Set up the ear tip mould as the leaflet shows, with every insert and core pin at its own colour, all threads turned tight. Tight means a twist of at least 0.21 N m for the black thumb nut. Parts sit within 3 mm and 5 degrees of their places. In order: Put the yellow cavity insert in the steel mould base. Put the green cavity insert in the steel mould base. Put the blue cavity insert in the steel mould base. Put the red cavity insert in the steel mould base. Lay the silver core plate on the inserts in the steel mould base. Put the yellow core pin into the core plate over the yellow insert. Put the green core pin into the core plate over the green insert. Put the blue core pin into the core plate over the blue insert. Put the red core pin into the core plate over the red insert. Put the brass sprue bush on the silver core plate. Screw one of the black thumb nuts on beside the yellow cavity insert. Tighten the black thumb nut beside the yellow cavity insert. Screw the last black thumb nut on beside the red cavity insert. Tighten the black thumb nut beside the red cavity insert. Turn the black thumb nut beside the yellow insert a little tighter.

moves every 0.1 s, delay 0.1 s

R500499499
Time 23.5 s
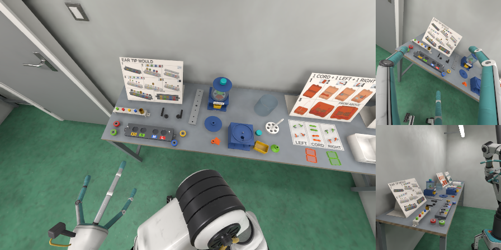C564 R437629261501544590600502498175t500404700i583548700m417548700e510570243

Re498503506
Re495508513
hold
Re496507511
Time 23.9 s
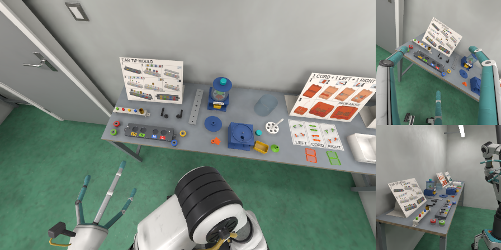C564 R437629261501544590600502498175t500404700i583548700m417548700e509571246

hold
R500499498
hold
hold
B500501500
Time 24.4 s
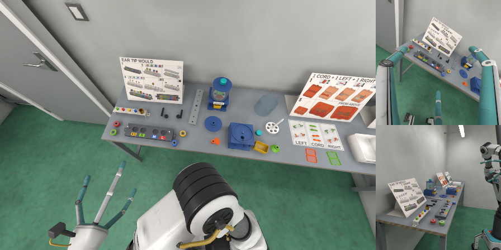C564 R437629261501544590600502498175t500404700i583548700m417548700e508572247

B502507500
B504517500
B506527500
B509537500
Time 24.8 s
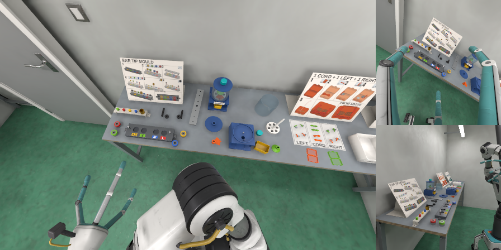C564 R436629261501544590600503498175t500404700i583548700m417548700e502572247

B511545500
B512551499
B514556499
B515561500
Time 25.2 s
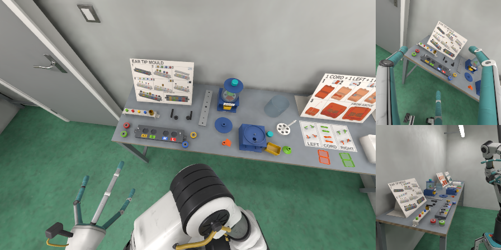C564 R435629260501544590600502498175t500404700i583548700m417548700e502573247

B515565500
B516566500
B516566500
B516565500
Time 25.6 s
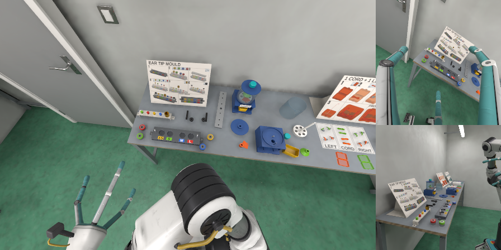C564 R436629261501544590600502498175t500404700i583548700m417548700e503572247

B515562500
B514557500
B512552500
B511545499
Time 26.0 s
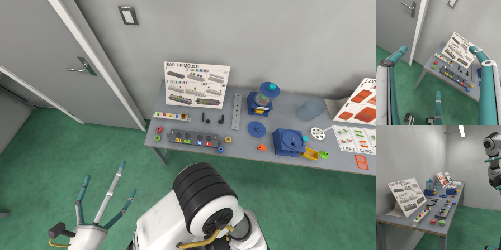C564 R438630261501544590600502498175t500404700i583548700m417548700e506572247

B509537499
B507528500
B504518500
B502508500
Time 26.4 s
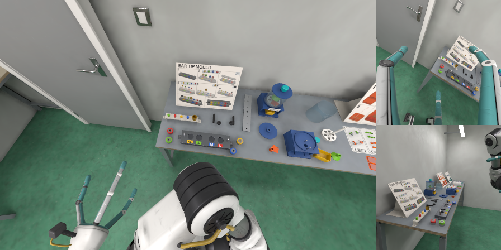C564 R439630261501544590600502498175t500404700i583548700m417548700e511572247

hold
hold
hold
hold
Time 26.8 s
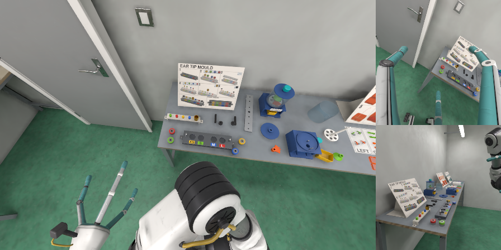C564 R438629261501544590600502498175t500404700i583548700m417548700e509572247

hold
hold
hold
hold
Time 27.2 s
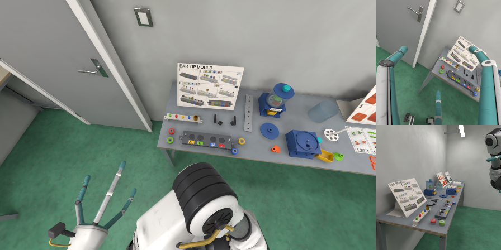C564 R437629261501544590600502498175t500404700i583548700m417548700e508572247

R507501502499501502500t500501500i499499500m501499500e510494498
R515504505498502503500t500507500i494497500m506497500e520488496
R525506509496504505500t500512500i490494500m510494500e527487502
R533509512494506506500t500511500i490495500m510495500e530491513
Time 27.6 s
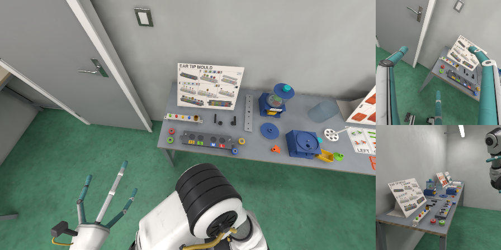C564 R440630262501545589600504496170t500409700i579546700m421546700e513569246

R542512517491509506500t500511500i491495500m509495500e536495525
R551514522489511506500t500511500i490495500m510495500e542498532
R556516524487513506500t500511500i491494500m509494500e547501536
R559517525486515505500t500511500i491494500m509494500e551504537
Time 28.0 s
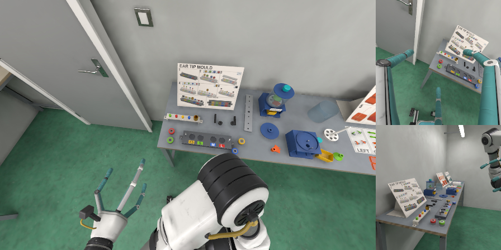C564 R455635268506554584598511486140t500424700i566538700m434538700e526568255

R560517526484517504500t500511500i491494500m509494500e553508538
R560517527482518503500t500511500i490495500m510495500e555513538
R559516527482518503500t500511500i490495500m510495500e559516537
R559517527482518504500t500511500i490495500m510495500e562520535
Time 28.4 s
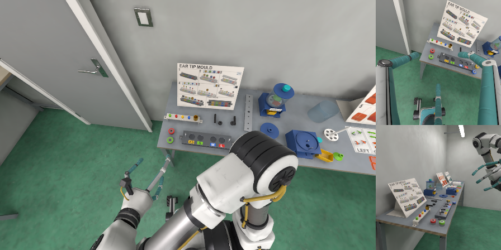C564 R475642276517569570593511466112t500438700i554531700m446531700e544571267

R560517527482518505500t500511500i490494500m510494500e567524532
R560517527482518505500t500511500i490494500m510494500e571529529
R560517527481518506500t500503500i496497500m504497500e574534524
R560518528481518507500t500517498i479488497m521488497e576538519
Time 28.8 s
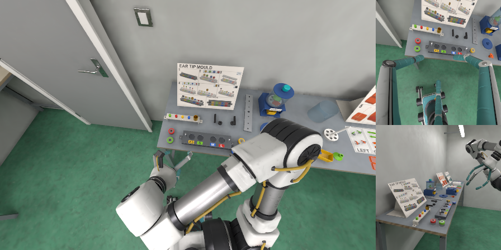C564 R496649284525583549583507445084t500452700i542524700m458524700e567580277

R561517528482518508500t500503500i497498500m503498500
R561518528483519509500t500513498i486492498m514492498e577544505
R562518528483519509500t500494501i508504501m492504501e576538491
R562518528484518510500e574538482
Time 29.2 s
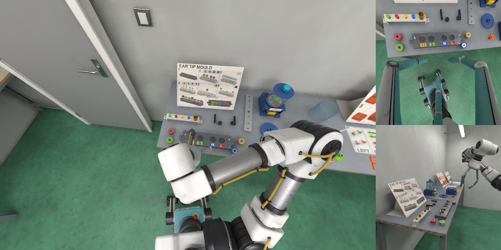C564 R516656292524594525569501428059t500463699i530518699m470518699e593593278

R562518526488517511500i508505501m492505501e573542477
R563519525492517512500e568548475
R563519525496517511500e564550471
R563519524498517511500e558550467
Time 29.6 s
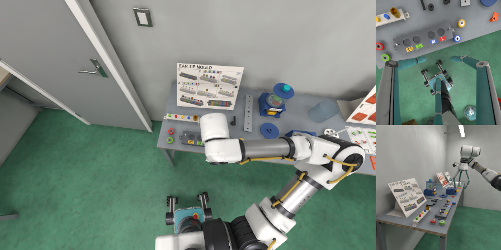C564 R537663300513599507554498416075t500456700i538522699m462522699e616608270

R563519524500517509500e552549465
R563519524501517508500e545545463
R562519523505517506500
R561520522510517505500
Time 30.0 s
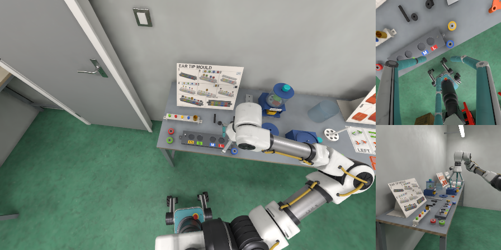C564 R557670308503600504536503407075t500456700i538522699m462522699e632623258

R560522520513518502500
R557526519514519501500
R547533517513520499500
R536540514511521499500
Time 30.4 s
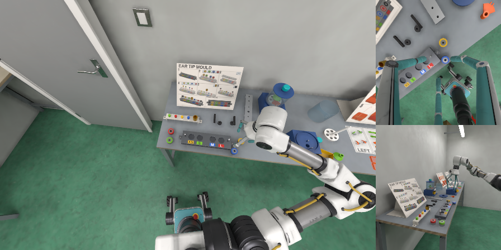C564 R577678317501599517515517403075t500456700i538522699m462522699e641637244

R521542510507520499500
R511538506504517499500
R504526503502511499500
hold
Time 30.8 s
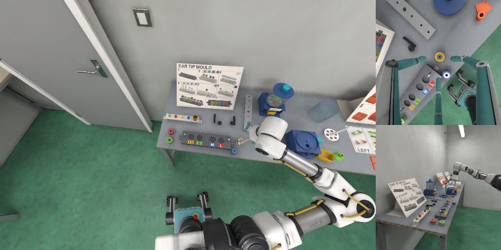C564 R585692321506597523494524403075t500456700i538522699m462522699e643643240

hold
hold
hold
hold
hold
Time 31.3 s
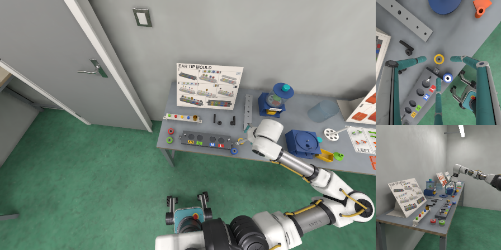C564 R585694321508597524491525403075t500456700i538522699m462522699e643643240

R498497498
R497497498
hold
hold
hold
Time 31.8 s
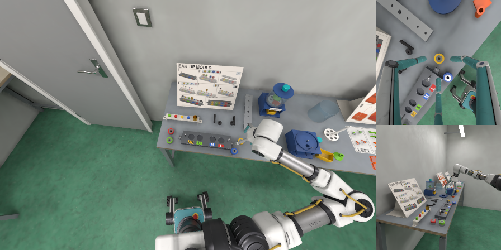C564 R585694321508597524491525403075t500456700i538522699m462522699e643643240

R500504501497500501500t500502500i499499500m501499500
R501510504494500502500t500507500i494496500m506496500
R502515506492500502500t500512500i490494500m510494500
R502516506492500502500t500502500i498499500m502499500
R502516506492500503500t500506499i492496499m508496499
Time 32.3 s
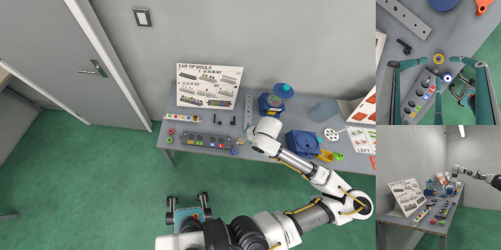C564 R585697322506598517491518402058t500465700i531518700m469518700e642642243

R501515506492500503500t500503500i498499500m502499500
R502515506492500503500t500503499
R502516506492499502500t500509498i490494498m510494498
R502518506492499502500t500502500i497498500m503498500
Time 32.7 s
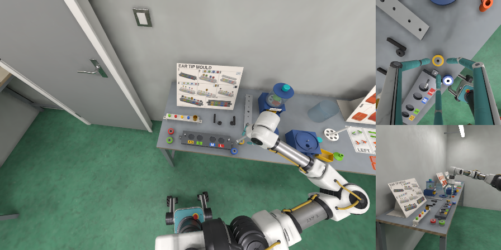C564 R586703323502600508490508401052t500468699i528516699m472516699e641642247

R501520505493499502500t500507499i492495498m508495498
R501522503495500502500t500500501i500500501m500500501e497499507
R500522501t500506501i498499501m502499501e498501504
R500515500t500502501i499499501m502499501
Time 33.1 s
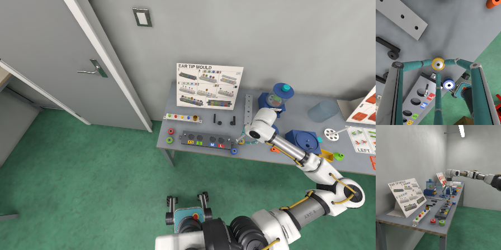C564 R586711325500600500491500400037t500474699i521512698m479512698e639642250

R499508499t500504501i497498501
Rt500501500i499499500m501499500
Rt500507498i492496498m508495498
Rt500513496i484492494m515491495
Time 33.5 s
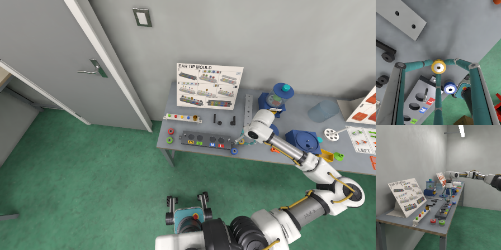C564 R586713325499600500491500400036t500476700i521512700m479512699e640642249

Rt500516495i480489493m519489493
hold
hold
R499484499
R498469499m519490494
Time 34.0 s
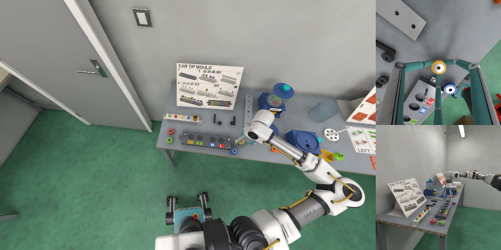C564 R586713324499600499491499400033t500478699i520511699m480511699e640642249

R493450501
R484443501
R467447502
R451460503e481476531
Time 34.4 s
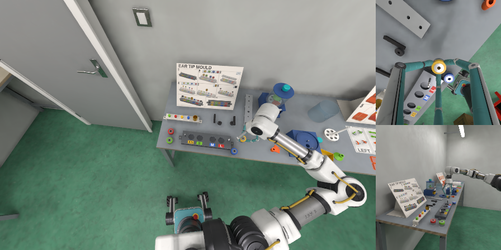C564 R582697325499600500491500400033t500478699i520511699m480512699e637638253

R439475505e475475537
R433487506i480491493e471477540
R431494506
R430497506500500500500
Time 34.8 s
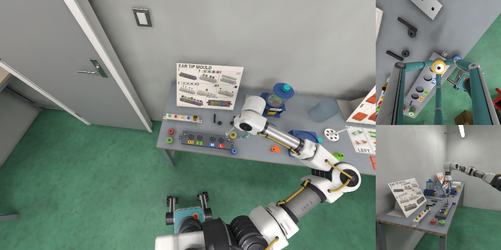C564 R561691327500600500491500400033t500478699i520512699m480512699e628629266

R430498506
R429498506e459486540
R429498505e455484538
R430498506e453486536
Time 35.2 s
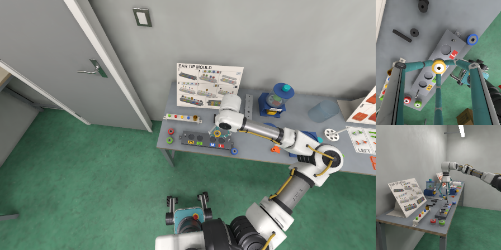C564 R538691330500600500491500400033t500478699i519512699m480512699e614624280

R430499505e451491535
R431503506e450495533
R437515505e455501529
R447527504e461508525
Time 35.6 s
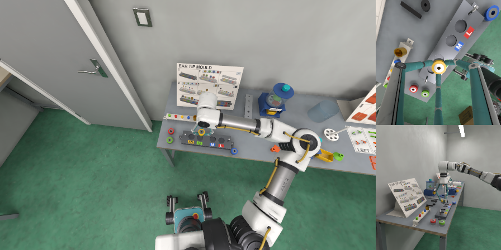C564 R516693333500600500491500400033t500478699i519512699m480512699e597621292

R464536502t500513496m520489492e475514518
R480536500
R492524499
hold
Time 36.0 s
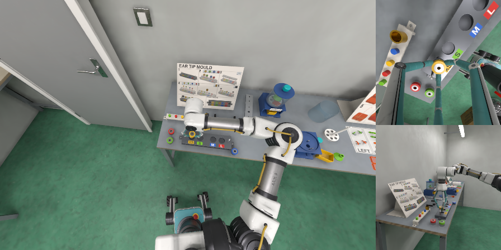C564 R507704333500600500491500400033t500478699i520512699m480512699e591625296

hold
R500499499
hold
hold
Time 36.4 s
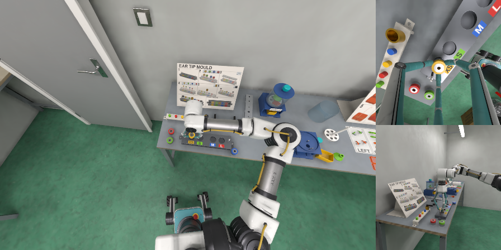C564 R507706333500600500491500400033t500478699i520512699m480512699e591626296

hold
R499499498
R499501498
R499503498
R499504499
R499505499t500512497m520490493
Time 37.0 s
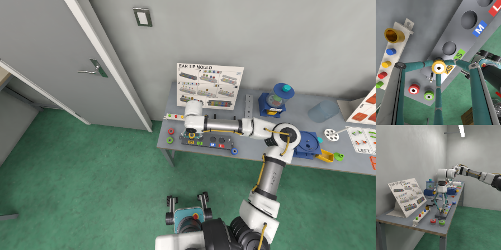C564 R507707333500600500491500400033t500478699i520512699m480512699e591626297

R500505499
R500507499
R500508499
R500508499
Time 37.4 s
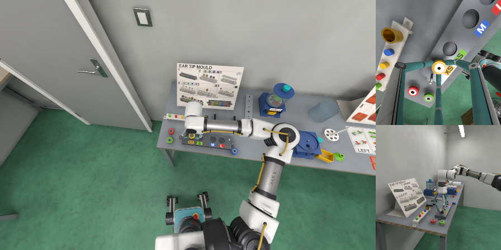C564 R507709333500600500491500400033t500479699i520512699m480513699e591628297

hold
R499499499
hold
hold
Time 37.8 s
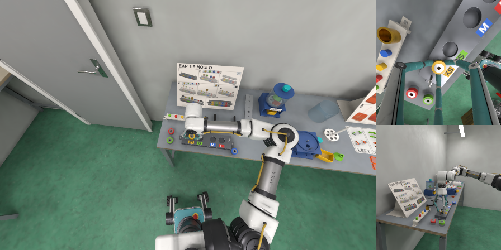C564 R507711333500600500491500400035t500477699i521513699m479513700e591629297

Rt500506499i490495497m510495497
Rt500499500i499500500m500500501
Ri501500500m499500500
Rt500498500i501501500m499501500
Rt500498500i501501500m498501500
R499496499t500497500i502501500m498501500
R498483498t500495500i504502500m496502500
R495469497502502501500m497501500
R486461493505506504500e502482494
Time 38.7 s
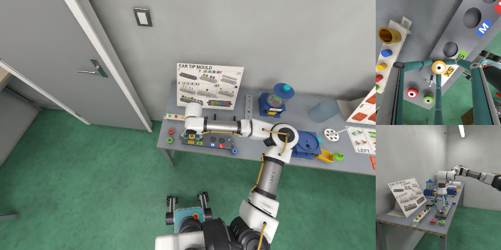C564 R507708333500600500491500400044t500472699i524515699m475515700e591627297

R476464488508511507500t500498500i502501500m499500500e500481494
R468474485510514509500i501500500m499500500
R464485483511516510500
R463494482511516511500
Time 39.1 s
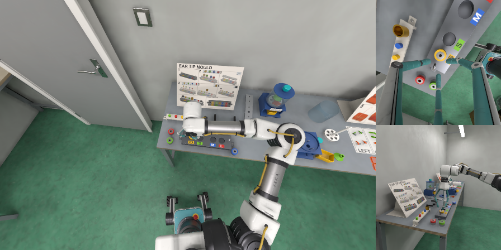C564 R499697330493599510479508403048t500470699i527516699m474515700e591621295

R462498482511516513500
R462501482511516514500
R461503482510516514500e491503505
R462507483509514512500e486505508
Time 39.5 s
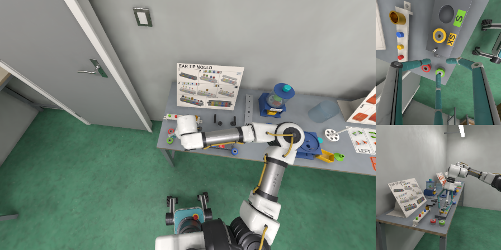C564 R486696325482595525459516410048t500470699i527515699m474515700e588621296

R465509484507510510500
R476509489504506507500
hold
hold
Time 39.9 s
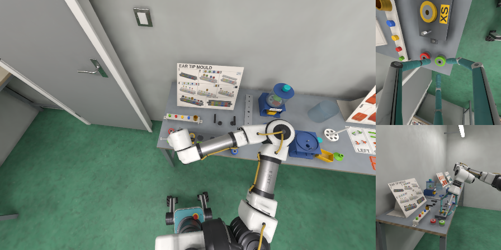C564 R475700322476591534447517417048t500470699i527515699m474515700e583623299

hold
hold
hold
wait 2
R500500499
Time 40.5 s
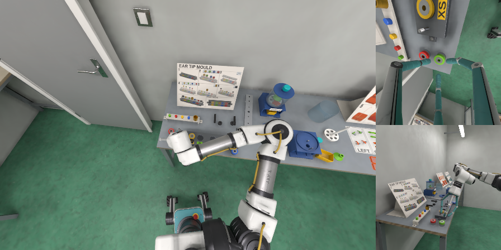C564 R475700322475590535447517417048t500470699i527515699m474515700e584623299

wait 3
R495504504493500495500
R492509509486500490500
R488512513481500486500
R487514513480500485500
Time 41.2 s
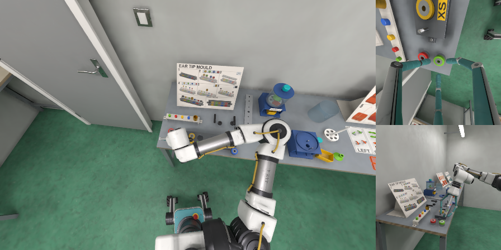C564 R474702324481595526448513416048t500470699i527515699m474515700e576623301

R488516512480500485500
R489518511481500487500t500502500i498499500m503499500
R492521507487500491500t500507500i493496500m507496500
R495521503493500495500t500511500i490494500m510494500
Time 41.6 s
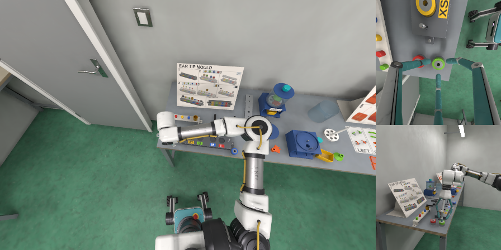C564 R472708327497600503449501414046t500471699i526515699m475515700e562626305

R498515500t500504500i494497499m505497499
Rt500505498i491495497m508495497
Rt500505498i489495496m509494496
Rt500509497i486493496m513493496
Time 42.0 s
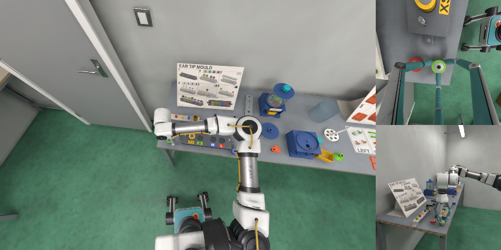C564 R471713327500600499449499414034t500477699i522511699m480511699e560628306

Rt500510498i484493496m514492496
Rt500511498i483493496m515491496
Rt500511497i481492495m516490495
Rt500512497i480491494m518489494
R499494499t500513496i479490493m519489493e500495499
R499482499t500514496i478490493m520488493
R501466499t500511497i481492494m517490494
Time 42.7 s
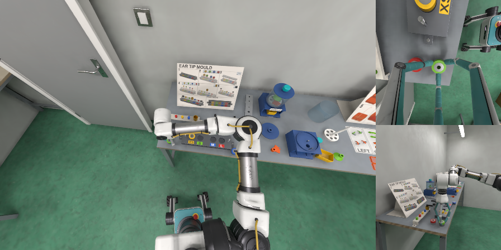C564 R471713327500600499449499414033t500478698i521511699m480511699e560627305

R505450499501498500500t500513497i479491494m519489494
R517445500501495500500t500514496i479490493m521489493e517477491
R531451502500490500500e529481490
R545464503500487500500e541488489
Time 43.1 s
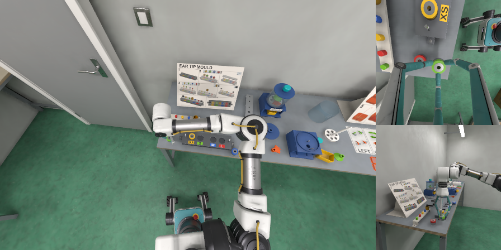C564 R475698327500600500452500412032t500479699i520512699m480511699e565619302

R555479503500483500500e550499489
R560490504500482500500e554506488
R563495504500481499500e556510486
R563499504500481499500e554512484
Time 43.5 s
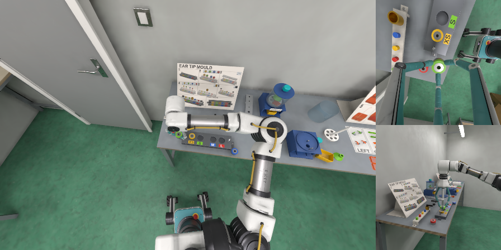C564 R493691329499600500469500405032t500479699i520512699m480511699e583620298

R562501504500481499500e552513482
R558509503500482499500e548517482
R550522502500485499500e541523485
R536532501500488499500t500513496m522490492e530525490
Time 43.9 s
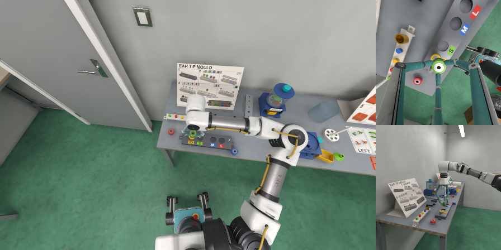C564 R513693330499600500490500400032t500479699i520512699m480511699e599624292

R521536501e518521495
R509528500
R502516499500499500500
hold
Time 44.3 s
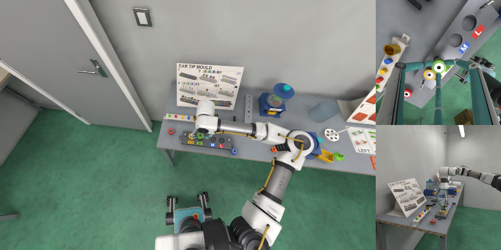C564 R520704331500600500498500400032t500479698i520512699m480512699e603630291

hold
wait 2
R500499498
R500501498
R500502498
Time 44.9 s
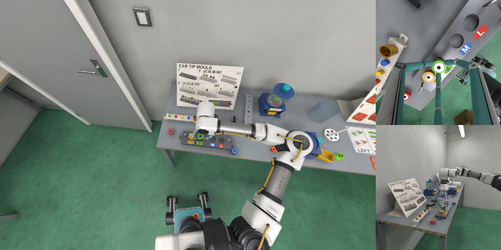C564 R521705331500600500499500400032t500479698i520512699m480512699e603631291

R499503499m522491493
R499504499
R499506499
R499508499
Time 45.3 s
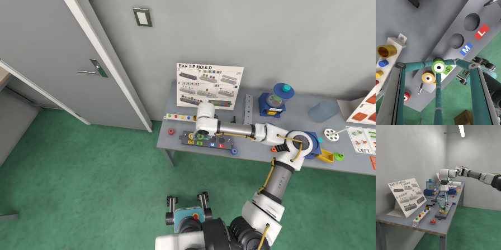C564 R521707331500600500499500400032t500479698i520512699m480512699e604632291

R500509499i479490493m523490492
hold
R499502499
hold
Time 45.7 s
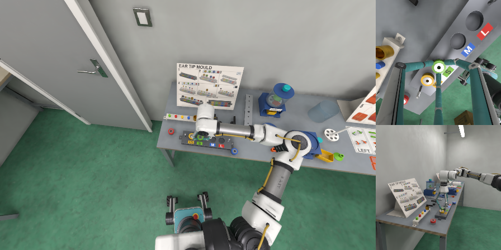C564 R521710331500600500499500400032t500479698i520512699m480512699e604633291

hold
Rt500506499i489495497m511495497
Rt500501500i499500500m500500501
R499499499t500499500i501501500m499501500
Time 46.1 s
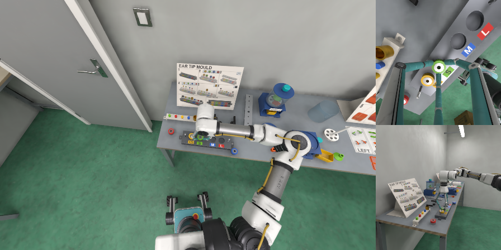C564 R521710331500600500498500400035t500478699i522513700m479513700e604633292

Rt500499500i501501500m499501500
Rt500498500i501501500m499501500
R500496499t500497500i502501500m498501500
R501483498t500494500i503502500m496502500
R506469496
R522462489i502501500e520485482
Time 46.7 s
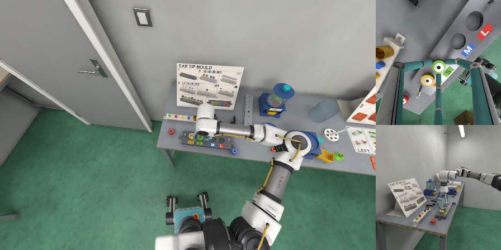C564 R521708331500600500498500400044t500472699i525514700m476515700e604631290

R540464481t500498501i502501500m498501500
R557476474501500499500
R566487470
R570495468e556514445
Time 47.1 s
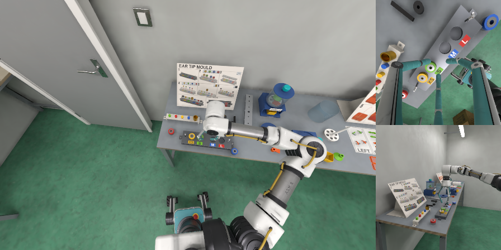C564 R535697325500600501498501400049t500469700i527516700m473516700e618630279

R571497467e554518440
R571499467500500499500e549520437
R567499468e543522437
R557502473500500499500e534522444
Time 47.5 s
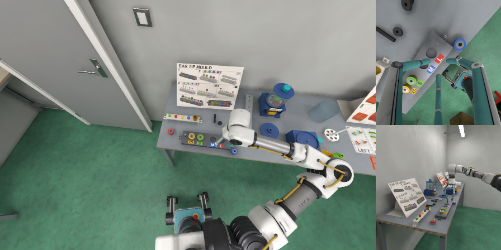C564 R559696314500600502498502400049t500469700i527516700m473516700e635635258

R544504478e524518455
R526504487
R512502494500500499500
hold
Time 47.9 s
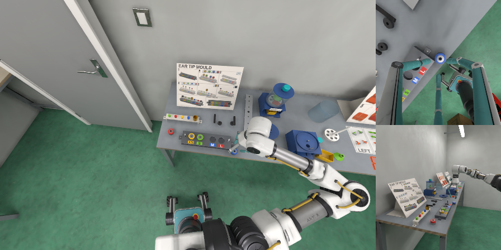C564 R572698308500600502498502400049t500469700i527516700m473516700e640640247

hold
hold
hold
R499509499499499500500
R499519499
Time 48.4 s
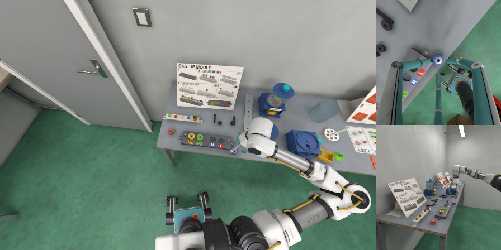C564 R573699308500600502499502400049t500469700i527516700m473516700e640640247

R499529500498499500500
R499532500t500504500i497498500m503498500
R499530500t500509500i493495500m508495500
R499524499t500502499i498499499m502498499
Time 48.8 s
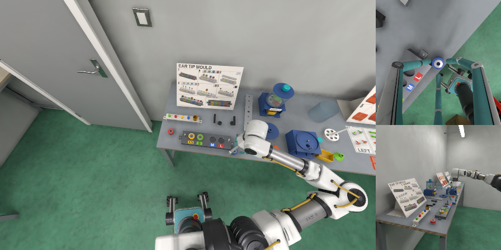C564 R573709308500600500500500400042t500474700i524514700m476514700e641643247

R500514499t500506498i492495498m508495498
Rt500501500i499500500m502498500
R499502499500500500500t500499501i501501501m503498501
Rt500502500i495498499m505497499
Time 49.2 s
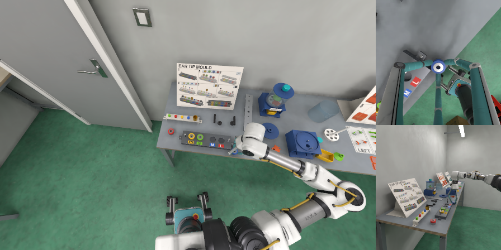C564 R573713308500600500500500400037t500475700i522512699m479512700e641644247

Rt500509497i487493496m513493495
Rt500510497
hold
Rm512493496
hold
R499498499
hold
R499497499
hold
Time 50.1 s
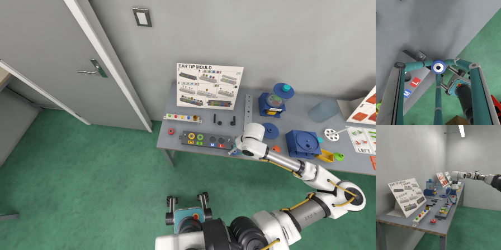C564 R573713308500600500500500400034t500477699i521512699m480512699e641644247

hold
R497482500
R492467503
R478459512i487495496
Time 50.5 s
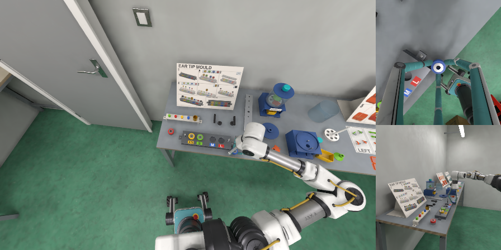C564 R572709308500600500500500400034t500477699i521512699m480511699e640643247

R463462521e479475539
R449474529t500509497i485493495m513491495
R442486533t500510497i484492495m516490495
R439495535t500512497i482491494m518489494
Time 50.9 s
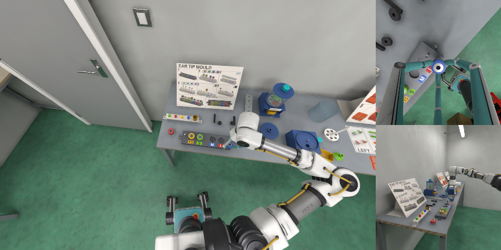C564 R558700318501600500500500400033t500477698i520512699m480511699e631635264

R441500534
R454509526i483491494m519490493e467495538
R469517516e480502523
R485516507e492505510
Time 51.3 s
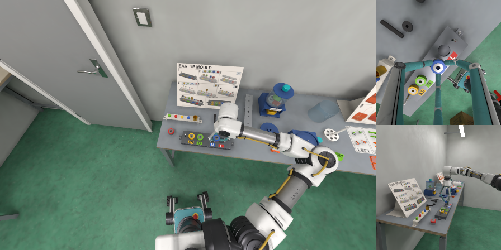C564 R543703326501600499500499400033t500478699i519512699m480511699e620632278

Re497505504
R498501500
hold
hold
hold
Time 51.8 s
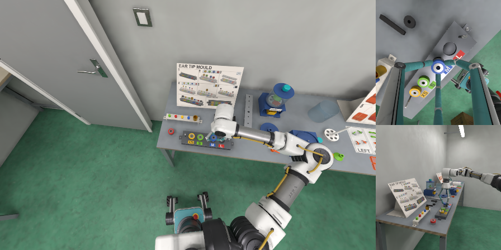C564 R541705328500600500500500400033t500478699i519512699m480511699e619633279

R499499499
R499500499
R500502499
R500504499
R500505499
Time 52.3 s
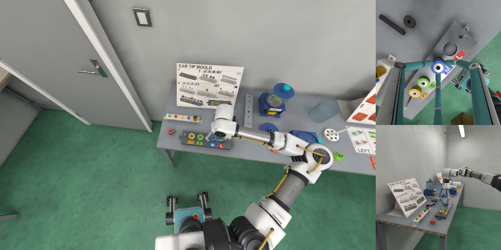C564 R541706328500600500500500400033t500478699i519512699m480511699e619634279

R499506499m519491493
R499507499
R499508499
R499506499
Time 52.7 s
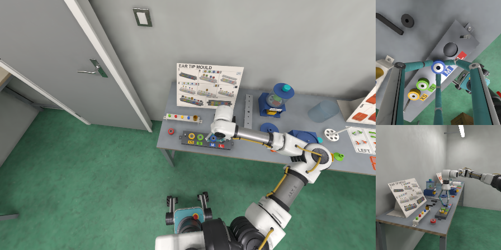C564 R541710328500600500500500400033t500478699i520512699m480512699e619635279

hold
R499499498
hold
hold
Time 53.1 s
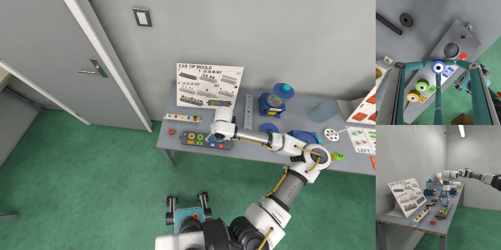C564 R541710328500600500500500400033t500478699i520512699m480512699e619636279

Rt500506498i491495497m510495497
Rt500501500i500500501m500500501
R499498499t500499500i501500500m499500500
Rt500498500i501501500m499501500
Rt500498500i501501499m499501499
R499496499t500497500i502501500m498501500
R498483499t500497500i502501500m497501500
R494468500501500501500i502501500m497502500e498488499
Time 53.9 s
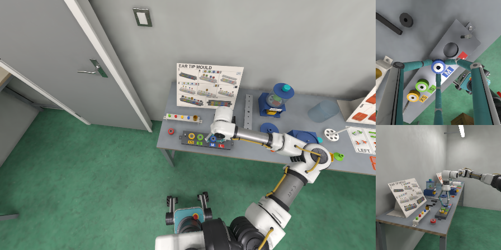C564 R541709328500600500500500400041t500473699i523514699m477513699e619635279

R481456501504500502500t500498500i502501500e493481502
R464453502507500504500t500497500i503501500m498501500e486477507
R446465504510500506500t500497501
R434480506512501508500
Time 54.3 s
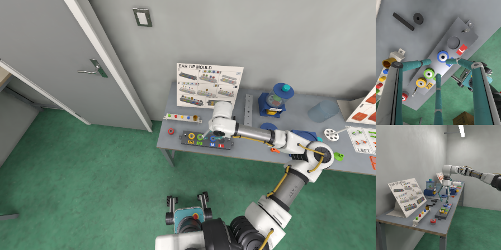C564 R531695330496600507500507400047t500470699i526515699m474515699e614628282

R427492507513501509500m499501500
R425498507514501509500e467500525
R424499506515500509500e464500525
R424501506515500510500e462501524
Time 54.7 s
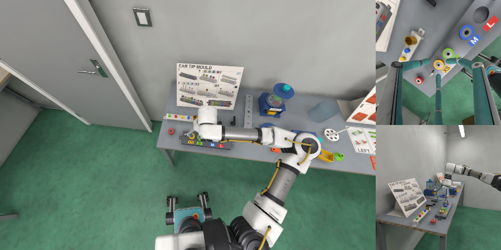C564 R506694333487597522497522402049t500469700i526515699m473516699e603627290

R425506506513500509500
R429511506512500508500
R440515505509500507500
R454517504506500505500
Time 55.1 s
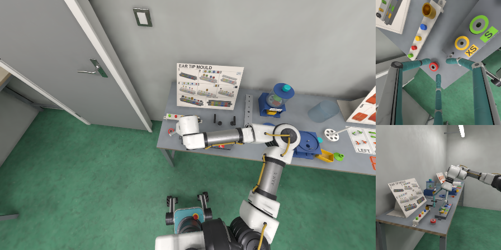C564 R483696336479591535495535406049t500469700i526515699m473516699e588629299

R472512502504500503500
hold
hold
hold
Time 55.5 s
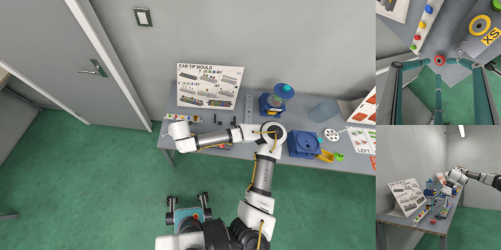C564 R476699337477590538494538408049t500469700i526515699m473516699e583631301

hold
hold
hold
R496504505493500496500
R493508510485500491500
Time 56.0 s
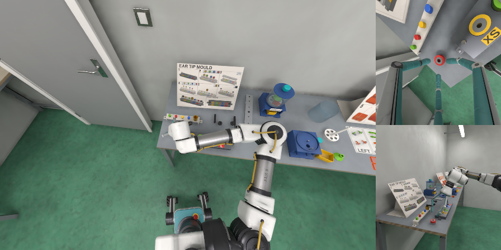C564 R476700338478590537494536407049t500469700i526515699m473516699e583631302

R489512514479500487500
R488513514478500486500
R489515513478500486500
R490517512479500487500t500503500i498499501m502499501e448507508
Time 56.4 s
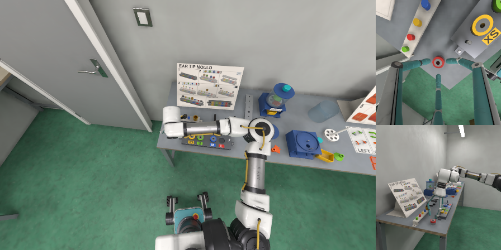C564 R474705341492599513498513401049t500469700i526515699m473516699e567631305

R492520508485499491500t500509500i494496501m507496501e460510506
R495521503t500511500i490494500m510494500
R499516500t500505499i494497498m506496498
Rt500501500i499500500m502499500
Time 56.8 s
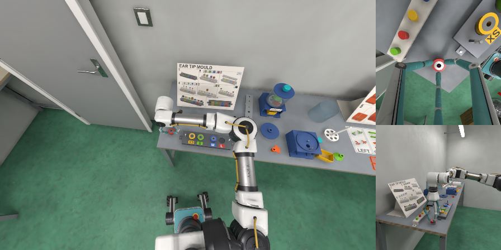C564 R473712343500600500499500400035t500477700i522512700m480512700e558633307

Rt500506498i493497498m507496498
Rt500512497i486493497m515491496
Rt500515495i481490494m519488493
Rt500512496i484492495m517490494
Rt500511497i485493496m515490495
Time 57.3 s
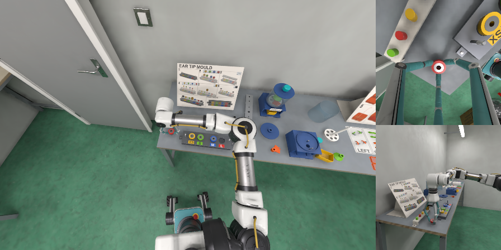C564 R473713343500600500499500400033t500479699i521511699m480512700e558634307

hold
R499491499i485494496
R499477499
R503459498
R510444496t500512497i484492495m518489494e507473494
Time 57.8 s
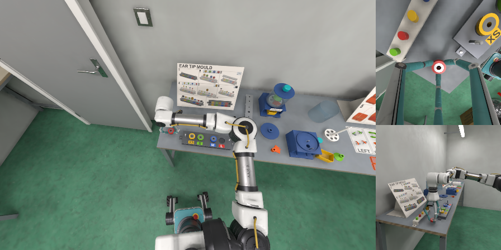C564 R473708342500600500499500400033t500479699i520512699m479512700e558632306

R524443493500501500500t500514497i482490494m521488493e520472492
R541453491t500515496i480489493m523487492e537477490
R556470488e553488488
R565484486500501500500m521487492e563496485
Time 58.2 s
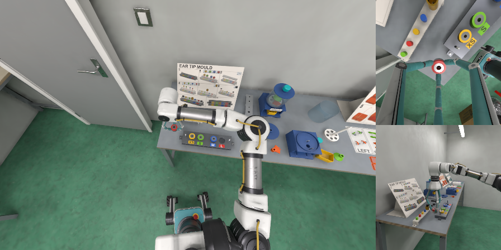C564 R485692340500600501498501400032t500479699i520511699m480512700e570623303

R569493485499502499500e564500482
R570497484e563503479
R570498485e562507476
R569499485500501499500e561510473
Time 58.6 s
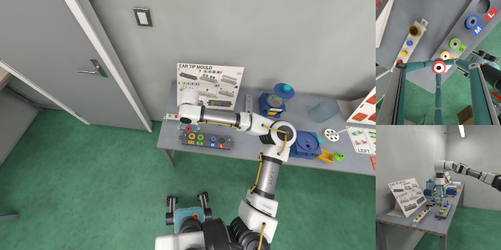C564 R508691336500600500496500400032t500479699i520511699m480512700e591623296

R569498485500501500500e560511469
R569498484e556510466
R570498485499501499500i479491493e554511463
R569498484499502499500e552513460
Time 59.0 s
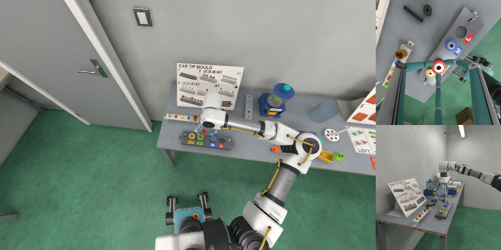C564 R531691331499600500495500400032t500479699i520511699m480512700e610627284

R566507485e548517460
R559520487e543522462
R545532490e533524470
R527537493e521521481
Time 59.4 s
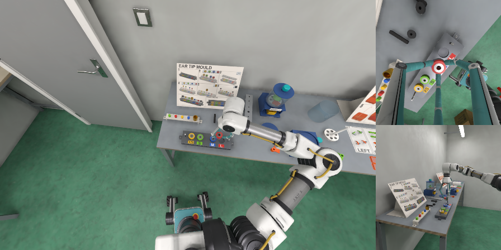C564 R551697327499600500494500400032t500479699i520512699m479512700e625633272

R513532496i480490493m522488492e510514491
R504519498e505508496
Re502506499
hold
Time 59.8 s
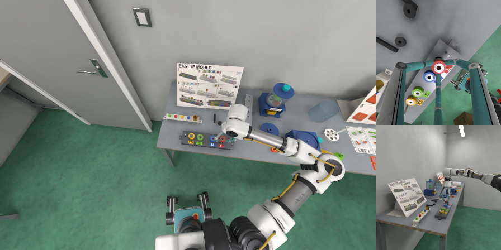C564 R555705326500600499494499400032t500479699i520512699m480512700e627636270

hold
hold
R499499499
R499501499
R499503499
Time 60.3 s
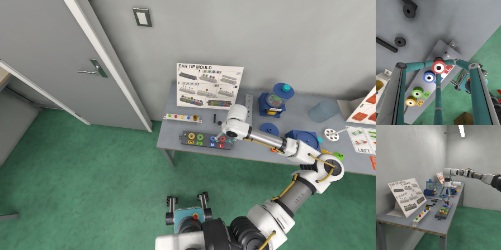C564 R555706326500600499494500400032t500479699i520512699m480512700e627637270

R499504499
R499504499
R499505499
R499507499
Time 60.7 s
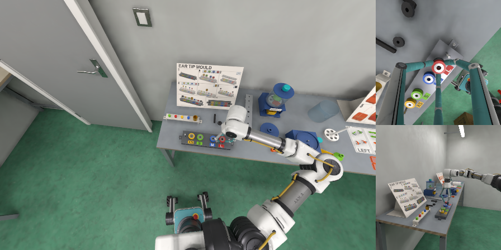C564 R555708326500600499494499400032t500479699i520512699m480512700e627638270

R499508499m523489492
R499506499
hold
hold
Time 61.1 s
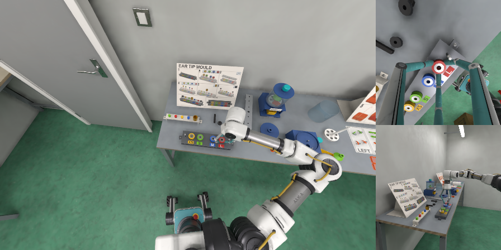C564 R555710326500600499494499400032t500480699i520512699m480513700e627639270

hold
Rt500507498i489495497m511494497
Rt500499500i500500501m500500501
Ri501500500m499500500
R499498499t500499500i501501500m499501500
Rt500498500i501501499m499501499
R499496499t500497500i502502500m498501500
R500484499501501500500t500493500i505503500m496502500
R501470500501502500500i504502500e500488497
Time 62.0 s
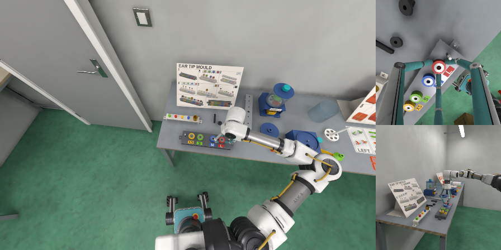C564 R555709326500600500494500400042t500474699i524514700m476515700e627639270

R507455505503509499500i502501500m498501499
R514449512505517499500t500498500i501500500m498500499
R522457520507527499500t500493500i505503500m494503500
R528470525510533499500t500488500i510506500m489506500
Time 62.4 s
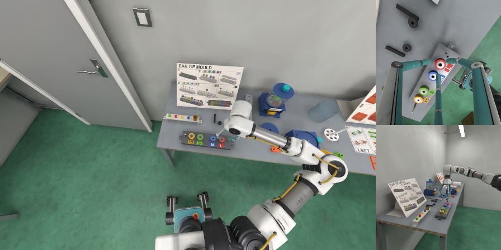C564 R559695331501600505477505403051t500468699i527516700m473516699e628634268

R531484528511537500500t500484500i514508500m486508500
R533493529512539500500t500485500i514508500m486508500e508504490
R533497530513539502500m491505500e508504489
R533499530513539503500
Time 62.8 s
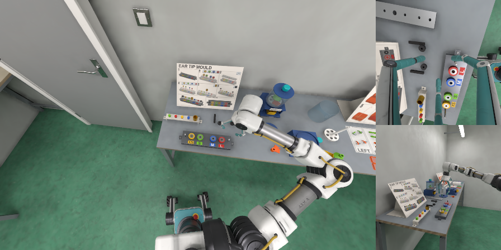C564 R570690341505599516438516423088t500450699i543525700m457525700e630634264

R533498530514538504500
R534499529514538505500
R534501530515537507500
R535502531515537508500
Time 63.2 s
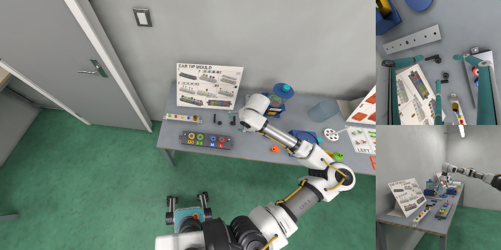C564 R582691352509596528411520460090t500449699i545526700m456526700e633637262

R538506534516537509500
R540511537516536510500
R542519539515532509500e505512494
R542523538513527509500
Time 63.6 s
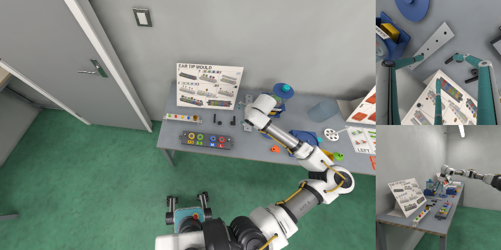C564 R596694366513591540401513503090t500449699i545526700m456526700e635641259

R535523532510520507500
R527519524508514505500
R515511513
R507505505
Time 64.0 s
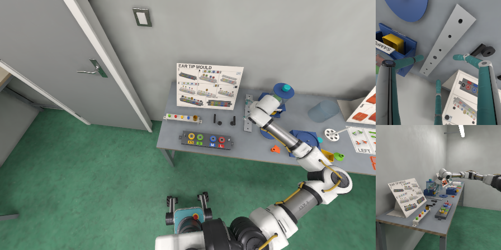C564 R606701375515588545403505523090t500449699i545526700m456526700e635644259

R501500501501501500500
hold
hold
R501504506491500503500
R503510513482500506500
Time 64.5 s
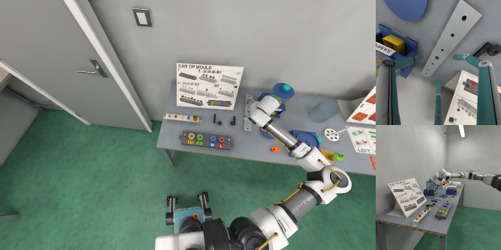C564 R607702376515588545403504524090t500449699i545526700m456526700e634644260

R504514519476500508500
R504516519474500509500
R504515517475500508500
R503516516477500508500t500501500
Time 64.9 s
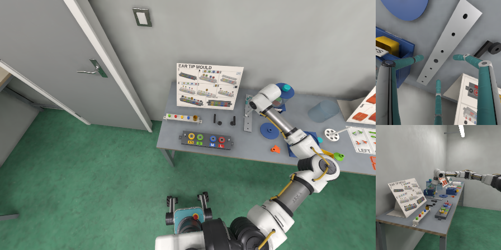C564 R608708380507598520403502523090t500449699i545526700m456526700e621641277

R501519512482500506500t500506500i495497500m505497500
R500521506t500512500i490494500m510494500e462508534
R500519501495500501500t500512500i490494500m510494500e478509517
Rt500512500i490494500m510494500e489505508
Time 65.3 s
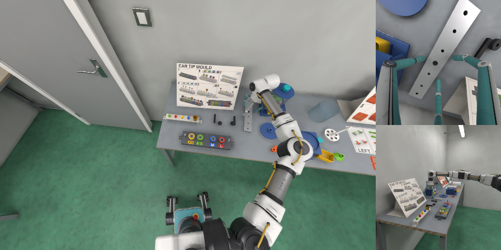C564 R609715382500600500403500523074t500458699i538522700m462522700e608642289

Rt500499500i489494500m510494500
Rt500501500i499498500m500498500
Rt500508498i495495498m505495498
Rt500516497i491492497m510492497
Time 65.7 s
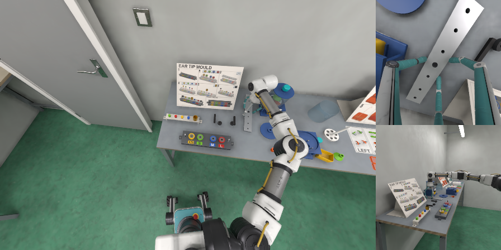C564 R609717383500600500403500523066t500458700i532520700m468520700e608643290

Rt500519496i486489496m515489496
Rt500517497i487488497m513488497
Rt500515497i489488497m510488497
Rt500515498i492487498m507487498
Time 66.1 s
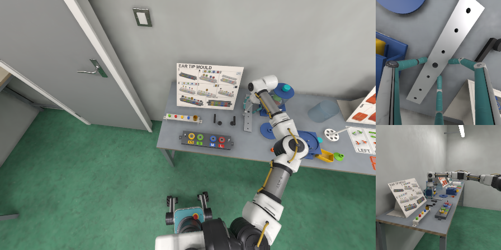C564 R609717383500600500403500523059t500460699i528520698m473520698e608643290

R499497498i493487498
R500486498i493486498m506486498
R500473498
R499457498i494487497
R496447496501502500500i488491497m512491497
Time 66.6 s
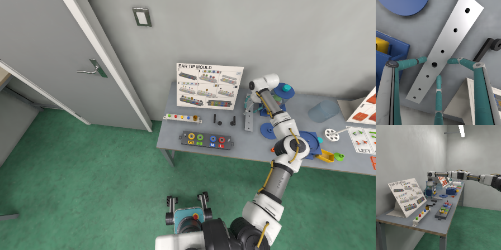C564 R609711382500600500403500523059t500458699i528518699m472518699e607640289

R487447491500506500500
R478455484500511500500e504481494
R468470478500516500500i493490497m507490497e511486489
R462483474500520499500
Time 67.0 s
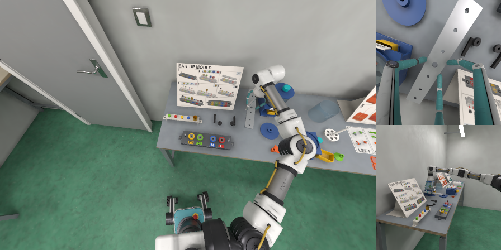C564 R603696379500600500406500533055t500459699i524519698m476519698e610633286

R458492471500522500500i495489497m506489497
R457496471499523500500
R457497471499523501500i495488498m505488498
R457497471499523501500e507499493
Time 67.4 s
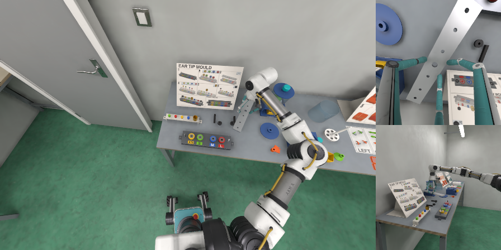C564 R589695370500600500417500556055t500459699i524518698m476519698e615633281

R457497471500523500500e505497495
R457497470500522500500e504495495
R457497471500522500500i496488498m504487498
R458497471499523501500
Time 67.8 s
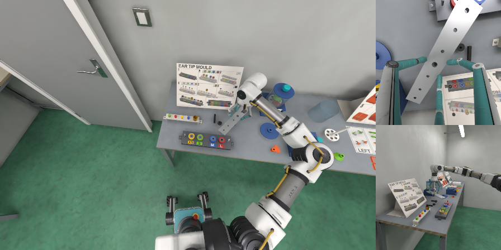C564 R575695361501600501435500576055t500459699i524518698m476518698e618631279

R458498471499523501500
R457497471499523501500
R457497471500523500500
R457497471500523500500i498488498m504487498e495494503
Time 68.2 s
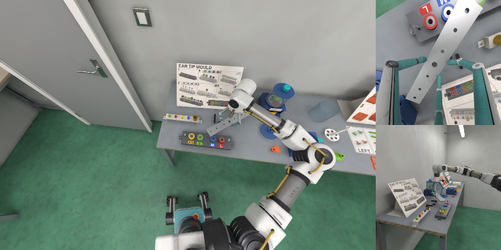C564 R561695352500600500457500590055t500458699i524518698m475518698e617630279

R457497471500523500500e493491504
R458497471499522501500
R458498471499522501500
R458498471499523500500i498488498m503487498
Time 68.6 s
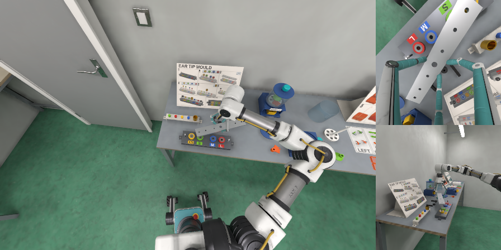C564 R547695343500600500482500598055t500458699i524517698m475518698e615627280

R457497471500523500500
R459498472500522500500
R466504477500518500500e489496508
R476508483499513500500t500518497i499488499m502487498e493499506
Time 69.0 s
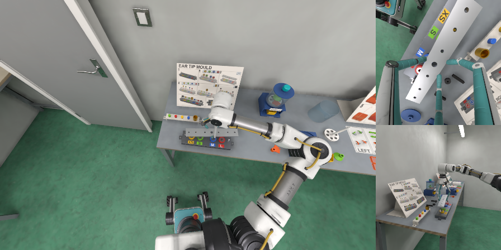C564 R534696334501600501507499600056t500458699i525517698m475517698e611625284

R486507490e497500503
hold
R498499498500501501500
R499498498
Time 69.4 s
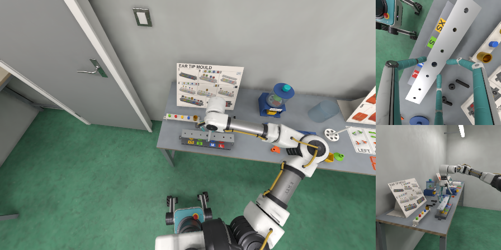C564 R531698332500600500513500599056t500458699i525517699m475517698e610625284

hold
hold
R499497499
R500497500500500501500
R500498501500500502500
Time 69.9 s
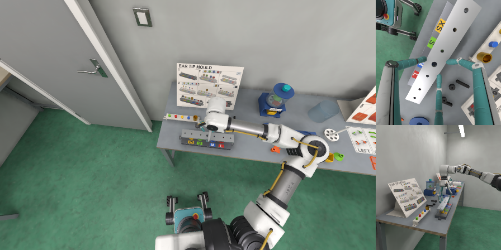C564 R531698332500600500514500599056t500458699i525517699m475517698e610625284

R500500500
R500502499
R500503499
R500503499
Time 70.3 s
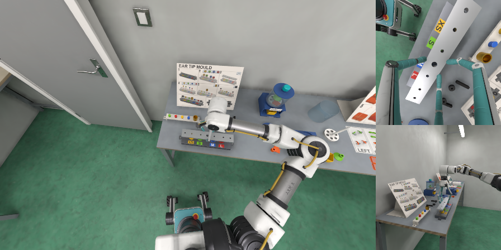C564 R531700332498600500514500599056t500458699i525517699m475517698e611626284

hold
hold
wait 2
R499501499
R498505499
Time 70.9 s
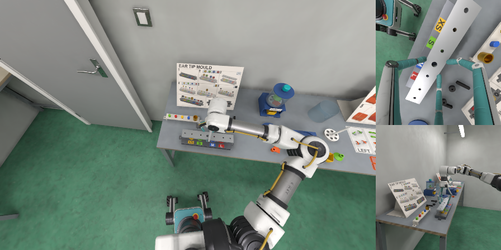C564 R531701332498600500514500599056t500458699i525517699m475517698e611627284

R499507499
R499507499
R499505498
R499504498
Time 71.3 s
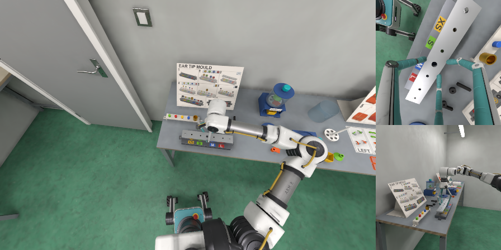C564 R531704332498600500514500599056t500458699i525517699m475517698e611628284

hold
hold
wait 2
R499501499
R499504499500501500500
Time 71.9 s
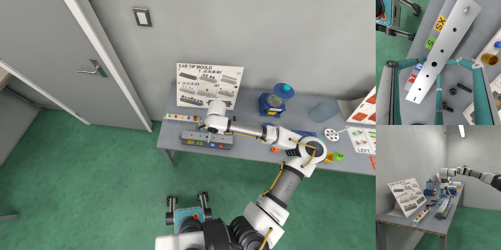C564 R531705332498600500514500599056t500458699i525517699m475517698e611629284

R499504499
hold
hold
hold
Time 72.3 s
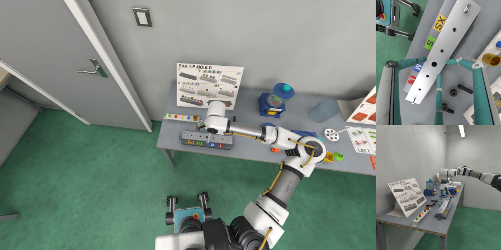C564 R531707332498600500514500599056t500457699i525517699m475517698e611629285

hold
R499499499t500514498i498493499m502493499
Rt500505500i500497500m500497500
R499498499t500499500i501500500m499500500
Rt500499500i502500500m498500500
Rt500499500i502501500m498501500
Rt500498500i503501500m497501500
Rt500495500i508503500m492503500
R499496499t500491500i515507501m484506501
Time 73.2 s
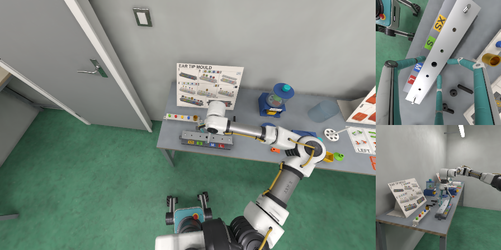C564 R531706332498600500514500599065t500453700i529519699m472520698e611629285

R498485500t500494500i513506501m487505501
R495473502502500500500t500499500e497489499
R482469511507500502500t500503500i503500500e492486502
R467473522512500504500t500502500i498497500m502498500e484487508
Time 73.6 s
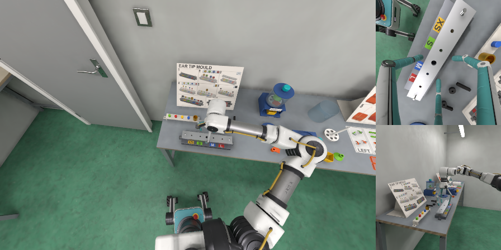C564 R529700334497600503515498599086t500449700i541525700m459524699e610626285

R453484532516500505500t500506500i492495500m507495500
R447492537518500506500t500511500i490494500m510494500
R444498538519499507500t500512500i489494500m510494500
R444499538520499507500t500512500i489494500m510494500
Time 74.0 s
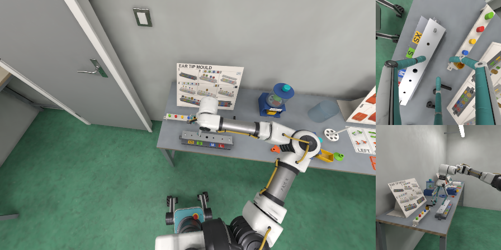C564 R513696347491597521515480597064t500459700i532519700m468519699e602625290

R448500536519499507500t500513500i489494500m510494500
R453500532517500506500t500513500i490494500m510494500e477508515
R464500524513500505500t500512500i495497500m504498500
R474499517510500504500t500506500i497498500m504498500
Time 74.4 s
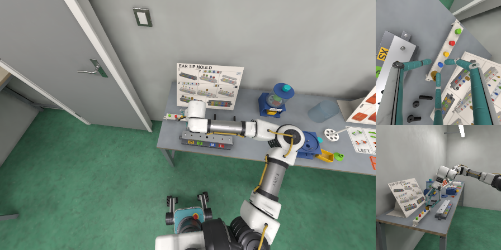C564 R497696359485591539517464592035t500475700i520512700m479512699e593627296

R485499509t500503499i496497499m504498499
Rt500506498i490494497m510494498
Rt500501500i500500499m501499500
Ri503502501m498501501
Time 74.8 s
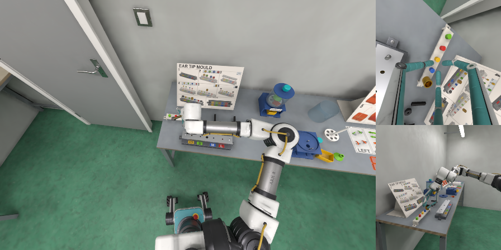C564 R493696362483589543517459590021t500481699i513507698m486508698e591628297

Rt500497501
hold
R498500502496500498500
R496502508489500495500
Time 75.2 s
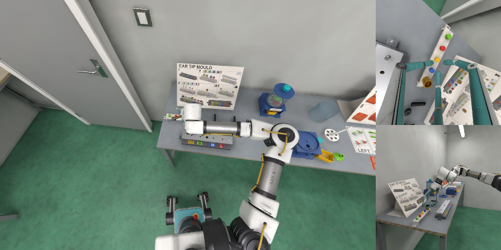C564 R493696362483589543517460590030t500479700i519511700m482511699e591628297

R494503513482500493500
R492505514478500491500
R492506514476500491500
R491507514476499491500
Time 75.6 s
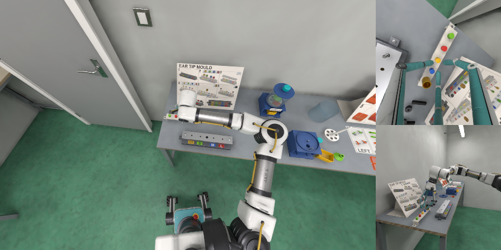C564 R492699366492597521515480597030t500479700i519511700m482511699e577626302

R492511512479499492500
R494516507485499494500e455511509
R497521503492500496500t500506500i495497500m505497500
R499522501t500511500i490494500m510494500
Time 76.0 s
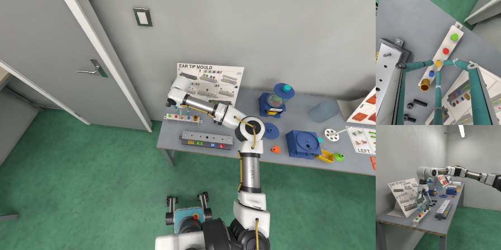C564 R491704368499600501513499599028t500480700i518510700m482510700e561630305

R500518500499500499500t500504500i497499500m502499500
R500511500t500505499i493496498m507496498
Rt500508497i490494496m510494496
R499500499t500510497i488493496m512493496
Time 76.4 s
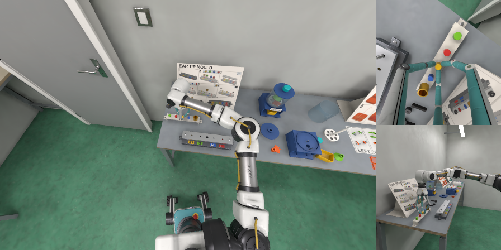C564 R491709368500600500513500599014t500486699i511507699m488506699e560632306

Rt500510497i488493496m512493496
Rt500511496i487492495m513493495
Rt500512496i486491494m514492494
Ri485491494m515491494
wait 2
R499487499
R500475497
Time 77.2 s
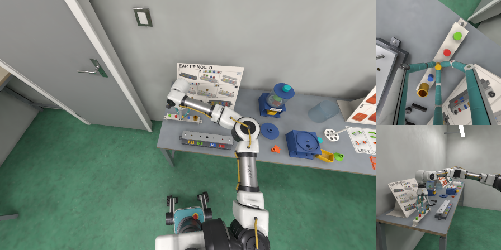C564 R491709368500600500513500599013t500487699i511507699m489506699e560632306

R503461490
R508457479e516478493
R514465465e531478490
R520478454e541481488
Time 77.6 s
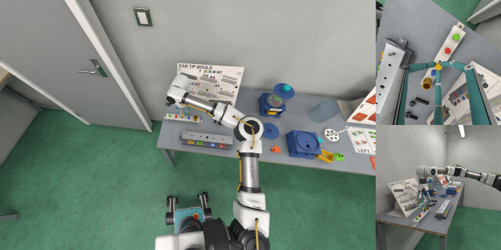C564 R493698364500600500513500599013t500487699i511507699m489506699e566625304

R524490446
R525496443
R524498443
R523499446
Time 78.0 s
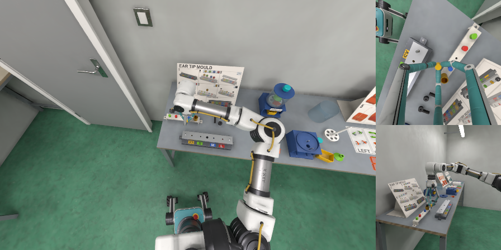C564 R501694347500600501513499599013t500487699i511507699m489506699e582621299

R518503456
R513506468
R507506482e511500495
R502503491e505501498
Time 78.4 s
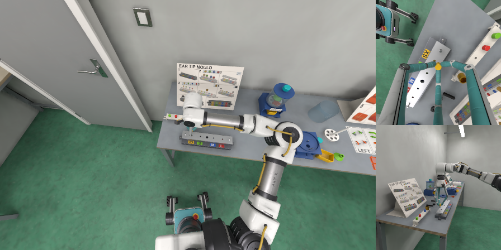C564 R506695333500600501513499599013t500487699i511507699m489506699e591621295

Re502500499
R499499498
hold
hold
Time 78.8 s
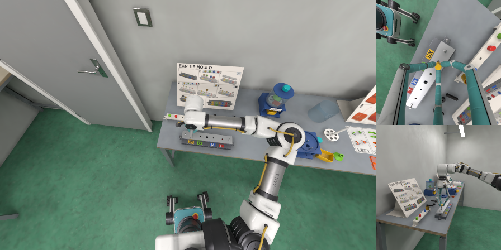C564 R507696333500600500513500599013t500487699i511507699m489506699e591621295

hold
R499500499
R498501499i486490494
R498503499
R498504499
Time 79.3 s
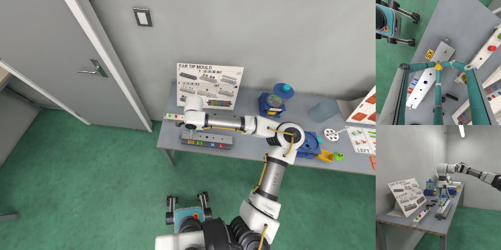C564 R507697333500600500513500599013t500487699i511506699m489506699e591621296

R499505499
R499507499
R500510499
R500512499
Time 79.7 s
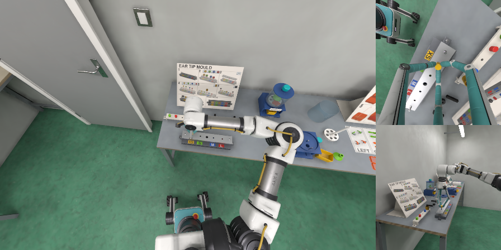C564 R507700333500600500513500599013t500487699i511506699m489506699e591623296

R500512499
R500510499
R500506499
R499503499
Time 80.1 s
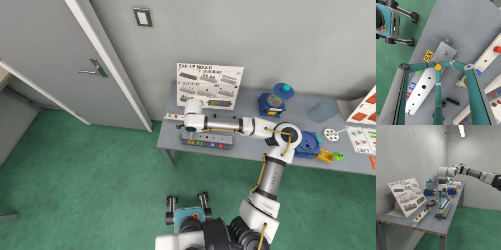C564 R507704333500600500513500599013t500487699i511506699m489506699e591625297

hold
hold
R499499499
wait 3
R500500499i485491494m514490494
hold
hold
R499499499t500506498i493495497m507495497
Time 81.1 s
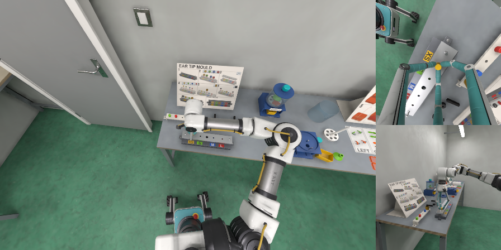C564 R507704333500600500513500599016t500485699i512507699m488507699e591625297

Rt500499500i500499500m500501500
Ri501500500m499501500
Rt500499500i501501500m499501500
Rt500498500i502501500m498501500
R499496499t500497500i502501500m498501500
R497486500501500500500t500495500i504503500m496502500
R493476504503500501500i504502500
R481476515507500504500m497502500
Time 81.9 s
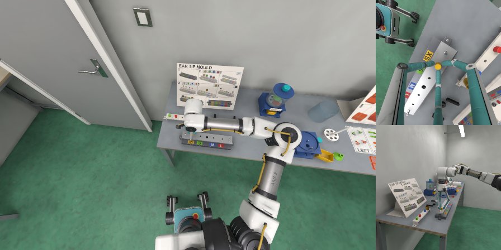C564 R506701333499600501513499599026t500480699i516510699m484509699e591624296

R468483527512500506500t500498500i502501500e486496505
R458492537516500508500m499501500e482501508
R452497541518500509500e479505510
R451498542519500510500e480508510
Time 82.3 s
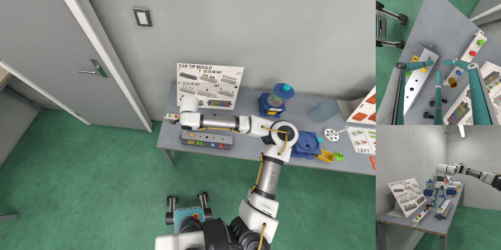C564 R494697345492598516514485598030t500478699i518510699m482510699e585623298

R451499541519500510500m499500500e480510510
R455500538518500510500
R460501534517500509500
R469500526513500507500
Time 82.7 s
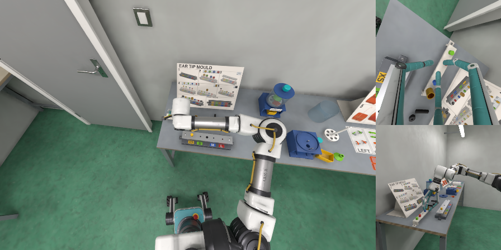C564 R478696359482592535516468593030t500478699i518510699m481510699e578625301

R477499518510500505500
R487499510
R494499504
hold
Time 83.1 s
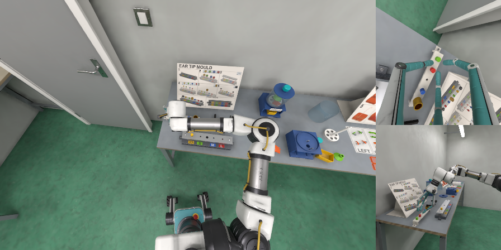C564 R473696365478588542518461590030t500478699i518510699m481510699e575628303

hold
hold
R496501504493500496500
R493503510485500492500
R490504514480500489500
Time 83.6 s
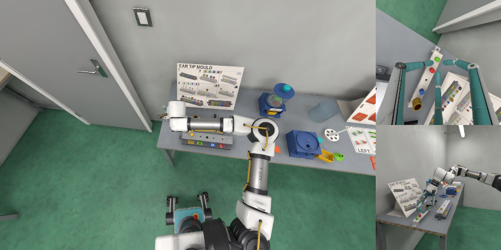C564 R472697366480590539517464592030t500478699i518510699m481510699e570627304

R489505514477499488500
R489506513477499488500
R490507512478499489500
R491513508482500491500
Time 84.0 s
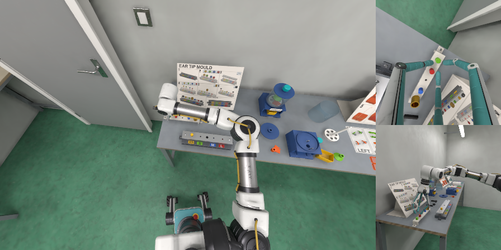C564 R470700370492599514513487598030t500478699i518510699m481510699e548629306

R494518505488500493500t500501500i498499500m502500500
R497522502494500496500t500507500i493496500m506497500e466516499
R499522501498500498500t500511500i490494500m510495500
R501516500t500511500i496498500m509494500
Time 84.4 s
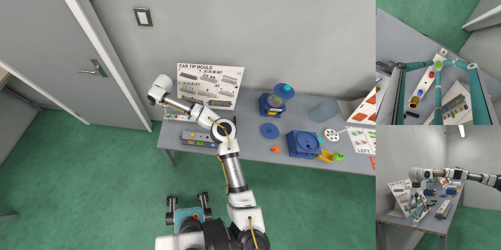C564 R469706371499600500512500599022t500482699i514508700m485509699e536634305

Rt500503499i494497498m505497498
R500503499t500506497i489494495m509494496
Rt500510495i483490493m514491493
Rt500511496i484491494
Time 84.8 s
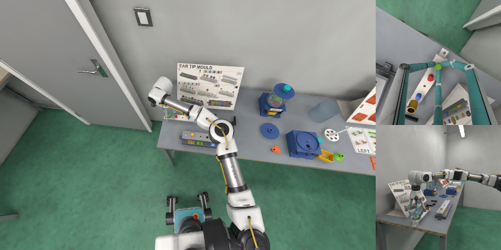C564 R469709371500600500512500599014t500486699i511506699m489507699e536635306

Ri485492494
Rm513492495
hold
R499494499
R500481499
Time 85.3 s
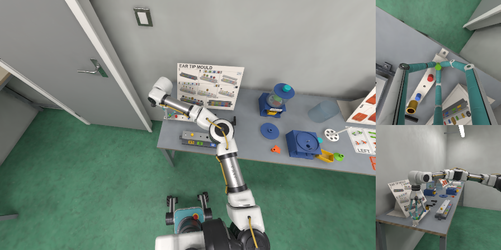C564 R469709371500600500512500599013t500487698i511506699m489507699e535635306

R504467495
R513456488
R526460478e538475500
R538473469e558476499
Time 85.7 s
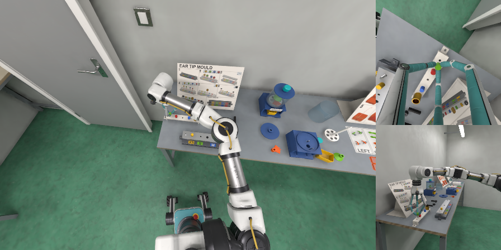C564 R473697368500600501512499599013t500487698i510506699m488506699e542628305

R547486462
R550494459
R551498458
R551499458
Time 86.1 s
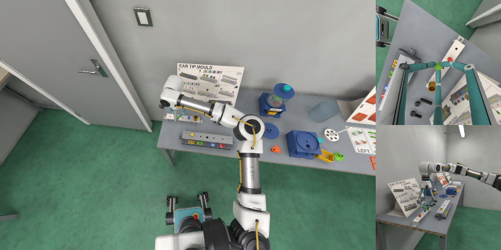C564 R489694356500600501512499599013t500487698i510506699m488506699e566623303

R551499458
R551499458e561499481
R551499458t500510497m515493495e558499478
R551499459e556499475
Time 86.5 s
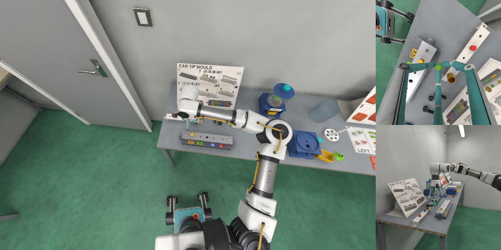C564 R506695342499600501512499599013t500487698i510506699m488506699e587622297

R546500462i487491494m515493494
R536505470
R524506479
hold
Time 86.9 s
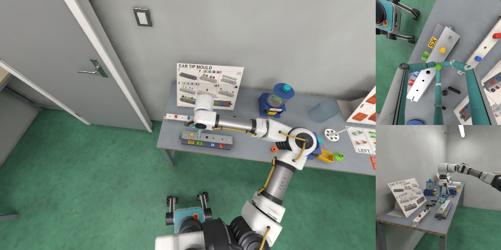C564 R519696332499600501512499599013t500487698i511506699m489507699e601623290

R504502495
R500500498
hold
hold
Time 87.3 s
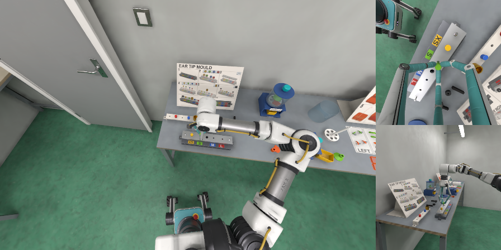C564 R520696330500600500512500599013t500487698i511506699m489507699e603623289

R499500499
R498501499
R499503499
R499504498
R499505498
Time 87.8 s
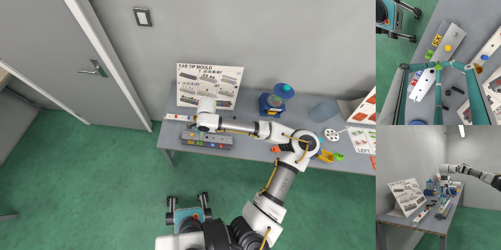C564 R520697331500600500512500599013t500487698i511506699m489507699e603624289

R499506499
R499509499
R500512499
R500512499
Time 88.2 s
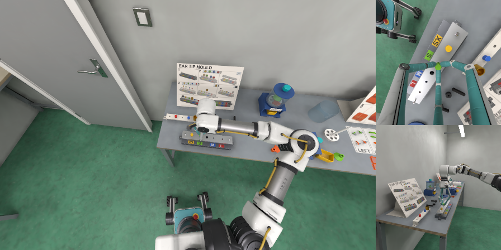C564 R520700330500600500512500599013t500487698i511506699m489507699e603625290

R500511500
hold
hold
hold
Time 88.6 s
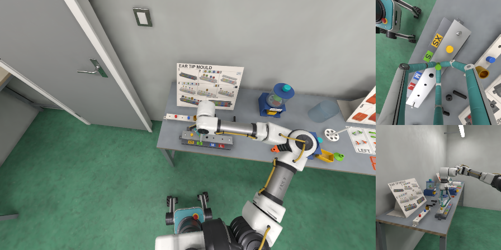C564 R521704331500600500512500599013t500487698i511506699m489507699e603627290

Rt500507498i490493496m511494496
R499499499t500502499i496498499m504498499
Rt500499500i501500500m499500500
Rt500499500i501501500m499501500
Rt500498500i502501500m499501500
R499496499t500498500i502501500m498501500
R498485502502499500500t500497500i503502500m497502500
R495474507504498501500i503502500m497502500e498490498
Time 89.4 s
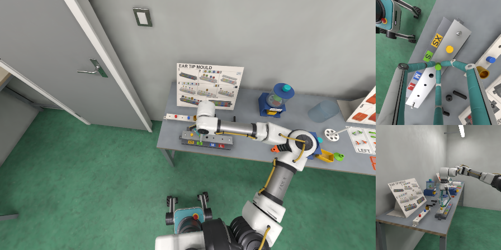C564 R521703331500600500512500599019t500484699i514507699m486508699e603626290

R488474518510496503500t500498500i503502500m497502500e496490499
R481483529515494504500t500497500i503502500m497501500
R476493537519492505500
R475498541521491505500
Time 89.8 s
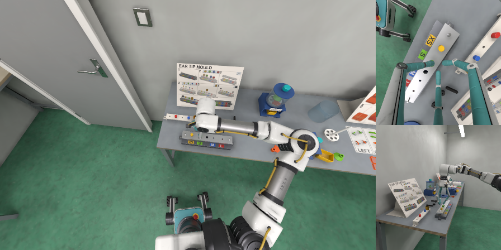C564 R516696338496599512508489599027t500480699i517510699m483510699e601624290

R475499542522491505500t500499501
R476500540522492504500e496512506
R478500535519493504500e497511505
R482500527515494503500e497508504
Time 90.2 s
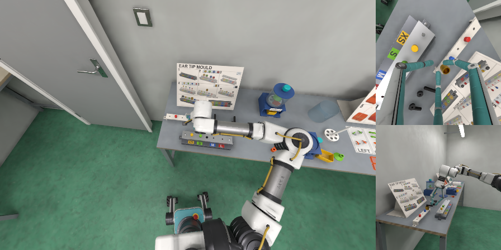C564 R508696354489593534499466594029t500479700i518510699m482510699e599627292

R488499516510496502500e500507502
hold
hold
R499499500
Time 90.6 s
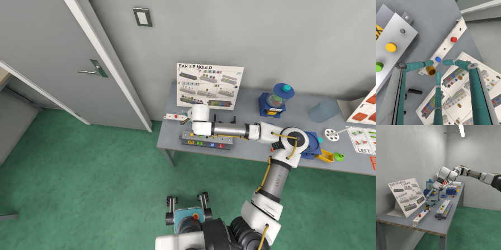C564 R504696360486589543496456590029t500479700i518510699m482510699e599628293

hold
hold
R498501505492500497500
R496503510485500495500
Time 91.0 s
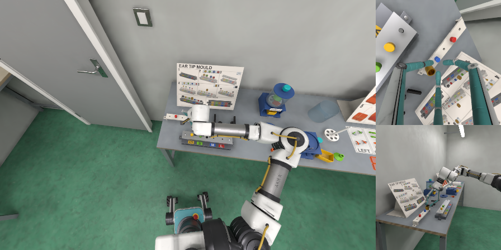C564 R504696361486589543496456590029t500479700i518510699m482510699e598628294

R493504515479500493500
R492506515477500492500
R493506515476500492500
R493508513477500492500
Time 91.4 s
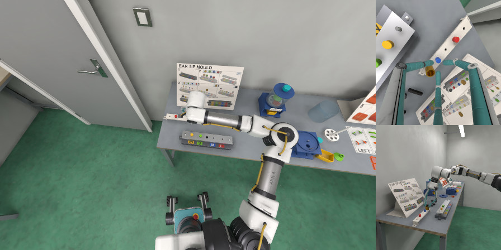C564 R503699364493597522493478597029t500479700i518510699m482510699e583627300

R494514510482500494500
R495519506488500496500t500503500i498499501m502499501
R498522502494500498500t500509500i493497501m507497501
R500521500t500512500i490495500m510495500e493511504
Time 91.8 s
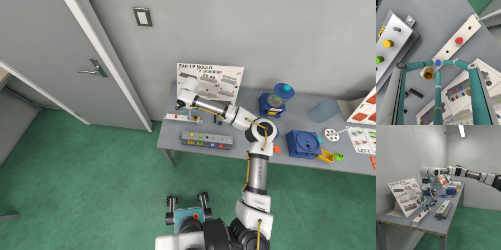C564 R502704366499600501492499600027t500480700i518510700m483510700e571631304

R500515499t500504499i495497498m505497498
Rt500507497i491494496m509494496
R499503499t500509496i490494495m509494496
Rt500510497i489494496m510494497
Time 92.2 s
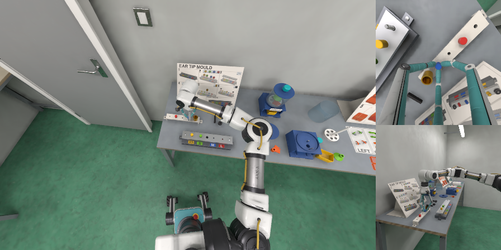C564 R502709367500600500492500600014t500487699i512507699m489506699e571632305

Rt500510497i488493496m511494496
Rt500511496i487492495m513493495
Rt500512496i485491495m514492495
hold
R499493499
R499480499
R504466494
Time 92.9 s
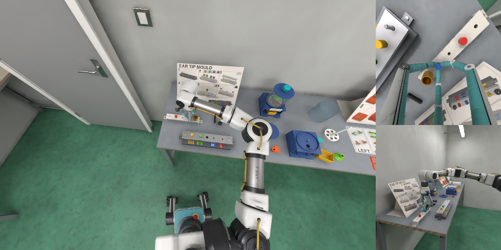C564 R502708366500600500492500600012t500488699i511507699m489507699e571631304

R513455485
R525460474e531480487
R536473464e546484482
R543487457e555491478
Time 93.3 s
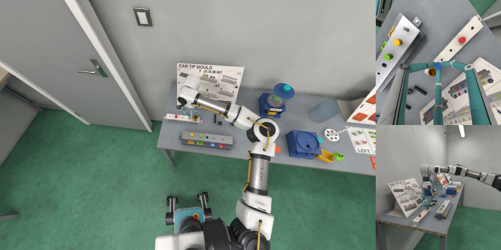C564 R508696362500600501492499600012t500488699i511507699m489507699e581624300

R546495453e558497475
R547498452
R546498452
R546499452
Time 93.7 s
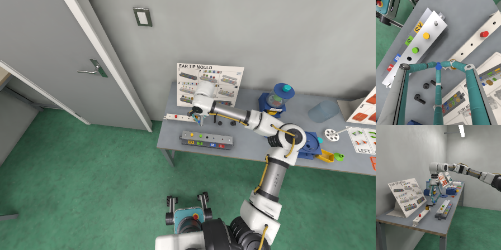C564 R523694347500600501492499600012t500488699i511507699m489507699e601623291

R546499453
R541501458
R532505466e533507473
R520506477
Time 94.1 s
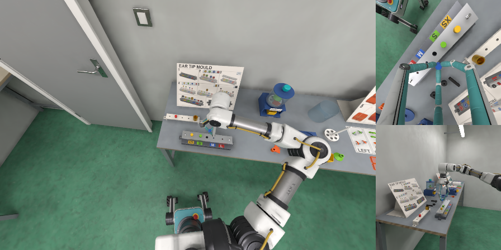C564 R537694332499600501493499600012t500488699i511507699m489507699e616626280

R509504488
hold
R500500498
hold
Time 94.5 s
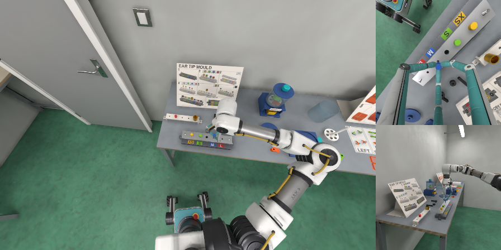C564 R541696328500600500493500600012t500488699i511507699m489507699e618627278

Ri486490494m514491495
hold
R500499499500500501500
R500500499500500503500
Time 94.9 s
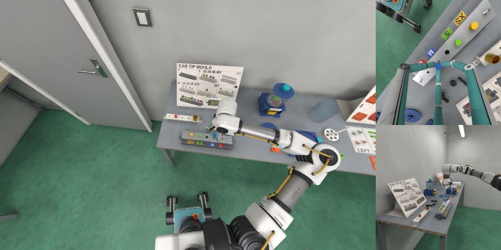C564 R541697328500600500492500600012t500488699i511507699m489506699e618627278

hold
R500501498500500503500
R499502499
R500503499
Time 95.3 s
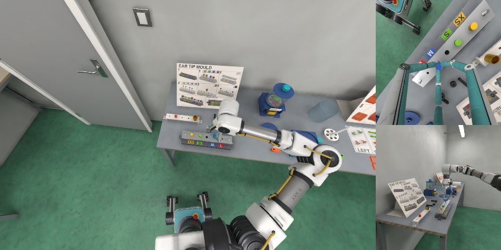C564 R541697328496600500492500600012t500488699i511507699m489506699e620628276

R500505499
R499506499
R499510498
R499512499
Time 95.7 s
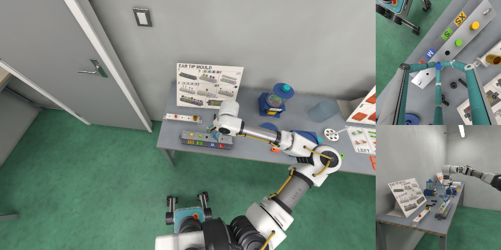C564 R541700328496600500492500600012t500488699i511507699m489506699e620629276

R499512499
R499510499
R499506499
hold
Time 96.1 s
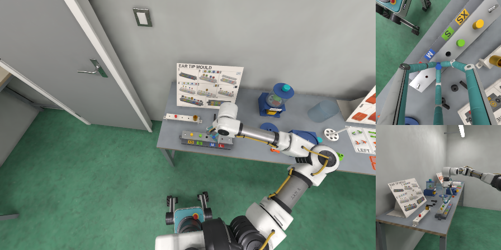C564 R541704328496600500493500600012t500488699i511506699m490506699e620631277

hold
Rt500508498i489492496m510493496
Rt500503499i496497499m503498499
Rt500499500i500501500m499500500
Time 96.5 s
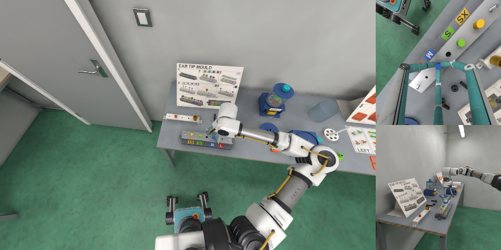C564 R541704328496600500493500600013t500487699i512506699m489506699e620631277

Ri501501500m499501500
R500499499t500499500i502501500m498501500
R499496499t500498500i502501500m498501500
R497486500501500500500t500495500i504502500m495503500
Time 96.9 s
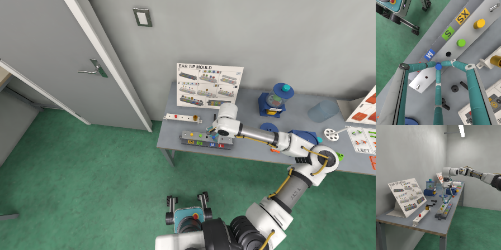C564 R541704328496600500493500600018t500485699i514508700m487507699e620631277

R492476503502500501500t500495500
R477476511505500502500i503502500
R461483520508501503500t500498500i502501500m498501500e480490517
R448492528511501504500e472493524
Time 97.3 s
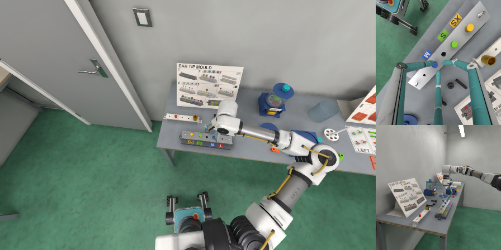C564 R535697332494600505493495600027t500480699i518510700m483510699e617628279

R442497532513501505500t500499500i501501500e470495525
R440498532514501505500
R440499532514501505500
R439499533514501506500
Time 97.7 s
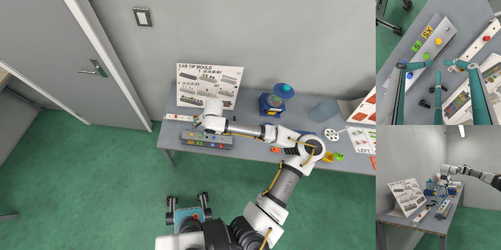C564 R516696344489598519495480598029t500479699i519511700m482510699e605626288

R440500532514501506500e463504524
R440499532514501506500e463504522
R442500530513500505500e463507521
R449500527512500505500e466508518
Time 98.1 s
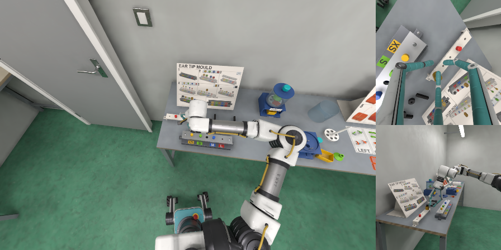C564 R496696356484593533497466594030t500479699i519511700m482510699e592627296

R457500523510500504500e473509514
R469499516508500504500e481506509
R479499511506500503500
R488499506
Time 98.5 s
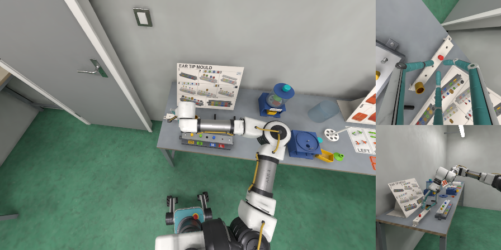C564 R484696363480589542499457590030t500479699i519511700m482510699e584629300

hold
hold
hold
hold
R497501504493500496500
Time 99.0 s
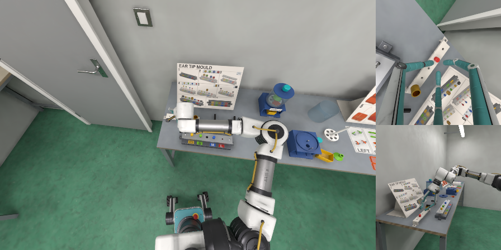C564 R483696364480588543499456590030t500479699i519511700m482510699e584629301

R495503510485500492500
R491504513479500490500
R490505514477500489500
R490506513476500489500
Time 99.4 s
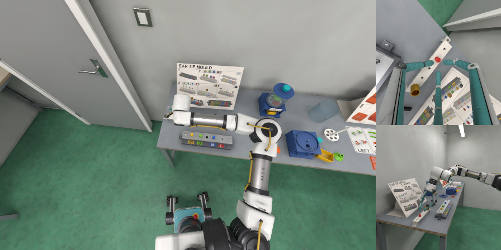C564 R482698367487595528496471596030t500479699i519511700m482510699e570628304

R491508513477499489500
R492513509482499492500
R495518505488500494500t500502500i497498500m502499500
R498522502494500497500t500507500i492496500m507496500
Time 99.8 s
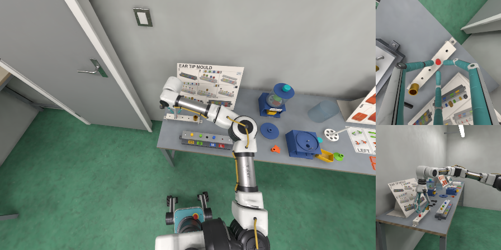C564 R480703369498600503494496600029t500479699i519511700m482510699e551631306

R499522501t500511500i489494500m510494500
R500516500t500501500i498499499m502499499
Rt500504498i493496497m507496497
Rt500509496i488493494m512493494
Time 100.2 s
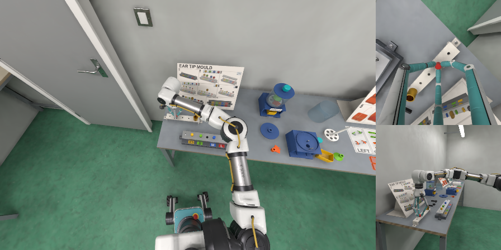C564 R480709370500600500494500600016t500485699i512507699m488507699e549635307

Rt500512496i485491494m515491494
Rm514492495
hold
hold
R499485498e495492499
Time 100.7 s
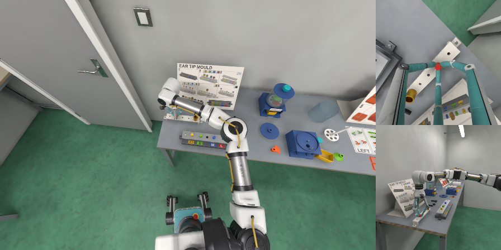C564 R480710370500600500494500600013t500486698i511506698m490506698e549635307

R501471497e496485498
R508455493e506477496
R519450487e520475495
R535459479e541478494
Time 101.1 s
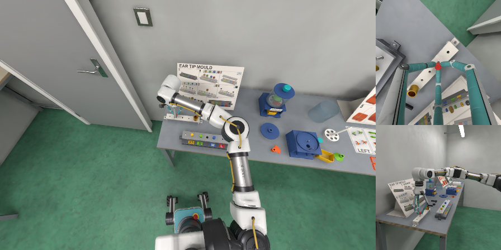C564 R482700368500600500494500600013t500486698i511506698m489506698e552628306

R546473472e557485492
R554487467e566493490
R557494466e567495486
R558498465
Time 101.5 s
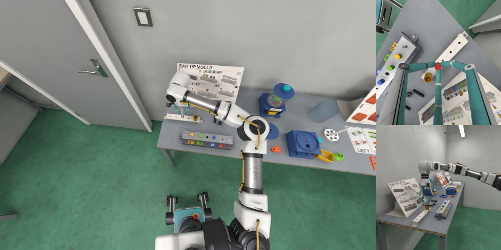C564 R497692360500600501494499600013t500486698i511506698m489506698e573623302

R558498465
R558499464
R558499465
R558499465e556503470
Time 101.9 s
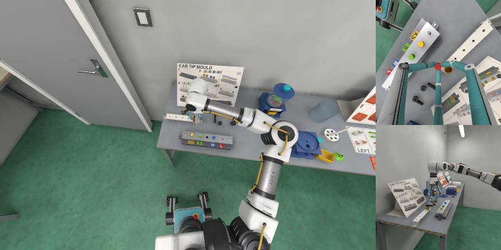C564 R516692349499600501494499600013t500486698i511506698m489506698e595624294

R558498465
R558499464
R557499465
R557499465
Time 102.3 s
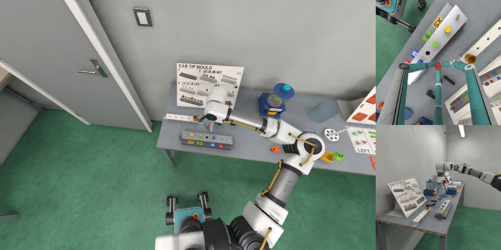C564 R536691337499600501494499600013t500486698i511506698m489506698e613625282

R554501467
R542508474
R527516483
R513515491e510506489
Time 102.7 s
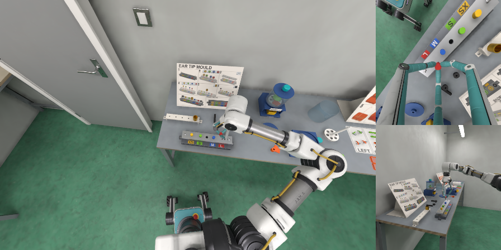C564 R553693328499600501494499600013t500486698i511506698m489506698e626631270

R504509496499500499500e504503496
R500501498
hold
hold
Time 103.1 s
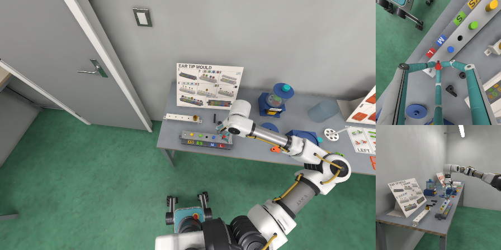C564 R555697326500600500494500600013t500486698i511506698m489506698e626631269

R498500499
R498501499
R498503499
R499504499
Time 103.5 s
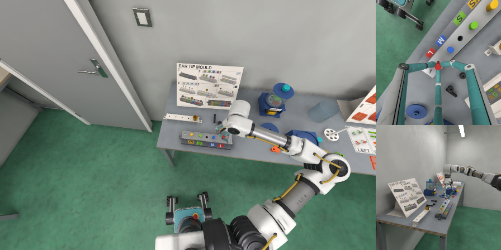C564 R555697326500600500494500600013t500486698i511506698m489506698e626631270

R499505499
R499507499
R499510499
R500512499
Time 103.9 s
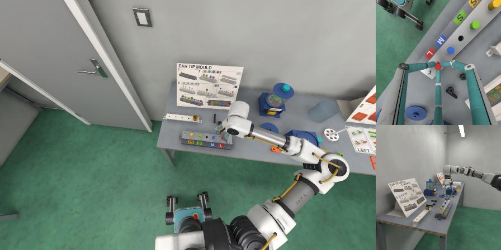C564 R555700326500600500494500600013t500486698i511506698m489506698e626632270

R500512499
R500510499
R499506498
hold
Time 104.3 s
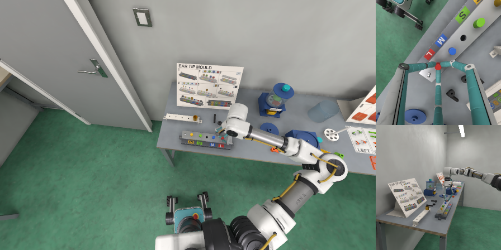C564 R555704326500600500494500600013t500486698i511506698m489506698e627634270

R499500499
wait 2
Rt500505499i493496498m507496498
R499499499t500501500i500500501m500500501
Rt500499500i501501500m499501500
Rt500498500i501501500m499501500
Ri502501499m498501499
R499496499t500497500i502501500
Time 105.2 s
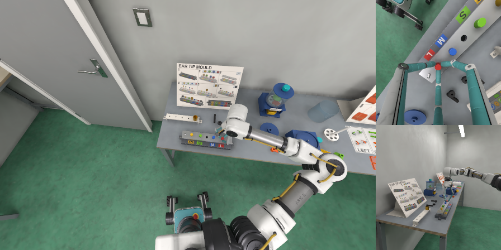C564 R555704326500600500494500600017t500484699i512507699m487507699e627634270

R497483501501502500500t500498500i502501500m498501500
R493470504502504501500t500498500i503502500m497502500
R484469511504509501500t500498501i503502501m497502501e491485507
R474477518507515502500t500496501i504502501m496502501
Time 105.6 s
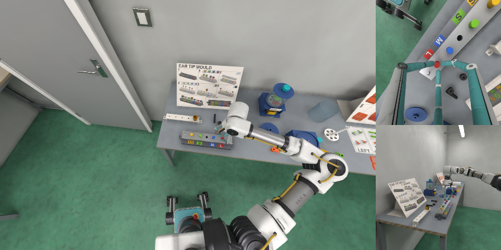C564 R553697328499600502498498600024t500481699i516509699m484509699e625631271

R467488523508519503500t500491501i508504501m492505501
R464494526509521504500t500492500i508504500m492504500
R464497526510521505500t500494500
R464498526510522506500
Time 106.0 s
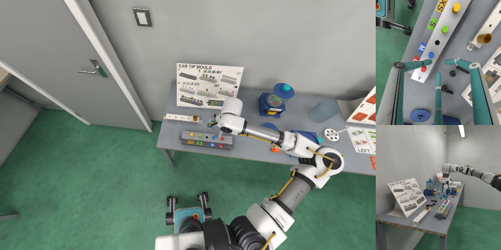C564 R542694337497599512521489597042t500472700i524514700m476514699e619628277

R464499526510522507500
R464499526509521508500
R464500527509521508500e482499516
R464499527509521508500
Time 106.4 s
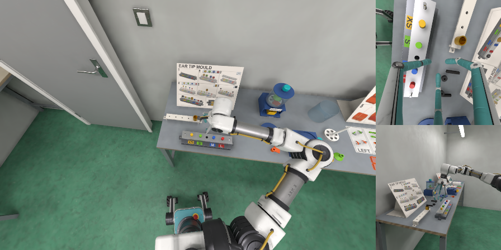C564 R530694347494597523546482587044t500472700i524514699m476514699e613628283

R464500526509521509500
R465500525509520509500
R470500522508517508500
R476499518506513507500
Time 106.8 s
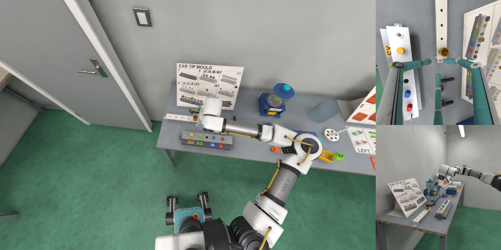C564 R519694356491594534566480572044t500472700i524514699m476514699e606628288

R485498510504508505500
R492499504
hold
hold
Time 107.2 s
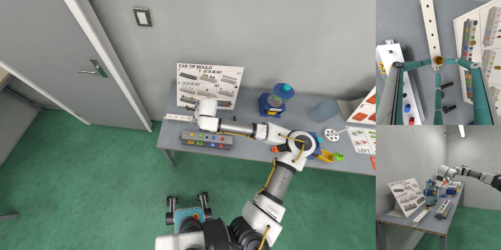C564 R515694360490592538572481567044t500472700i524514699m476514699e604629290

hold
R498507506
R496515513500499500500
R495524514
R496527510t500503500i498499500m502499500e495513506
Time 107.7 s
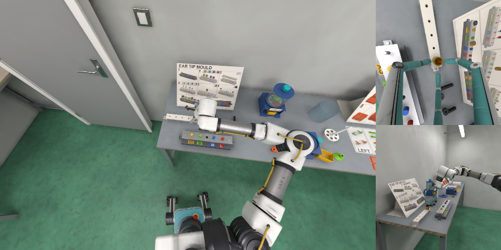C564 R514698362490592537572481567044t500472700i524514699m476514699e602631292

R498527504t500509500i493496500m507496500e498512504
R498524502t500512500i490494500m510495500
R499517501t500501500i499500500m501500500
R499508500t500504498i494497498m505498498
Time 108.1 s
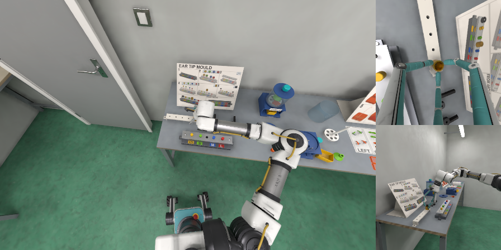C564 R514706364489592537572481567030t500480700i519511700m482510699e601634293

Rt500508496i488493495m510494496
Rt500508498i490494497m509495498
Rm508495498
hold
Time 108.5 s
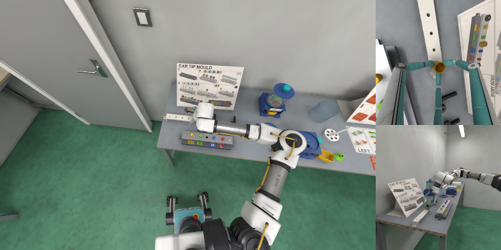C564 R514708364489592537572481567029t500480699i518511699m482511699e602635293

hold
R500486498500499499500
R501473496500498499500
R505465488499493499500
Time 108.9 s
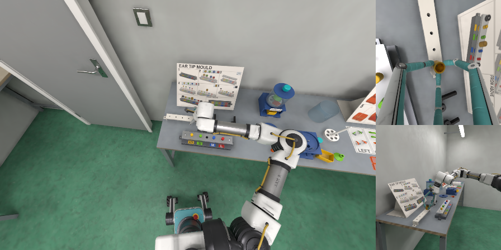C564 R514705364490592537571481568028t500480699i518511699m482510699e602633292

R509466479498487498500
R513476472497483497500e521490483
R515486470497481497500t500508498i490494497m510494497e525496481
R516493468497480497500t500509497i488493496m512493496e524498481
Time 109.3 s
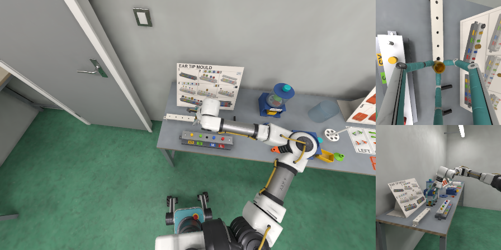C564 R518697356486593533558481579028t500480699i518511699m482510699e608630288

R516497468497480498500t500510497
R516498468497480498500
R516499468497480498500
R516499468497479499500i488492496m512492496
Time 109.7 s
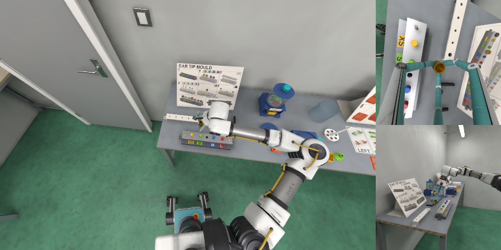C564 R523696346481595526537482591028t500481699i518511699m482510699e616631281

R516498468498479499500
R516498468498479500500
R515499469498480500500
R513502473498483500500
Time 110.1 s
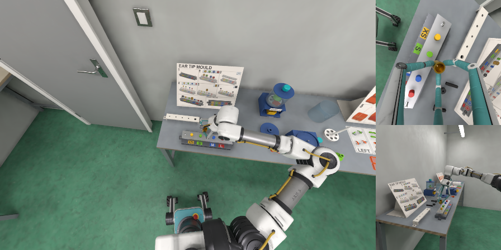C564 R528696335476595519514484598028t500480699i518510699m482510699e624633274

R510506477499486500500e514506484
R506505485499491500500
hold
hold
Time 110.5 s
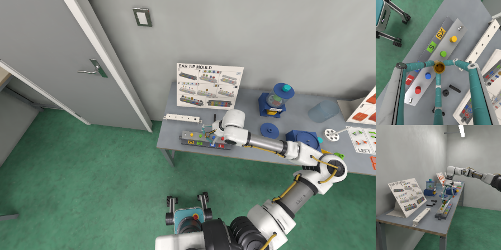C564 R531698329474595515502485599028t500480699i518510699m482510699e627634269

hold
hold
R500500499502500500500
R500502498504500501500
R500504498
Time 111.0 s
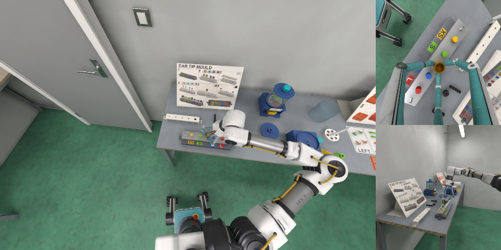C564 R531698328473595516502484599028t500480699i518510699m482510699e628635268

R500504498
R499504499
R499504499
hold
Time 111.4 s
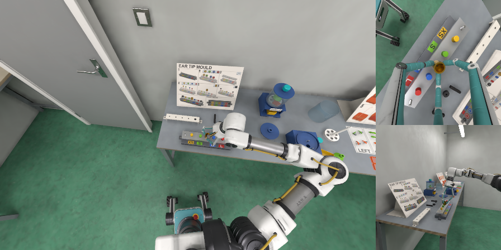C564 R531700329473595518502482598028t500480699i518510699m483510699e629636268

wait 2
R499499499
R499498499
R499497499
R499498499
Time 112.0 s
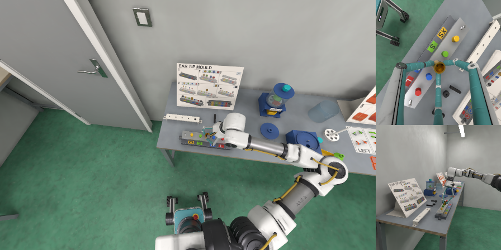C564 R531700329473595518502482598028t500481699i518510699m483510699e629636268

R499500499
R499501499
hold
R499501499
hold
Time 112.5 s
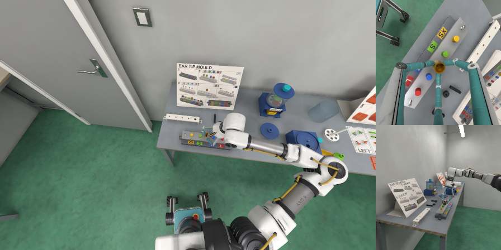C564 R531700329473595518502482598028t500481699i518510699m483510699e629636268

Rt500509498i487493496
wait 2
R499499499
R499498498
R499497499
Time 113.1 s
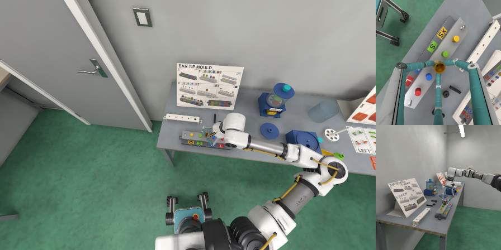C564 R531700329473595518502482598028t500481699i518511699m483510699e628636268

R499498499
R499500499
R499501499
R499502499
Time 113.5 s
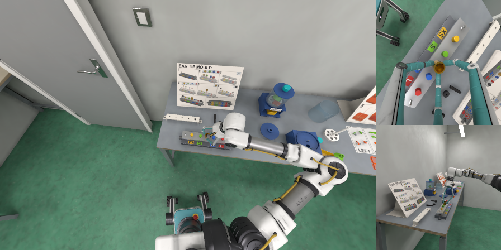C564 R531700329473595518502482598028t500480699i518511699m482510699e628636268

hold
hold
R499505499
R499508499
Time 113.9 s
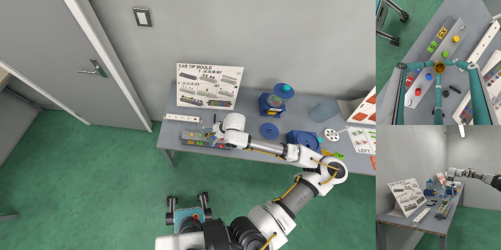C564 R531700329473595518502482598028t500480699i518511699m483510699e629636268

hold
hold
R500506499
Ri485493495m509491497
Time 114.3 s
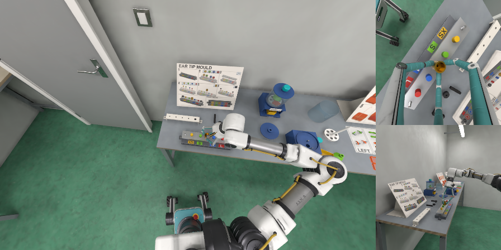C564 R531701329473594518502481598028t500480699i519511699m484511698e629637269

hold
hold
R500501499
R500496499
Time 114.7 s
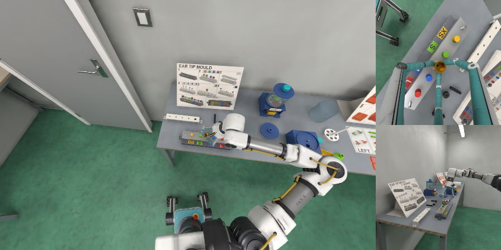C564 R531701329473594518502482598028t500480699i519511699m484510698e629637269

R500492499
R499490499
R499491499
R499493499i489492496m513493496
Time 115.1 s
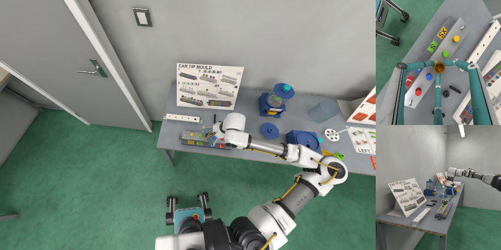C564 R531699328473595518502482598027t500480699i517511699m482509699e629636268

hold
hold
hold
R499500498
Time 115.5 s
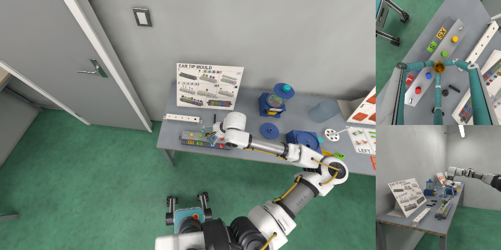C564 R531698329473595518502482598027t500480699i517510699m482510699e628636268

R499502498
R499503498
R499504499
R499504499
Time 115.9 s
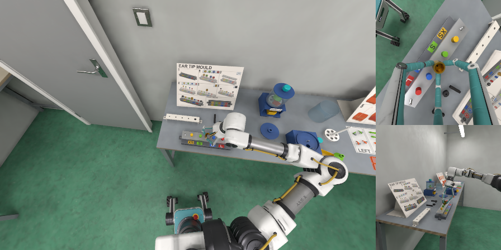C564 R531699328473595518502482598027t500480699i517510699m482510699e628636268

R499504499
hold
hold
hold
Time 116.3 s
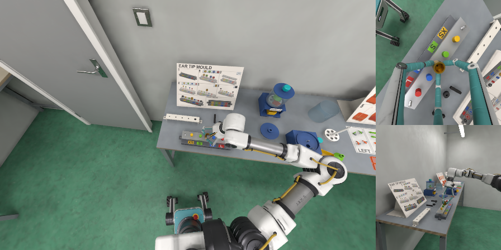C564 R531701328473595518502482598027t500480699i517510699m482510699e629637268

hold
R500502499
R500505499t500510497i489492496m512493496e500501499
R499505499e502501498
R499503499e502501498
Re501502499
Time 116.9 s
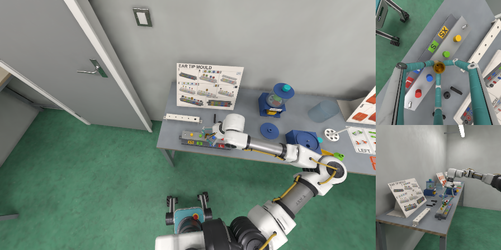C564 R531703329473595518502482598027t500480699i517510699m483510699e629637268

hold
hold
R499499499t500507498i491493497m509494497
Rt500502499i497498499m503498499
R499498499t500499500i501500500m499500500
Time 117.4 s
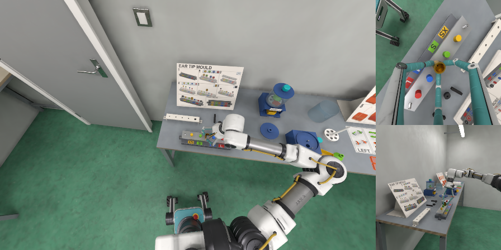C564 R531703329473595518502482598028t500480699i518510699m483510699e629637268

Rt500499500i501501500m499501500
Rt500498500i501501500m498501500
R499496499t500498500i502501500m498501500
R499485500502497499500t500496500i503501500m497502500
R500474500503492498500i503501500
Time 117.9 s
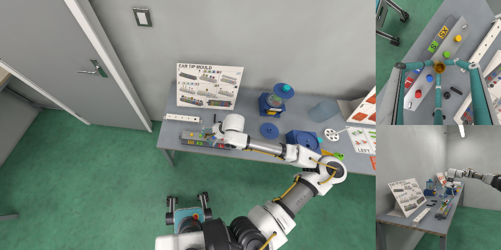C564 R531702329473595518502482598034t500477699i520512699m480512699e629637268

R503469502508478493500t500497500i502501500m498501500
R505472504513463489500t500499500e499491499
R507480506517451485500e497491500
R507486508518446483500
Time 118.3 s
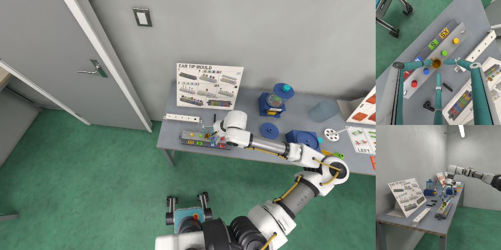C564 R532693330475595520473473592040t500474699i523513699m478513699e628633268

R508491508518444481500
R507495508517444480500
R508497507517443479500
R508498507516443478500e501500499
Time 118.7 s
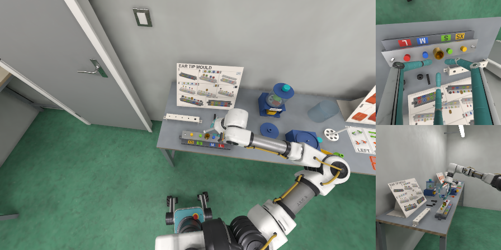C564 R535691334481595525419470550040t500474699i523513699m478513699e627633269

R508499507515443477500
R509499508514444477500
R509501509513444476500
R510502510512444475500e502503499
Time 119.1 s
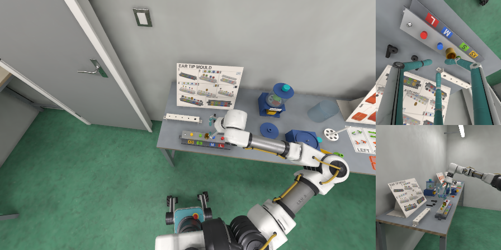C564 R539691337487594531402491484040t500474699i523513699m478513699e627633269

R511503511511444474500e501500499
R512504512510445473500
R515508514509445473500
R518513518509445472500
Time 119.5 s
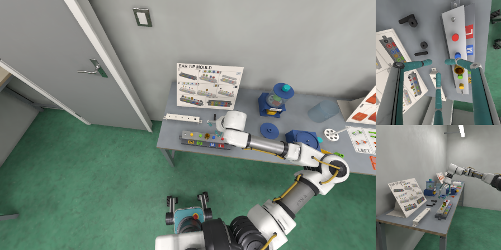C564 R543692341493593536433522429040t500474699i523513699m478513699e627633269

R523518522508445472500
R525522524507447471500e506510495
R524521523505453474500
R520518519504461478500
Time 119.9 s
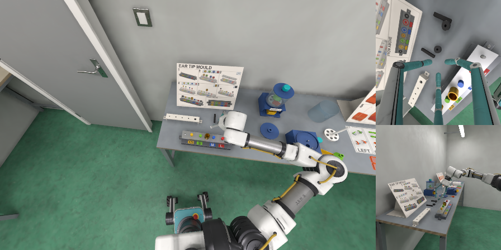C564 R551699349499591541496541409040t500474699i523513699m478513699e628636268

R513511512503475486500
R507505505502487492500
hold
hold
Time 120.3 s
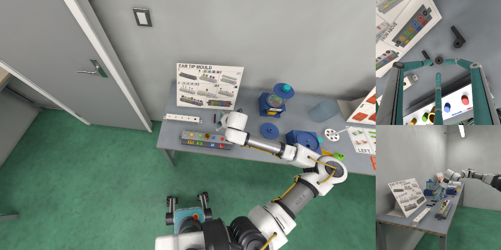C564 R556702353501590543529541414040t500474699i523513699m478513699e629638267

hold
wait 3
R498498499
hold
hold
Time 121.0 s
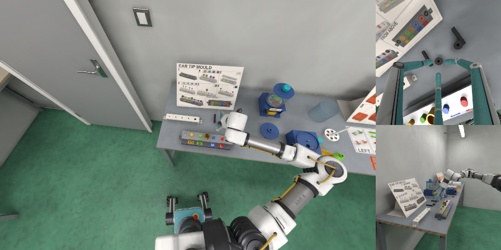C564 R556702353502590544529541414040t500474699i523513699m478513699e629638267

R499498499
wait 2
R500503505491499500500
R500508511483497500500
R499511515476496500500
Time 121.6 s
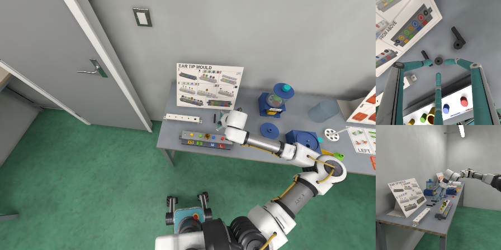C564 R556704355501593537530535411040t500474699i523513699m478513699e627636270

R498513516474496499500
R498514515475496500500e464493536
R497517514477496500500t500501500i498499500m501499500
R498521509484497500500t500507500i493496500m506496500
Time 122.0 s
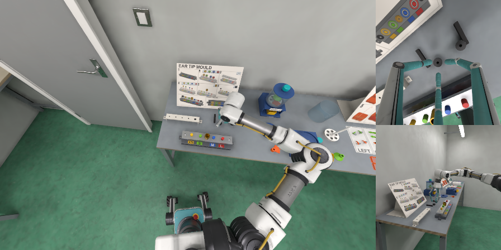C564 R556710358500600508535507406039t500474699i523513699m478513699e616634282

R499521504491498500500t500511500i490494500m509495500
R499515500t500501500i498499500m502499500
R500507499t500505499i493496498m507496498
Rt500507497i490495496m508495497
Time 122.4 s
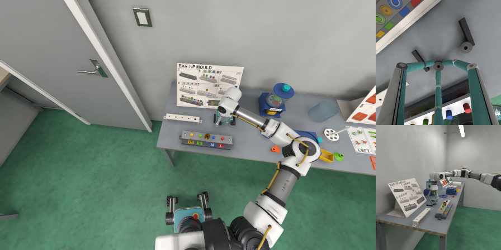C564 R556716359500600500536500407027t500479699i517510699m483510699e612636286

Ri490494497m510494497
Rt500508498i489493497m511494497
Rt500506499i490494497m510494497
hold
Rt500508498i489494496m511494496
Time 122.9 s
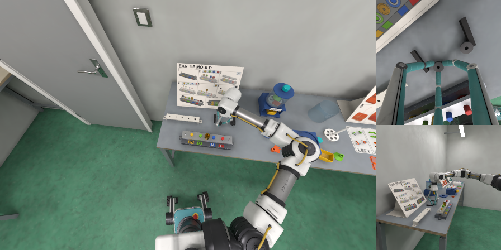C564 R556716359500600500536500407024t500481699i516509699m484509699e612636286

R499492499t500510497i487492495m514492495
R499478499t500511497i486492495m515492495
R495461497500499500500t500509497i488494496m512493496e497485499
R488447494500496500500t500506498i490495497m510495497e493477500
R475447488500491500500
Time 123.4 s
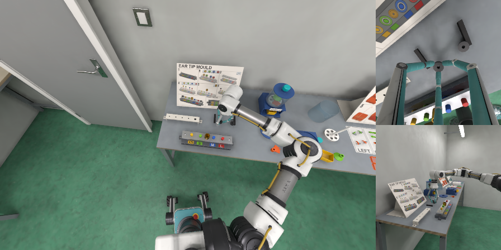C564 R555706358500600500537500407024t500482698i516509699m484510699e611632285

R459457482500486500500i490495497m510494497
R447473477500481500500
R440486474500479500500e477490514
R438494473500478500500
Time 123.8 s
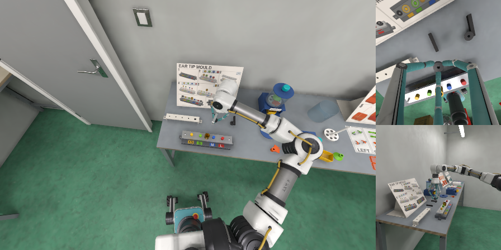C564 R540695352500600500554500416024t500481698i516509699m484509699e606626288

R437497472500477500500
R436499472499477500500
R436499472499477500500e466496518
R436499472500477500500e464495517
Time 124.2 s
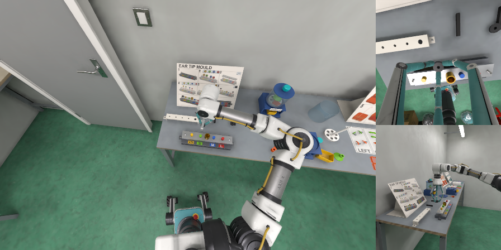C564 R519695343500600500574500433024t500481698i516509699m484509699e596624293

R437498472500477500500e463495516
R443500474500480501500e467499514
R455505480500484501500e472502512
R470506486500489501500
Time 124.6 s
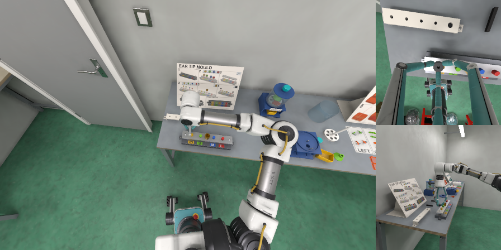C564 R500695335500600500588500453024t500481698i516509699m484509699e584622298

R484504492
hold
hold
Ri490496497
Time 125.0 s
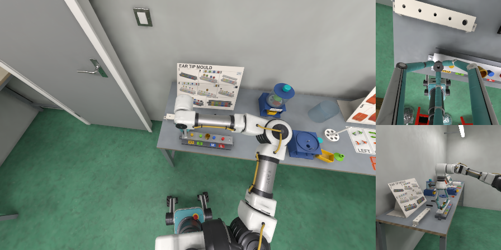C564 R496696333500600500591500458024t500481698i516509699m484509699e582623299

hold
hold
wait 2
R500500499
hold
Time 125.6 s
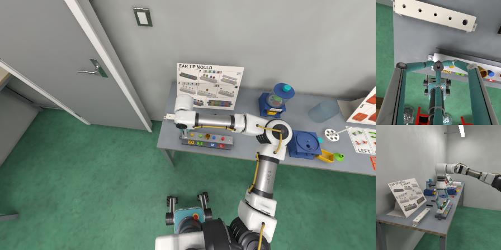C564 R497696333500600500591500458024t500481698i515510699m484509699e582623299

hold
hold
R499500499
R499502499
R499503499
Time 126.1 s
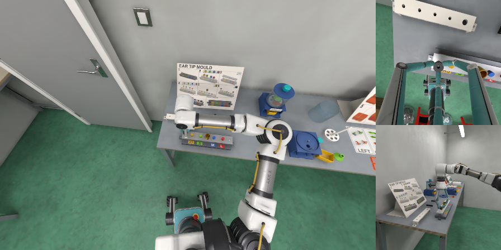C564 R497697333499600500591500458024t500481698i515510699m484509699e582623299

R499504499
R499504499
R500504499
R500503499
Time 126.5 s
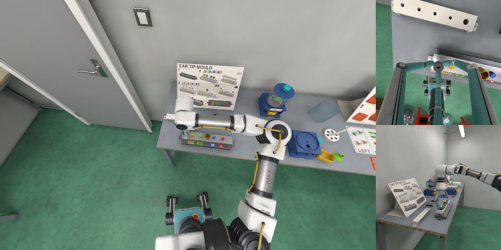C564 R497699333500600500591500458024t500481698i515510699m484509699e582624299

Rt500506499m511495496
hold
hold
hold
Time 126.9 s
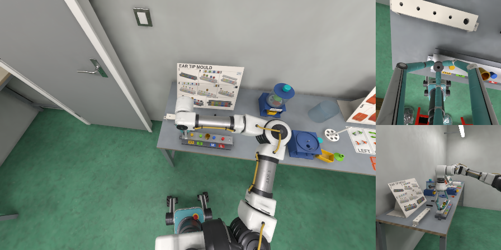C564 R497699333500600500591500458024t500481699i516509699m484509699e582624300

R499502499
R499504499
R499507499
R499506499
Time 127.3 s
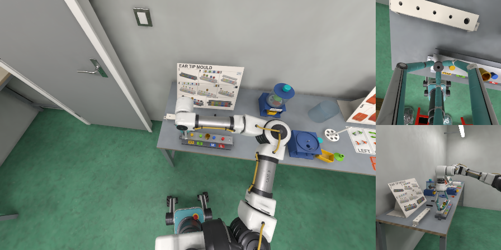C564 R497701333500600500591500458024t500481699i516509699m484509699e582625300

R499504499
hold
hold
R499500499500523499500e500497499
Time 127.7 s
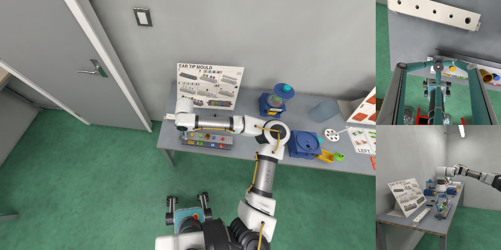C564 R497702333500600500591500458024t500481699i516509699m484509698e582626300

R500500499500545499500
R500500499500562500500e497490498
R500500499500568500500i489497497
R500500499500570500500t500507498i488497497m511493497e498488497
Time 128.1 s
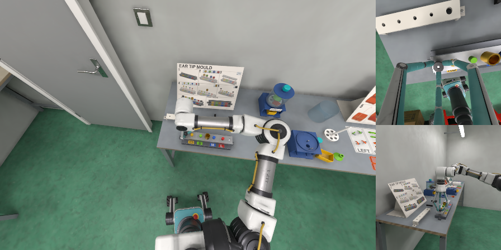C564 R497702334500600500551500414024t500481699i516509699m484510698e582623300

R500500499500570500500t500508497i487496496m512492496
R500500499500570500500t500509497i485495495m514491495e496488497
R499500498500570500500t500510497i485494495m515491494
R499499498500571500500i485495495e496486496
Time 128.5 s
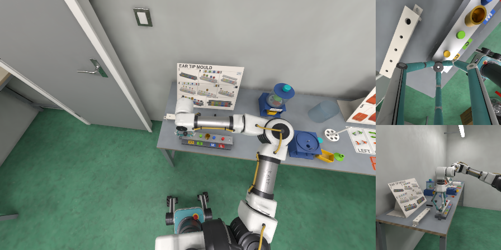C564 R497702334500600500473500404024t500482698i515509699m484510699e581619298

R499500498500571500500t500507498i487496496m513492495
R499499498500571500500t500506499i489497497m511493497e495486496
R499499498500570500500t500505499i490498497
R499499499500570500500t500507498i488497497m512493496e493484495
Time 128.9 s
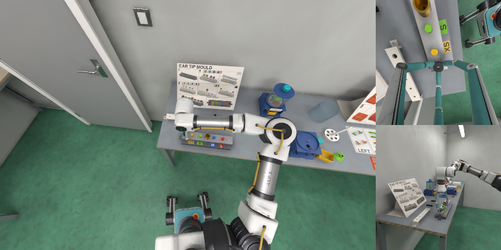C564 R497702333500600500411500453024t500481699i515509699m484509699e580613296

R499500499500570500500t500506498i490498497m511494496
R499500499500570500500t500507498i488497497m513493496e491482494
R499500499500571500500t500505499i489497497m511493496
R499499499500571500500t500506499m512492496
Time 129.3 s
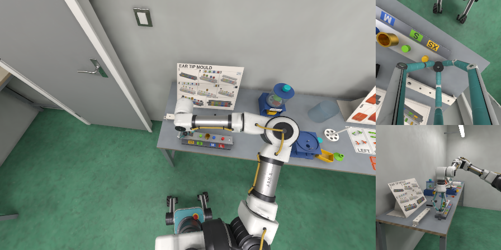C564 R497702333500600500405500532024t500482699i515509699m484510699e577607294

R499499499500571500500t500507498i487496496m513492495e492485494
R499500499500570500500t500509497i485495495m514491494e489482493
R499500499500570500500t500509497i484495495m515490494
R499499499500570500500t500508498i486496496m514491495e487480491
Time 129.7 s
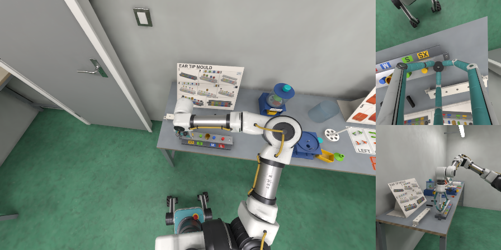C564 R497702334500600500458500591024t500482698i515509699m484510698e574601292

R499500499500570500500t500506498i488497496m512492496
R499499499500570500500t500505499i489497497m511493497e484479489
R499500499500571500500m511493496
R500499500500571500500t500506498i488497496m513492495e490489494
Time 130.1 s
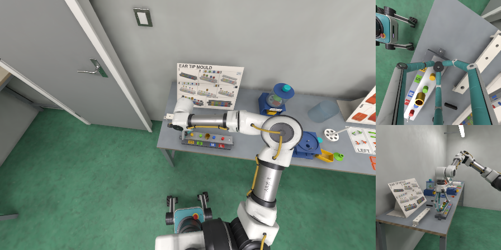C564 R497702333500600500537500593024t500482699i516510699m484510699e568594288

R500500500500570500500i488497497m512492496e498499500
R500500500500570500500t500507498i486496496m513491495
R500500499500566500500t500506499i488497497m512492496
R499499499501548499500t500507498i487497496m513492495
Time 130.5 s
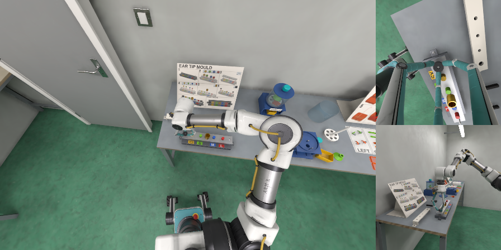C564 R497703334500600500593500538024t500481699i515509699m484509698e566592287

Rt500509498i485496496m515491495
R499499499500510500500t500510497i484495495
Rt500507498i487497496m513492495
Rt500505499i490498497m511493496
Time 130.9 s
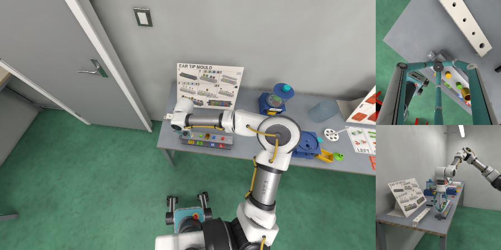C564 R497703334500600500599500515024t500482699i515509699m484510698e565590286

hold
Rt500503499i495499498m506496498
Rt500501500i499500500m501500500
Rt500499500i501500500m499500500
Rt500498500i501501500m499501500
R500498499500488500500t500498500i501501500m498501500
R500497499501467500500i501501500
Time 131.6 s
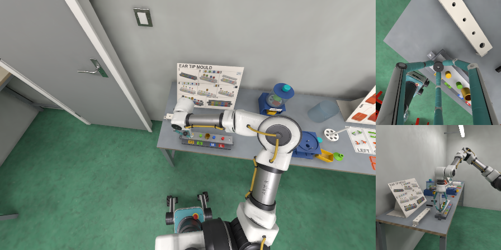C564 R497703334500600500598500518028t500479699i517510699m482511699e565590286

R500496499501448500500
R499496499501437500500t500499500i502501500e518523513
R499496499500433499500e516524513
R499497499500432499500t500498500i502501500m499500500e514523512
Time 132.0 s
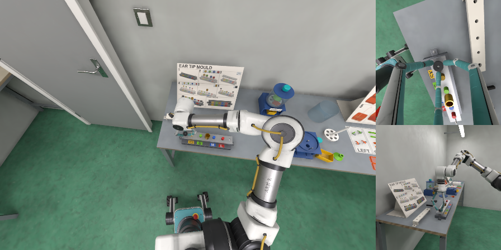C564 R497701334500600500567500574031t500478699i519511699m481511699e571596289

R499497499500432500500
R500498499500432500500m499500501e512521510
R500499499500431500500
R499499499500431500500
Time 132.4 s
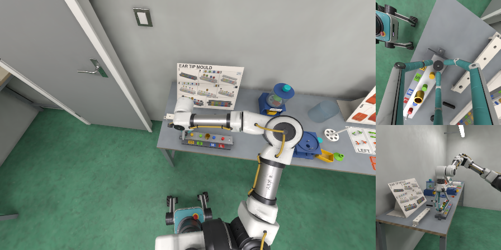C564 R497701334500600500495500600034t500477699i520512699m480512700e575603293

R499499498500431500500e508522510
R499499499500432500500
R499499499500432500500e507519507
R499499499500432500500
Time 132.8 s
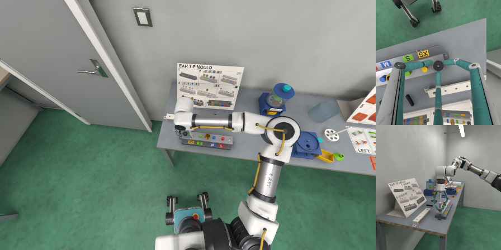C564 R497701334500600500425500566034t500477699i520512699m480512700e579610295

R499499499500431500500e505516506
R499499499501431500500
R499499499501431500500
R500499499501432500500e504518506
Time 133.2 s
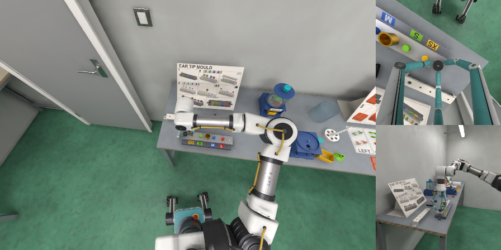C564 R497700333500600500400500493034t500477699i520512699m480512700e581615297

R499499499500432499500
R499499499500432499500e502513504
R499499499500431500500
R499499499500431500500e503515504
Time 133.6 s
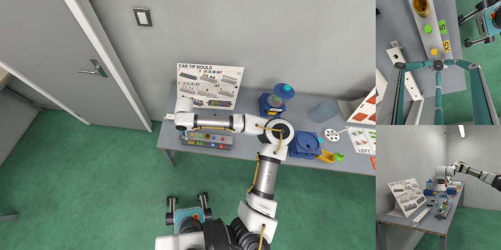C564 R497701334500600500435500424034t500477699i520512699m480512700e581620299

R500499498500431500500
R499500499501432500500e503512503
R499500499501432500500
R500501499501432500500
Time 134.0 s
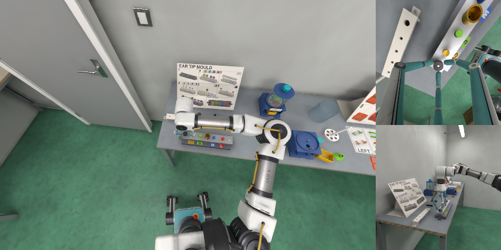C564 R497701333500600500508500400034t500477699i520512699m480512700e582624300

R500502499500431500500t500504501i497498501m505497500e502514503
R499501499500431500500
R499501499500443500500t500504500i496498500
R499501499500465500500t500505500i495497500m500500499
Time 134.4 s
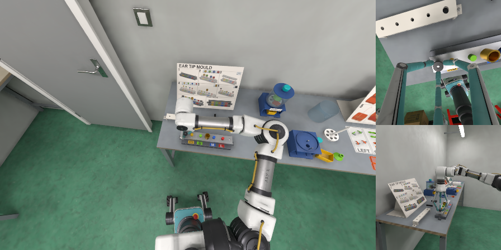C564 R497702334500600500575500434027t500480700i518511700m483509700e583629301

R499501499500496500500t500505498i495496498m506498498
R499500498500529500500t500509497i490493496m513494496e500495499
R499500498500553500500t500513496i485491494m519490494
R499499499500566500500t500511497i486494495m514491495
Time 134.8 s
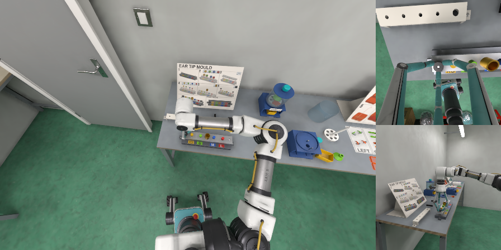C564 R497702334500600500564500423024t500482699i517507699m485510699e583628301

R500499499500570499500t500508497i487497496m510492496e498490498
R500499499500571499500t500509497i486497496m510491496
R499499499500572500500m511491496e498488497
R499499499500572500500
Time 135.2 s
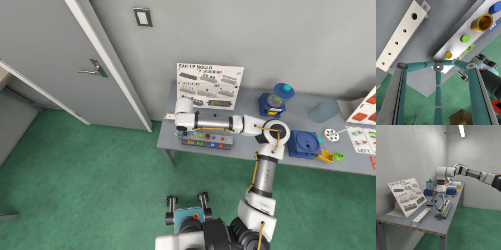C564 R497702334500600500488500401024t500482699i516508699m484509699e582624300

R499499499500572500500e498488497
R499499499500571500500
R499499499500571500500e497488497
R499499499500571500500i486496496m513490495
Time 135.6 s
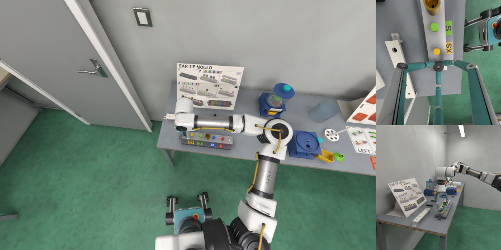C564 R497702333500600500419500442024t500482699i516509699m484509699e581619298

R499499499500572500500e497487496
R499500499500572500500e495486496
R499499499500572500500
R499499499500571500500e495484496
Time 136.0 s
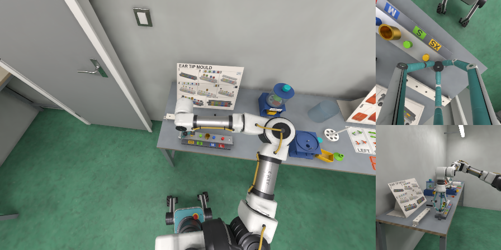C564 R497703334500600500402500520024t500482699i516509699m484509699e580615297

R499499499500571500500t500510497i485496495m514490494
R499499499500571500500e493483494
R499499499500572500500t500511497i484496495m515490494
R499499500500572500500i484495495m516489494e491483494
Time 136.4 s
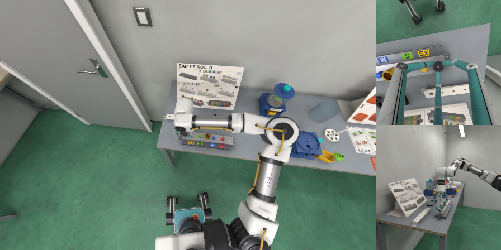C564 R497702332500600500448500586023t500482699i516509699m484509699e577608294

R500499500500572500500
R500499499500571500500t500511497i483495494e492483493
R500499499500571500500
R500499499500571500500e488480491
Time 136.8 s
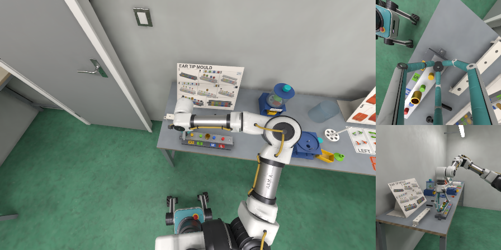C564 R497702333500600500528500596023t500482699i516509699m484509699e574602292

R500499499500572500500
R500499499500572500500e484478489
R500499499500572500500
R500499499500571500500
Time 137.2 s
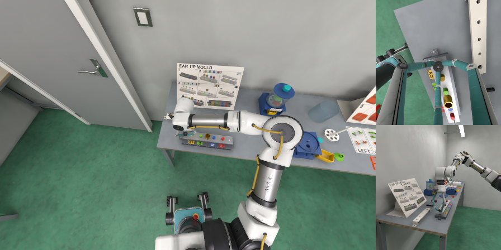C564 R497702333500600500590500544023t500482699i515509699m484508699e570595289

R500499499500559499500e482482490
R500499499500537499500
hold
hold
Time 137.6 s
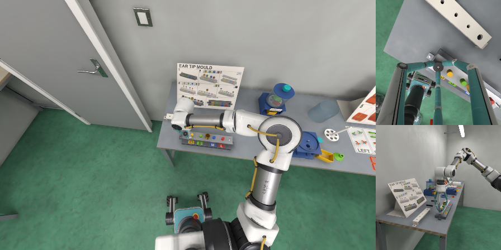C564 R497703334500600500600500494023t500482699i515509699m484508699e565590286

hold
Ri484495495m517491494
R499499498501500500500t500509498i488496497m513493496
Rt500503499i496499499m504498499
R500498498t500499500i501500500m499500500
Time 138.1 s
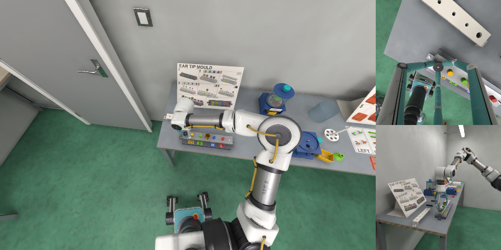C564 R497703334500600500600500493024t500482699i515509699m484509699e565589286

Rt500499500i501501500
R499498499500496500500t500498500i501501500m498501500
R499497499500477500500t500498500i501502500m498501500
R499497499500455500500t500498500i501501500m498501500
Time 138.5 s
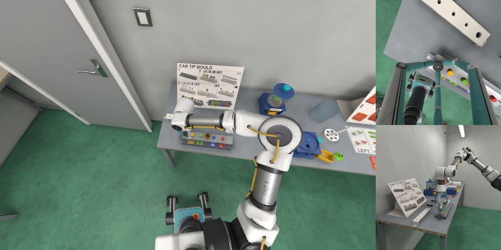C564 R497702334500600500600500495028t500479699i517510699m482509699e566590286

R500497499500439500500e518522513
R499497499500432500500t500499500i502501500m499501500
R499496499500430500500t500499500m499502500
R499497499500429500500e515525513
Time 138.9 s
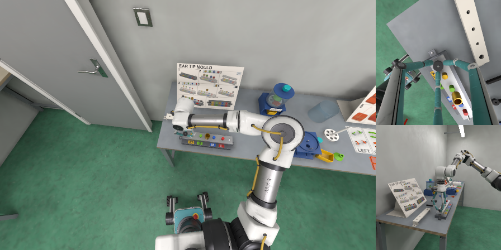C564 R497702334500600500581500559032t500477699i519511700m480510700e572597290

R499498499500429500500i501500500
R499499499500428500500e511522510
R499499499500428500500
R499499499500429500500e509521509
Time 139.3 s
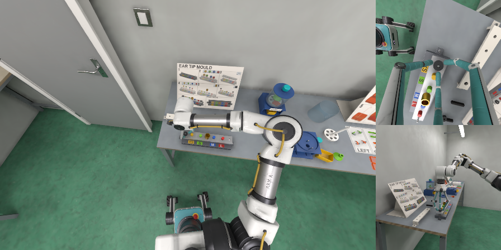C564 R497701334500600500511500599034t500477699i520512700m479512700e576604293

R499499499500429500500
R499498498501429500500e508520509
R499500499501429500500
R499500499500429500500e505519507
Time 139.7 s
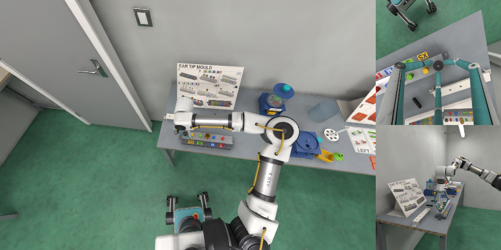C564 R497701334500600500435500576034t500477699i520512700m479512700e579611296

R499499499500429500500
R499498499500429500500e504515505
R500499499500428500500
R499499499501428500500
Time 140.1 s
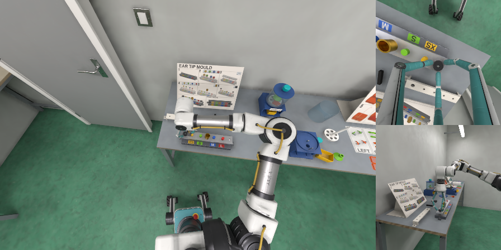C564 R497701334500600500400500504034t500477699i520512700m479512700e581616298

R499499499501428500500e503516505
R499499499501429500500
R499499499500429499500e502514504
R499499499500429499500
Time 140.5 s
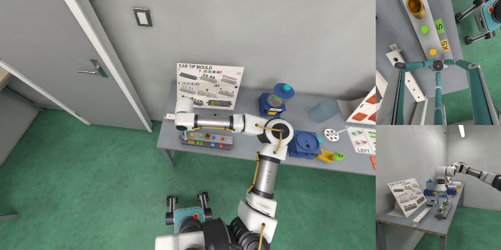C564 R497701334500600500430500429034t500477699i520512700m479512700e582621299

R500499499500429499500e502515504
R499500499500429500500e503513503
R500501499500429500500
R499501499501428500500t500502500i497498500m503499500e502513503
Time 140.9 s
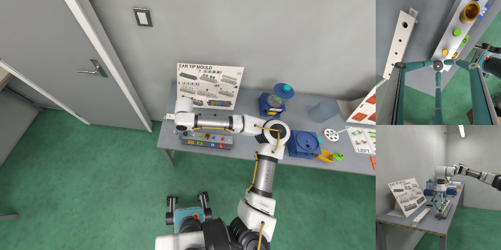C564 R497701333500600500504500400034t500477699i520512700m479512700e582626300

R499501499500428500500t500505500i496497500m505498500
R499502499500432500500i496497500e502511502
R499501499500452500500t500504500i495498500m504497500
R499501498500478500500t500502499i497499499m503498499
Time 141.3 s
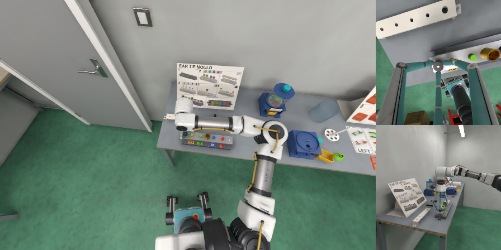C564 R497702333500600500575500434027t500480700i517510700m483510700e582629301

R500500498500513500500t500506498i492495497m509496497
R500500499500542500500t500511496i487491494m515494494
R500500499500561500500t500513496i485490494m516493494e501494498
R500500499500569500500i485492494m515493495
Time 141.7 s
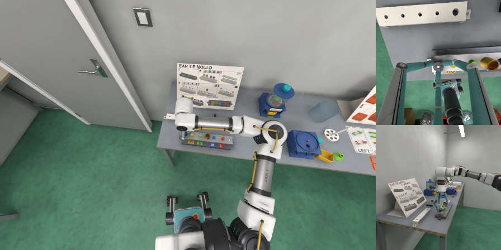C564 R497703333500600500563500423024t500481699i516508699m485509699e582629301

R500499499500571500500e500489497
R500499499500572500500
R500499499500572500500i485492495e499488497
R500499499500572500500
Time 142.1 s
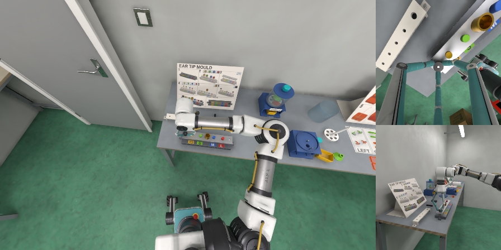C564 R497703334500600500487500401023t500482699i516509699m485509699e582625300

R500499499500571499500e497487497
R499499498500571500500
R499499498500571500500e497488497
R499500498500572500500
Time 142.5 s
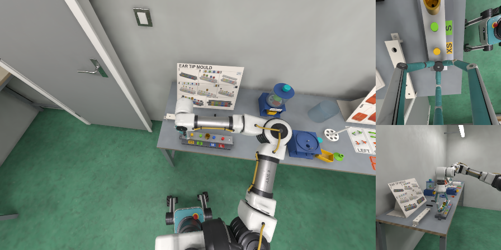C564 R497703334500600500419500442023t500482699i516509699m485509699e582620299

R499499498499572500500e496488497
R499499498500571500500
R499499498500571500500e495486496
R499499499500571500500
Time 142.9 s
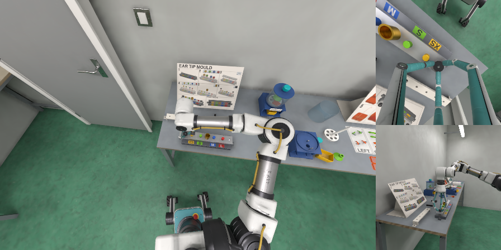C564 R497703334500600500402500521023t500482699i516509699m485509699e580616298

R499499499500572500500e494484496
R499499499500572500500
R499499499500572500500e492482494
R499499499500571500500
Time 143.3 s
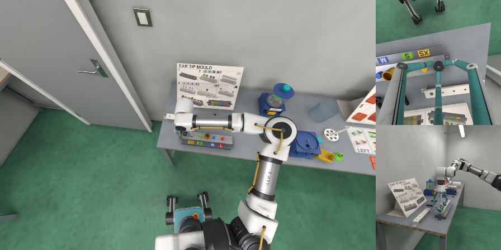C564 R497703334500600500449500586023t500482699i516509699m485509699e578610296

R499499499500571500500e492482493
R499500499500571500500
R499499500500572500500t500511497i484491494m515494495e489482493
R498499499500572500500
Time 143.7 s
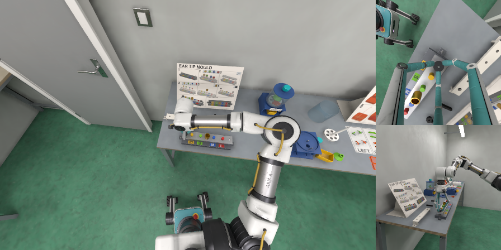C564 R497703334500600500528500596023t500482699i516509699m485509699e575603293

R499499500500572500500e487480491
R499499500501571500500
R499499500500571500500e482479490
R499500500500567500500
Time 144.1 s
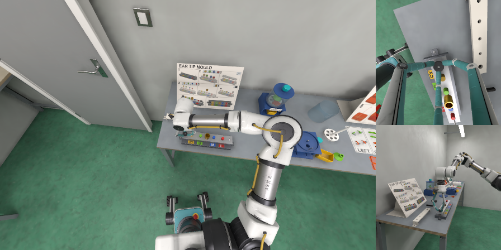C564 R497703334500600500590500544023t500482699i516509699m485509699e570596290

R499499500500549500500
R500499500
hold
hold
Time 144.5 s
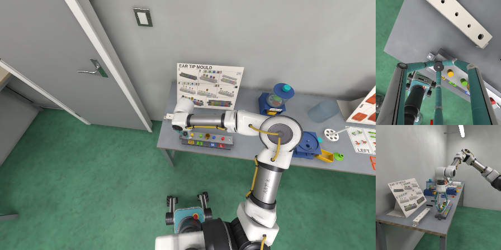C564 R497703334500600500600500494023t500482699i516509699m485510699e567592288

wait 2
Rt500505499i492496498m508496498
Rt500501500i500500501m500500501
R500498500t500499500i501500500m499501500
R500498499500496500500t500499500i501501500m499501500
R500498499500477500500t500498499i502501499m499501499
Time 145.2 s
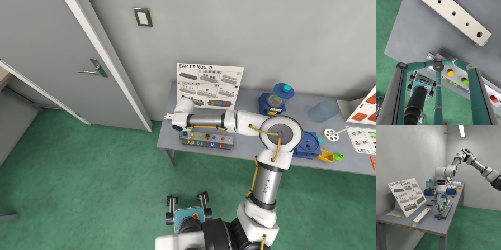C564 R497703334500600500600500492027t500480699i518509700m483510700e567592288

R500497499500455500500t500498500m499501500e512516509
R499497499501438500500t500498500i502501500
R499497499501431500500t500499500m499501500
R499497499501429500500i501501500m498501500e514523512
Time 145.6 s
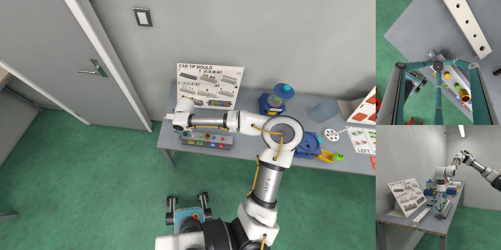C564 R497702333500600500591500542031t500478699i519510699m482511699e572597290

R499497498500428499500t500499500
R499498498500428499500
R499499499500428500500m499500500e511523510
R500499499500429500500
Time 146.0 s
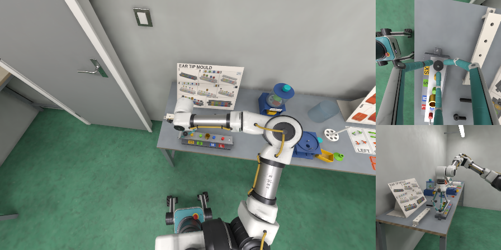C564 R497702334500600500531500595034t500477699i520511699m480512699e576605294

R499499499500429500500
R499499499500428500500e507520509
R499499499500428500500
R499499499500428500500i500501500
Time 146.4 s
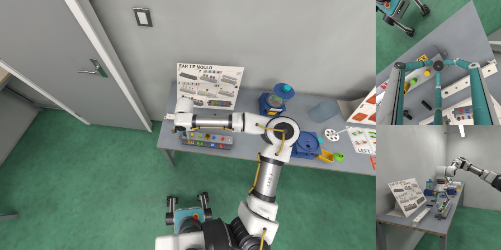C564 R497702334500600500451500587034t500477699i520511699m480512699e579611296

R499499498500428500500e506518506
R499499499500429500500
R499499499501429499500e503515505
R499499499501428500500
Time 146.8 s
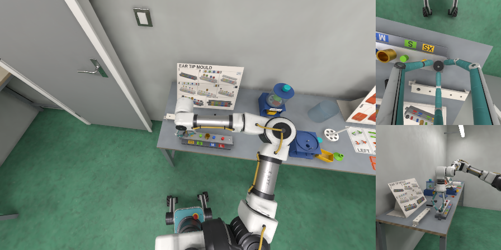C564 R497702334500600500403500522034t500477699i520512699m480512699e581617298

R499499499501428500500e503516505
R499499499500428500500
R499499499500428499500e502514504
R499499499500428499500
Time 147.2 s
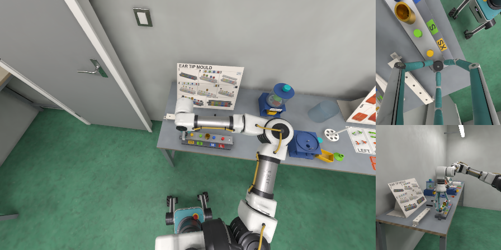C564 R497701333500600500418500443034t500477699i520512699m480512699e582622299

R500499499500429500500e502512503
R499499499500429500500
R500500499500429500500
R499500499501428500500e502514503
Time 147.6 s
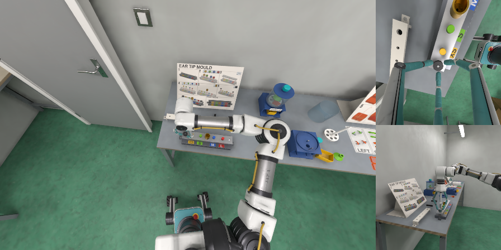C564 R497702333500600500486500401034t500477699i520512699m480512699e582626300

R499501499501428500500t500501500i499499500m502498500
R499501499500428500500t500504500i497498500m504497500e502511502
R499502499500432500500
R499502499500451500500t500504500i497498500m504498500
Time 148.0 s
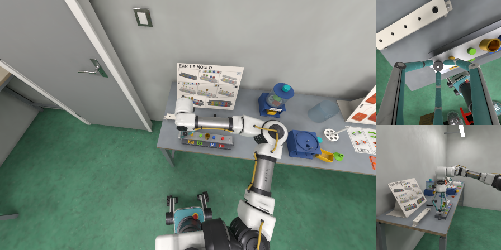C564 R497702334500600500564500423029t500479699i518511699m482510699e582630301

R500501499500477500500t500498500i497498500m501500500
R500500499500513500500i496498501m501501500e500500500
R500500499500542500500t500504499i496497499m507498498
R499500499500561500500t500510498i491495496m512494496e500491498
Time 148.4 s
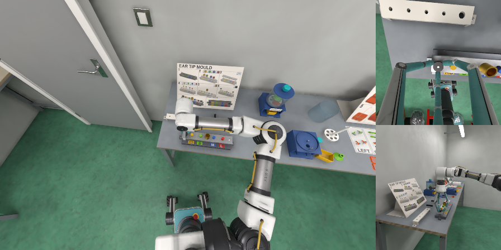C564 R497703334500600500578500437028t500478699i516509700m482510700e583630301

R499499499500569500500t500514497i486492494m517490494
R499499499500571500500t500508498i490496496m511492496
R499499499500571500500i490496497e499491498
R499499499500571499500t500508497i488496496
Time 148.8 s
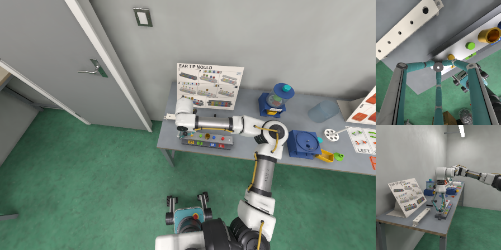C564 R497703334500600500511500401024t500481699i516508699m485510699e583627300

R499499499500571499500t500508498i489496497e496488498
R499499499500572500500
R500499499500572500500e499489497
R499499499500572500500
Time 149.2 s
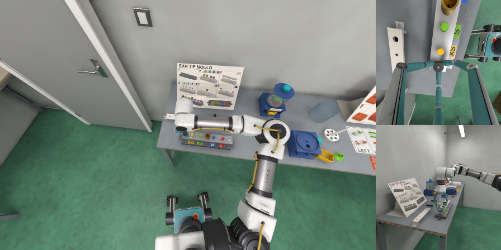C564 R497703334500600500435500424024t500481699i516508699m485510699e582623300

R499499499500571500500e497488497
R499499499500571500500t500509498i487495496m511491496
R499499499500571500500t500507498i488497497m510492497e497486496
R499499499500572500500t500508497i488496496m510492496
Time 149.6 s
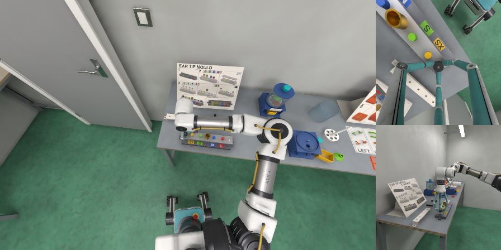C564 R497703334500600500400500497024t500481699i516509699m484510699e581618298

R499499499500572500500i489496496e495486496
R499499499500572500500
R499499499500571500500t500509498i487496496m512492496
R499499499500571500500t500508498i489497497m510493496
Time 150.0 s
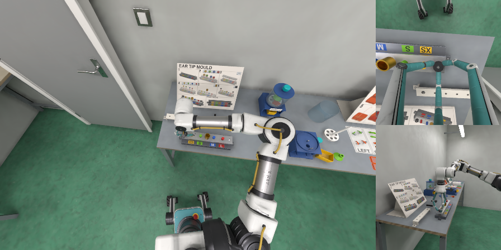C564 R497704334500600500430500571024t500481698i516509699m484510699e579614297

R499499499500571500500t500509498i488496496m512492496
R499499499500572500500t500508498i489497497m510493496e491478492
R499499499500572500500i489496497m511493496
R499499499500572500500t500510497i487495496m513492495
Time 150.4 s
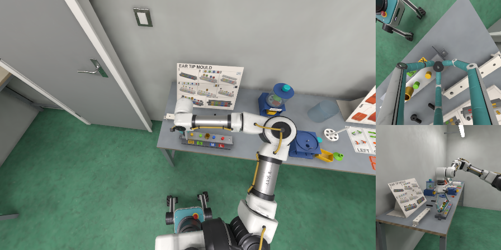C564 R496704334500600500505500600024t500481699i516509699m484510699e576608295

R500499499500571500500t500508498i489496497m512492496e491481492
R500499499501571500500m511493496
R500499499501571500500t500509497i488495496m512492495e486479491
R499499499500572500500t500508497i489496496m512493496
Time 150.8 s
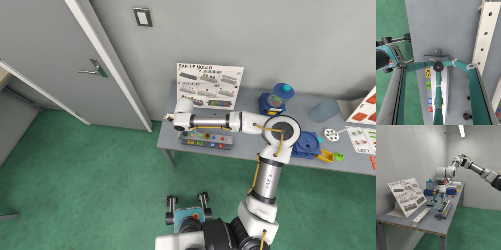C564 R497703334500600500577500564024t500481699i516509699m484510699e573600292

R499499499500568500500t500507498i489497497m511493497
R499499499500549500500
R500498499
hold
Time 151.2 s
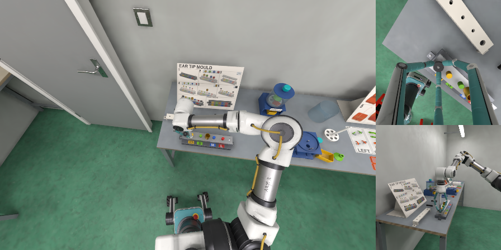C564 R497703334500600500600500500024t500482698i516509699m484510699e570595289

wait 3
Rt500504499i495498498m505497498
R499498499t500501500i500500501m500501500
Rt500499500i501501500m499501500
R499498499500497500500t500498500i501501500m499501500e499501501
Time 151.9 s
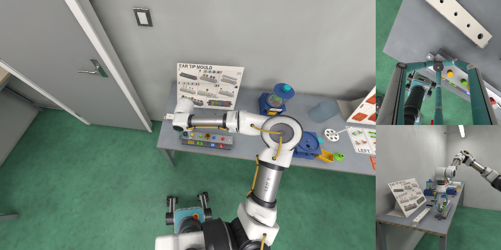C564 R497703333500600500600500496027t500480699i517510700m483511700e570595289

R499497499500479500500t500498500i502501500m498501500e503505503
R499497499500459500500t500498500i502501500
R499496499500444500500t500499500
R500497499500437500500i502501500m498501500e515523511
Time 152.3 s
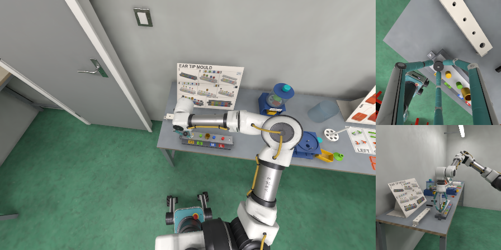C564 R497703334500600500595500532031t500478699i519511700m481512700e572598291

R500497499500435500500t500499500m498500500
R500497499501434500500i501501500e511520509
R499498499501434500500
R499499499500435500500
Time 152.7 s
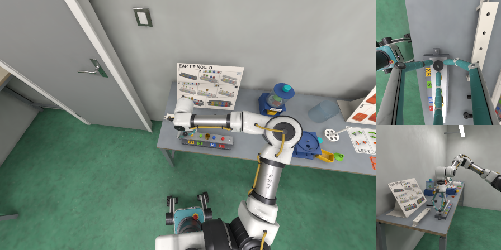C564 R497702333500600500547500588034t500477699i520512700m479512700e576604293

R499499499500435499500e506520509
R499499499500435500500
R499499499500434500500e507517507
R499500498500434500500
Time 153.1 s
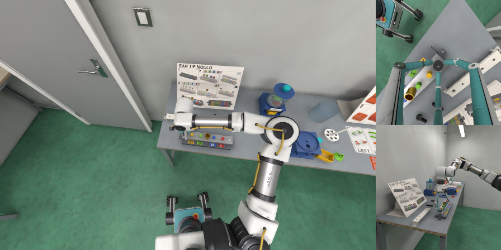C564 R497702334500600500473500596034t500477699i520512700m479512700e579611296

R499501499500434500500e505517506
R499502499500434500500t500502501i497498500m503498500
R499501499500434500500t500504501i495497500m505497500e505516505
R500502499500438499500t500504500
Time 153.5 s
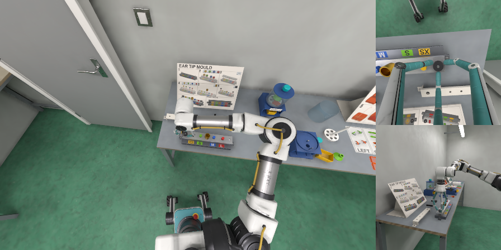C564 R497703334500600500414500551030t500479700i518510700m482510700e580616298

R499501499501456500500t500506500i495497500m505497500
R499501499501479500500t500504498i496497498m504498498
R499500499500512500500t500508497i490494496m510495496
R499500499500538500500t500512495i485490493m516492493e496494499
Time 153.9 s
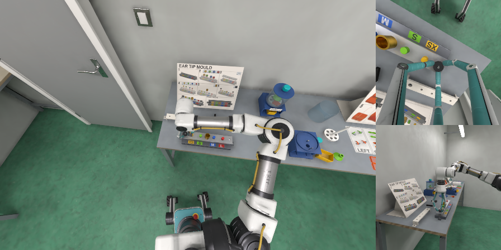C564 R497703334500600500402500521025t500482699i516510699m483509699e581619299

R499500499500556500500i484491494m516491494
R499499499500563500500e495486496
R499499499500565500500t500511497i483494495
R499499499500565500500t500509498i485495496m512491496e494485496
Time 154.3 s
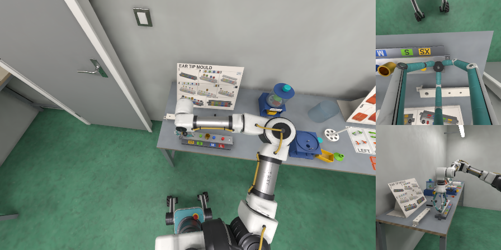C564 R497703333500600500436500577023t500482698i516508699m485509699e579614297

R499499499500565500500t500507499i488497497m509493497
R500499500500565500500e492484495
R499499499500565500500t500507498i488496496
R500499499500565500500m510493496
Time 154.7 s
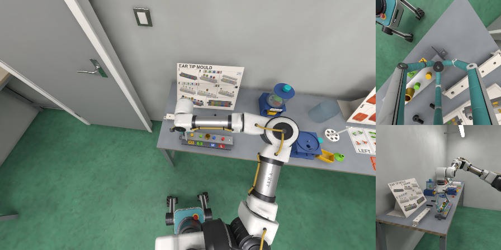C564 R497703333500600500506500600024t500482699i516509699m484509699e577608294

R500499499500565500500e492486495
R500499499500565500500
R499499499500565500500t500508498i487496496m511493497e490483493
R500500499500565500500t500509497i486496495m512492496
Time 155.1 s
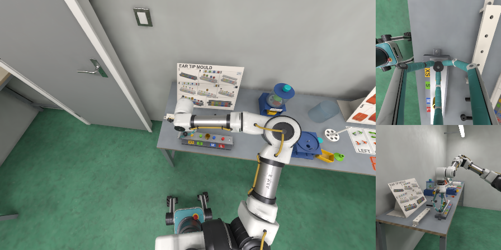C564 R497703333500600500573500569024t500482699i516509699m484509699e575603293

R500499499500565500500t500510497i484495495m513491495e488482492
R500499499500562500500
R500499499500544500500t500511496i483494494m515491494
R500499499500524500500
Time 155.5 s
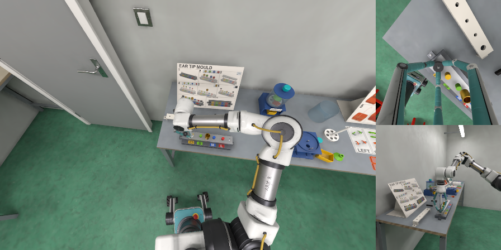C564 R497703334500600500600500507024t500482699i516509699m484509699e571597290

Rt500511497
hold
Rt500510497i485496495m514492495
Rt500507498i488498497m510494497
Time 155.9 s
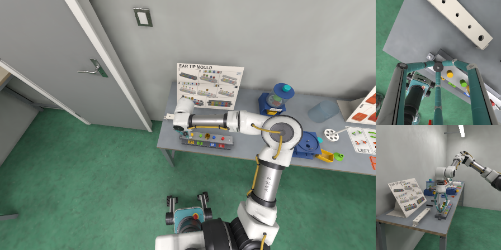C564 R497704334500600500600500499024t500482699i515509699m484509699e571596290

Rt500504499i494499498m505497498
R499498498t500501500i500499500m501500500
Rt500499500i501500500m499500500
Rt500498500i501501500m499501500
Rt500498500i501501500m498501500
R499498499t500498500i502502500m498501500
R500491499500498499500t500498500m498501500
R503478500501493499500m498501500
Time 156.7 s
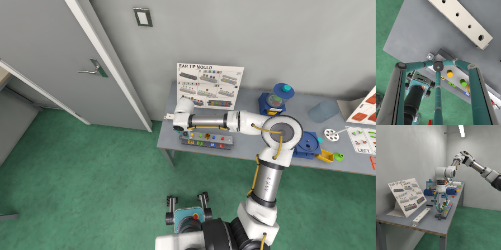C564 R497703334500600500600500499031t500478699i519511699m481510699e571596290

R508471502501481499500t500499500i501501500e511496494
R517473503502463498500t500499500m499501500e520501495
R524482505502448496500t500497500i503501500m498502500e525509499
R528491506502440495500e528516502
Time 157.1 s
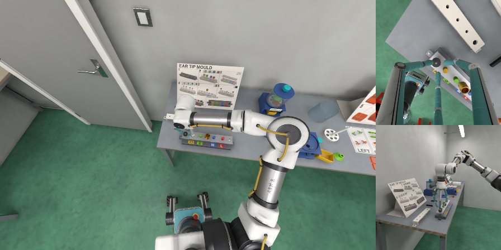C564 R501695335501600502597499526034t500477699i520512699m479511699e576595288

R529496507501437494500e527518503
R529498507501437493500e526518502
R529498507500436493500e526518501
R529499506500436492500e525516499
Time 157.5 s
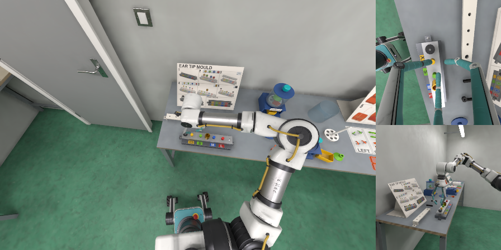C564 R511694338505600505555493583039t500474699i523513699m478513699e585601288

R529499507499436492500e523516499
R529499506498437491500e523517499
R529499506498437490500e522516498
R529499506497437490500e521515497
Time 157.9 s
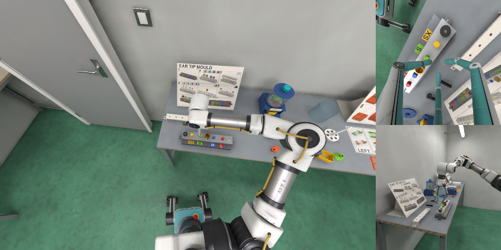C564 R521694340509599509484492598039t500474699i523513699m478513699e593606287

R529499506497437489500e520514496
R528499507496437488500e519513496
R529499507495437487500e520514495
R528498506495437487500e519512494
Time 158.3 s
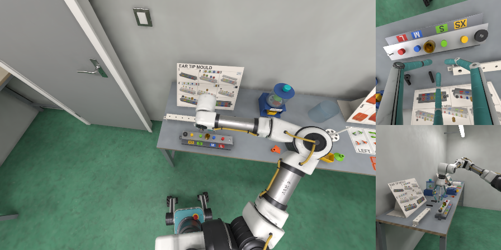C564 R531694343513598513422501563039t500474699i523513699m478513699e600609285

R529499506494437486500e518512494
R529499507493437486500e517510493
R529499506493438485500e517509492
R529500506492438485500e517510492
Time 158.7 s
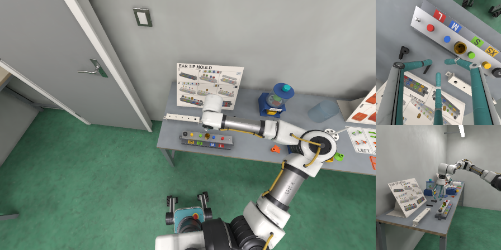C564 R541694346516597517402518495039t500474699i523513699m478513699e606613282

R529500507492438484500e517511492
R530500507491438483500e517510491
R531502507491439483500e517510490
R533503508490439482500e519512489
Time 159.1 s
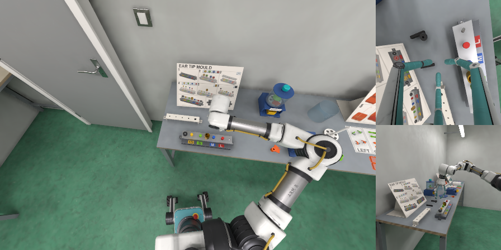C564 R551694349520596521434529431039t500474699i523513699m478513699e612616279

R536506508490439482500e518513489
R539511509489440481500e520513487
R540515509489445482500
R538517509491452484500
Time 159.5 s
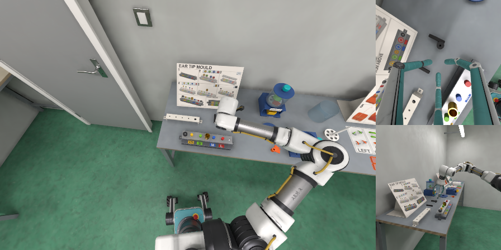C564 R564697352524594525501525403039t500474699i523513699m478513699e618620275

R529515507493465488500
R518510504
hold
R501499499
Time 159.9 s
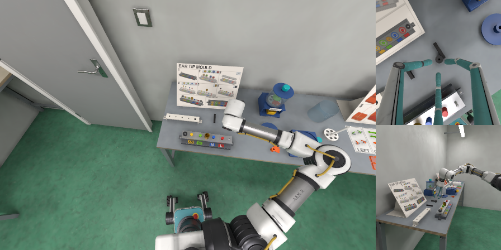C564 R573702355526593526539515409039t500474699i523513699m478513699e621623273

hold
hold
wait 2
R498498499
hold
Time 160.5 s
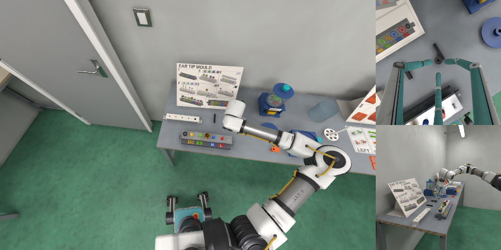C564 R574702355526593527540515409039t500474699i523513699m478513699e621623273

hold
R499498499
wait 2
R500503503495500499500
R501508507489500498500
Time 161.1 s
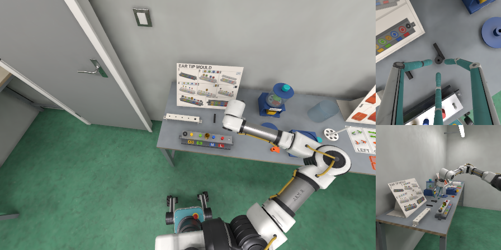C564 R573702355526593527540515409039t500474699i523513699m478513699e621623274

R502512510485501497500
R502514510484501497500
R503514510484501498500e471499526
R503515509485501498500e471503526
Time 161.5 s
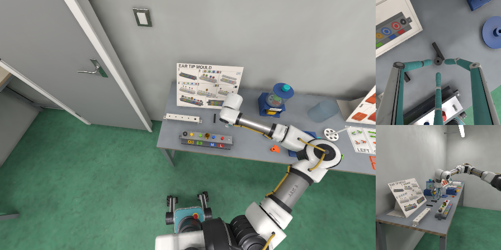C564 R575707357529595511539498408039t500474699i523513699m478513699e612623282

R503516507488501498500
R504516504491500498500
R505515501
R504514499
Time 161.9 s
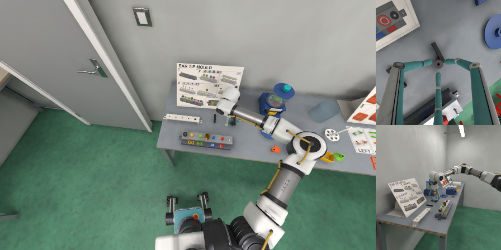C564 R576712358531595497538485409039t500474699i523513699m478513699e606624286

R503509499500500500500
hold
R500500499
Rt500502500i498499500m502499500
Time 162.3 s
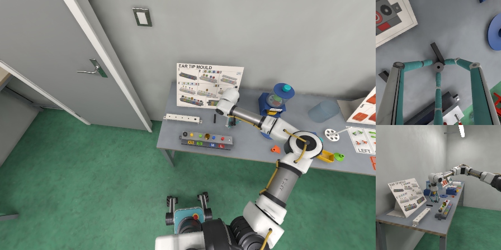C564 R578715358531595496538484409039t500474699i523513699m478513699e607625287

Rt500508500i493496500m507496500
Rt500501500i498499500m502499500
Rt500505499i493496498m507496498
Rt500501500i498499500m502499500
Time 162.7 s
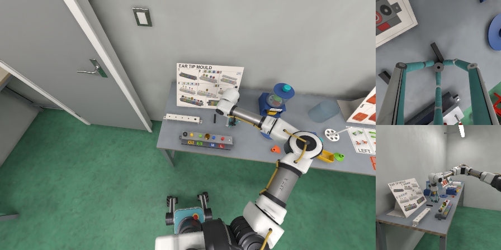C564 R578715358531595496538484409030t500478699i518510699m482510699e607625287

Rt500504500i496498500m504498500
Rt500499500i499500500m501500500
Rt500503499i493496498m507496498
Rt500508497i487493495m512493495
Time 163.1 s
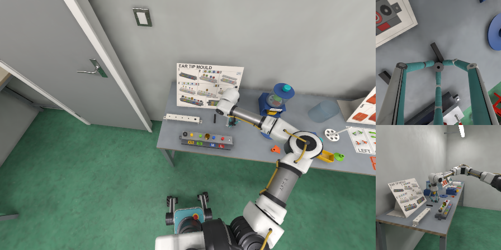C564 R578715358531595496538484409026t500480699i517509699m483510699e607625287

Rt500511496i485492494m515492494
Rt500510497
Ri486493495
Rm514492495
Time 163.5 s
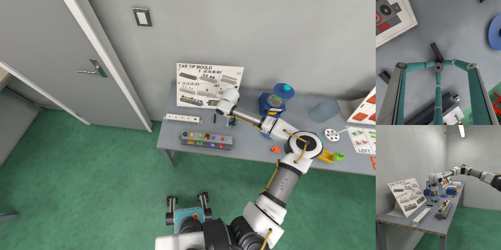C564 R578715358531595496538484409023t500482698i516508699m484509699e607625287

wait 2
R499486499
R499472498
R497456493500499502500e503482491
R495449484500497504500
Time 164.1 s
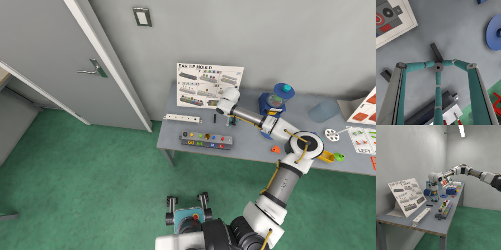C564 R577710358531595496538484409023t500482698i516508699m484509699e607622285

R491452471499493508500
R487463458498489511500
R485477449498487513500i486494496
R484488445499485514500e538507463
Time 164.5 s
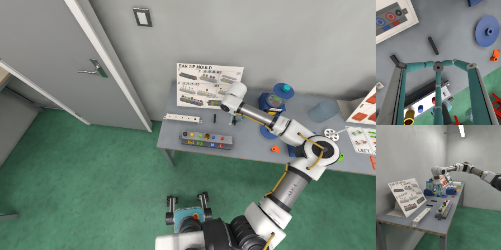C564 R574696349522598498547487413023t500482698i516508699m484509699e616619276

R484494444499485514500e538513462
R484498446499486514500e534515464
R486502455499488512500e528517470
R489506466500491509500e521516477
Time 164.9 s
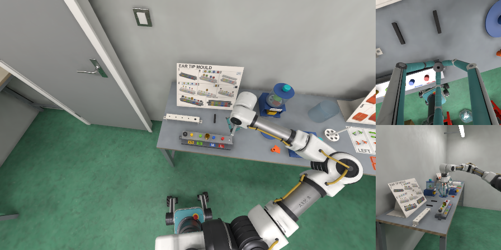C564 R568695331507600500563496422024t500482698i516509699m484509699e628623264

R493506480e512511487
Re505506495
hold
Ri485494495m515492495
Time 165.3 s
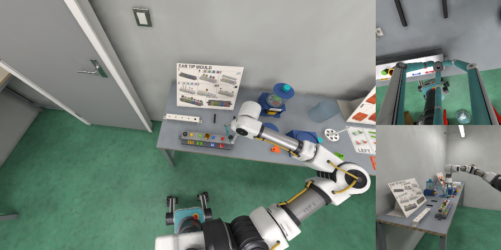C564 R565697325501600501568500426024t500482698i516509699m484509699e631625260

hold
hold
R499500499
R499501499
R499503499
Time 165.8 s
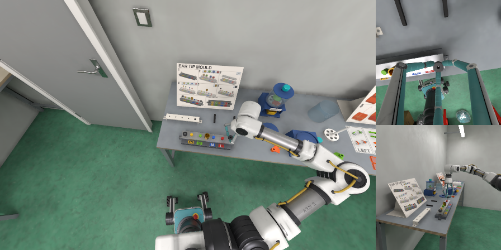C564 R565697325501600500568500426024t500482698i516509699m484509699e631625261

R499504499
R499505499
R499504499
hold
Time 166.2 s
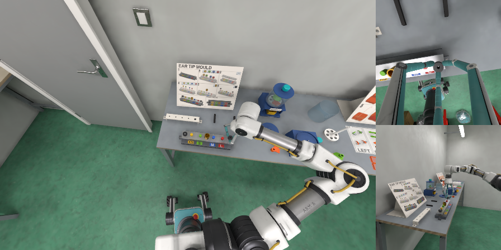C564 R565699325501600500567500426024t500482698i516509699m484509699e631626261

hold
hold
R499502499
R499505499
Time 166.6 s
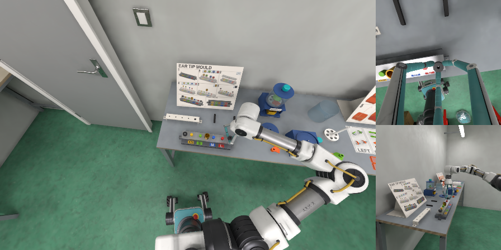C564 R565699325501600500567500426023t500482698i515509699m484509699e631626261

R500507499
R500507499
Rt500508498m516493494
hold
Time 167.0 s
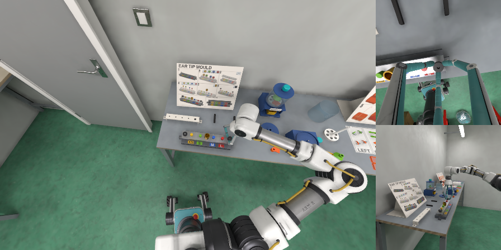C564 R565702325501600500568500426024t500482698i515509699m484509699e631627261

hold
R499499499
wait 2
R499499499500522500500e500498499
R499499499500545501500
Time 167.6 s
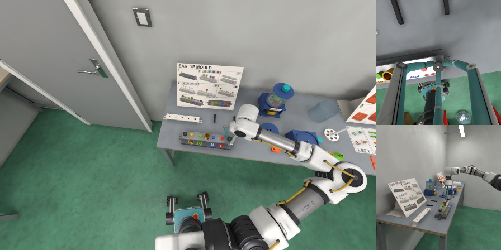C564 R565702325500600500564500423023t500482698i516509699m484510699e631627261

R500499499500562501500e500497498
R500499499500568500500
R499499499500570500500
R499499499500570500500i484495494e499495499
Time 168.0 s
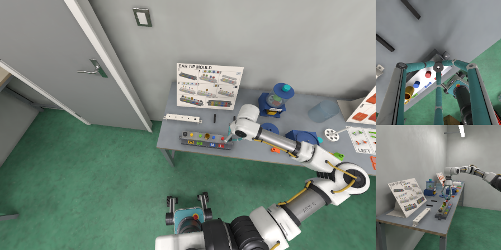C564 R565702324500600500495500400023t500482698i516508699m485510699e631626260

R499499499500570500500
R499499499500570500500
R499499499500571500500e498497501
R499499499500571500500t500507498m514491494
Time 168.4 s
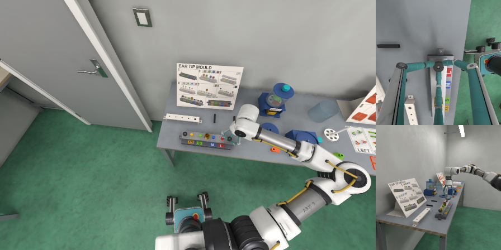C564 R565703325500600500424500435024t500482698i516509699m485510699e631625260

R499499499500570500500e498495500
R499499499500570500500
R499499499500570500500i483496495m514491495e499495499
R499499499500571500500
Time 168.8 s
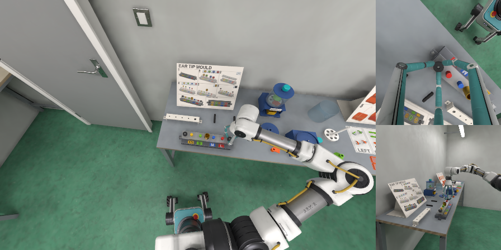C564 R565703325500600500401500510023t500482698i516509699m485510698e630623260

R499499499500571500500e502505500
R499499499500571500500
R499499499500570500500
R499499500500570500500e501500499
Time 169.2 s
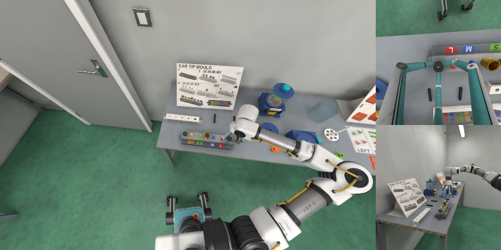C564 R565703325500600500439500580024t500482698i516509699m484509699e630623260

R499499500500570500500
R499499500500571500500
R499499500500571500500
R499499499501570500500
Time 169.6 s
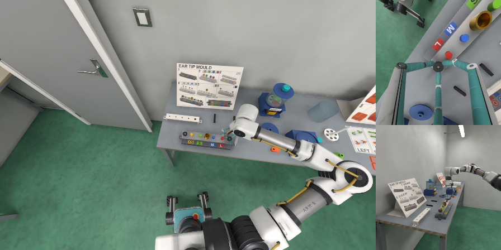C564 R565703325500600500516500599024t500482698i516509699m484509699e630623261

R499499499501570500500
R499499499501570500500
R499499500500571500500e500498499
R500499499500571500500
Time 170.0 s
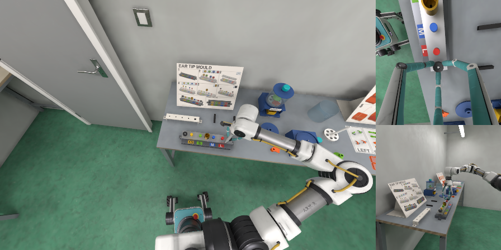C564 R565703325500600500583500556024t500482698i515509699m484509699e630623260

R500499499500570500500e499496499
R500499499500566500500
R499499499500548500500
R499499499
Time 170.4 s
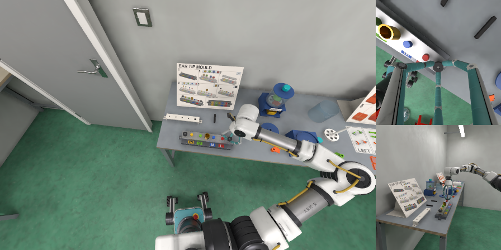C564 R565703325500600500599500485024t500482698i515509699m484509699e630621260

Ri485495495m516493494
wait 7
Rt500504499i492497497m508496497
Rt500501500i500500501m500500501
Rt500499500i501501500m499500500
R500498499500497500500t500498500i501501500m499501500
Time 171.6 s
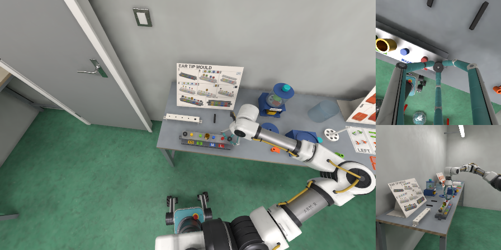C564 R565703325500600500597500477026t500481698i517510699m483510699e630621260

R500498499500478500500t500498500e501501499
R499497499500456500500i501501500m499501500
R499496499501439500500
R499496498501432500500e502506500
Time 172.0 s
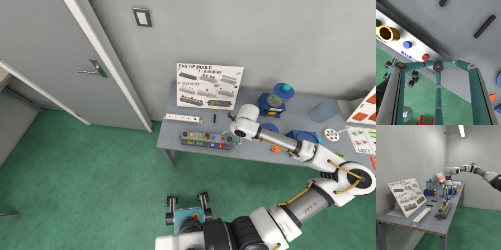C564 R565702324500600500599500516030t500479698i518511699m481511699e630621260

R500496498501430500500t500501500e502504499
R499496498500429500500t500500501i501501500m499500500
R499496499500429500500t500499500i502501500
R499497499500429500500t500499500e501507502
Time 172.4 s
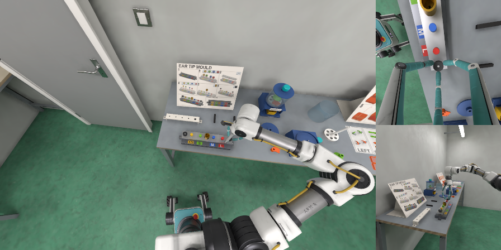C564 R565701325500600500556500583031t500479699i519511699m481511699e630623260

R499498499500429500500t500498500m499501500
R499498499500429499500
R499499499500429499500e502507501
R499499499500429500500
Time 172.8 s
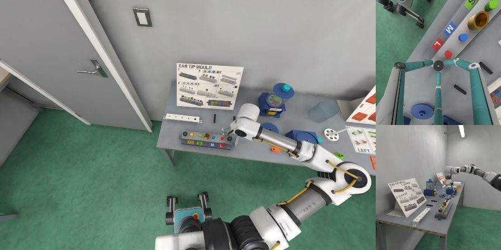C564 R565701325500600500477500597034t500477699i520512699m480512699e631625260

R499499499500429500500i501500500e501503500
R499498499500429500500
R499498499500429500500
R499499499500429500500e501506501
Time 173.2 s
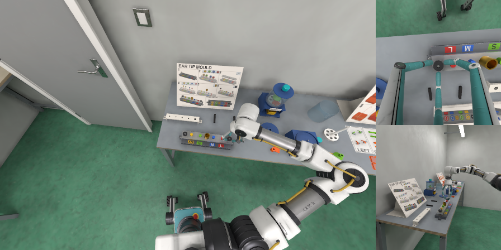C564 R565701325500600500413500550034t500477699i521512699m480512699e631627261

R500499499501429500500
R499499499501429500500e501504500
R499498499501429500500
R499498499500429500500
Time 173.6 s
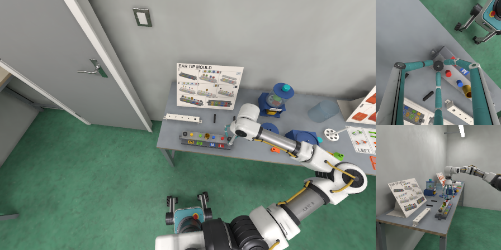C564 R565701325500600500405500470034t500477699i521512699m480512699e631628261

R499499499500429500500e500505502
R500499499500429499500
R499499499501429500500
R499500498501429500500e501505500
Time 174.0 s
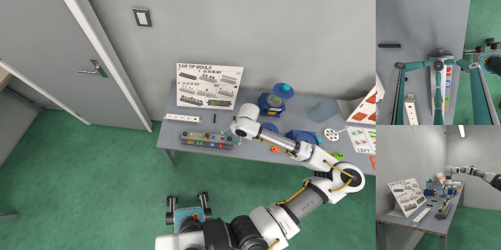C564 R565701325500600500457500410034t500477699i521512699m480512699e632630261

R499501499500429500500
R499500499500429500500t500501500i498499500m502499500
R499501499500429500500t500504500i496498500m504498500e501505501
R499501499501433500500
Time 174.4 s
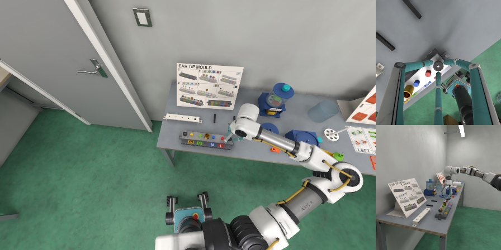C564 R565702325500600499536500407031t500478699i519511699m481511699e632631262

R499501499501452500500t500503500i497498500m504498500
R499500499501477500500t500499500i497498500m504498500
R499500499500513500500i496498500m499500500
R500500499500542500500t500503500i497498499m504498499e500497500
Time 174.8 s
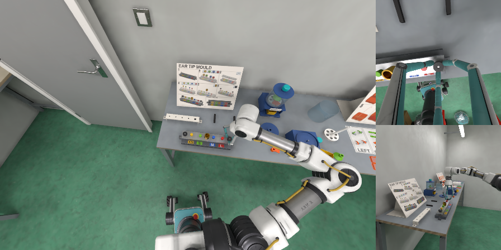C564 R565702325500600500567500425027t500479699i517509699m483509700e632632262

R499500499500561500500t500508498i491495497m510495497
R499499499500568500500t500509498i490495496m512493496
R499499499500571500500i489496497e499497500
R499499499500571500500i488497496m509492496
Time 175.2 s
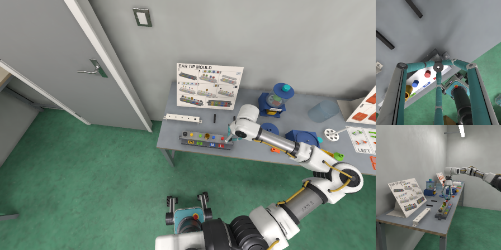C564 R565703325500600500500500400024t500482699i516507699m485511699e632631261

R499498499500572500500t500506498
R499499499500571500500e499497499
R499499499500572500500
R499498499500571500500
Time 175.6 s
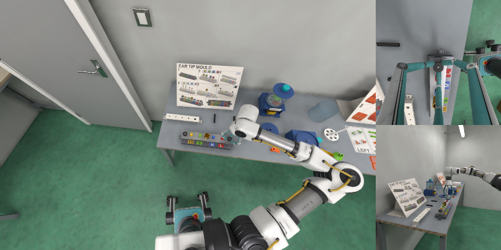C564 R565703325500600500426500432024t500482699i516507699m484510699e631629261

R499498499500572500500e499496499
R499498500500571500500t500507498i487497496m511491496
R499499500500572500500t500508497i485496495m513489495
R499499500500572500500t500510497i483496495m514488494e499497500
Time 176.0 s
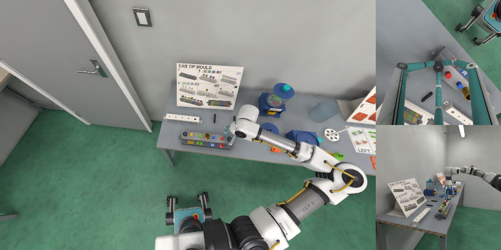C564 R565702324500600500400500508023t500482699i516507699m485510699e631628260

R499498500500572500500
R499498500500571500500
R500499500500571500500e500498499
R500499500500571500500
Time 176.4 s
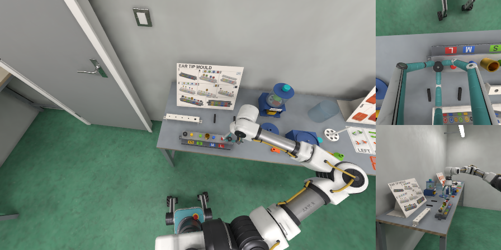C564 R565703324500600500438500579023t500482698i516507699m484510699e631627261

R500498499500572500500e500496498
R500498499500572500500
R500498499500572500500e500496498
R500499499500572500500
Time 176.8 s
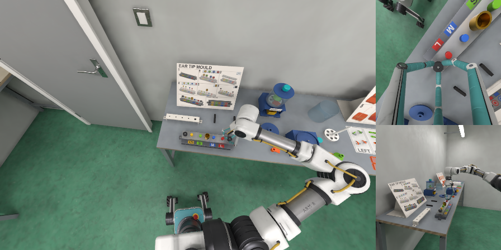C564 R565703324500600500516500599023t500482698i516508699m484510699e631625260

R500499499500571500500e499493498
R500499499500571500500
R500498499500571500500
R500499499500572500500e499496499
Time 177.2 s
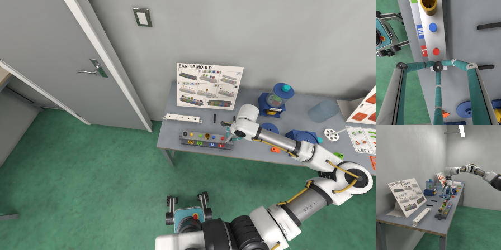C564 R565703325500600500583500555023t500482698i516507699m484509699e631623260

R500499498500572500500
R500498498500568500500
R499498498500549500500i484497495m515491495
hold
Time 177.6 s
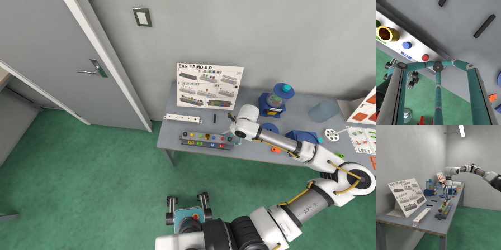C564 R565703324500600500598500482023t500482699i515507699m484509699e630622259

hold
hold
hold
hold
Rt500505499i492499498m508495498
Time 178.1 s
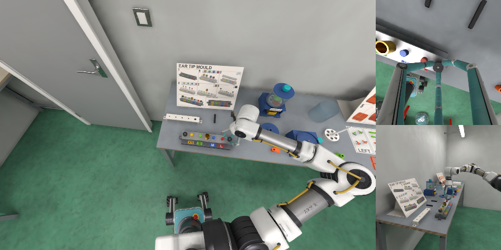C564 R565702324500600500597500474025t500481699i516508699m484510700e630622259

Rt500499500i500500501m500500501
R499497498i501500500m499500500
R499498498500496500500t500498500i501501500m499501500
R499497499500477500500t500498500i501501499m498501499e500500500
R499497499500455500500
R499496499500439500500i501501500
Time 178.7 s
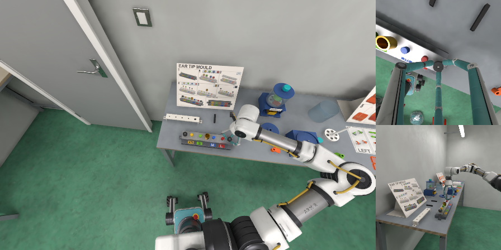C564 R565702324500600500600500495029t500479699i518509699m482511699e630622259

R500496499500432500500i502502500m498501500e501505501
R500497499500430500500e501505501
R499497499500429500500
R499498499501428500500t500499500
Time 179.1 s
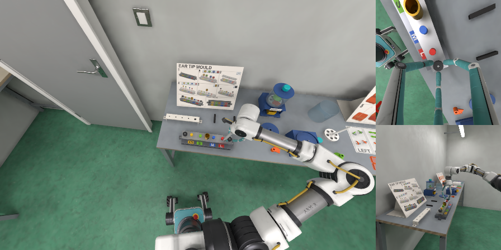C564 R565701324500600500573500568032t500478699i520511699m480512699e630623260

R499498499501428500500i500501500e502506500
R499498499500428500500t500498500
R499498499500429499500
R499499499500429499500t500499501e500504502
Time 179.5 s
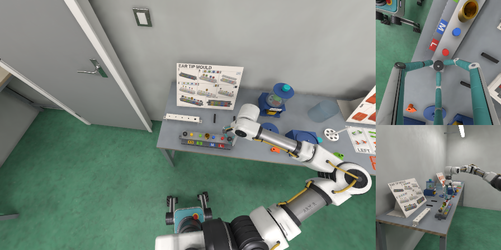C564 R565701325500600500499500600034t500477699i520511699m480512699e631625260

R499499499500429500500
R499498499500428500500
R499498499500428500500e502506500
R500499499500428500500
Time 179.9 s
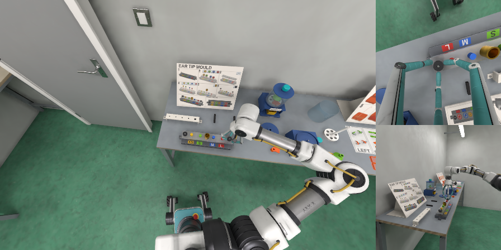C564 R565702325500600500426500567034t500476700i520511699m480512699e631627261

R499499499500429500500
R499499499500429500500e501504500
R499499499500429500500
R499498499501428500500
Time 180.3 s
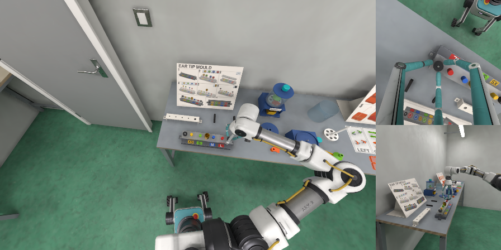C564 R565702325500600500400500491034t500476700i520511699m480512699e631628261

R499498499501428500500e501505500
R499499499501428500500
R499499499500429500500
R499499499500429500500e501506501
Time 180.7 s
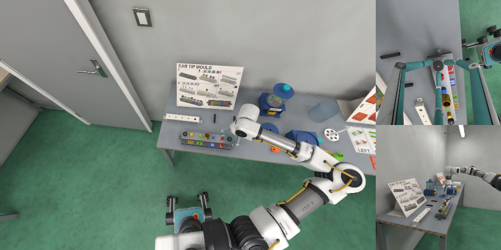C564 R565701324500600500439500420034t500476700i520511699m480512699e632629261

R500500499500429499500
R499500499501429500500e501503500
R499501499501428500500t500504500i499499501m501499501
R499501499500428500500t500506500i497498501m503497501
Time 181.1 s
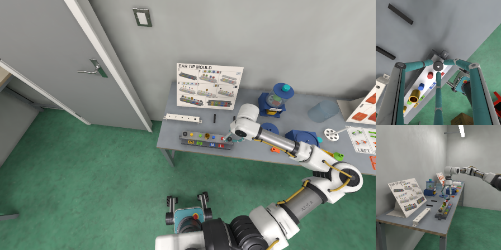C564 R565702325500600500517500401033t500477700i520511699m480512699e632631261

R499501499500432500500i496498500m504497500e502504500
R499501499500452500500t500505500i495497500m505497500
R499500498500477500500t500503499i497499499m503498499
R499500498500513500500t500508497i492495497m509496497
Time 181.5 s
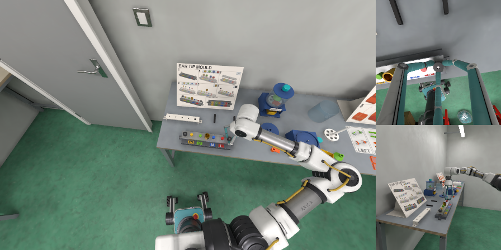C564 R565702325500600500570500429026t500481700i516509700m483509700e632631261

R499500498500542500500t500513495i486492494m515492494
R499500499500561500500t500514495i484492494m516491494e500498500
R499499499500569500500
R499499499500571500500i483495494
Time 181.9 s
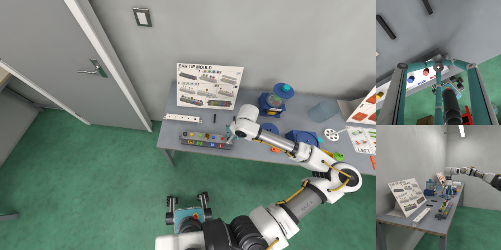C564 R565703325500600500521500402023t500483699i516507699m485510699e632631261

R499499498500571500500t500510497i485496495m511490495e500498500
R499499498500571500500t500509497i487497496m509491496
R499499498500571500500t500510497i486496495m511490495
R499499499500572500500t500512497i484495495m513490495e499497499
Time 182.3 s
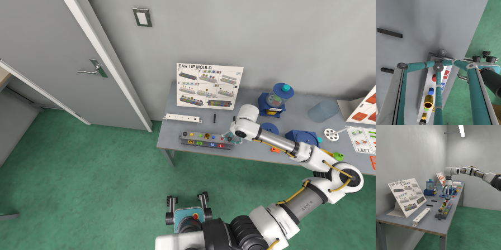C564 R565703325500600500442500418023t500482699i516508699m484509699e632630261

R499499499500572500500m514489495
R498499499500572500500
R498499499500571500500t500512496i484494495m515489494
R499499500500571500500t500511497i486495496m513490495e498495500
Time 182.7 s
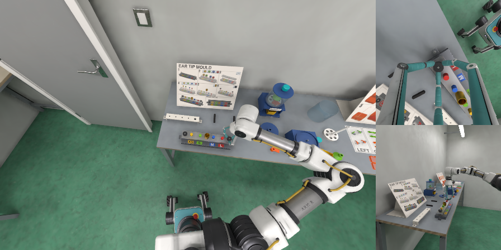C564 R565703325500600500401500487023t500483699i516508699m484509699e631630262

R499499500500571500500t500512496i484494495m515489494
R499499500500572500500
R499499500500572500500e500496498
R499499500500572500500
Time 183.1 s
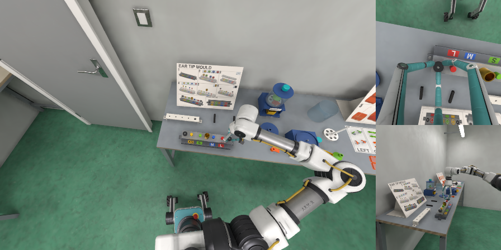C564 R565703325500600500423500564023t500483699i516508699m484509699e631628261

R499499500500572500500
R500499500500571500500e500498499
R500499500500571500500i483495495m514489495
R500499500500571500500e499495499
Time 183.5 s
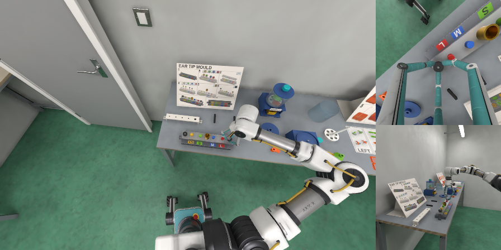C564 R565703325500600500495500600023t500483699i516508699m484509699e631626261

R500499500500572500500
R500499499500572500500
R500499499500572500500e500496498
R501499499500572500500
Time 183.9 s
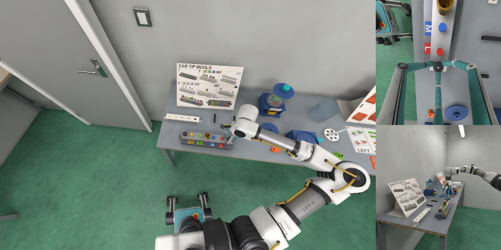C564 R565703325500600500570500571023t500483699i515509699m483509699e631625261

R500499499500572500500
R500499499500572500500e499496499
R500499499500568500500
R500499498500548499500
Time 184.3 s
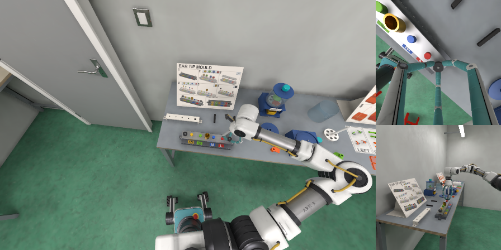C564 R565703325500600500600500497023t500483699i515509699m483509699e630623260

R500499498500526499500
hold
R500499498500503500500
hold
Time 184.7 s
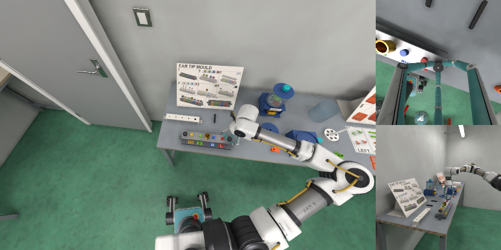C564 R565703325500600500597500475023t500482699i515509699m483509699e630622260

hold
Rt500506498i492497497m508495497
R500498498t500501500i500500501m501500500
Rt500499500i501501500m499501500
R499498498500496500500t500499500i501501500m498501500
R499498498500477500500t500499500i501502500m498501500
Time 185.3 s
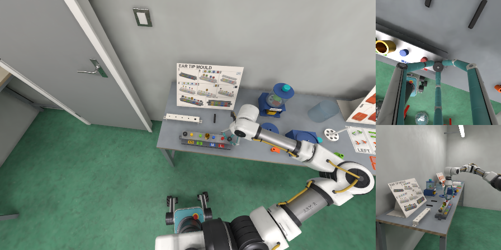C564 R565703325500600500597500475027t500480699i517509699m482510699e630622260

R499497499500455500500t500498500i502502500m498501500e500502501
R499496499500438500500m498501500
R499495499501431500500
R499496499501429500500t500499500i501501500m499501500e502504499
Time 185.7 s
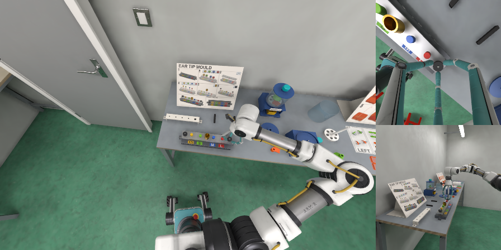C564 R565702324500600500594500534032t500478699i519511699m480511700e630623260

R499497499500429500500t500499500i501501500
R499498499500429500500t500499500
R499498499500429500500t500499500i501500500
R500499499500428500500e502506500
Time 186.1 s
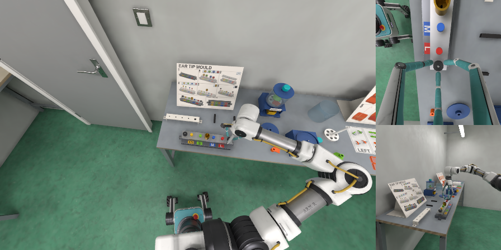C564 R565702324500600500539500592034t500477699i520512700m479511700e631625260

R499498499501428500500
R498499499500428500500
R499499499500429500500e501505501
R499499500500429499500
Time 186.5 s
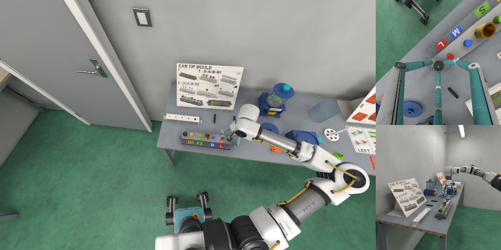C564 R565702324500600500458500591034t500476699i520512700m479511700e631627260

R499498499501429500500
R499499499501428500500e500504501
R499499499500428500500
R499499499500429499500
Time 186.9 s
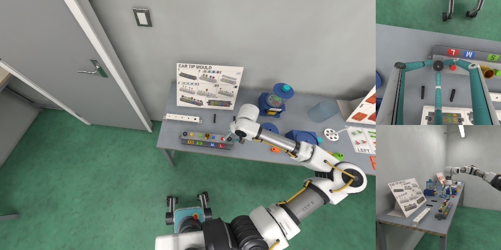C564 R565702324500600500405500531034t500476699i520512700m479511700e631627260

R499498499500429499500
R499498499500429500500e501506501
R500499499500429500500
R499498499500429500500e501504499
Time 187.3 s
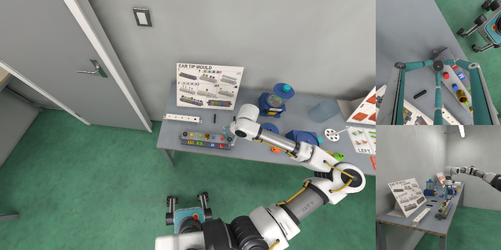C564 R565702324500600500413500452034t500476699i520512700m479511700e631629261

R499499498500428500500
R499499499501428500500e501503499
R499500499501428500500
R499500499501429500500
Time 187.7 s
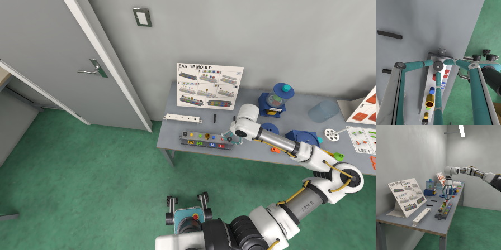C564 R565702324500600500477500403034t500476699i520512700m479511700e632630261

R499501499500429500500t500503500i497499500m503499500e502505500
R499501499500429500500t500505500i496497500m505498500
R499501499500432500500i496497500
R499501499500451500500t500505500i496497500m504497500
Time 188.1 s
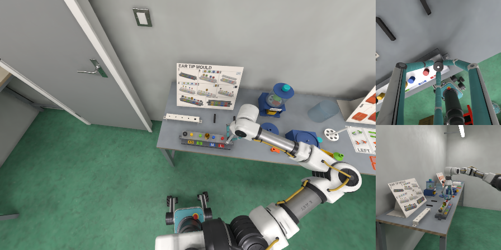C564 R565703325500600500555500416027t500480700i517510700m483510700e632632262

R499501499500477500500t500502499i497499499m502499499
R500500499500513500500t500507498i492496497m509496497e501499499
R500500498500542500500t500509497i489493496m513495496
R499499499500561500500i490493496
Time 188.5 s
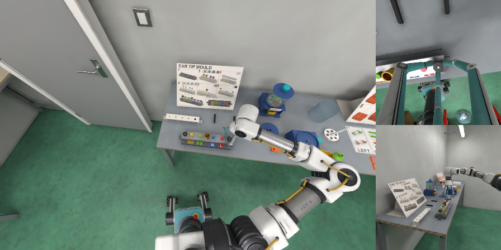C564 R565703324500600500557500418024t500481699i516509699m484509699e632632261

R499499499500569500500t500510497i488493496m513494496e500497499
R500499499500571500500t500511496i486493495m513493495
R500499499500571499500t500509497i488494496m511494496
R500499499500571499500e500497500
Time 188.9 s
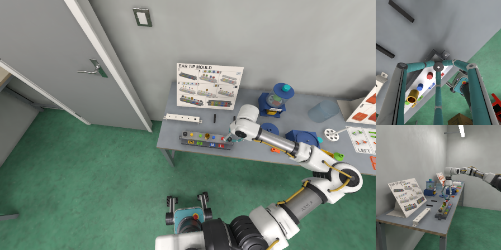C564 R565703325500600500480500402024t500482699i516509699m484509699e632631261

R499499499500572500500m512494496
R499499498500572500500t500510497i486492495m514493495
R499499498500572500500t500511497i484491495m515492495
R499499499500571500500t500510498i487493496m513494496
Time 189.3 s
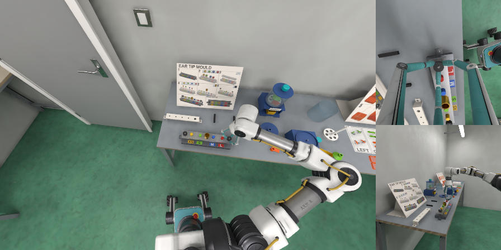C564 R565704326500600500414500448024t500482699i516509699m484509699e632631262

R499499498500571500500t500511497i485492495m514493495
R499499498500571500500
R499499498500572500500
R499499499500572500500t500509497i486493495m512493496
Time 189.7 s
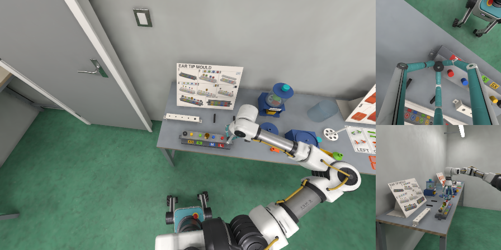C564 R565704326500600500404500528023t500482699i516509699m485509699e632632262

R499499499500572500500t500510496i485492494m514492495
R499499499500571500500t500511497i484491494m515492495
R499499499500571500500t500510497i486492495m513493495
R499499499500571500500i485492494m514493495
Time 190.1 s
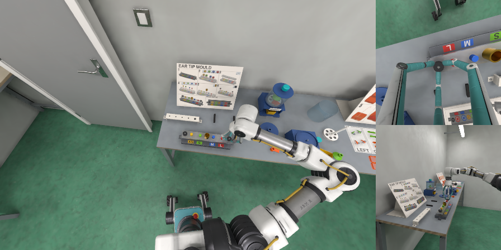C564 R565704325500600500455500589023t500482699i516509699m485509699e632632263

R499499499500572500500i485492495
R499499499500572500500t500511497i484492494
R499499499500572500500
R499499499501571500500
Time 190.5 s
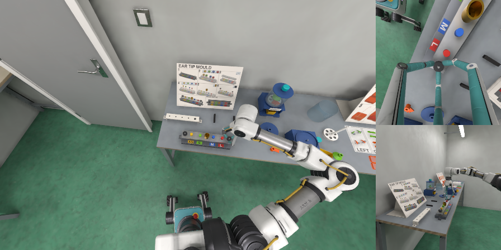C564 R565704325500600500535500593023t500482699i516509699m485509699e632633263

R499499500501571500500
R499499500501571500500
R499499500500572500500
R499499500500572500500
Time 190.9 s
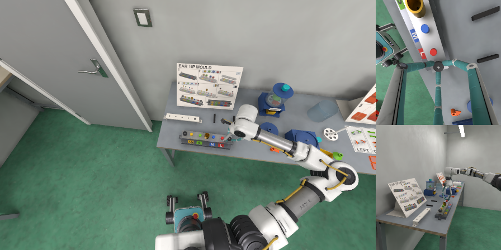C564 R565704326500600500593500538023t500482699i516509699m485509699e632634263

R500499500500568500500
R500499499500549500500
hold
hold
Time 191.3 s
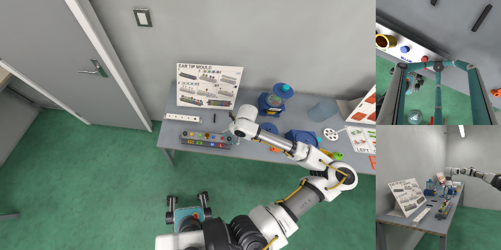C564 R565704326500600500597500477023t500482699i516509699m485508699e632634263

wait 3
Rt500506499i492496498m508497498
R500498499t500501500i500500501m500500501
Rt500499500i501501500m499500500
R499498500500497500500t500499500i501501500m499501500
R499498500500477500500t500498499i502501499m498501499
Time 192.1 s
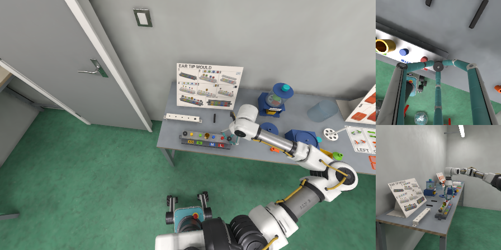C564 R565704325500600500597500475027t500480699i517509700m483509700e632634263

R499497499501455500500m498502500
R499496499501438500500e501502499
R499495499501431500500i501501500m500501500
R499496499500429500500t500499501m499501500
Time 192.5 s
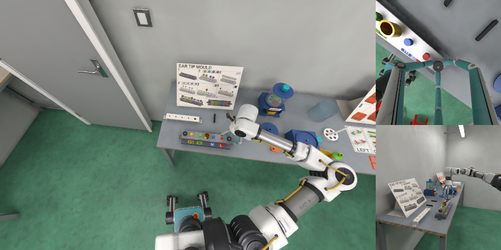C564 R565703326500600500597500525031t500478698i519510699m481511699e632635263

R499497499500429500500i501501500
R499498499500429500500e501504500
R499498499500428500500t500499500
R499498499500428499500
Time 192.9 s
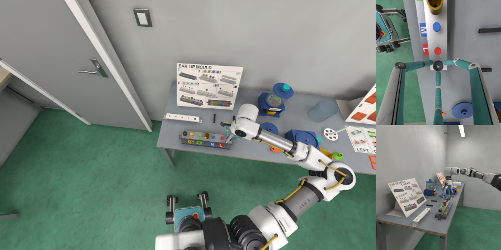C564 R565703326500600500548500588033t500477699i520511699m480511699e632636263

R499499499500428499500e500503501
R499499499500428500500
R499499499500428500500
R499499499500429500500e501501499
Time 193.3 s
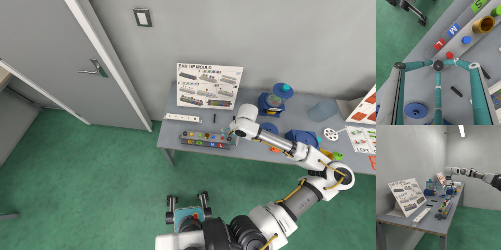C564 R565703326500600500467500594034t500476699i520511699m480511699e632637263

R499499499500429500500
R499498499500428500500
R499498499500428500500
R499499499500428500500e501504500
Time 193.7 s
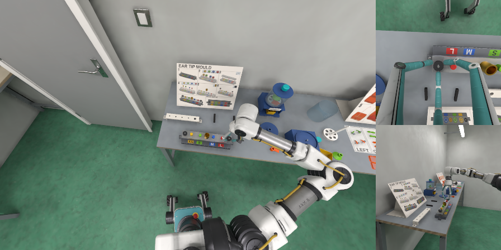C564 R565703326500600500408500539034t500476699i520511699m480511699e632638264

R499499499501429500500
R499498499501428500500
R499498499501428500500e501503499
R500499499500428499500
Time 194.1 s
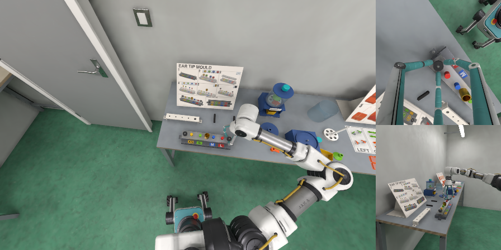C564 R565703325500600500409500459034t500476699i520511699m480511699e632638263

R499499499500429499500
R499499499500429500500e501502499
R499500499500428500500
R499500498500428500500
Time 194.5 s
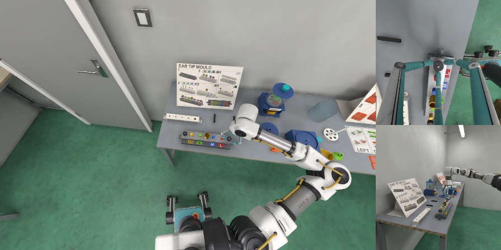C564 R565703326500600500468500405034t500476699i520511699m480511699e632639264

R499501498500428500500t500502500i499500500m502499500
R499501499500428500500t500504500i497498500m504498500e501505500
R499501499501432500500t500504500
R499501499501451500500t500504500i497498500m504498500
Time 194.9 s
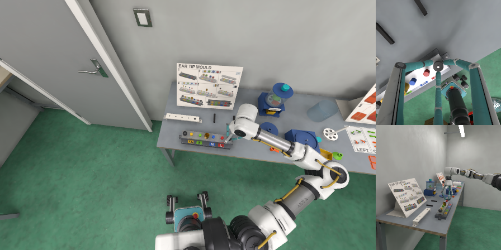C564 R565704326500600500549500413029t500479699i518510699m482510699e632640264

R499500499500477500500t500505500i497498500m500501500
R500500499500513500500i501501500m500501500e501499498
R500500499500541500500t500506498i493495498m510496497
R500500499500559500500t500511496i486491495m518490494
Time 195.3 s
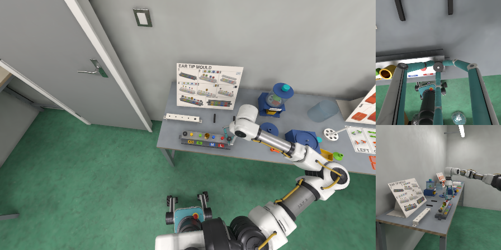C564 R565704325500600500565500424027t500482700i517510699m482511700e632640264

R500499499500566500500t500514495i480489493m521487492e501497498
R500499499500569500500t500517494i478490492m521486491
R500499499500570500500t500518493i476488490m523486490
R500499499500570500500
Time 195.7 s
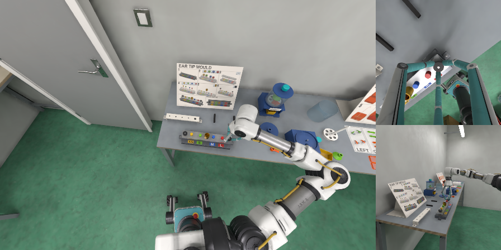C564 R565704326500600500496500400023t500483699i516509699m484508699e633639263

R500499499500570500500t500517494e500498499
R500499498500569500500
R499499498500569500500t500515495i479488492m521488491
R499499498500569500500t500517494i477487491m524486490
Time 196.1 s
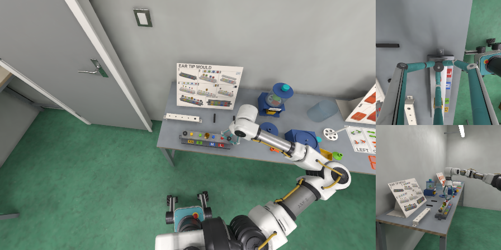C564 R565705326500600500425500434023t500483698i516509699m484508699e633639264

R499499499500570500500e500498500
R499499499500570500500
R499499499500569500500
R499499499500569500500t500514496i480489492m520489492
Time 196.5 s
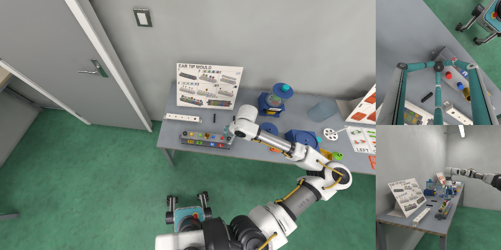C564 R565704326500600500400500508023t500483698i516509699m484508699e633638263

R499499499500569500500t500512496i482491493m517490493e500496499
R499499499500569500500t500511497i483491494m516490494
R499499499500569500500t500512496i482491493
R499499499500570500500t500511497i482493494m514489494
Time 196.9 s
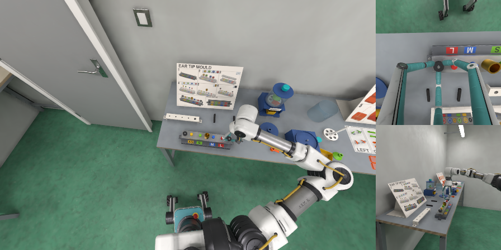C564 R565705326500600500436500577023t500483699i517508699m485509699e632637263

R498499499500570500500e501499499
R498499499500570501500
R499499499500566501500
R499499499500547500500t500514495i479493493m516487493
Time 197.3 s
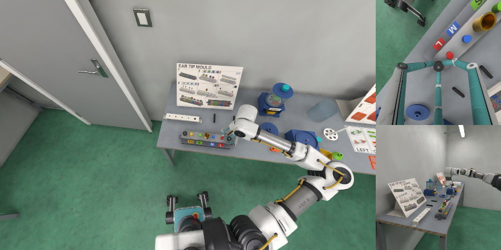C564 R565705326500600500510500599023t500482699i517508699m485509699e632637263

R498499499500526500500t500516494i476492491m518485492
Rt500518494i473492490m519483491
Rm518482491
hold
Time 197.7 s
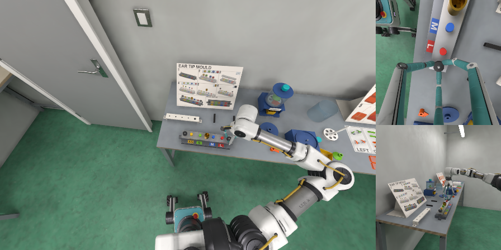C564 R565705325500600500541500591023t500483698i517507699m486510699e632637263

Ri473493490
R498498500500508500500
R498498500500521500500e501499499
R498498500500534500500i472493490m518481491
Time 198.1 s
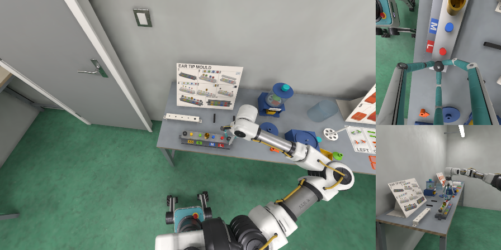C564 R565705325500600500545500589023t500483698i517508699m486510699e632637263

R499498500501541500500
R499498500501536500500i472494490m517480491
R499498500501523500500
R499499501500511500500i471496490m515478491
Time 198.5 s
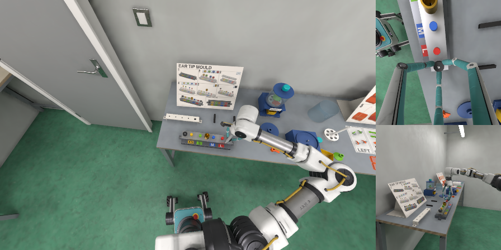C564 R565704324500600500577500564023t500482698i518506699m487510698e632636262

Rt501517494i470497490m515477491
hold
Rt501517494i472499490m516475490
R500499499500503500500
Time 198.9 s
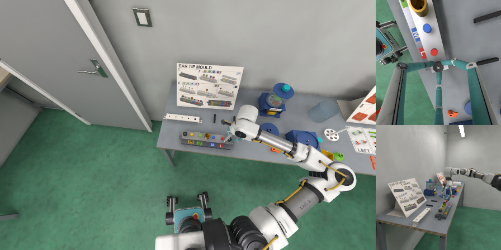C564 R565704325500600500580500560022t500482698i516505698m486510699e632636262

R500498499500516500500t501518494i472500490m516475490e501498498
R500498499500530500500
R499498499500541500500i471502491m515474490
R499499499500543500500
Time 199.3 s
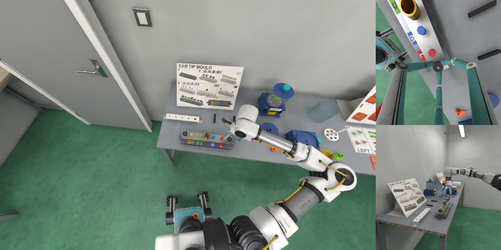C564 R565704325500600500593500538022t500483698i517503698m487512699e632635262

R500499499500533500500
R500498498
Rt501517495i471507492m513470490
hold
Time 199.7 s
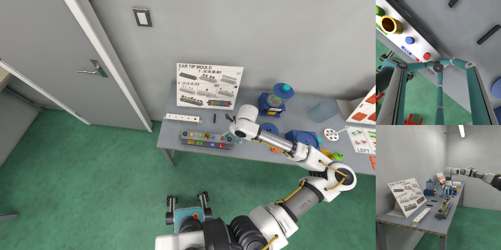C564 R565704325500600500599500512022t500483698i517501698m488514699e632635262

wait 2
Rt501509497i487499496m509489496
Rt500500499i500499500m501500500
R500497498t500499500i501501500m499500500
Rt500499500i500503500m497500500
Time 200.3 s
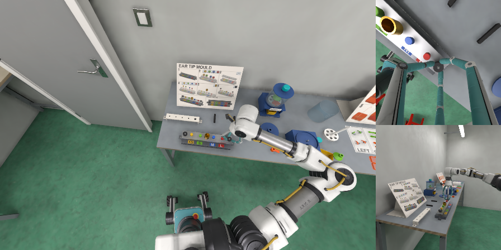C564 R565704325500600500599500511025t500481698i519499698m489515699e633635262

Rt500499500i500504500m496500500
R499496499t500498500i501503500m497501500
R499484499t500497500i501503500m497501500e499491499
R497471499501497500500t500498500i501503500e497488500
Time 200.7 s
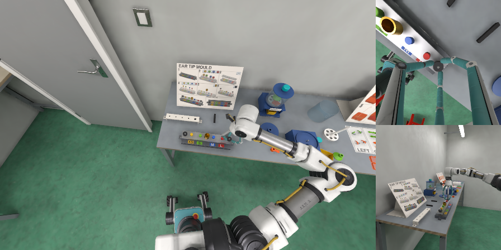C564 R565703325500600500599500510030t500479699i521502698m485516699e632635262

R486465500503482500500t500500499i500501500
R474469501505465501500t500500501i501504500m497499500
R464479502507450500500t500499501i500506501m496497501
R459487503509442500500t500498501i500506501e490495513
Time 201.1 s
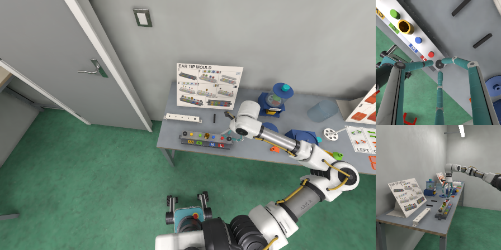C564 R560694326499600503594500533032t500478699i521506698m482515699e630631265

R457492503510439499500i500504501e489496514
R456495502510438498500m499499500e488497515
R456497503510438496500e486499518
R455498503510437495500i500501500e484498519
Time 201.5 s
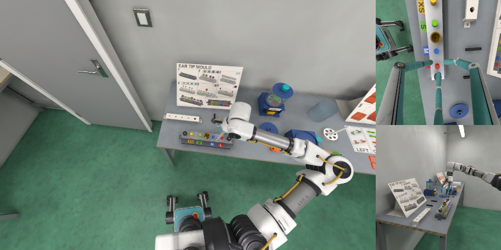C564 R546692328495599512550492586035t500476699i521511699m479513700e625629271

R456499504508437493500
R455499503507437492500
R455500504505437490500
R454502505504437490500e468496529
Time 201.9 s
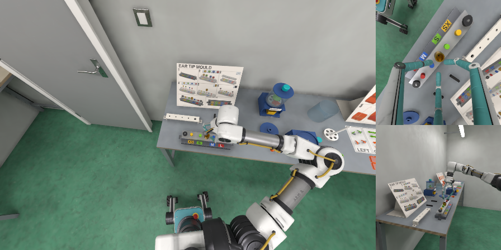C564 R531691330493598516479482596035t500476699i521512699m479512700e617628279

R455503505502437489500
R454504505500438489500
R455505505498438490500
R454506506496437491500e454502530
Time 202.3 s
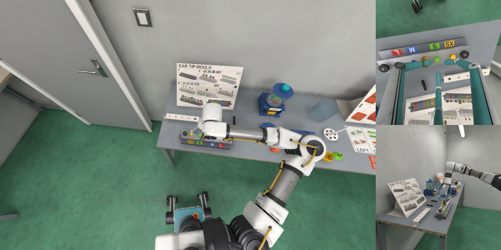C564 R517693332494599513419488557035t500476699i521512699m479512700e603627290

R455506506495437491500
R455507506495438493500
R461512505495446494500
R469518503496457496500t500502500i498499500m502498500
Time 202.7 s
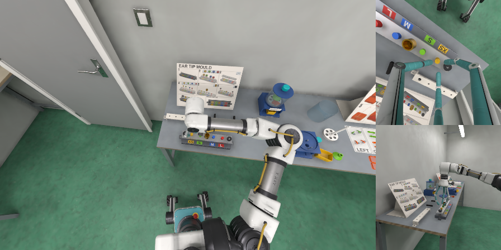C564 R502695334498600504401499490035t500476699i521512699m479512700e587628300

R481522501497473498500t500504500i496498500m504497500e480514511
R490523500499486500500t500504500m504497500e492513506
R497517500500495500500t500504500i496498500m504497500
R499509499t500504500i496498500m501500500
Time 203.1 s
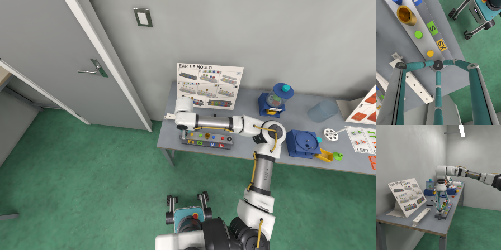C564 R497703334500600500408500460028t500480699i517510699m482510700e582632302

Rt500500501i499500500
R499501498500504500500t500506498i491495497m510494497
R499501499500523500500t500514495i483490493m519488492
R499500499500545500500t500518493i480488491m523486490
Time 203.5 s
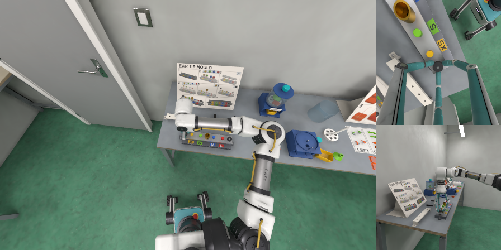C564 R496704334500600500408500462025t500481699i515509699m484510700e582632302

R500499499500561500500t500519493i478488491m523484490e501493498
R500499498500565500500i476490491m520482491
R500499498500548500500t500518494i475490490m518480491
R499499497500527500500
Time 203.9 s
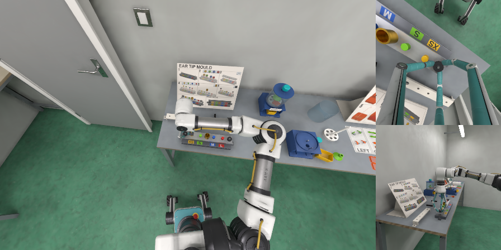C564 R497704334500600500403500525023t500482698i516507699m487512699e582630302

Ri474491490m518479491
hold
Ri474493491m518478491
hold
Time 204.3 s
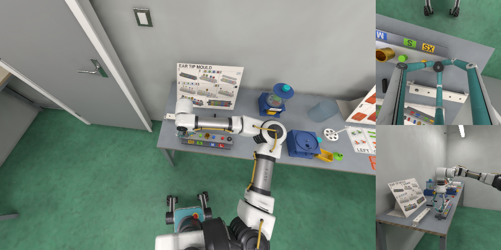C564 R496704334500600500408500539023t500482698i516506698m486512699e582630302

R499499499500513500500i474495491m519477490
R499499499500535500500e500496499
R499499499500555500500i474496491m518476490
R500499499500566500500i474498491m517474489e499491498
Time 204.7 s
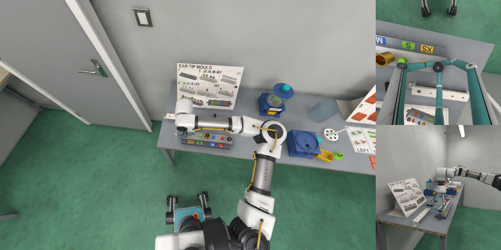C564 R496704334500600500418500558022t500482698i515504698m486513699e582628301

R500499499500558500500i473500491m516472489
R500499499500538500500i473501491m515471490
Ri472503491m514470490
hold
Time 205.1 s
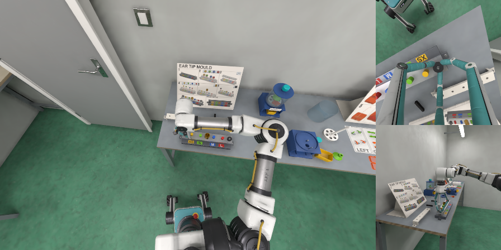C564 R496705334500600500464500593022t500483698i516503698m487514699e582626301

Ri471505491
hold
Rt500512496i481498494m515483493
R500498499t500504499i493501498m504492498
Rt500499500i500501500m499500500
R500497499t500498500i500501500
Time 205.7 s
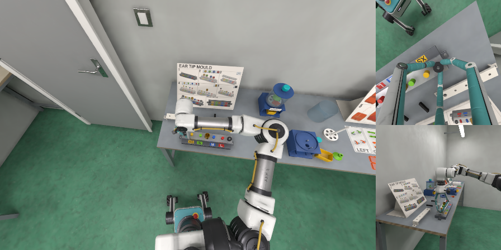C564 R496704334500600500466500594023t500483698i517503698m488515699e582626301

Rt500498500i501502500m497499500
Rt500498500i501502500m497500500
R499496499t500498500i501503500m497501500
R499484499
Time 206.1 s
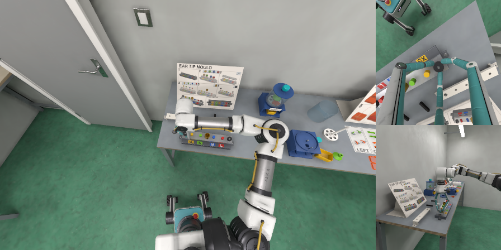C564 R497704334500600500466500594028t500480698i520504699m484515699e582626301

R499470498501499500500
R501456494503493501500e506481492
R503449488506486502500t500497500i503504500m497499500e514479488
R506451484509480503500t500490501i508508500m491501500e521481485
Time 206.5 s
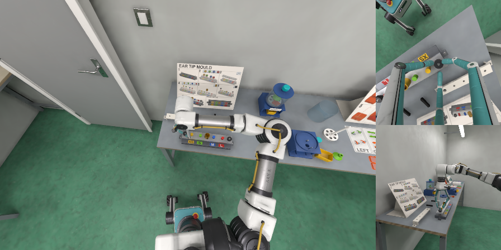C564 R497694334499600502463498593031t500479698i520506699m483516699e584621298

R507457481511476503500t500485501i512511500m486504500e526484483
R508462480513474502500t500486501i511509501m487504500e526488483
R508465479513473501500
R508466479514473500500i503503500
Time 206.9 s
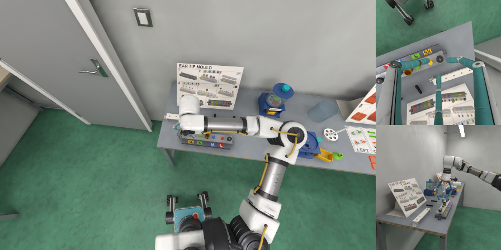C564 R499680329494599514439485578061t500463699i532517699m468519699e593616293

R508466480514473500500
R508465480514474499500
R508466480514475498500
R507469482514477497500
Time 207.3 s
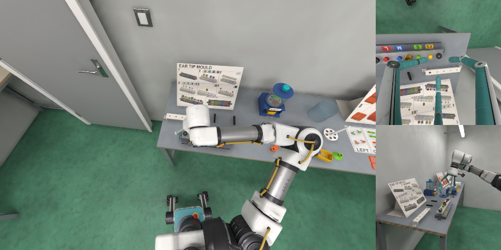C564 R501669323487595528419474552064t500462699i534519699m467519699e600613287

R506474484512480497500
R504483489508487498500
R501491493
hold
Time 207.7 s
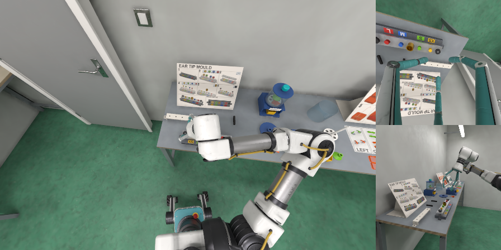C564 R503661320483591537409471530064t500462699i534519699m467519699e604612284

hold
R499499499
hold
hold
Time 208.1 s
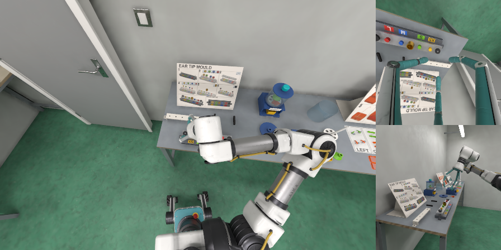C564 R503660319483591537409471530064t500462699i534519699m467519699e604612284

R499499499
hold
hold
hold
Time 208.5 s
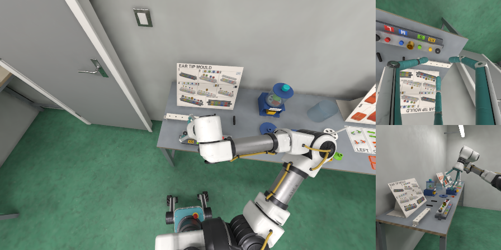C564 R503660319483591537409471530064t500462699i534519699m467519699e604612284

done
